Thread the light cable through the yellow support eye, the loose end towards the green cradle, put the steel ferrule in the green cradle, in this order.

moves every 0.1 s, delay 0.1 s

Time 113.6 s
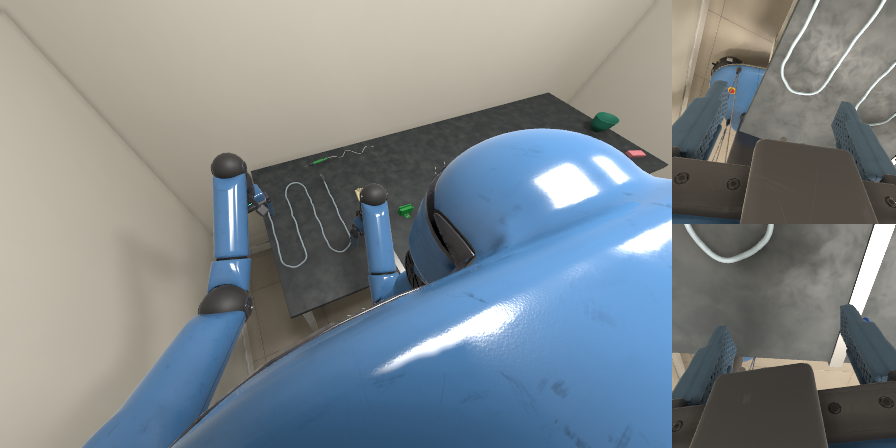C558 R526685354500600500579500561094e535651278 L435655351500600500579500561094e443622275

hold
B500497500
B500489500
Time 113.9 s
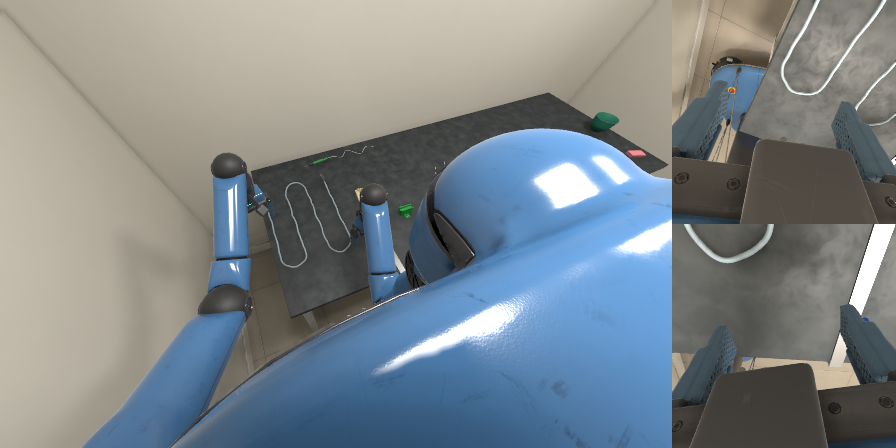C558 R526685354500600501579500561094e535651279 L435655351500600500579500561094e443622275

B500479500
B500470500
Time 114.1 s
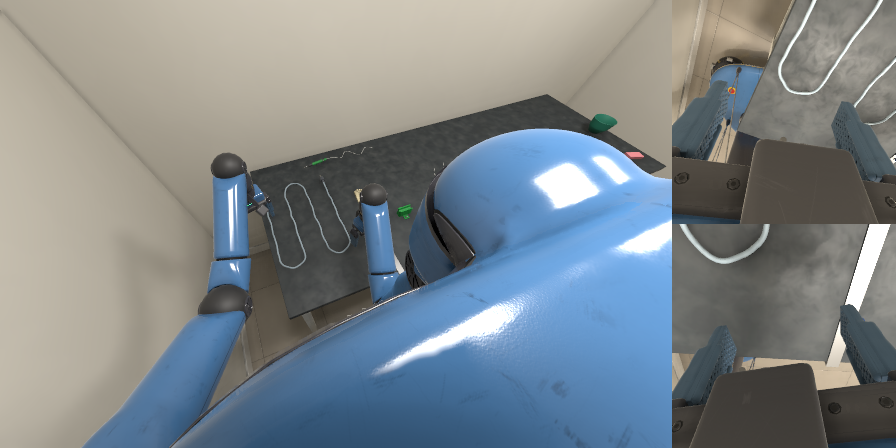C558 R527684355501600501579499561094e537651280 L436655351501600500579499561094e445622277

R504502503 B499462500
B499456500
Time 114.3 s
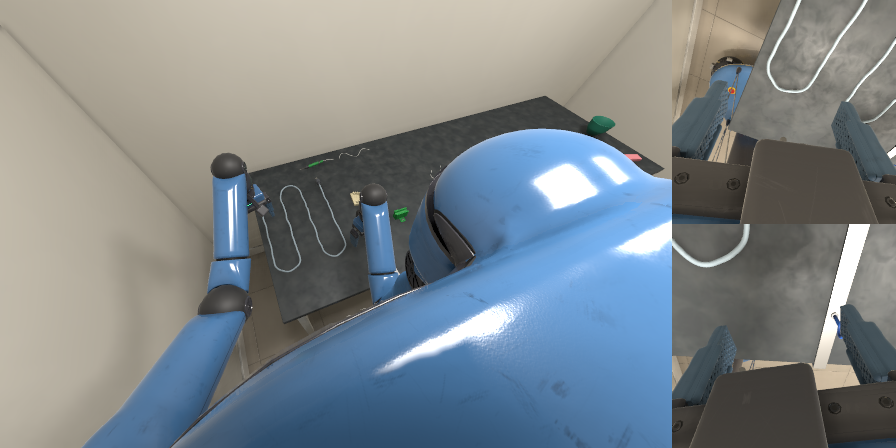C558 R526684354500600501579499561094e536651279 L436655351501600500579500561094e444622276

B500452500
B500451500
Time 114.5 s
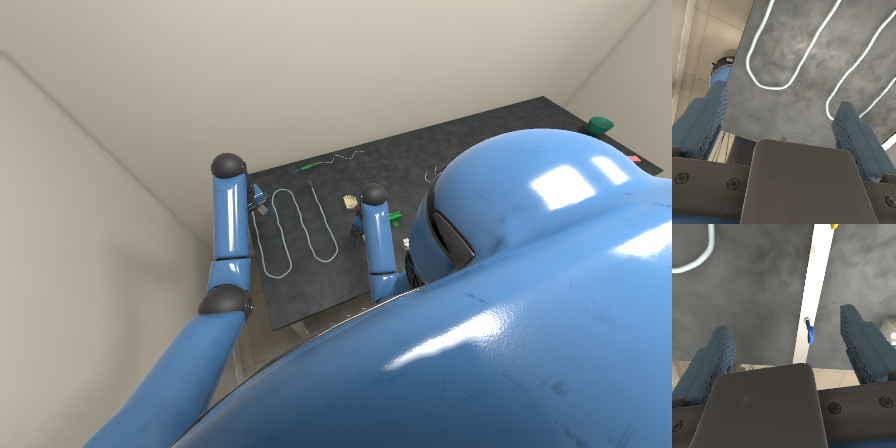C558 R526685354500600500579500561094e532651277 L435655351500600500579500561094e440622273

B499453500
B499457500
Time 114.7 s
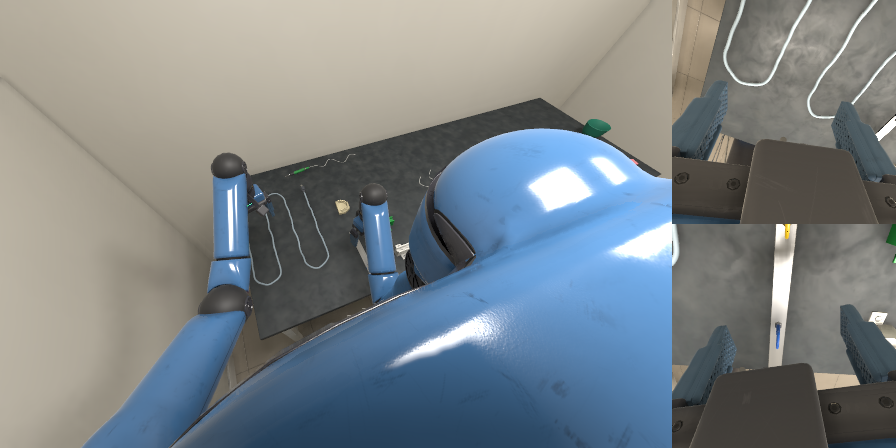C558 R526685354500600500579500561094e532651277 L435655351500600500579500561094e440622273

B500462500
L499499498 B500469500
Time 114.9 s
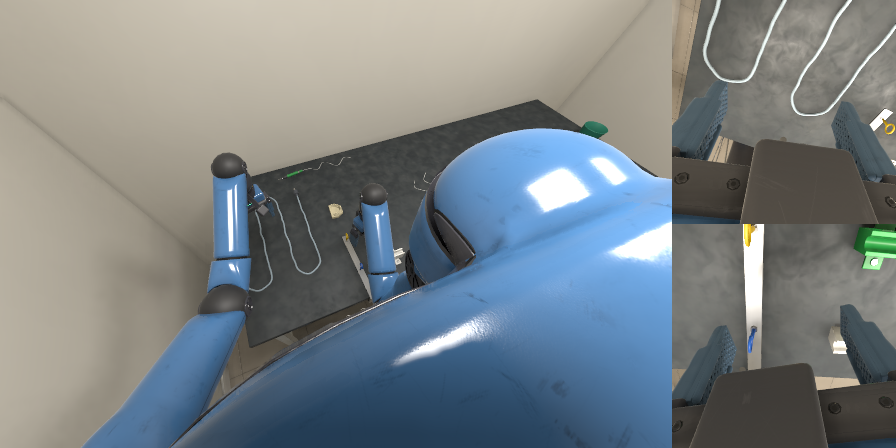C558 R526685354500600500579500561094e533651277 L435655351500600500579500561094e441622274

B500479500
B500489500
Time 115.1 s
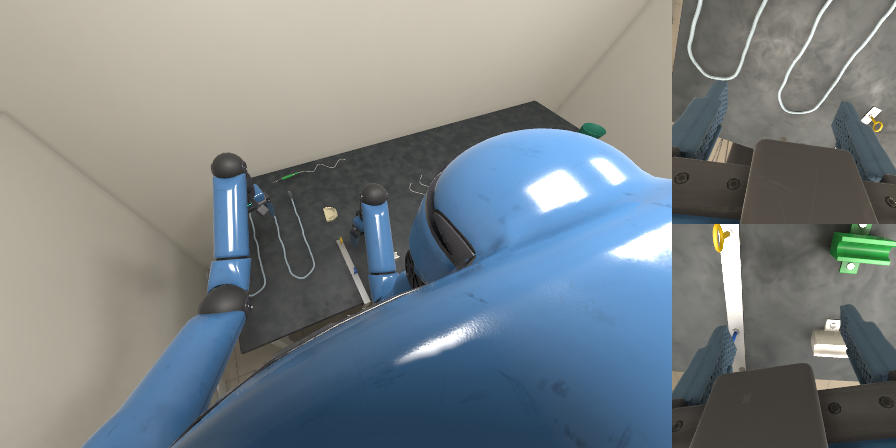C558 R525685354500600500579500561094e533651277 L435655350500600500579500561094e441622274

hold
hold
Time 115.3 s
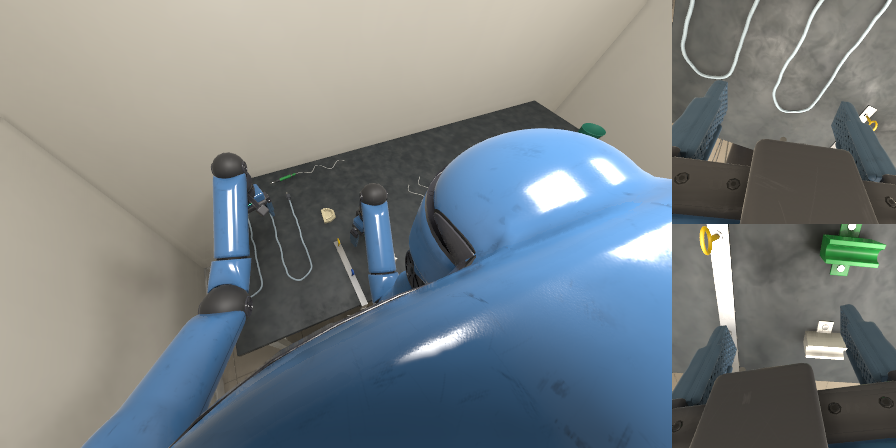C558 R525685354500600500579500561094e534651278 L435655350500600500579500561094e442622274

hold
hold
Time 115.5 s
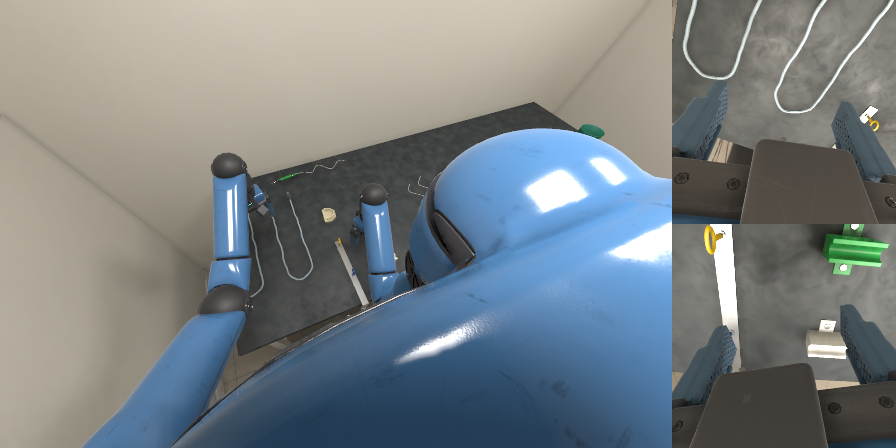C558 R526685354500600500579500561094e535651279 L436655351500600500579500561094e444622276

hold
hold
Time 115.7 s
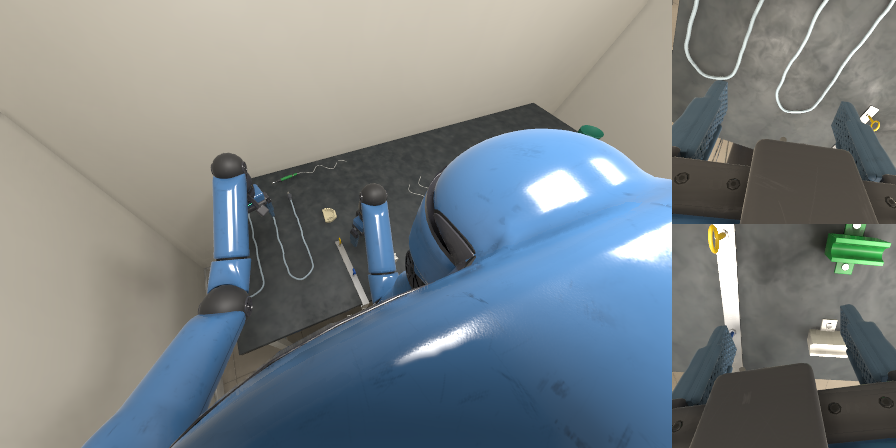C558 R526685354500600501579500561094e535651279 L435655351500600500579500561094e443622276

hold
hold
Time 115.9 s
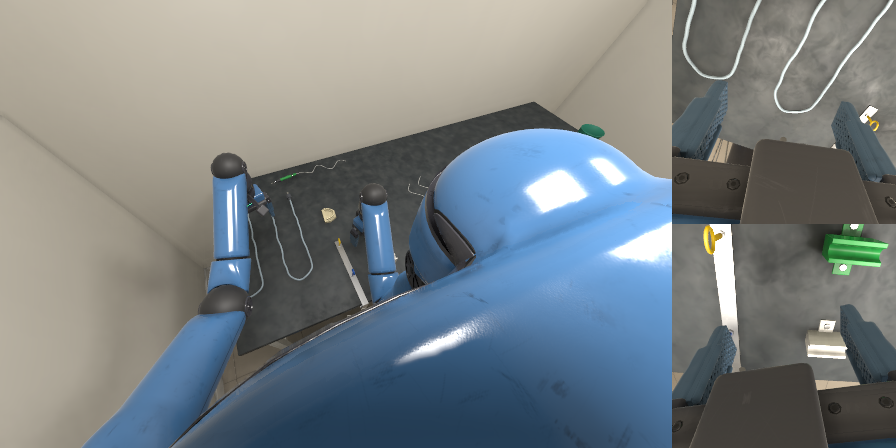C558 R526685354500600500579500561094e534651278 L435655351500600500579500561094e442622275

hold
hold
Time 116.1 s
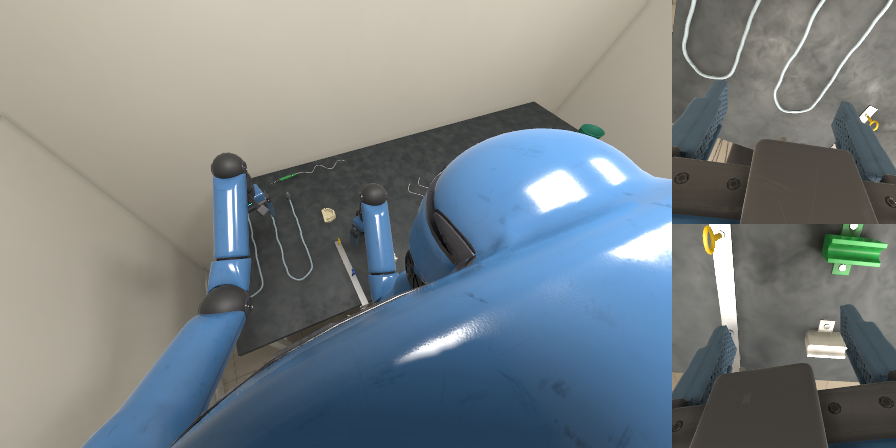C558 R526685354500600500579500561094e535651278 L435655351500600500579500561094e443622275

R500501502500496502500 L488509501502502501460
R500502504501491503500 L476520503505504503460
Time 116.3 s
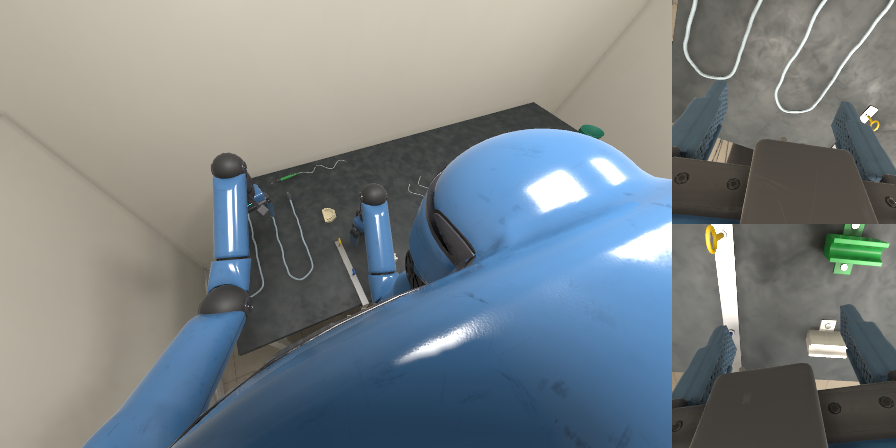C558 R526685355499600500577501563094e535651279 L433657351500600501580500560094e442622275

R500503506502487504500 L467528503507506504460
R499503506502484505500 L461531503508507504500
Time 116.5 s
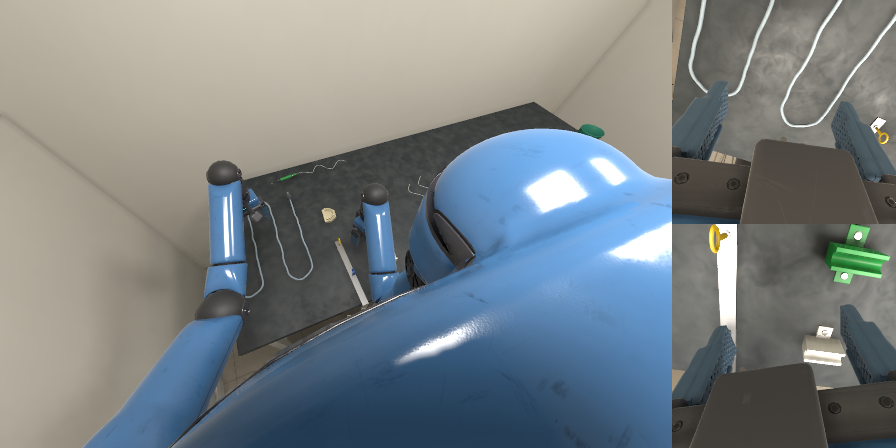C558 R526685355497600501573501569094e534651279 L428661352498600505582499557086e441624273

R498503506502484506500 L458532503508507504467
R498503506501484506500 L458532504508507505500
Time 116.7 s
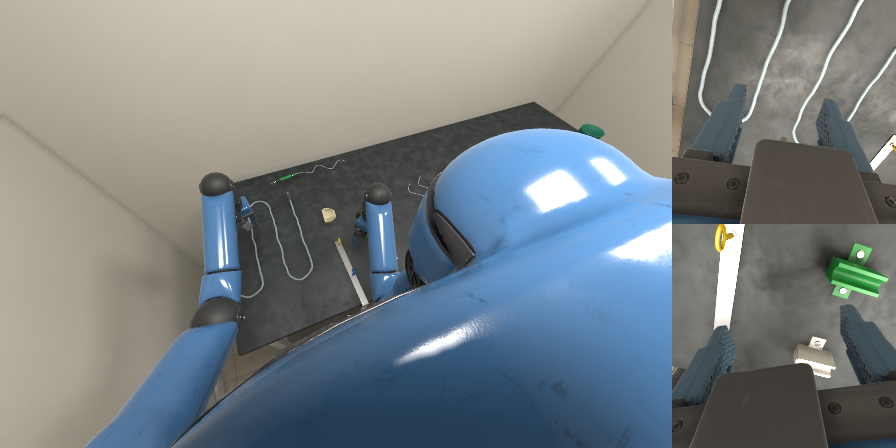C558 R525686357492600502563503577094e535651279 L419669352495599511585499553057e438626270

R499503507501484505500 L459533504508507505500
R500504507502484505500 L460533504509507505500
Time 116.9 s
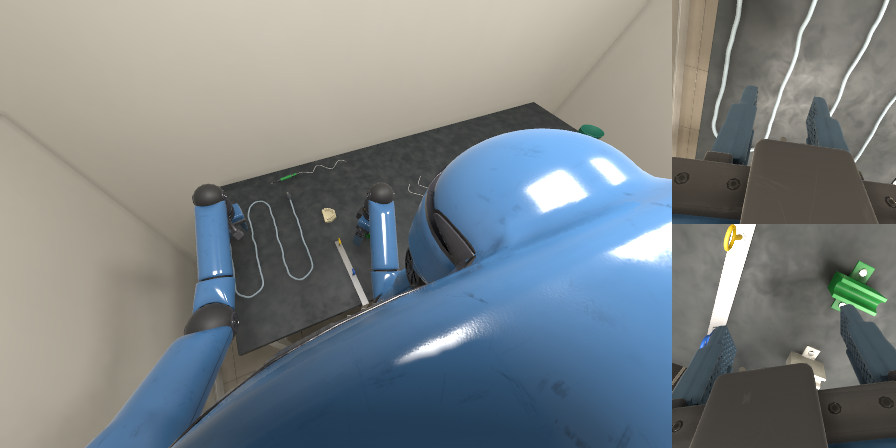C558 R525687359487599501550506586094e535651281 L408678353492598518588499547045e434629266

R499504506502484506500 L460532505509507505500
R499503506502484506500 L462530504508506504500
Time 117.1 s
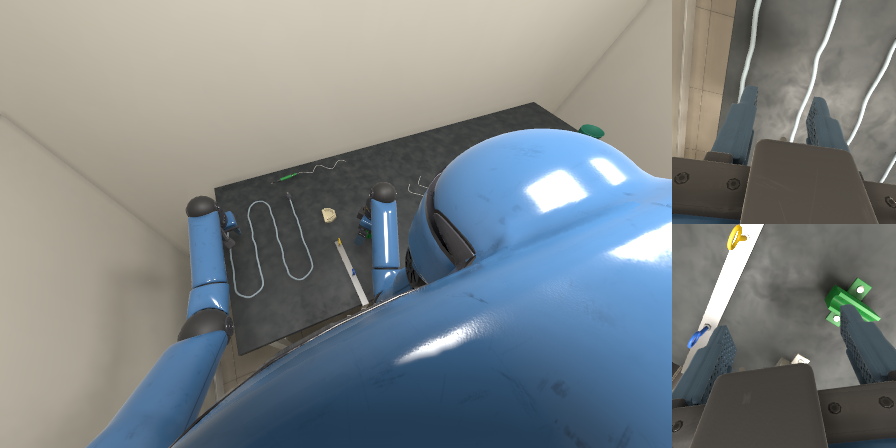C558 R525688360483599501542506591094e535651282 L401684354490597524590499543045e432630265

R499503506502484505500 L469524503507505504500
R499503506501483505500 L478516502505504503500
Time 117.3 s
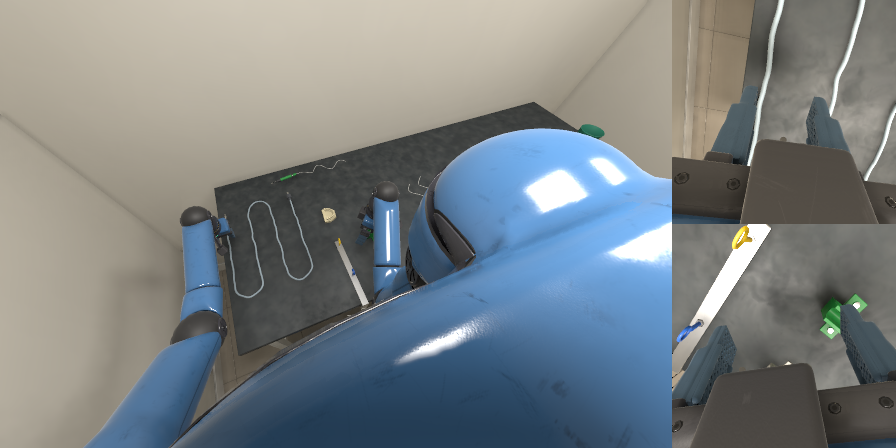C558 R525689361479598500529506595094e535651283 L393690355488595529592499539045e429630263

R499503506501483506500 L489508501
R499503506502484506500
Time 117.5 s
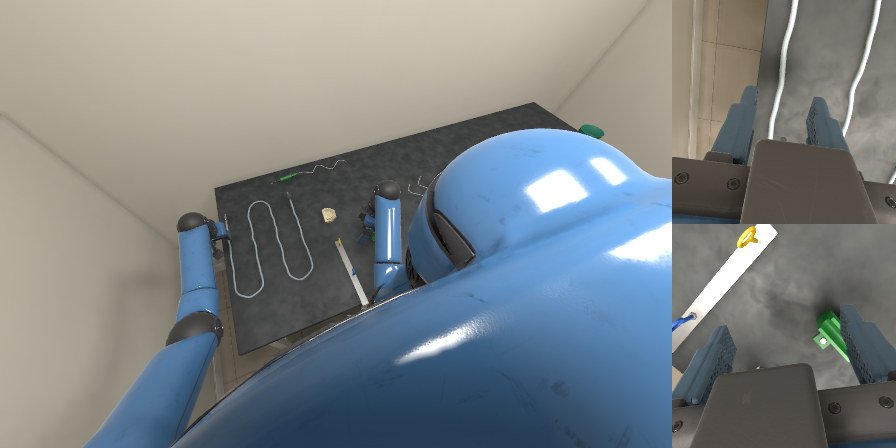C558 R525690363475597497516507598094e536650286 L389693355488594532593500536045e427630263

R500504505502484505500
R500503505502484505500
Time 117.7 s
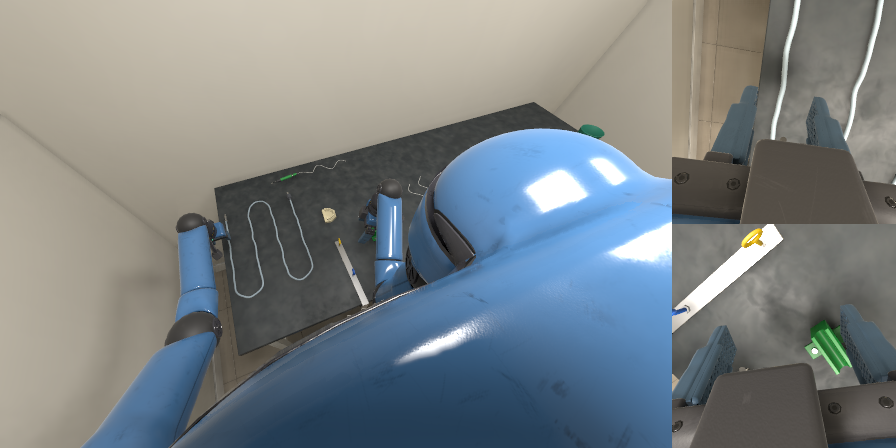C558 R524690364471596495503506600094e536650288 L389693355488594532593500536045e427629263

R499503505501484506500
R499503505501484506500
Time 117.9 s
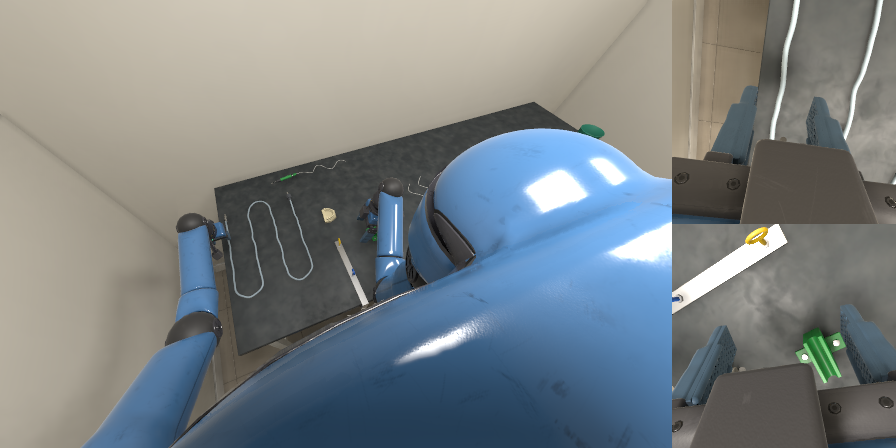C558 R524691365468595493490505599094e536650290 L388693355487594532593500536045e427629263

R500503506502485505500
R500503505502486505500
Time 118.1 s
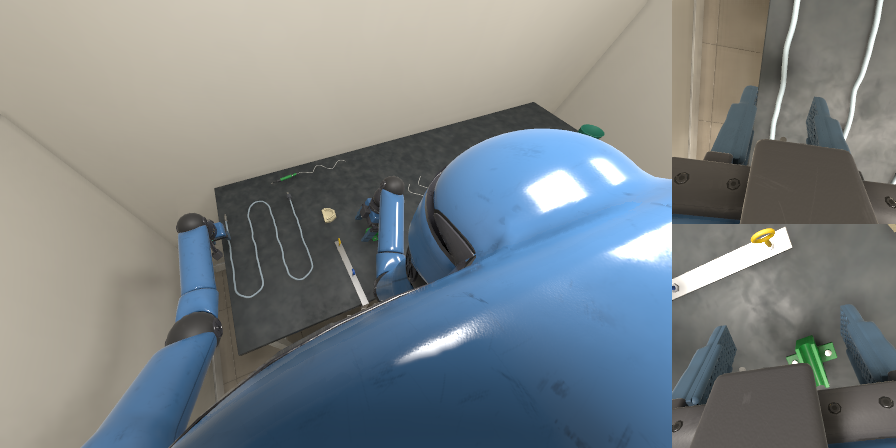C558 R524692367465593489475502597094e537649295 L389693355487594532593500536045e427630263

R500502504501488504500
R500501502501492502500
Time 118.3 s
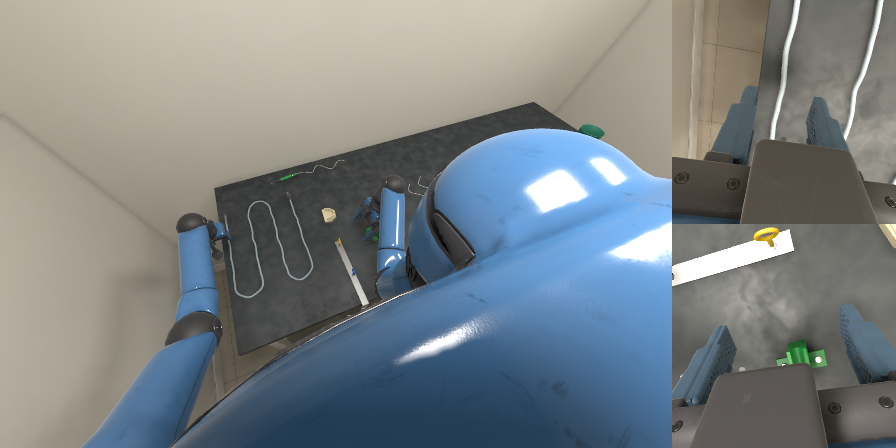C558 R524693367463592486465501594094e538648297 L389693355487594532593500536045e427630263

R500500501500497501500
hold
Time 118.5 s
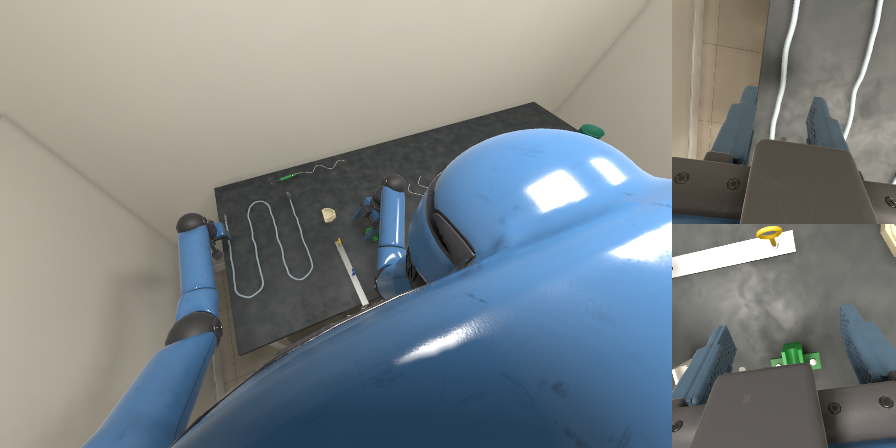C558 R524693368462591485463500593094e538648298 L389693355487594532593500536045e427630263

R500499500500500500500
hold
L500500499
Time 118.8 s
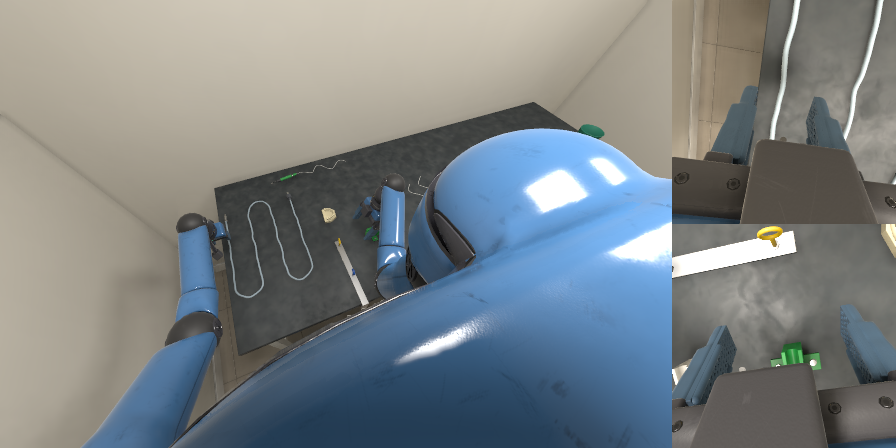C558 R524693368462591485463500593094e538648298 L389693355487594532593500536045e427630263

R499500499 L499500498 B500499499
R497500499 L498500497 B501499498
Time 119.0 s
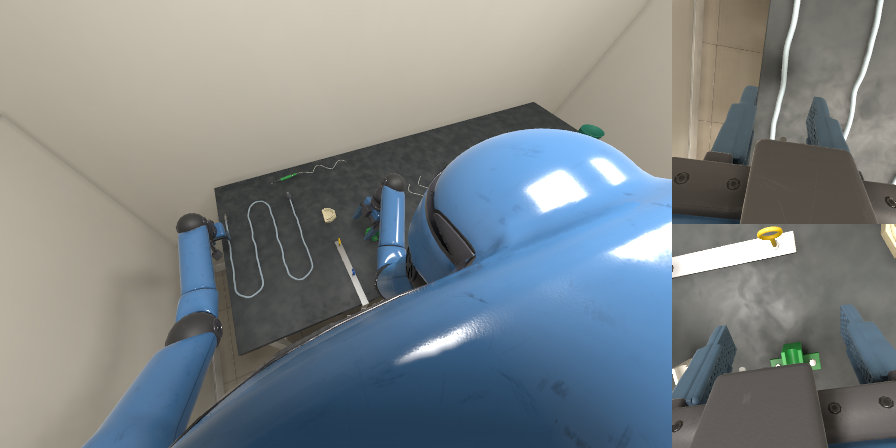C558 R524693368462591485463500593094e538648298 L389693355487594532593500536045e427630263

R496500499500499500500 L496499495500499500500 B501499496
R494500499500498500500 L494500493 B501499494
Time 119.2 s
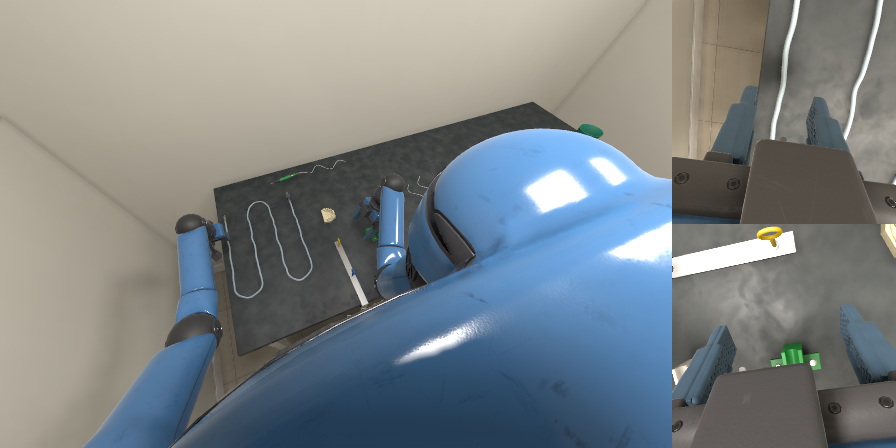C558 R522693368462591485462500593094e537648298 L387693354487594532593500537045e427630262

R492500498 L493500492500499500500 B502498493
R491499497500499500500 L493499490500498500500 B503498492
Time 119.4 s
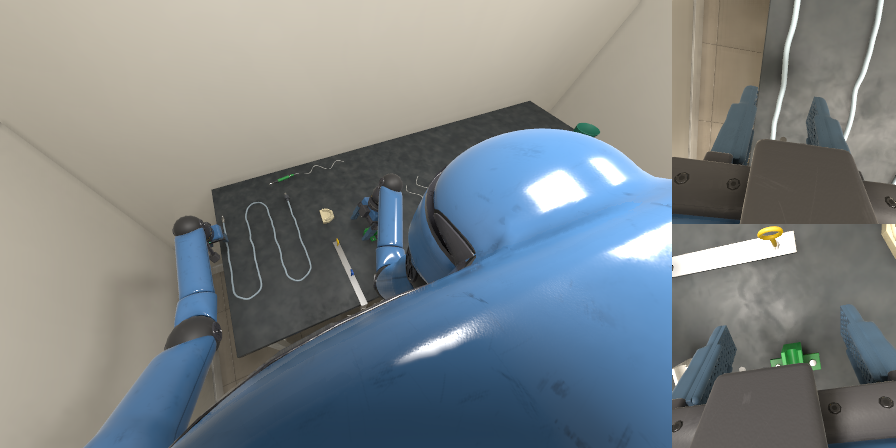C558 R521693367463591484461500592094e537648298 L386693352487594532593500537045e426631261

R490500497500498500500 L491500488500497500500 B503498490
R489500498500497500500 L489500486 B502497488
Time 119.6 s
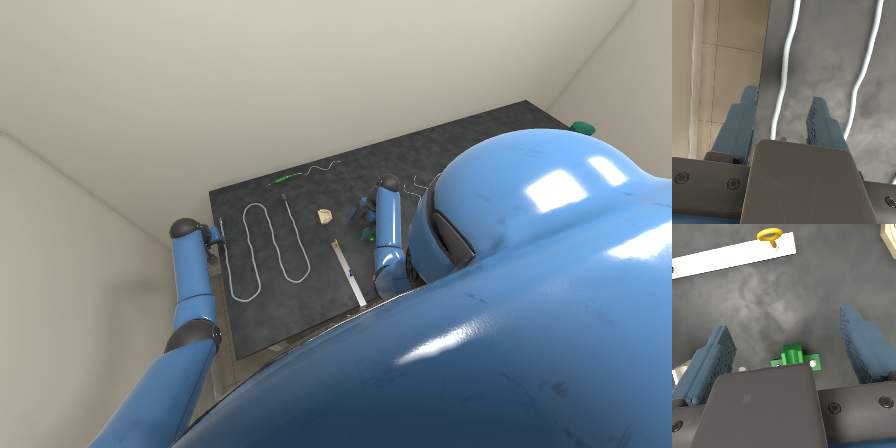C558 R519693366463591484460500591094e536648297 L384693349486594532592500540045e426633258

R487500497500497500500 L488500484500498500500 B503497487
R486499496500497501500 L488500482500497500500 B504497486
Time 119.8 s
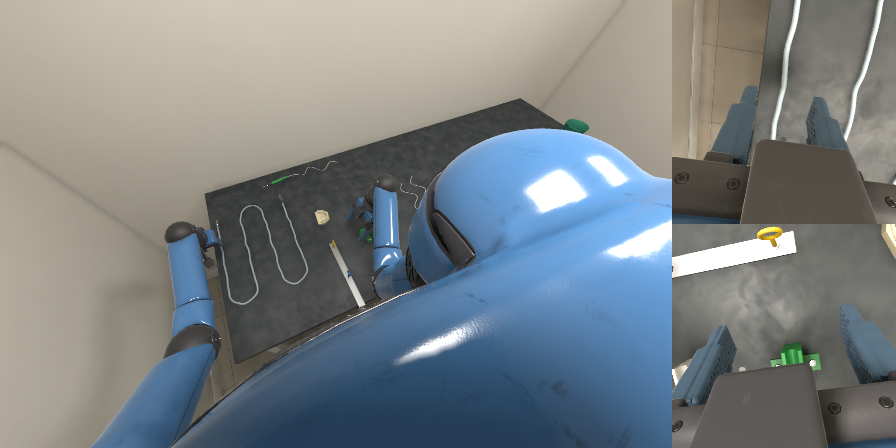C558 R517693366464592483458500591094e536648297 L382693347486594532591500540045e426633256

R485499495500497501500 L487499481500496501500 B504496484
R483500495500497500500 L486501479500496500500 B504495483
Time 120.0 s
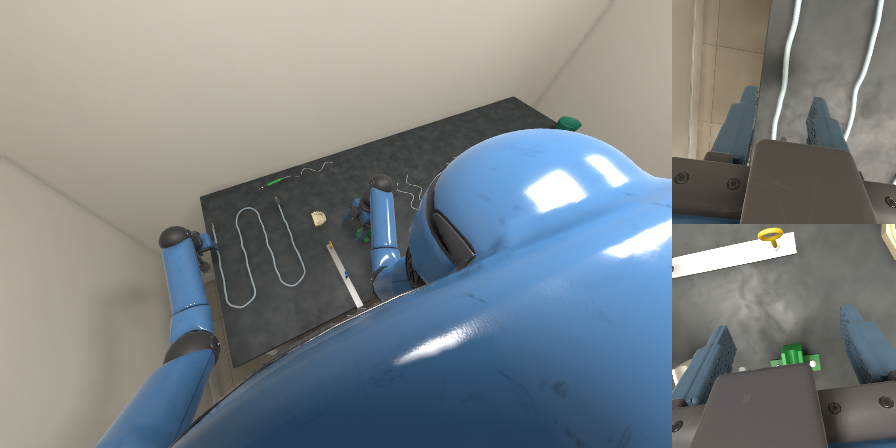C558 R513693365463591482456500590094e535648297 L379693343485594532590500543045e425635254

R482500495500497500500 L485500478500497500500 B505496483
R481500494500496500500 L485500477500497500500 B505496481
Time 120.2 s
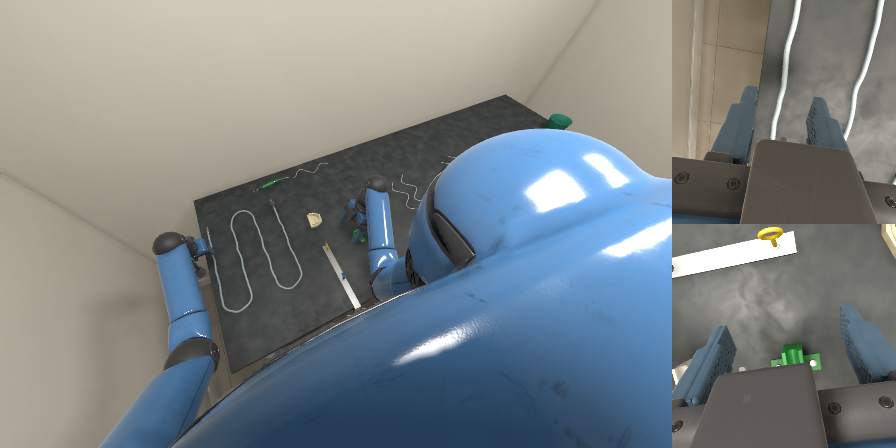C558 R509693364464591481454500589094e534648296 L376693338484594532589500545045e426637250

R480500493500496500500 L484500475500496500500 B505495480
R480499493500496500500 L484500473500495500500 B505495480
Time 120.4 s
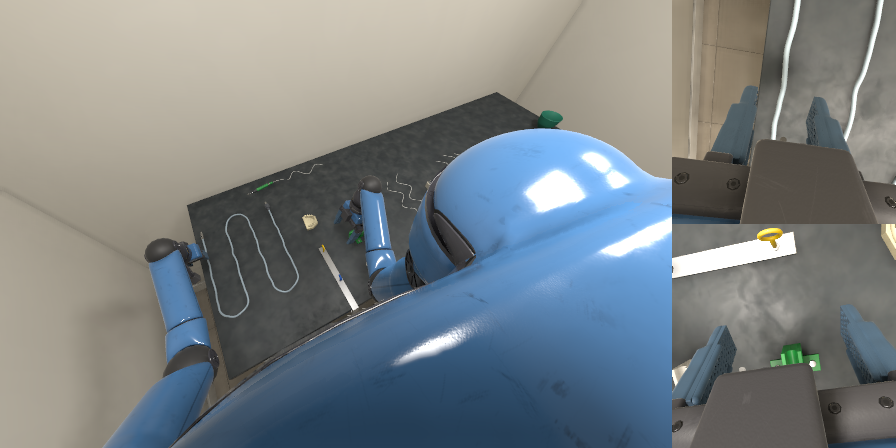C558 R504693362465591480450500587094e533649295 L372693331483594531587500548045e426639246

R479499492500496500500 L485500472500495500500 B505495479
R479500491500495501500 L484500472500496500500 B505494477
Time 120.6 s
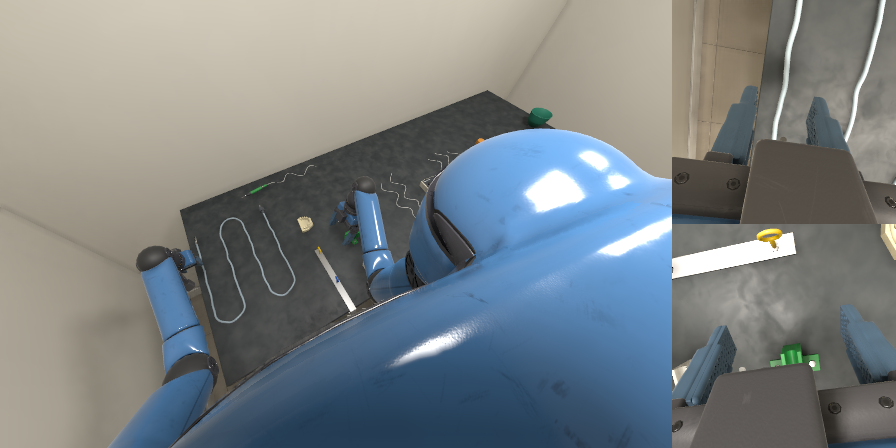C558 R500693361466592479448500585094e532649295 L369693326482593531586499551045e425640243

R479500491500495501500 L484500470499496500500 B506494477
R478500490500496500500 L485500469499495500500 B506495477
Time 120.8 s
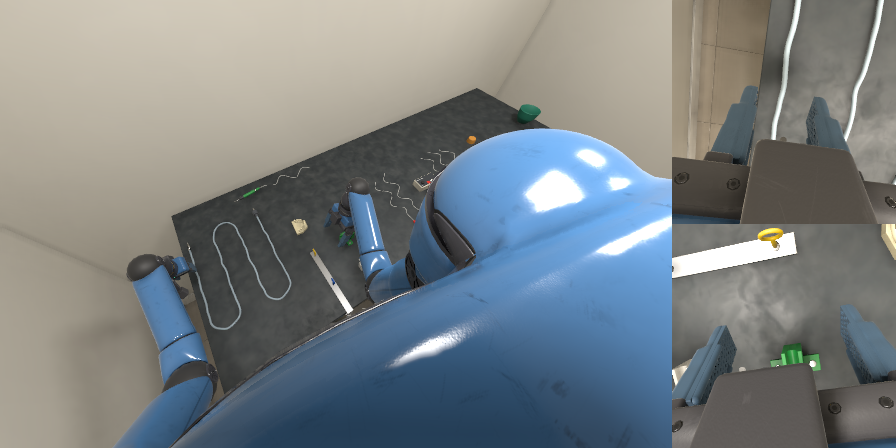C558 R495693359466591478445500583094e531649294 L365693320482594530584499554045e426642239

R478500490500496500500 L484500469500495500500 B506495477
R478500489500495500500 L485500468500495500500 B506494477
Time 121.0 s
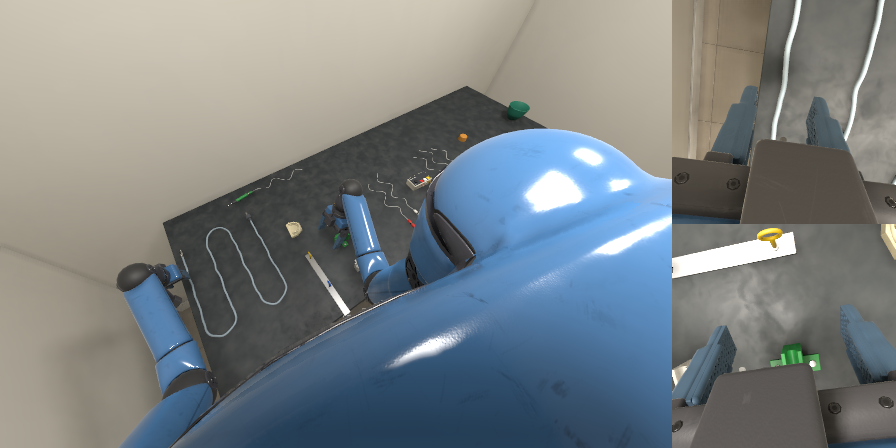C558 R489693356467591476441500581094e530649293 L361693311480594529582499558045e426644234

R478499488500495500500 L486499467500495501500 B506494476
R478499488500495500500 L487500467500495501500 B506494476
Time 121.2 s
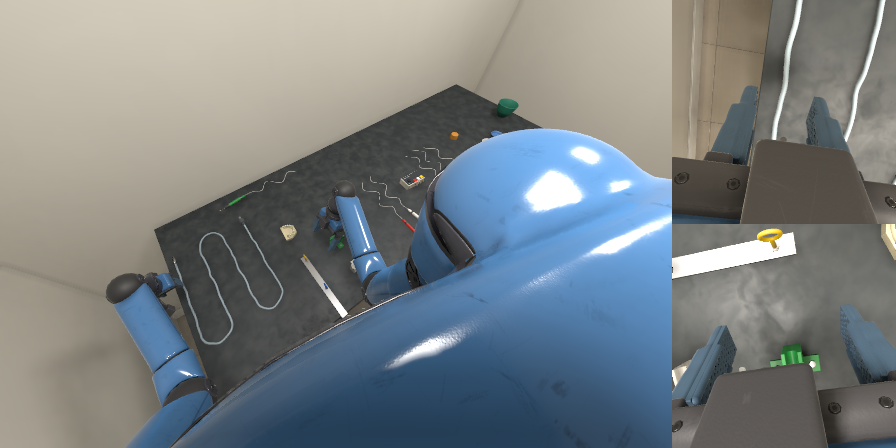C558 R486693354468592475439500579094e529649293 L359693305479594529580499560045e427645232

R479500488500495501500 L487500468500495500500 B506494476
R479500489500496501500 L487500468499495500500 B506494477
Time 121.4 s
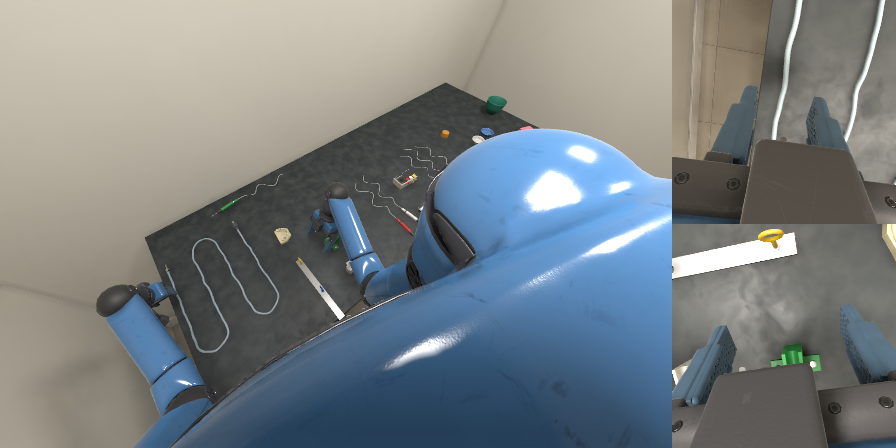C558 R480693351469592474436500577094e528649293 L356693298478593528578500563045e428646228

R480500488500496500500 L489500467499496500500 B506494477
R480499487500495500500 L489500467500496500500 B506495477
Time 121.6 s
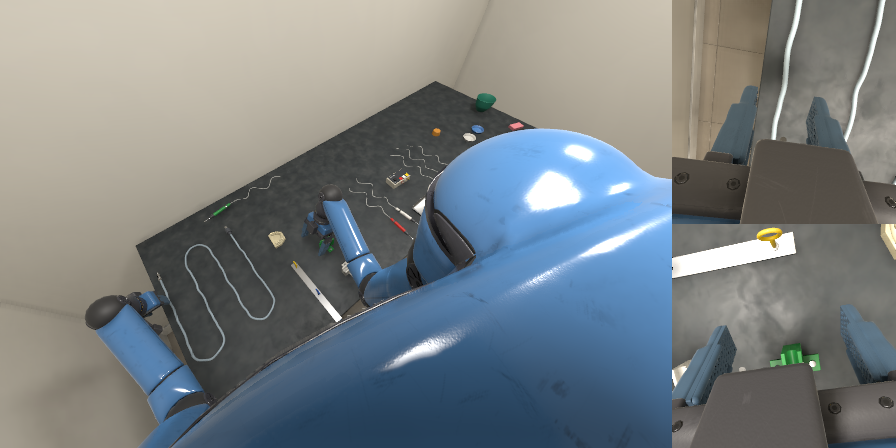C558 R476693348470591473433500575094e526649292 L353693291477594527575500566045e428647225

R481499487500495500500 L490500469500495500500 B505495478
R481499487500496500500 L491500470500495500500 B505495479
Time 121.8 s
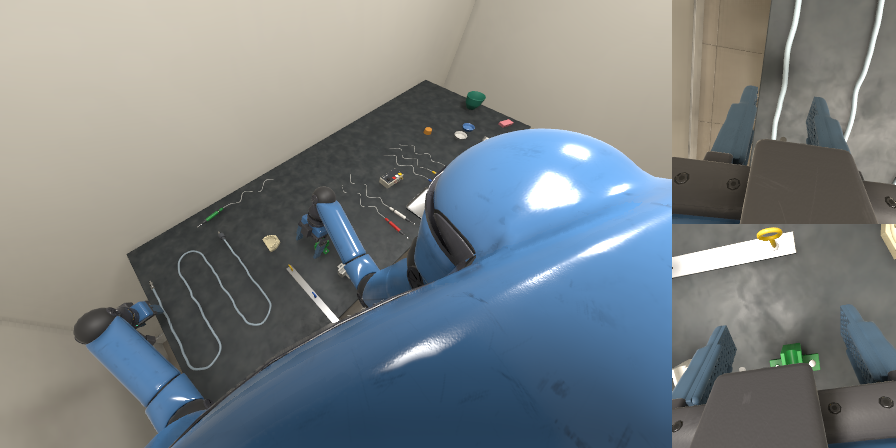C558 R470693345471592472430500571094e526649292 L350693282476594526572500569045e430648222

R482500487500496501500 L492500470500496500500 B505495479
R484500488499496501500 L493500471499496500500 B505495480
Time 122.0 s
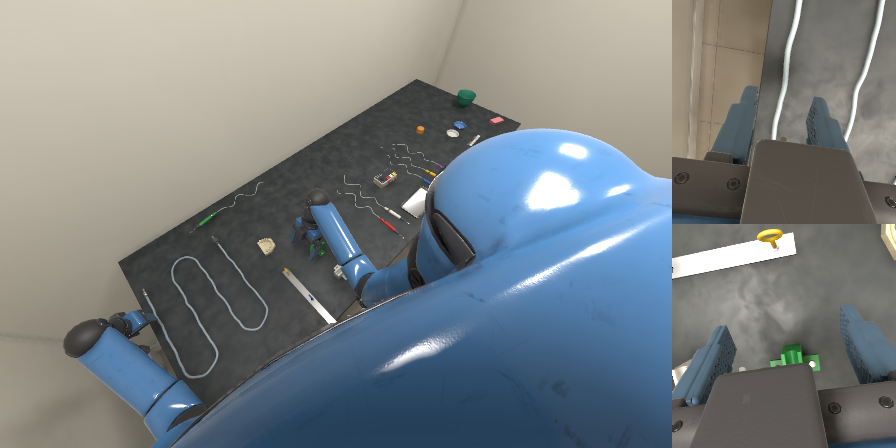C558 R467693343472592471428500570094e525649292 L349693277475593525571499571045e431648220

R485500488499496500500 L493499472499496500500 B505495481
R485500489500497500500 L494500474500496500500 B505496482
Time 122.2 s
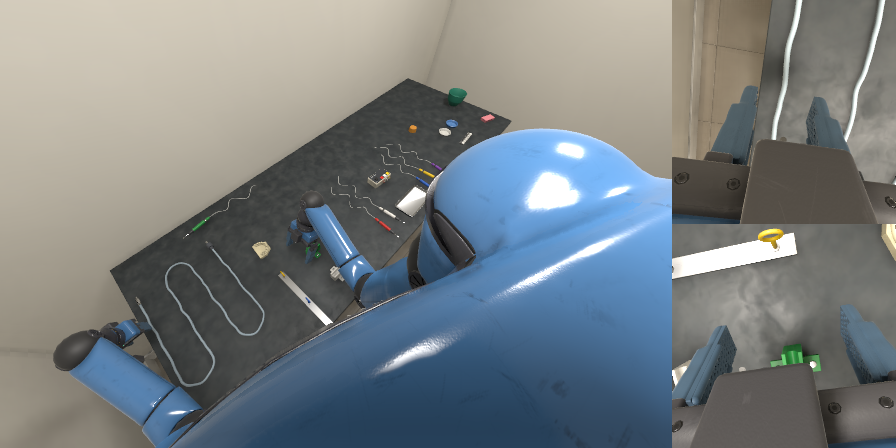C558 R463693340473591470426500567094e523649292 L347693270474594524568500573045e432649218

R486499489500497500500 L494500476500497500500 B505496483
R487499489500497500500 L495500477500497500500 B504496484
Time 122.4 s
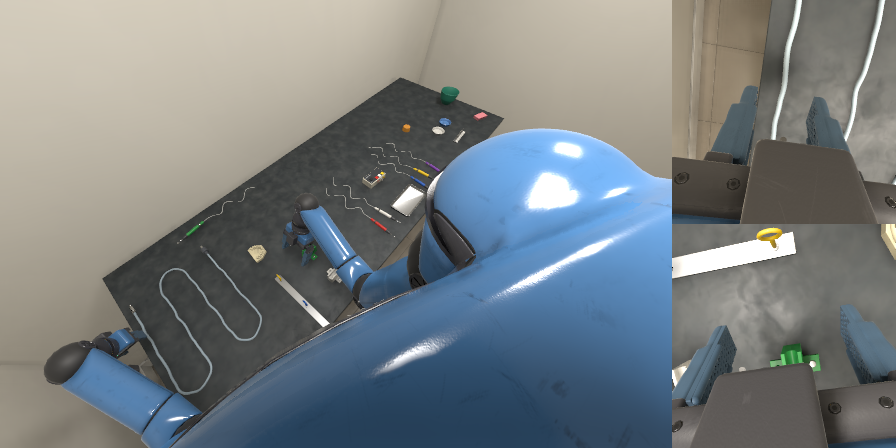C558 R459693337474591469424500565094e522648291 L345693263474594524566500575045e433649216

R489499490500497500500 L496500478500497500500 B503496486
R490499491500497500500 L497499480500497500500 B503497487
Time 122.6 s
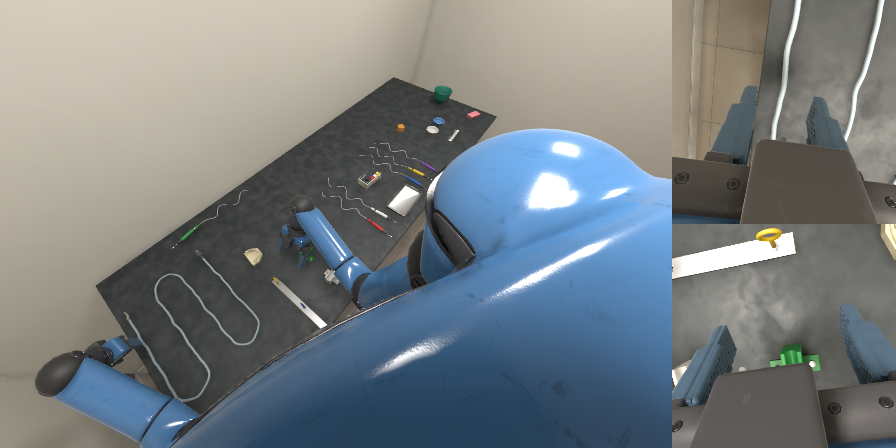C558 R457693335474591469423500564094e522648291 L345693259474594523565499576045e434649215

R491499492500498501500 L498499482 B503497488
R492500493500498501500 L498500485499498500500 B503497489
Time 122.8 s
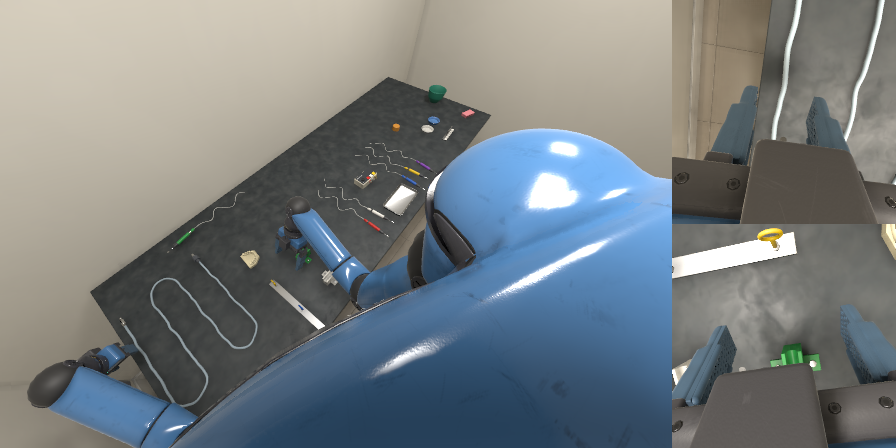C558 R455693333475591468422500562094e521648291 L344693255473594523563499577045e434649214

R493500494500498500500 L498500487499498500500 B503498491
R494500495 L498500490500498500500 B502499493
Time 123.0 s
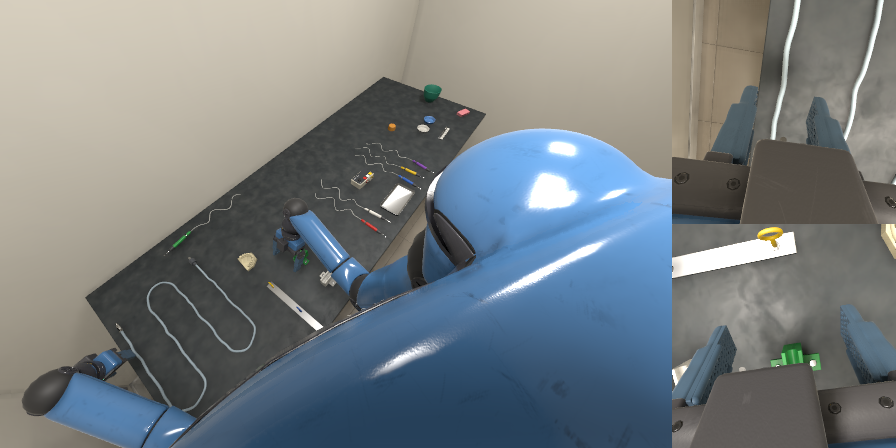C558 R453693331475591468420500561094e520648291 L343693251473594522562500579045e435650214

R496500496500499500500 L498500492 B501499494
R497500496 L499500493500499500500 B501499495
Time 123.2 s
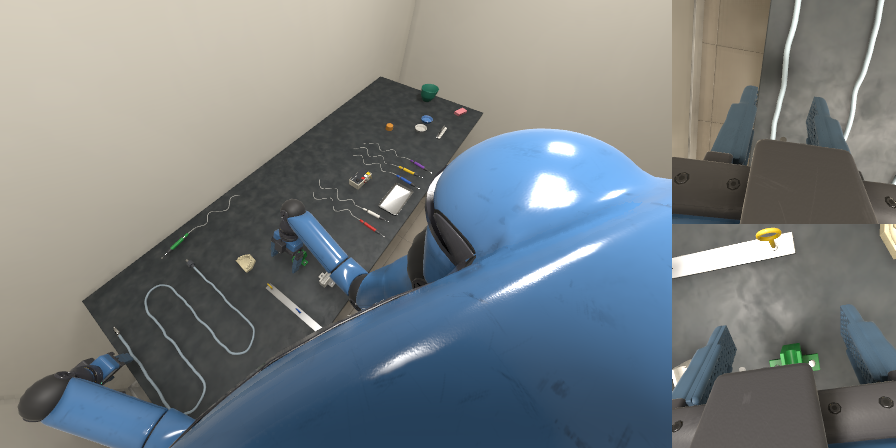C558 R452693330476591467420500560094e520648291 L343693249472594522561500579045e435650213

L500500495
R500499499
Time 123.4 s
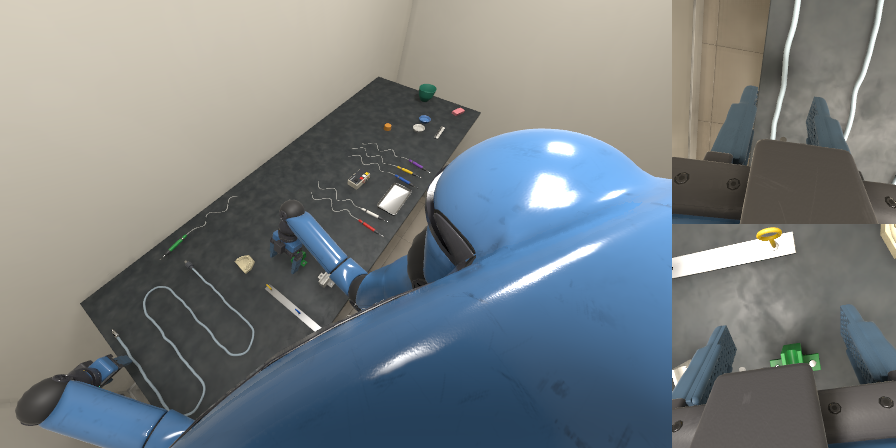C558 R452693330476591467420500560094e520648291 L343693248472594521561500580045e435650213

hold
hold
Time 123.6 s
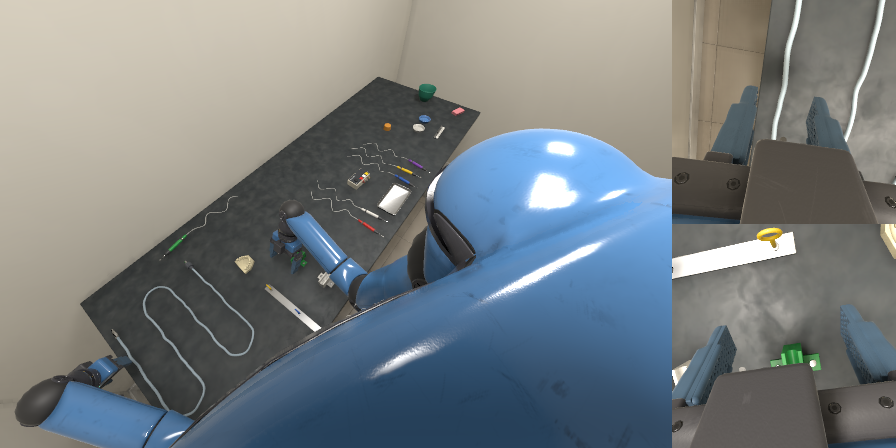C558 R452693330475591467420500560094e520648291 L343693248472594521561500580045e435650213

L495507504497501496489
L489515509493503492500
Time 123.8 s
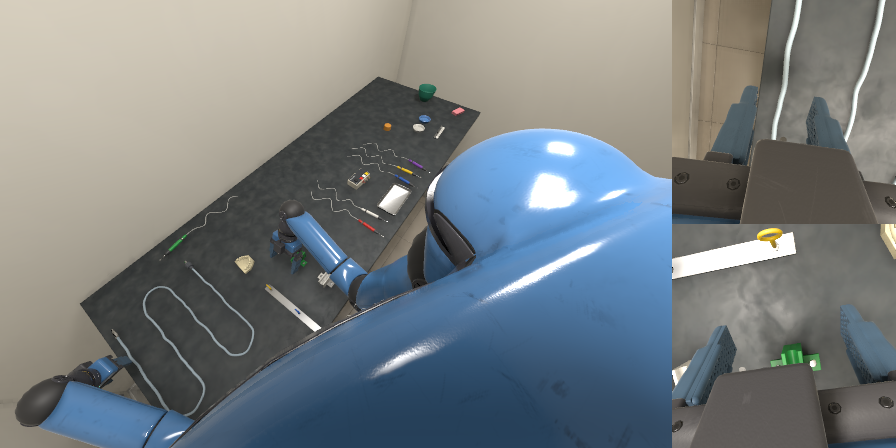C558 R452693330475591467420500560094e520648291 L343694249473594521561500580045e435650213

L484519512491504490500
L483522513490505488500
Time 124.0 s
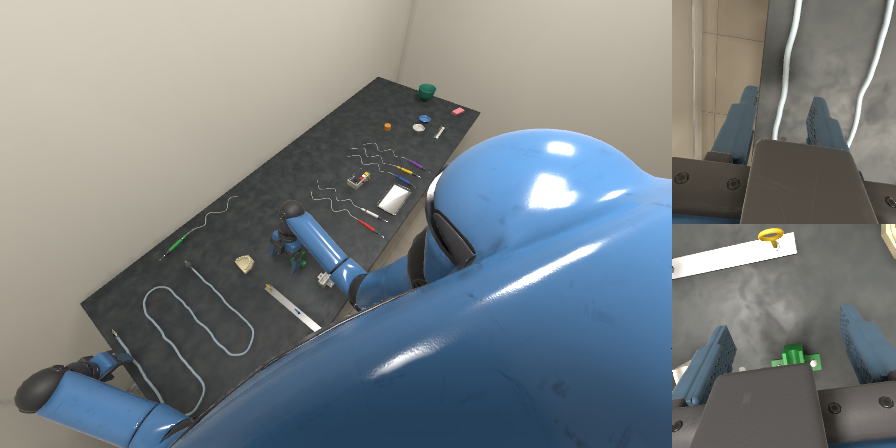C558 R452693330475591467420500560094e520648291 L339699252483598514564500577045e424647218

L484523513490505488500
L486521512490504490500
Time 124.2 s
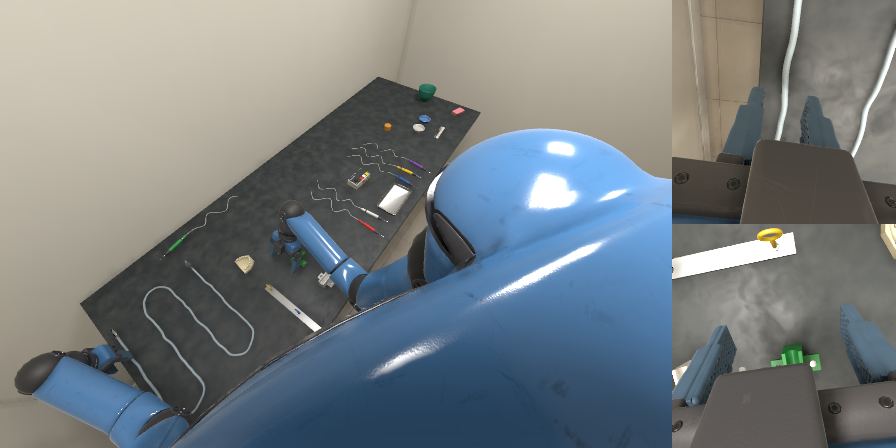C558 R452693330475591467420500560094e520648291 L336703254491599508566500575034e419645220

L491518507493503493500
L496515504497501497500
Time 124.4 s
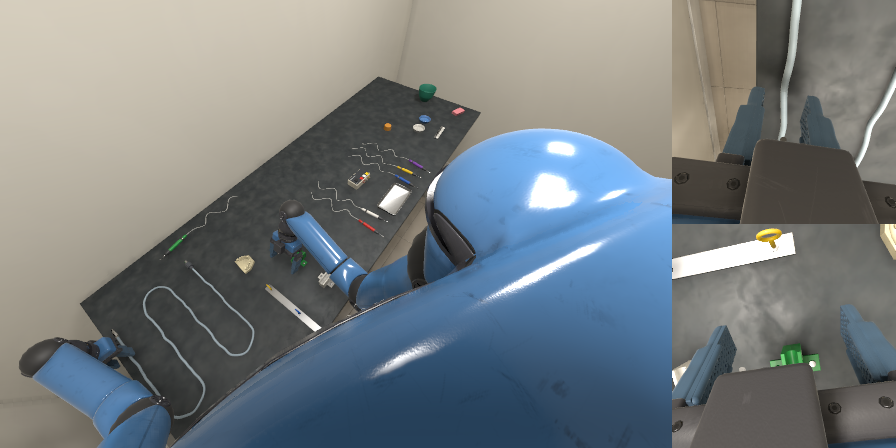C558 R452693330476591467420500560094e521648291 L333709256499600501568500573034e407638226

L499516501499500499500
L499515500
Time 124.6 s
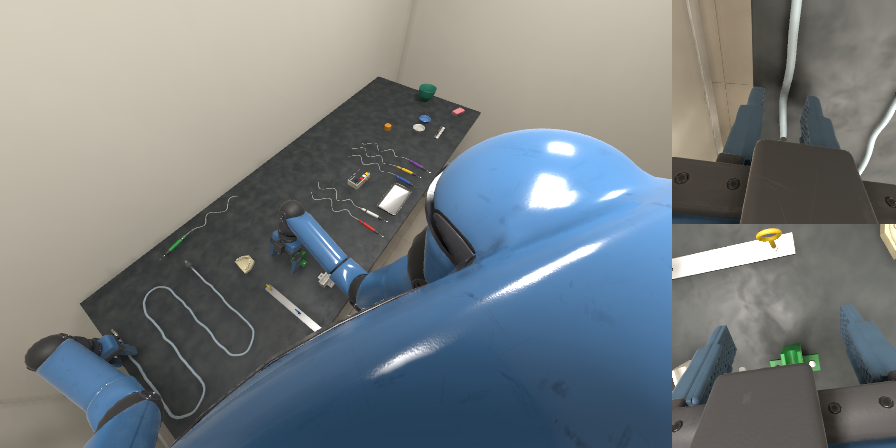C558 R452693330475591467420500560094e520648291 L332713257500600500568500573034e404637227

L499509500
hold
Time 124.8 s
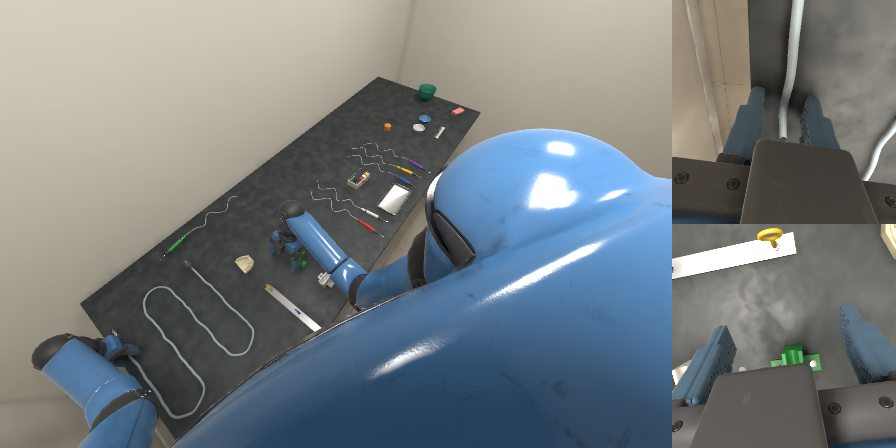C558 R452693330475591467420500560094e520648291 L332715257500600500568500573034e403636228

hold
L500502500500500500466
hold
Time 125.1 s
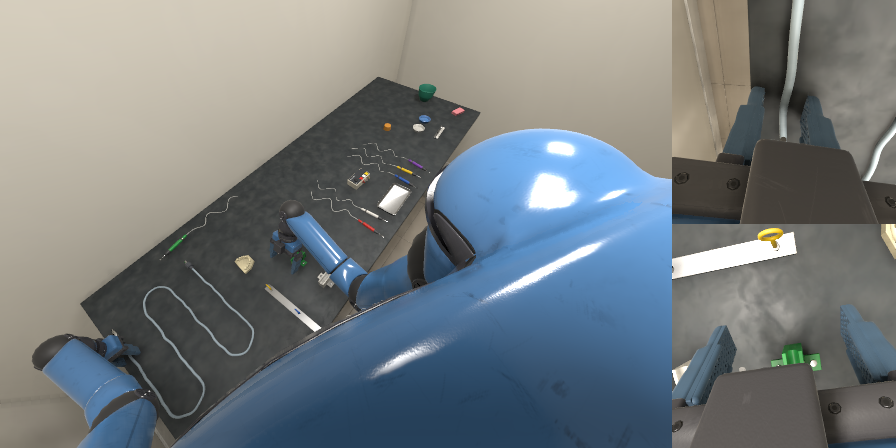C558 R452693330475591467420500560094e520648291 L332715257500600500568500573034e403636228

hold
hold
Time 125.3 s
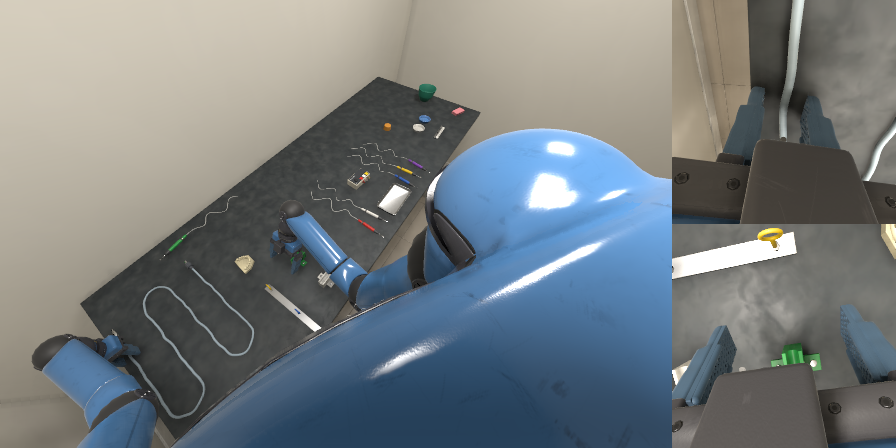C558 R452693330475591467420500560094e520648291 L332715257500600500568500573029e403636228

hold
hold
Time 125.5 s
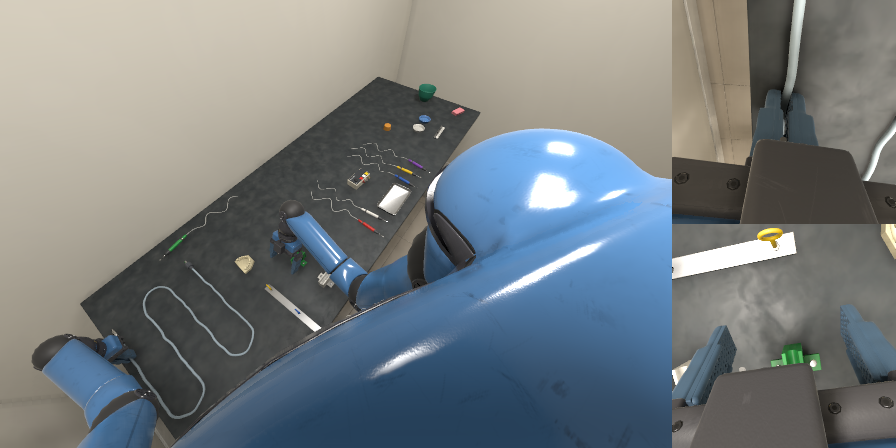C558 R452693330475591467420500560094e520648291 L332715257500600500568500573006e403636228

hold
hold
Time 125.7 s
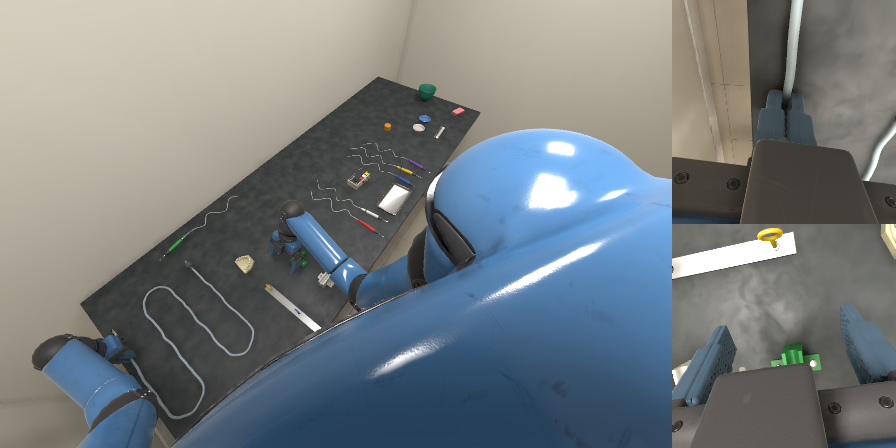C558 R452693330475591467420500560094e520648291 L332715257500600500568500573006e403636228

R496505495499500501460 L505491500500502500500
R493510491498500502460 L511481501501505500500
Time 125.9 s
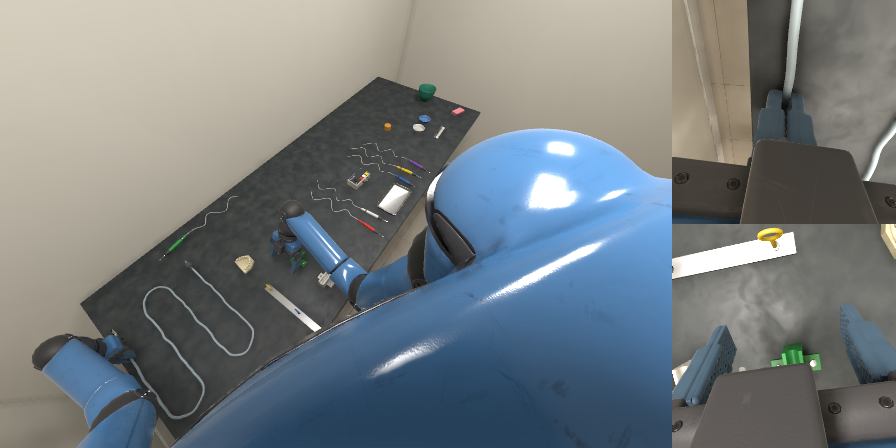C558 R451694329475591467420500560094e520648291 L333713257500600500569500572006e405637227

R493511489497500502460 L522475504501511500500
R493510489497500502500 L533474506502516500500
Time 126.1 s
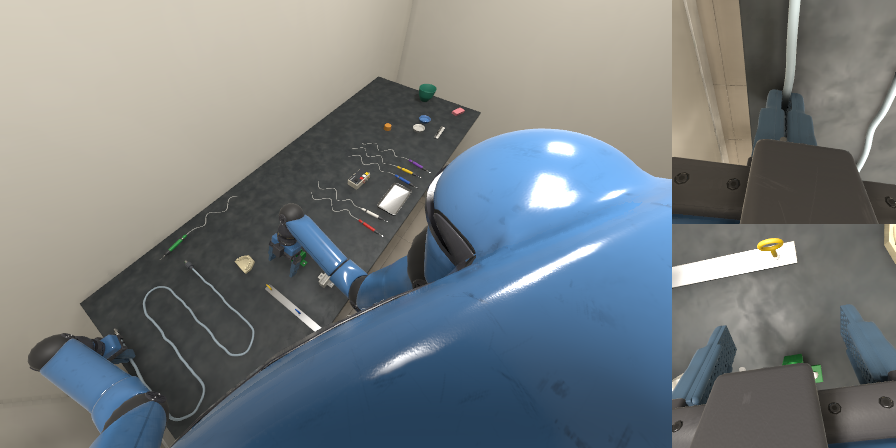C558 R450696327474590465420500560087e521648290 L336709257500600501573500569006e408638226

R493510489497500502462 L539479507502518500500
R493511489498500502500 L539485507502518500500
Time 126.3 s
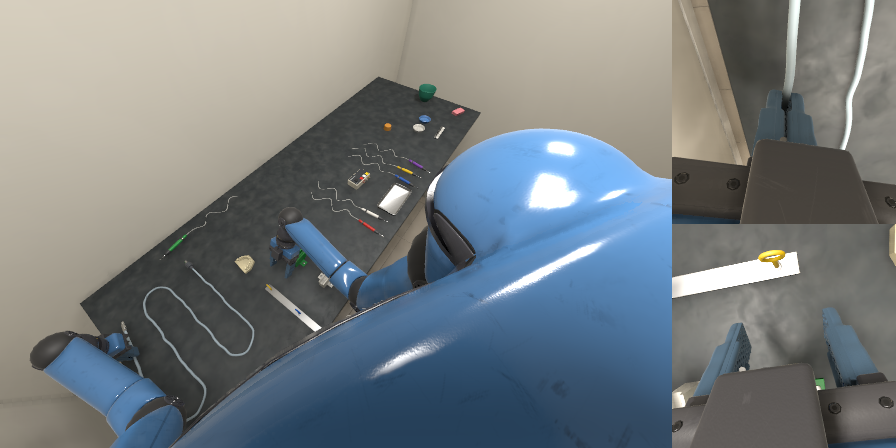C558 R448699324472589463420500560051e520648290 L345703260499600503583499556006e418644224

R493511490498500502500 L538489508502519500500
R492511490497500502500 L537492508502519499500
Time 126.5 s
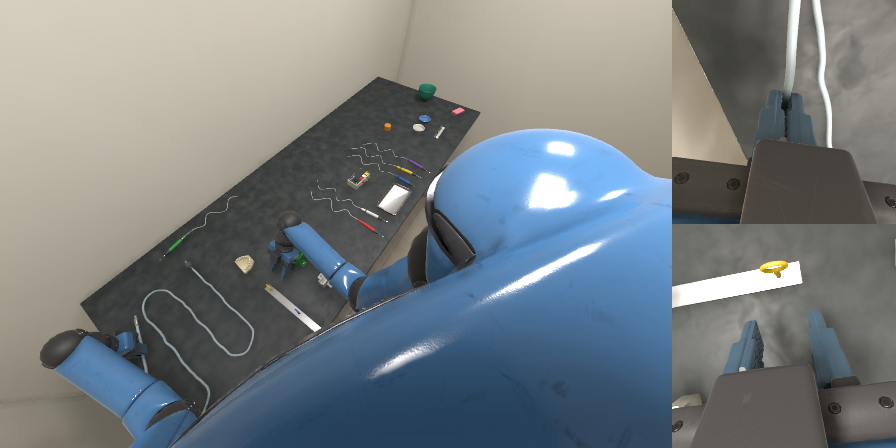C558 R446701322472588462420500560042e520648289 L352701261499600504589499546006e421645223

R492511490497500502500 L537495508502519499500
R494509490498500502500 L537497508502519500500
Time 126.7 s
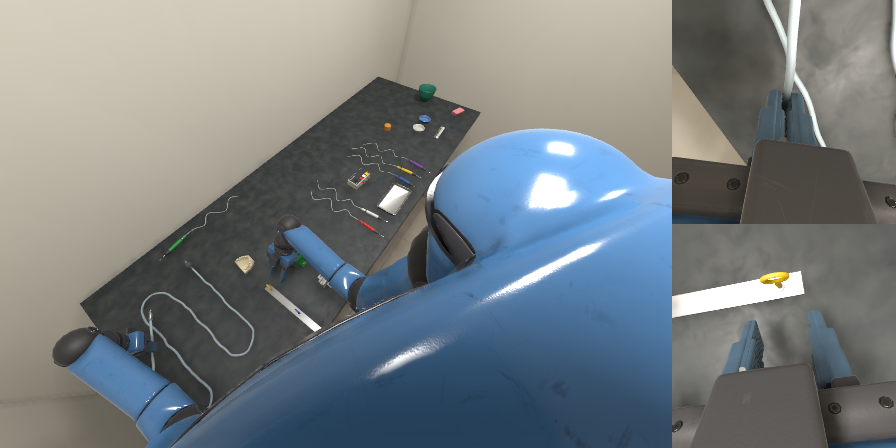C558 R444704319470586459420501560042e520648289 L362699263500600506596498529006e431648220

R497505494 L537499508502518500500
L537500509503518500500
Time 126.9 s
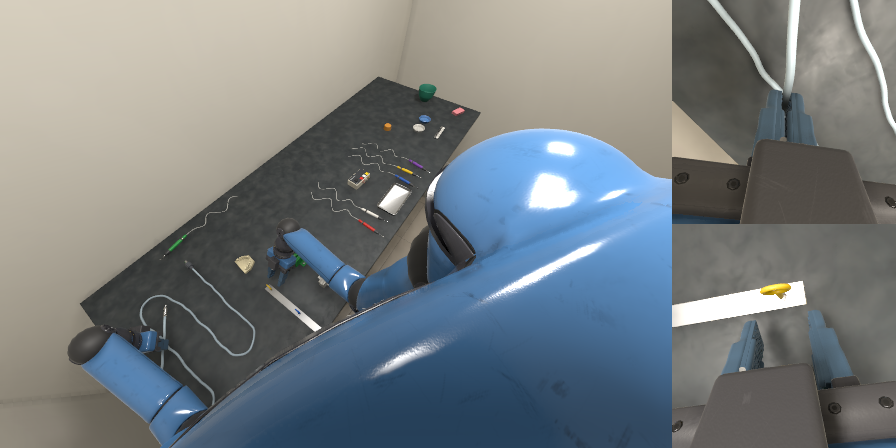C558 R444705318469586458420500560042e520649289 L369699265501600507598498519006e434649218

L536501509503518500500
L535503509502519499500
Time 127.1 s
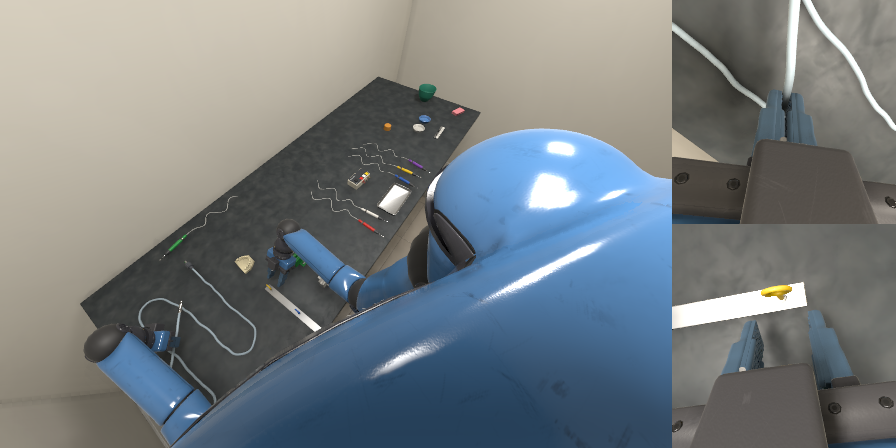C558 R443705318469586458420500560042e520649289 L377699267501600509600498504006e439650216

L534505510502519499500
L534506510502518500500
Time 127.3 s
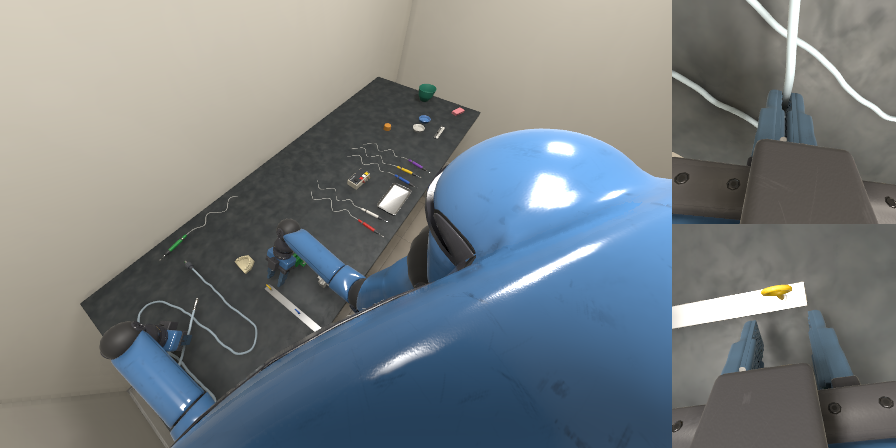C558 R443705318469586458420500560042e520649289 L386700269504599510599498486006e445651213

L534506510502518500500
L533506510503518500500
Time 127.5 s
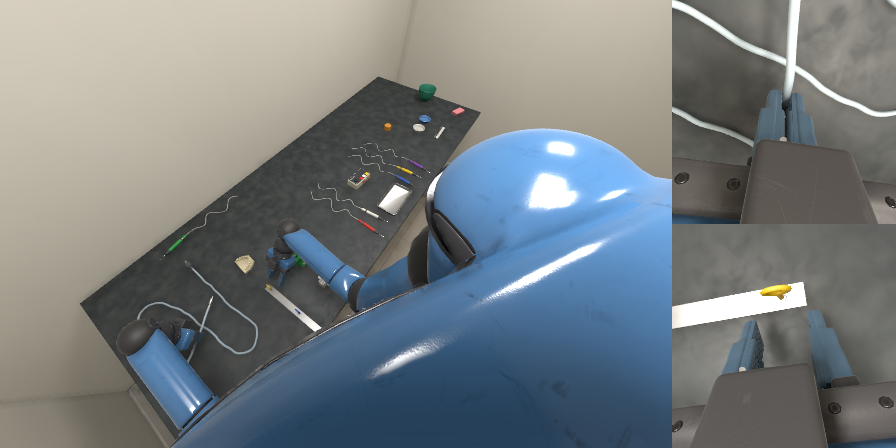C558 R443706318469586458420500560042e520649289 L392701271504599511597498476006e447651211

L532507511503518500500
L532508512502518500500
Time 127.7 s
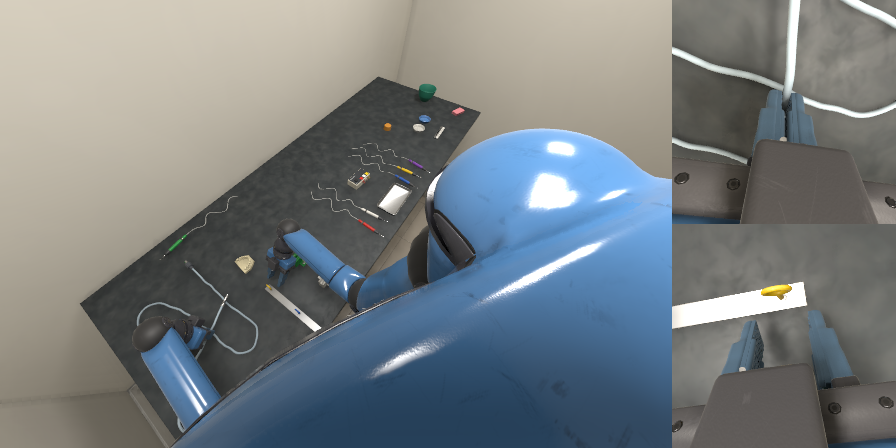C558 R443705318469586458420500560042e520649289 L399703273506599512593499462006e450651209

L531508513502519500500
L528508513503518500500
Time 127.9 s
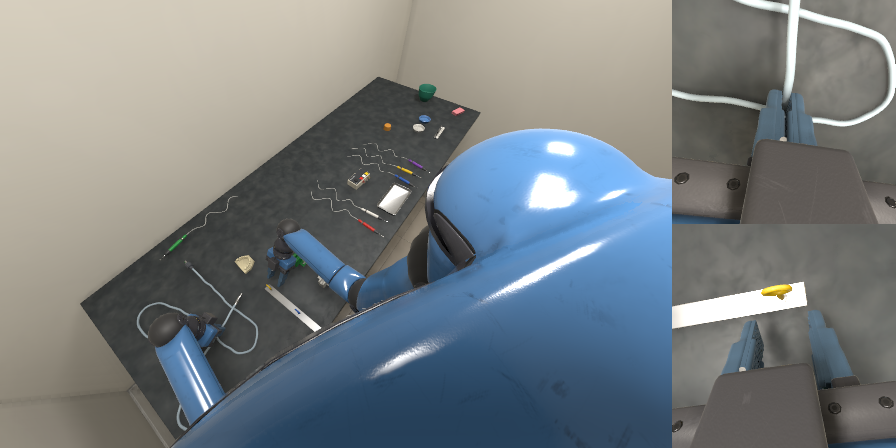C558 R443705318469586458420500560042e520649289 L406705276507599512586500449006e451651207

L522506511502514500500
L516504509501510500500
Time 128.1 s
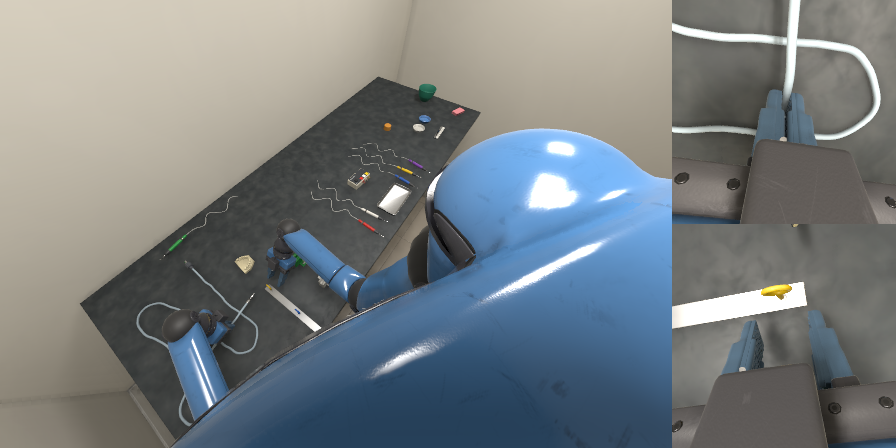C558 R443705318469586458420500560042e520649289 L413707280509599513577502437006e452651205

L508502505501506499500
hold
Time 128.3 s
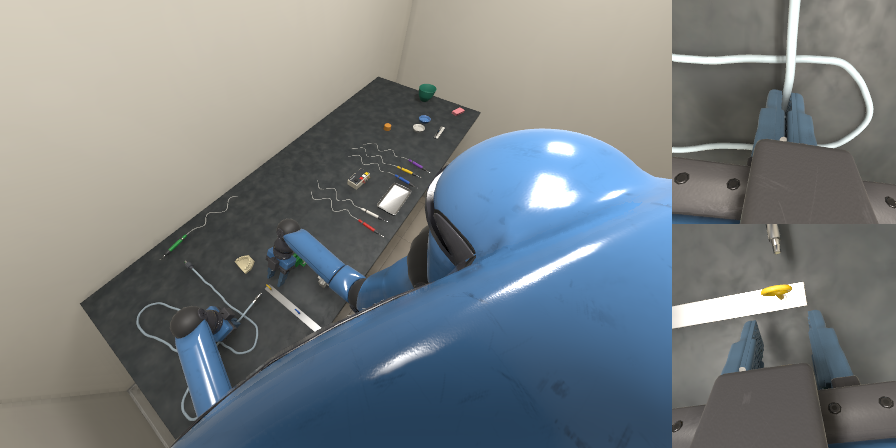C558 R443705318469586458420500560042e520649289 L415707281510599513574502433006e452651205

hold
hold
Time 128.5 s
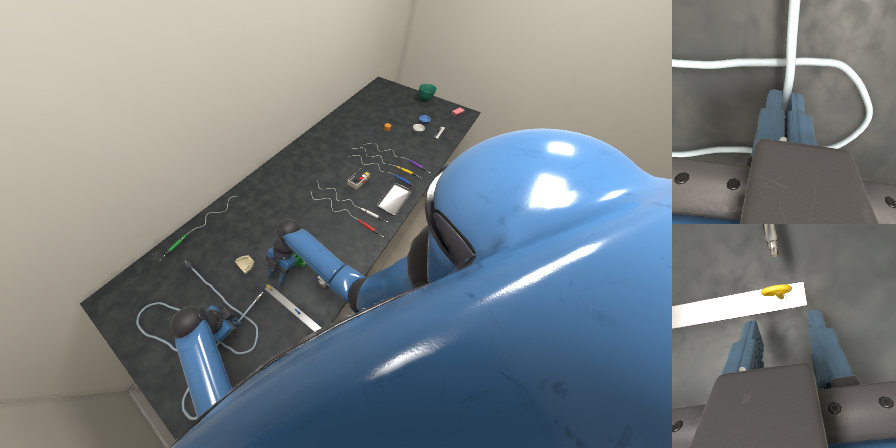C558 R443705318469586458420500560042e520649289 L415707281510599513574501433006e452651205

R499500498 L506499505
R498500496 L511498511
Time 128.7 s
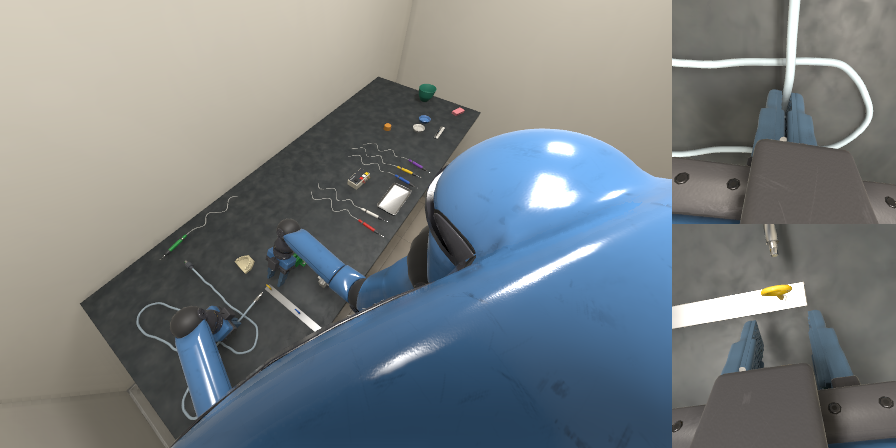C558 R443706318469586458420500560042e520649289 L416707282510599514574501433006e452651206

R497500496499500501500 L512498513
R497500497 L511499513
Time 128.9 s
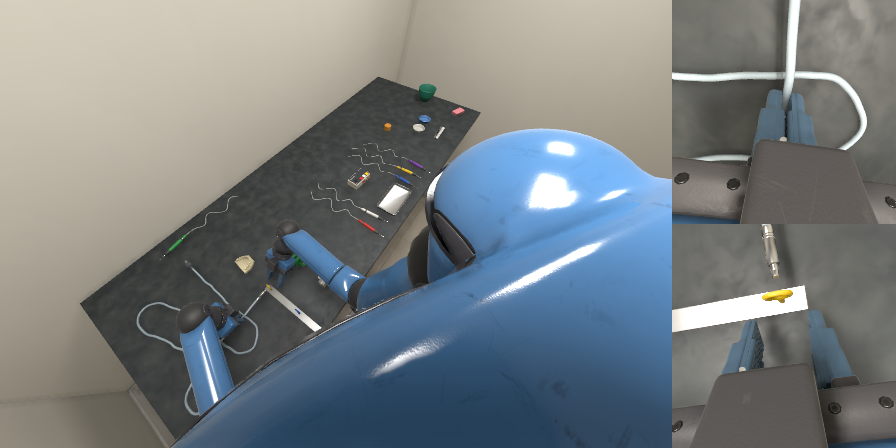C558 R442706317469585458420500560042e520649288 L419707285510599513574502433006e451651207

L510499512
L509499513
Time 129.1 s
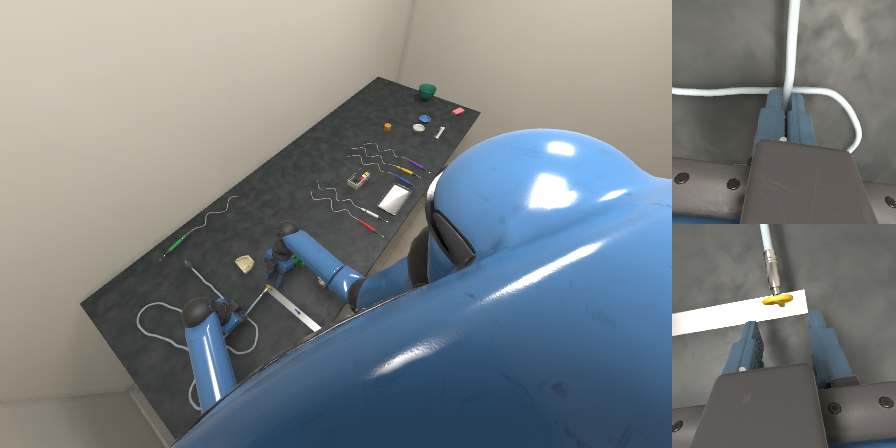C558 R442706316468585458420500560042e520649288 L421707287510599513574501433006e450651207

L511499515
L513499518
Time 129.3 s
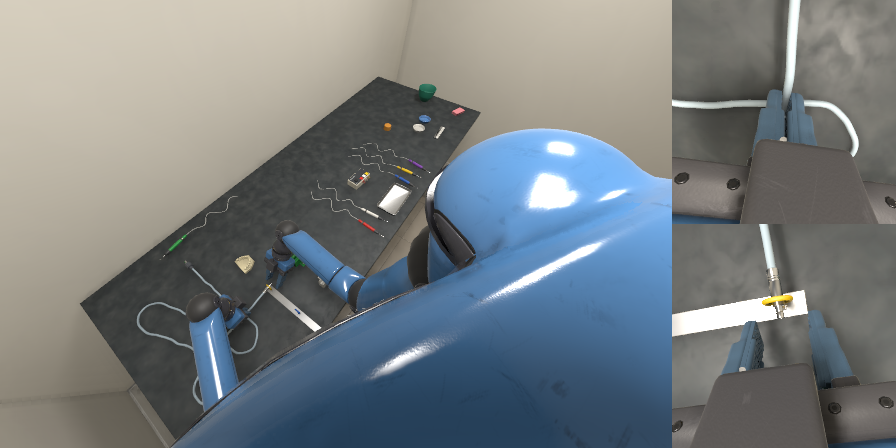C558 R442706316468585458420500560042e520649288 L424707291510599513574501433006e449651210

L514499520
L515498521
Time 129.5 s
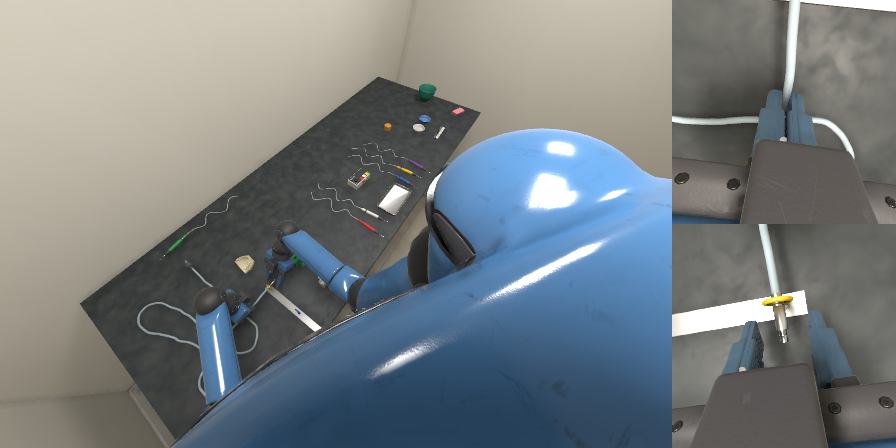C558 R442706316468585458420500560042e520649288 L426706294510599513574502433006e449651211

L516498520
L516498521
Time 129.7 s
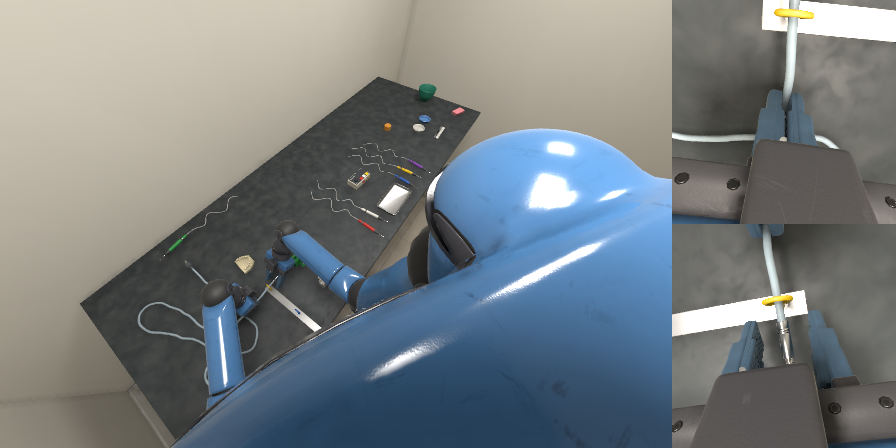C558 R442706316468585458420500560042e520649288 L429706299510599513574502433006e448651214

L515498519
L513498517
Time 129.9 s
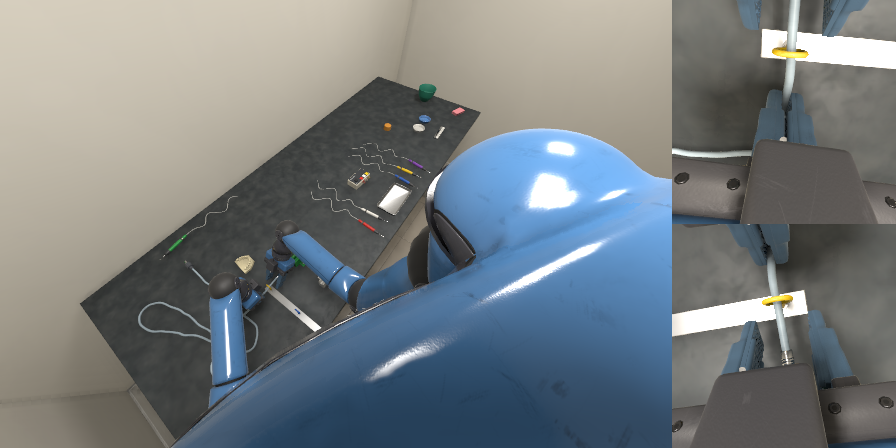C558 R442706316468585458420500560042e520649288 L434706305510599513574501433006e447650219

L507499510
L502500503
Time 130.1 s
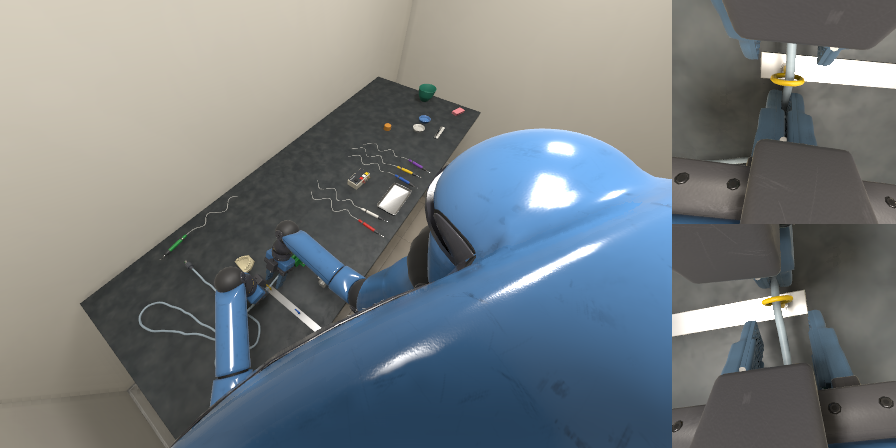C558 R442706316468585458420500560042e520649288 L435706307510599513574501433006e447650221

hold
hold
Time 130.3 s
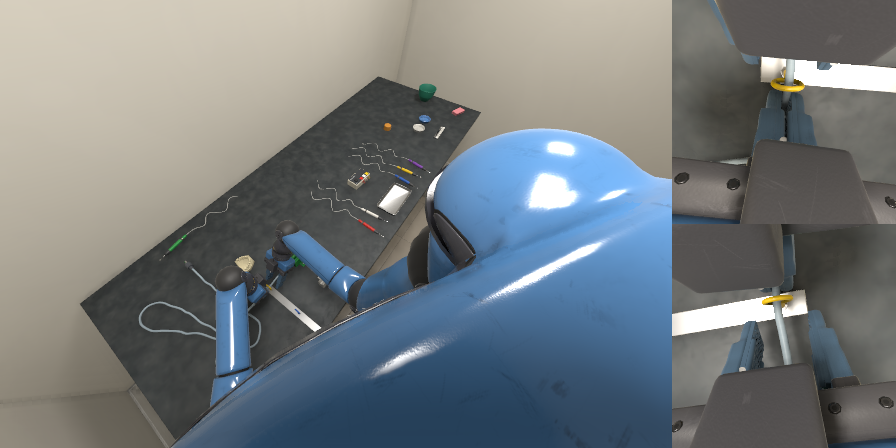C558 R442706316468585458420500560042e520649288 L435706307510599513574501433006e447650221

R500500499500500500460
R500500499500500500460
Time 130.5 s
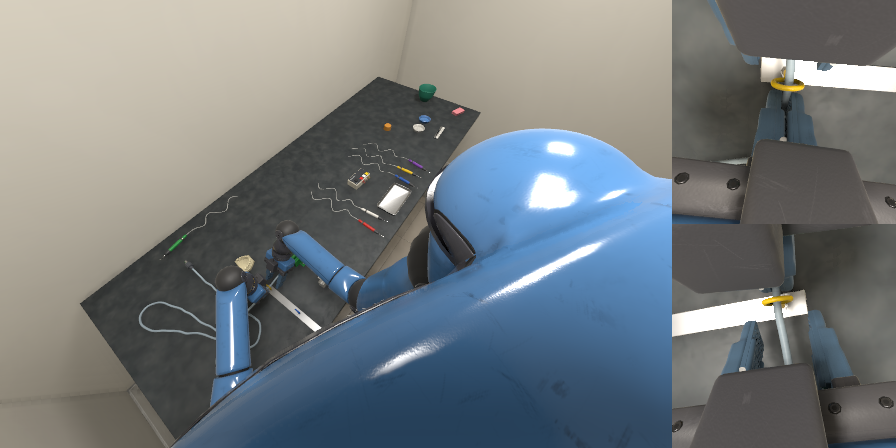C558 R442706316468585458420500560042e520649288 L435706307510599513574501433006e447650222

R500500500500500500460
hold
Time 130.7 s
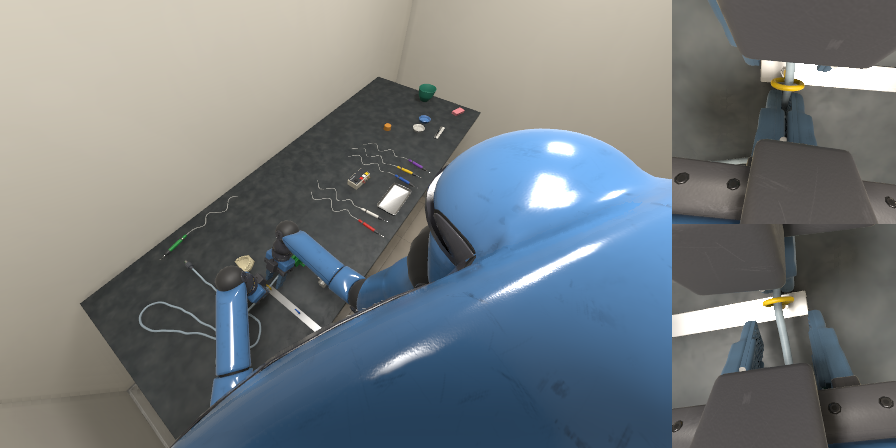C558 R442706316468585458420500560042e520649288 L435706307510599513574501433006e447650222

R500499500
R500499500500500500472
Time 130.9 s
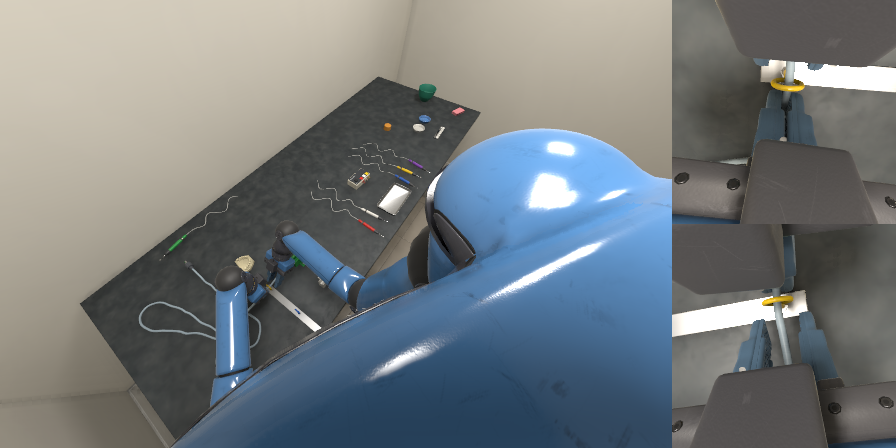C558 R442706316468585458420500560013e520649288 L435706307510599513574501433006e447650221

hold
hold
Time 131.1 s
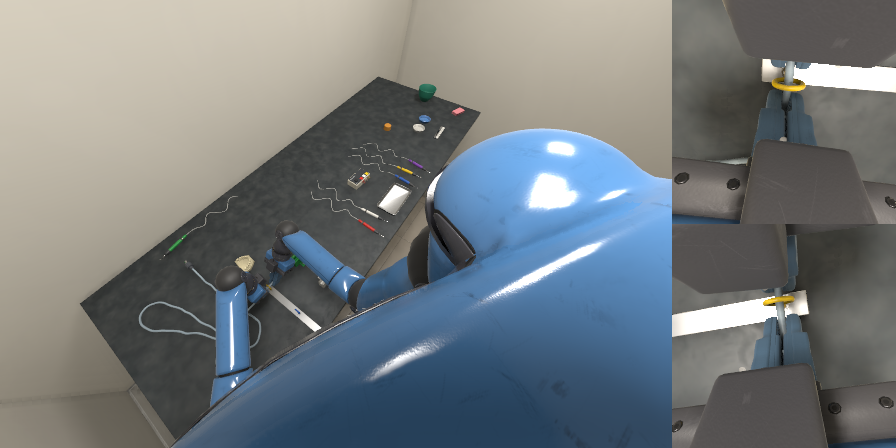C558 R442706316469585457420500559006e520649288 L435706308510599514574502433006e447650222

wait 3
R500500500
hold
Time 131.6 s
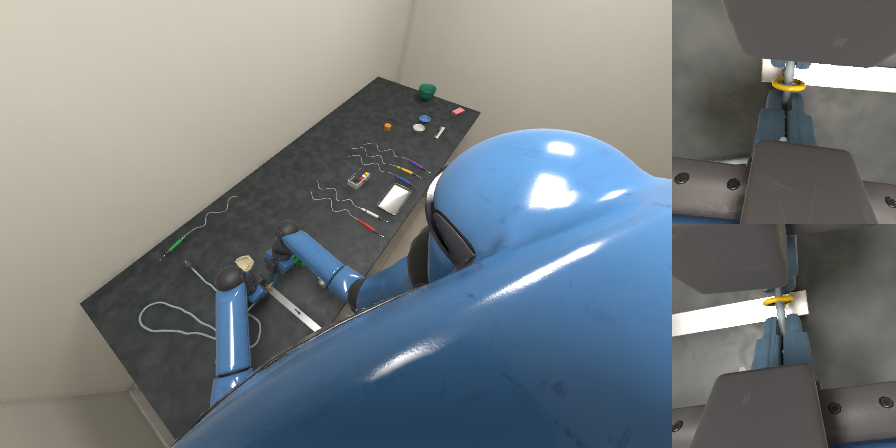C558 R442706316469585457420500559006e520649288 L435706307510599514574502433006e447650222

hold
L501499499500500500534
hold
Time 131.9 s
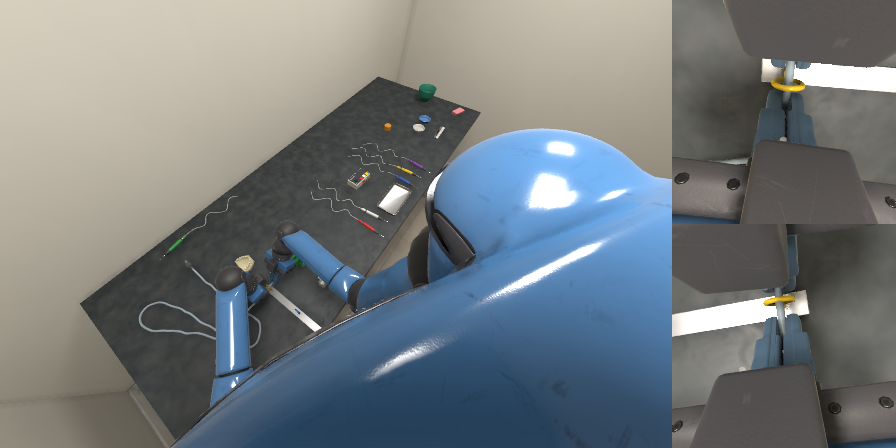C558 R442706316469585457420500559006e520649288 L435706307510599514574502433006e447650221

hold
hold
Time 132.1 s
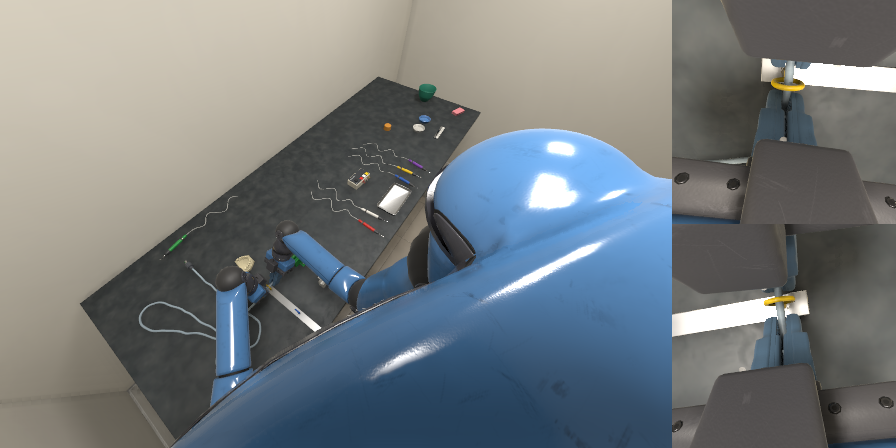C558 R442706316469585457420500559006e520649288 L435706307510599514574502433006e447650221

hold
L500500500
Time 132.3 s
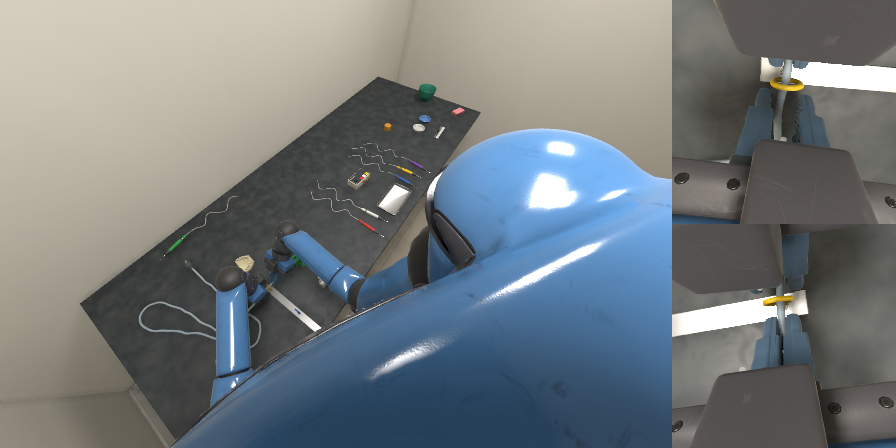C558 R442706316468585458420500560006e520649288 L436706307510599514574502433030e447650221

hold
hold
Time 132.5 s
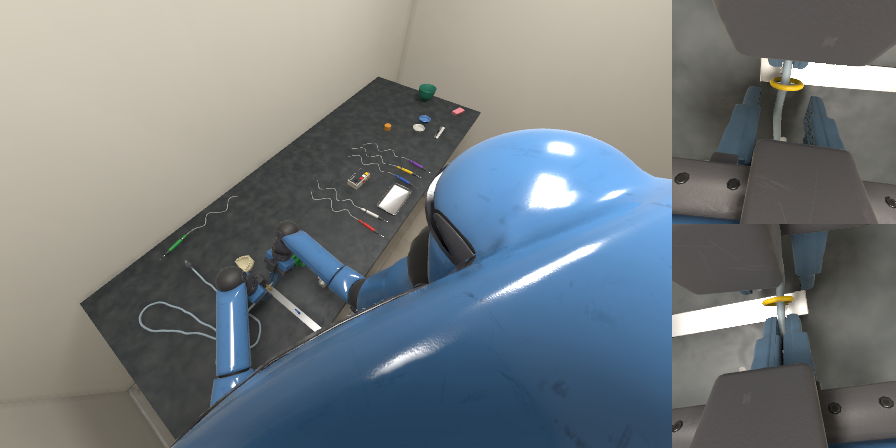C558 R442706316468585458420500560006e520649288 L435706307510599514574502433040e447650221

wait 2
R506497508 L497489497
R512495516 L494477493500500500540
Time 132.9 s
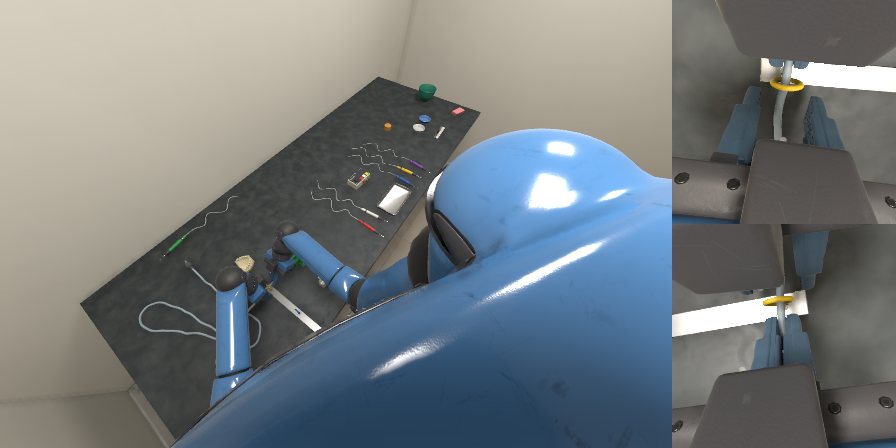C558 R442706316468585458420500560006e520649288 L435706307510599514574502433040e447650221

R514495519 L490471487500500500540
R514495519 L486469481500500500540
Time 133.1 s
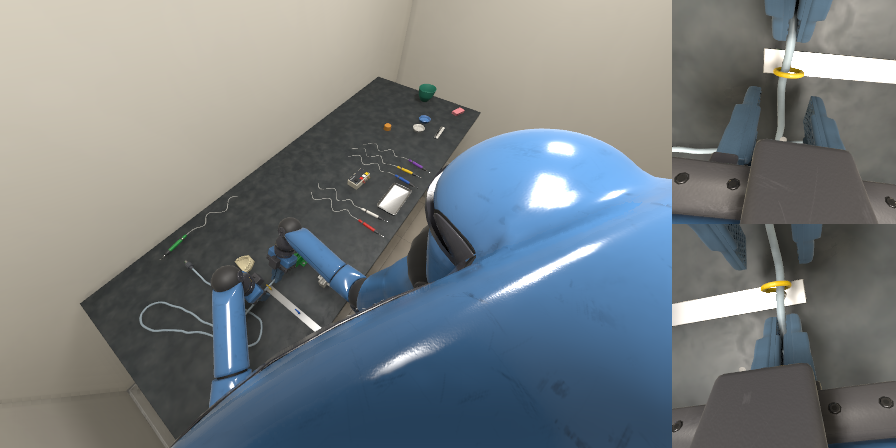C558 R445705320468585458420500560006e520649289 L434701306510599514574502433040e447650220

R514495518501499499500 L483470478500500500540
R513495518 L483472478499500500532
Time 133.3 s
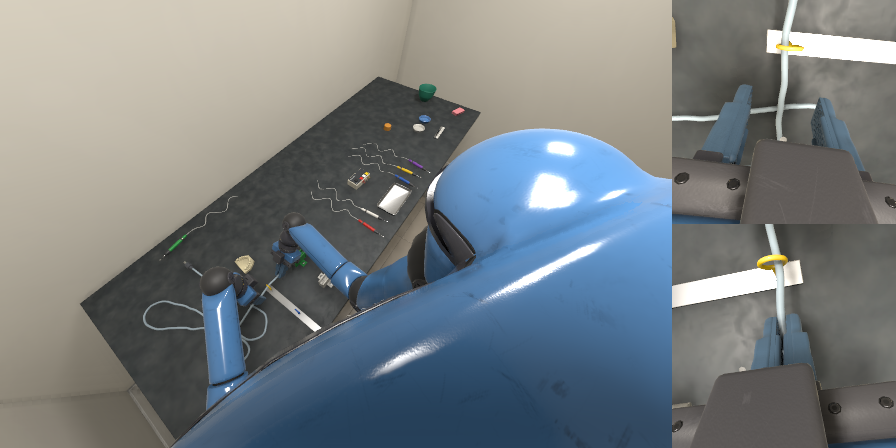C558 R449703325468585458420500560006e520648291 L430692301510598514574502433069e447651217

R513495519 L487478482
R514496519 L491485488
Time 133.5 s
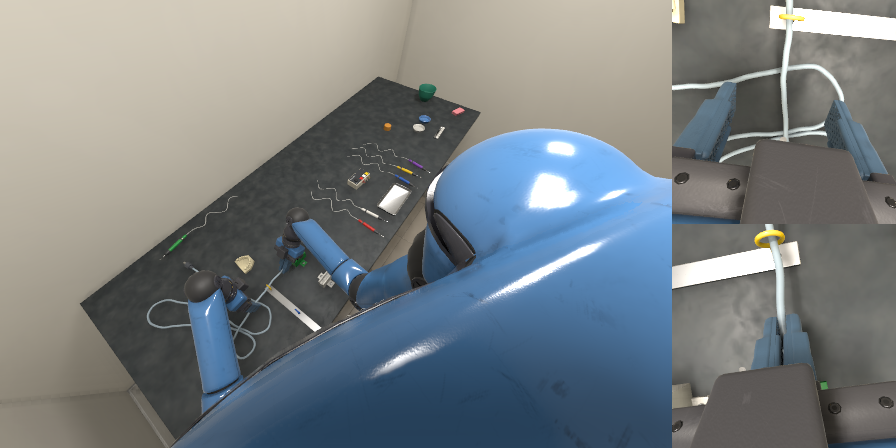C558 R451702329469585458419500559006e520648293 L427686296510598514574502433084e447651216

R513497517 L495493494
R511498515
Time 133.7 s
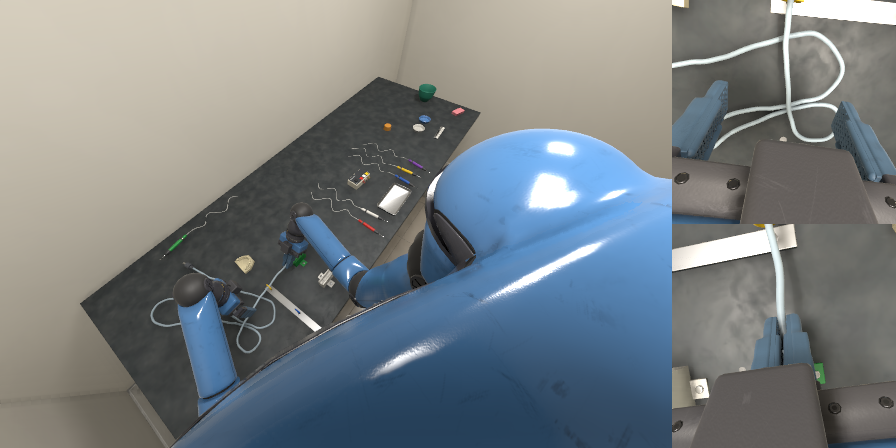C558 R455702334469585458419500559006e521647295 L425683294510599514574502433094e447651215

R507499509 L500500500
hold
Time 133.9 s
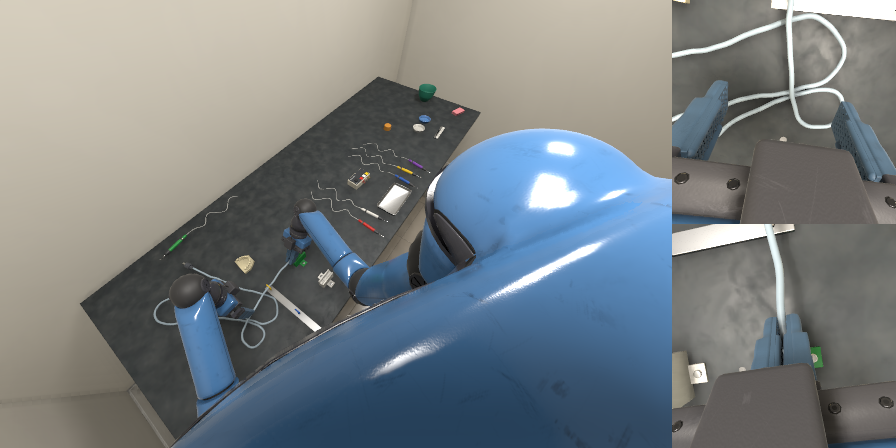C558 R457701336469585458419500559006e520647296 L425683293510599513574501433094e447651215

hold
hold
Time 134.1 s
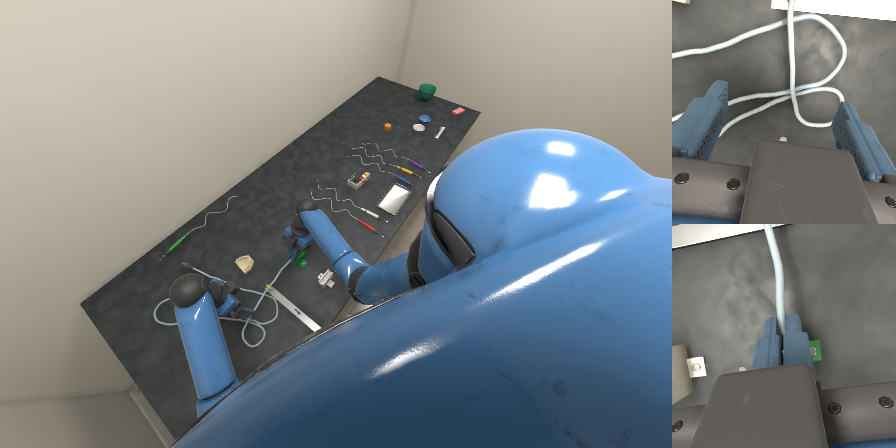C558 R457701336469585458419500559006e520647296 L425683293510599513574501433094e447651215

hold
hold
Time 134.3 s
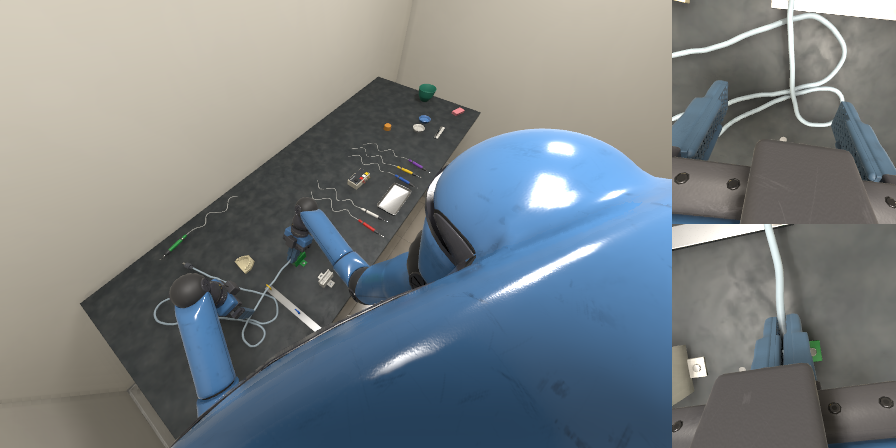C558 R457701337469586458419500559006e521647296 L425683294510599513574501433094e447651216

R496501495
R493502489500501500500
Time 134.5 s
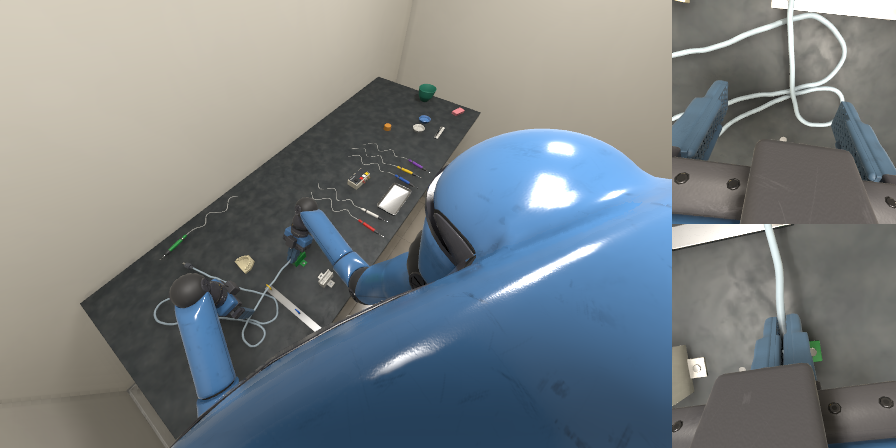C558 R457701336469585458419500559006e520647295 L425683294510599513574501433094e447651215

R492504488500502500500
R493506490
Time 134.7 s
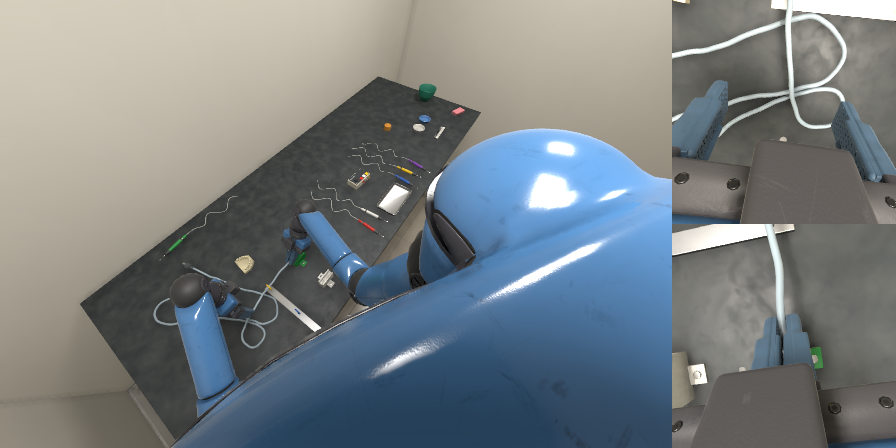C558 R455702333469586458420500560006e521648294 L425683293510599513574501433094e447651215

R496508493499501500500
R498509496
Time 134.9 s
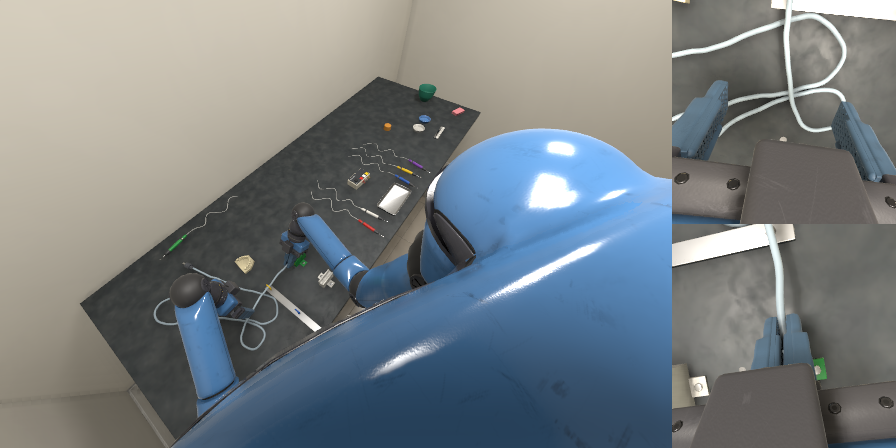C558 R453704332469585458420500560006e521648293 L425683294510599513574501433094e447651216

R499510499
R499510500
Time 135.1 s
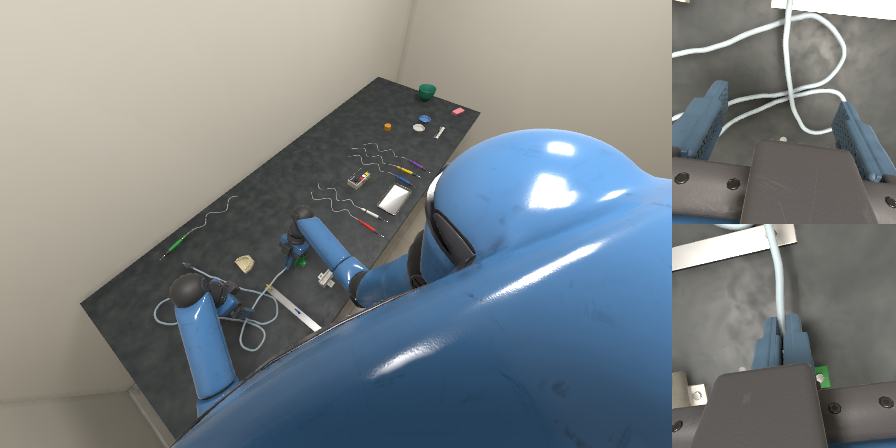C558 R453706331469585458421501561006e521648293 L425683294510599513574501433094e447651215

R500506500
R500501499501500500500
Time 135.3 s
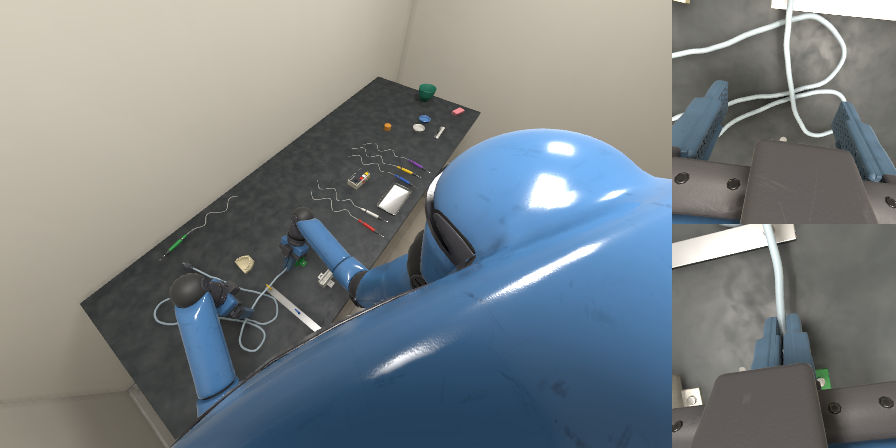C558 R453708331469585458421501561006e520648293 L425683294510599513574501433094e447651215

hold
R500500500
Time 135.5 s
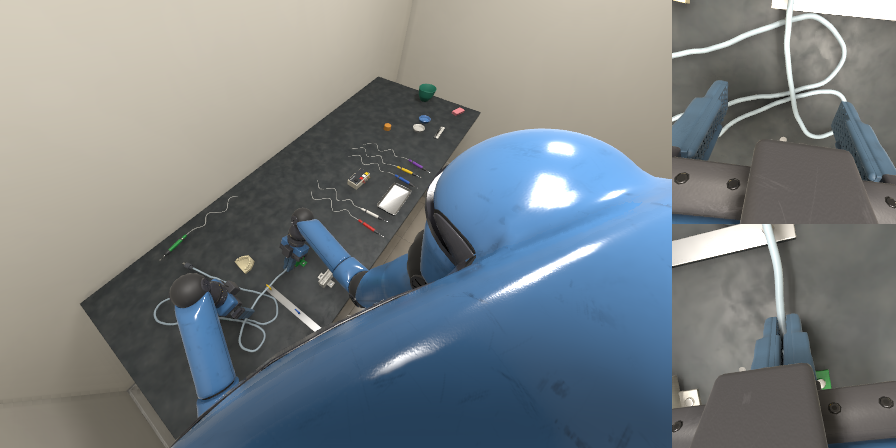C558 R453708331468585458421500561006e521648293 L425683294510599513574501433094e447651215

hold
hold
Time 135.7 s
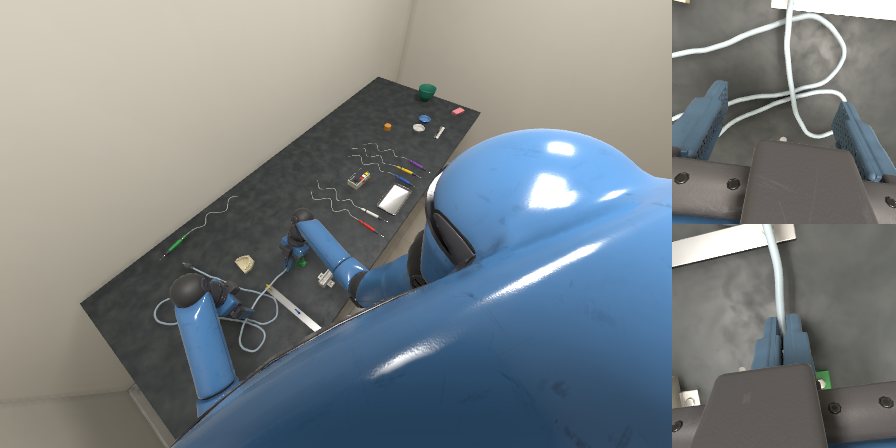C558 R453708331468585458421500561006e520648293 L425683294510599513574501433094e447651216

hold
hold
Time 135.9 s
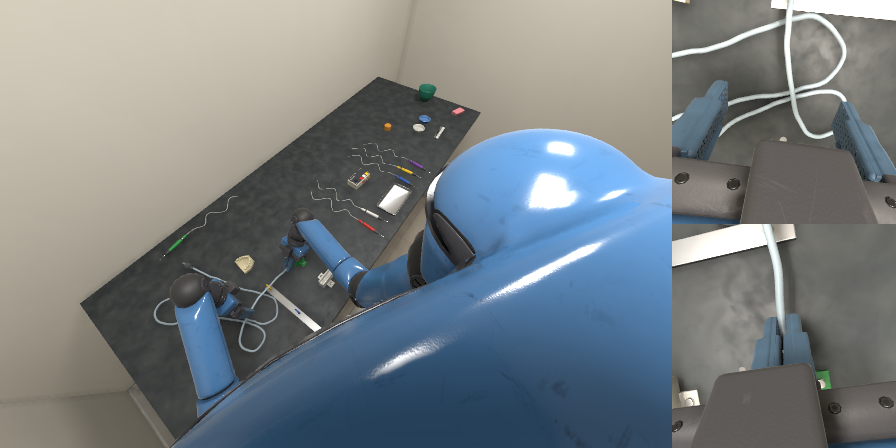C558 R453708331468585458421500561006e521648293 L425683294510599513574501433094e447651215

R500500500500500500522
hold
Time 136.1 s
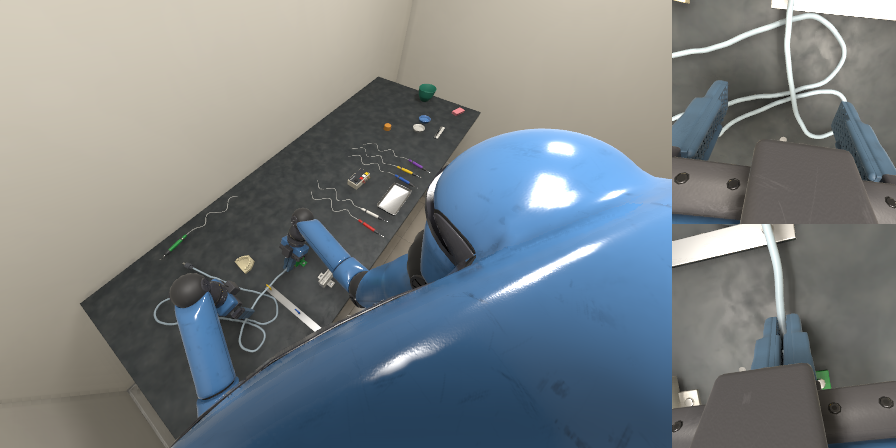C558 R453708331468585458421500561006e521648293 L425683294510599513574501433094e447651215

hold
hold
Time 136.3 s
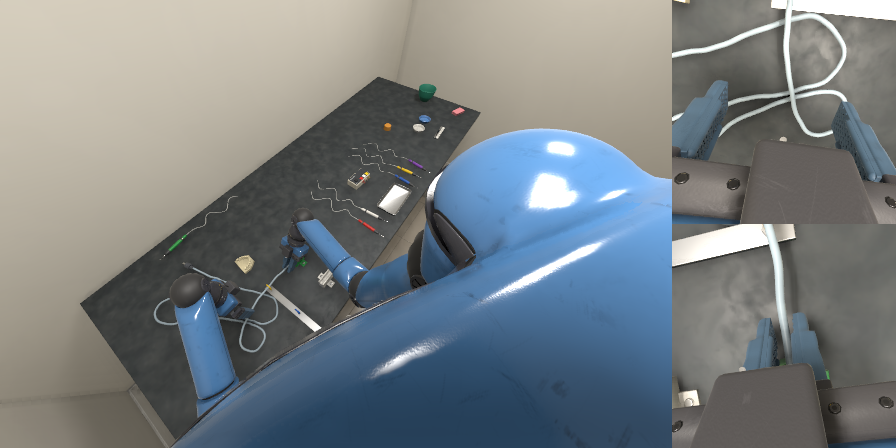C558 R453708331468585458421500561024e520648293 L425683294510599513574501433094e447651215

hold
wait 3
R501486501
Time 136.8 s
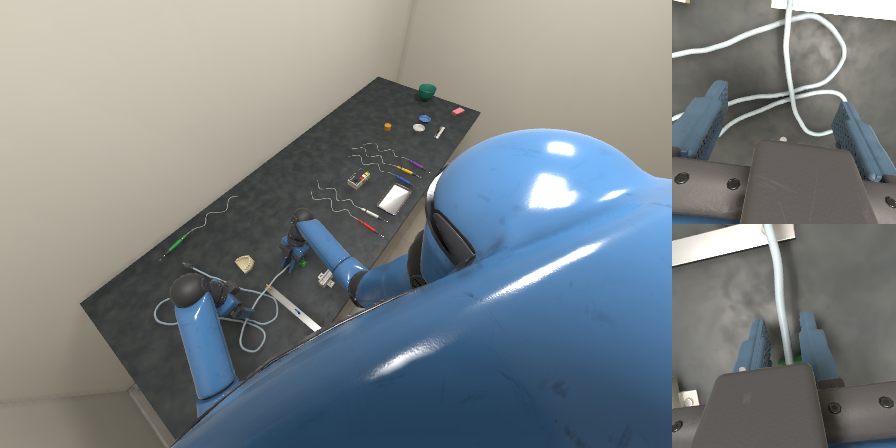C558 R453708331468585458421500561028e520648293 L425683294510599513574501433094e447651215

R504472504501500500540
R511467513504500497540
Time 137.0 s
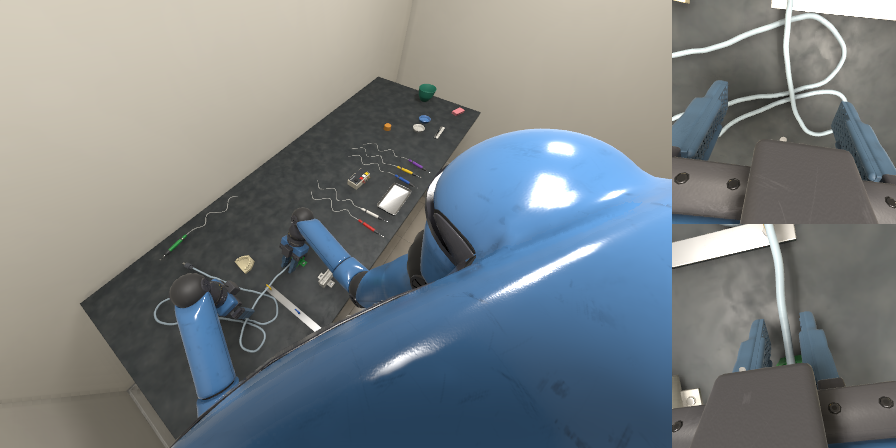C558 R453704331468585459421500561028e521648293 L425683294510599513574501433094e447651215

R517468522508499494540
R521470528510498492540
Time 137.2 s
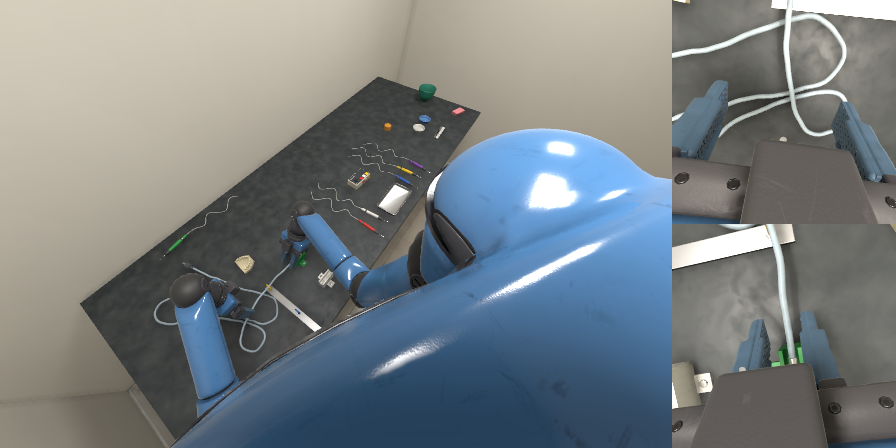C558 R456697335471588463421500561044e521648294 L425683294510599513574501433094e447651215

R523473530511499491540
R519479525509499492528
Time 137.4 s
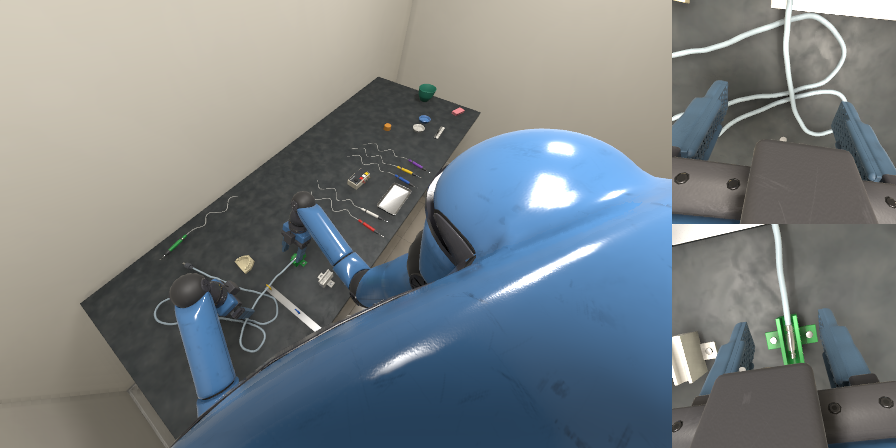C558 R461690342477592470420499560068e520647296 L425683294510599513574501433094e447651216

R514485518506499494500
R507492510
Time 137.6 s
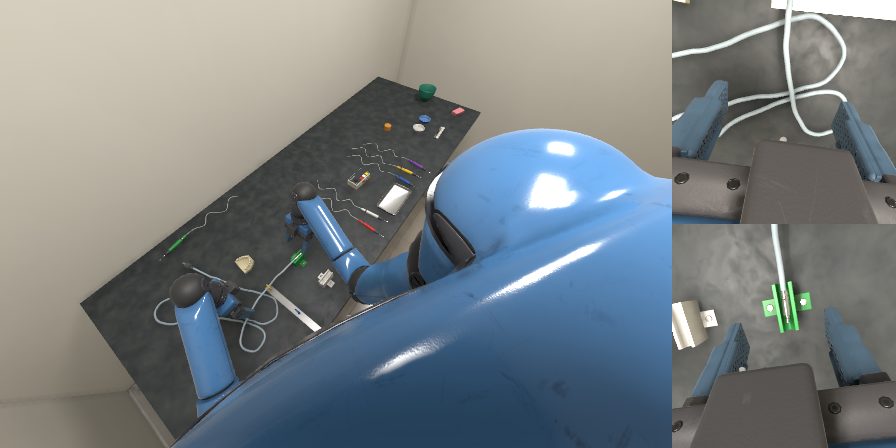C558 R465686346482595475419500559068e520647297 L425683294510599513574501433094e447651215

R502497503501500499500
hold
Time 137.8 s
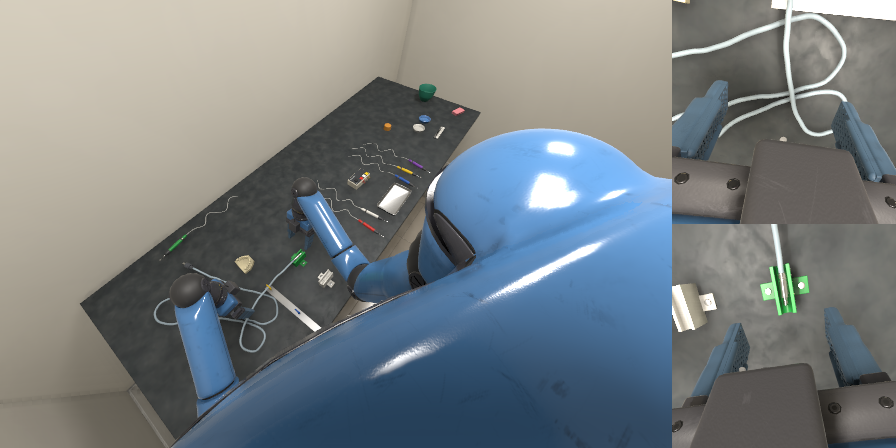C558 R466685348483596477419500559068e519647298 L425683294510599513574501433094e447651215

hold
hold
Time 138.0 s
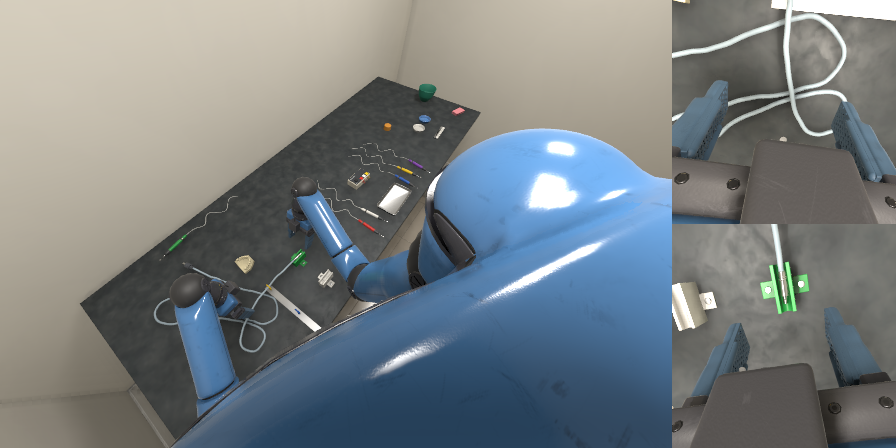C558 R466685348483596477420500559072e519647298 L425683294510599513574501433094e447651215

hold
hold
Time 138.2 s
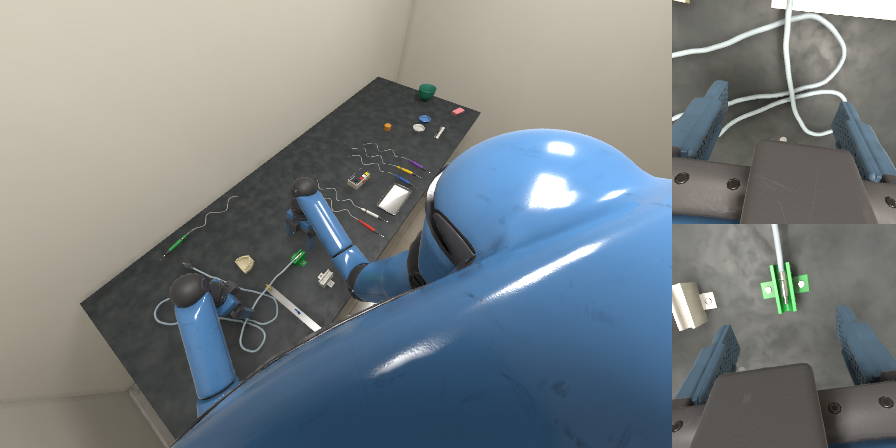C558 R466685348484596477420500559093e519647298 L425683294510599513574501433094e447651215

hold
hold
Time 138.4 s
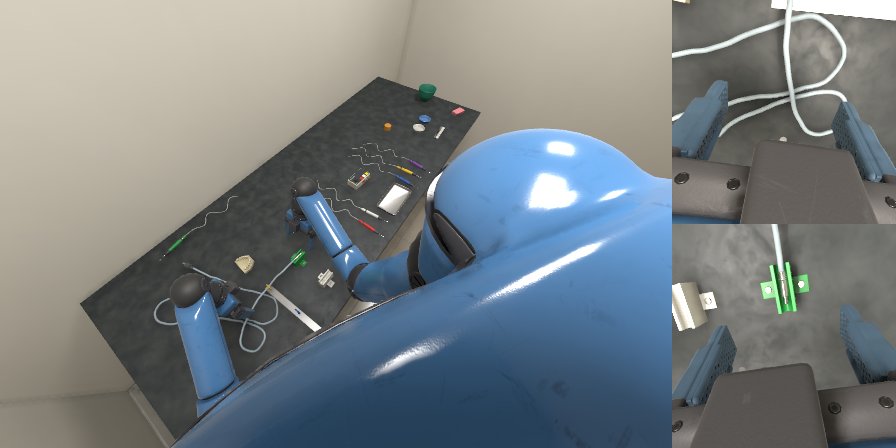C558 R466685348484596477419500559093e519647298 L425683294510599513574501433094e447651215

hold
hold
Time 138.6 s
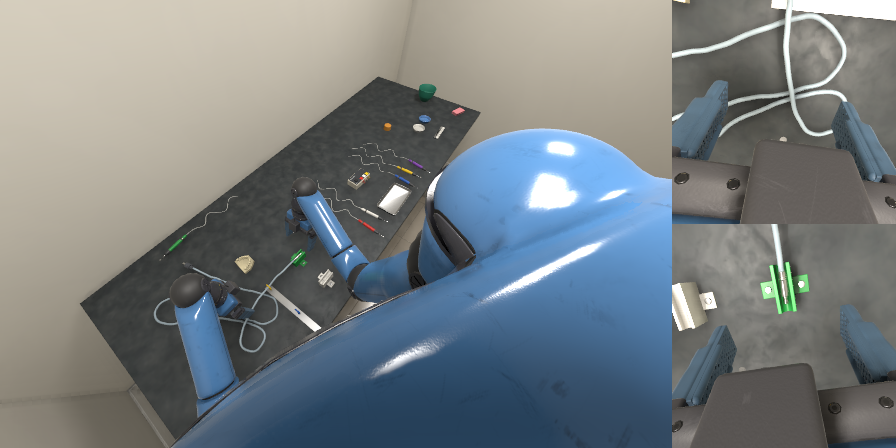C558 R466685348484596477419500559093e519647298 L425683294510599513574501433094e447651215

hold
hold
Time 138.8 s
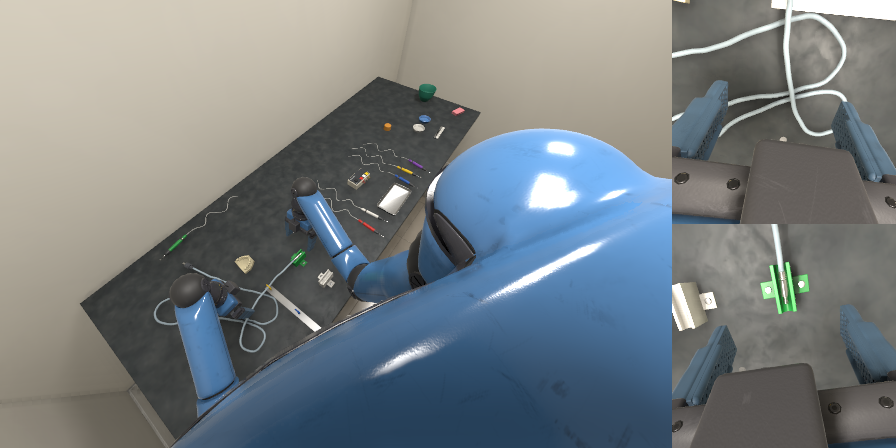C558 R466685348484596477419500559093e519647298 L425683294510599513574501433094e447651215

hold
hold
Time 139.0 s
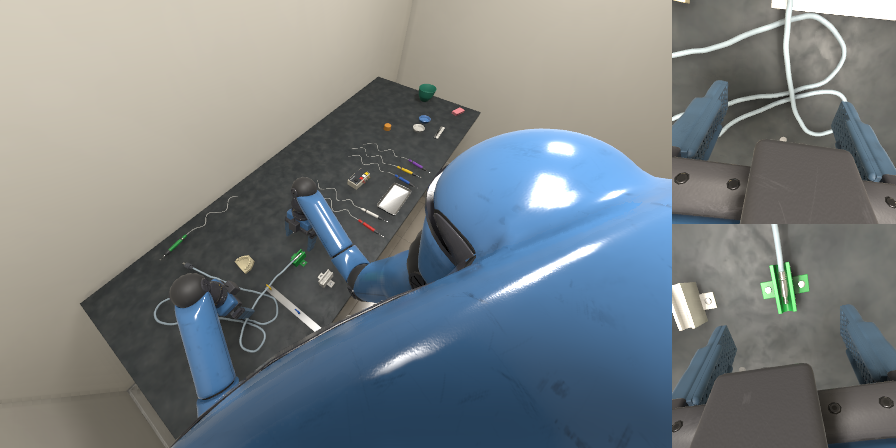C558 R466685348484596477419500559093e519647298 L425683294510599513574501433094e447651215

done
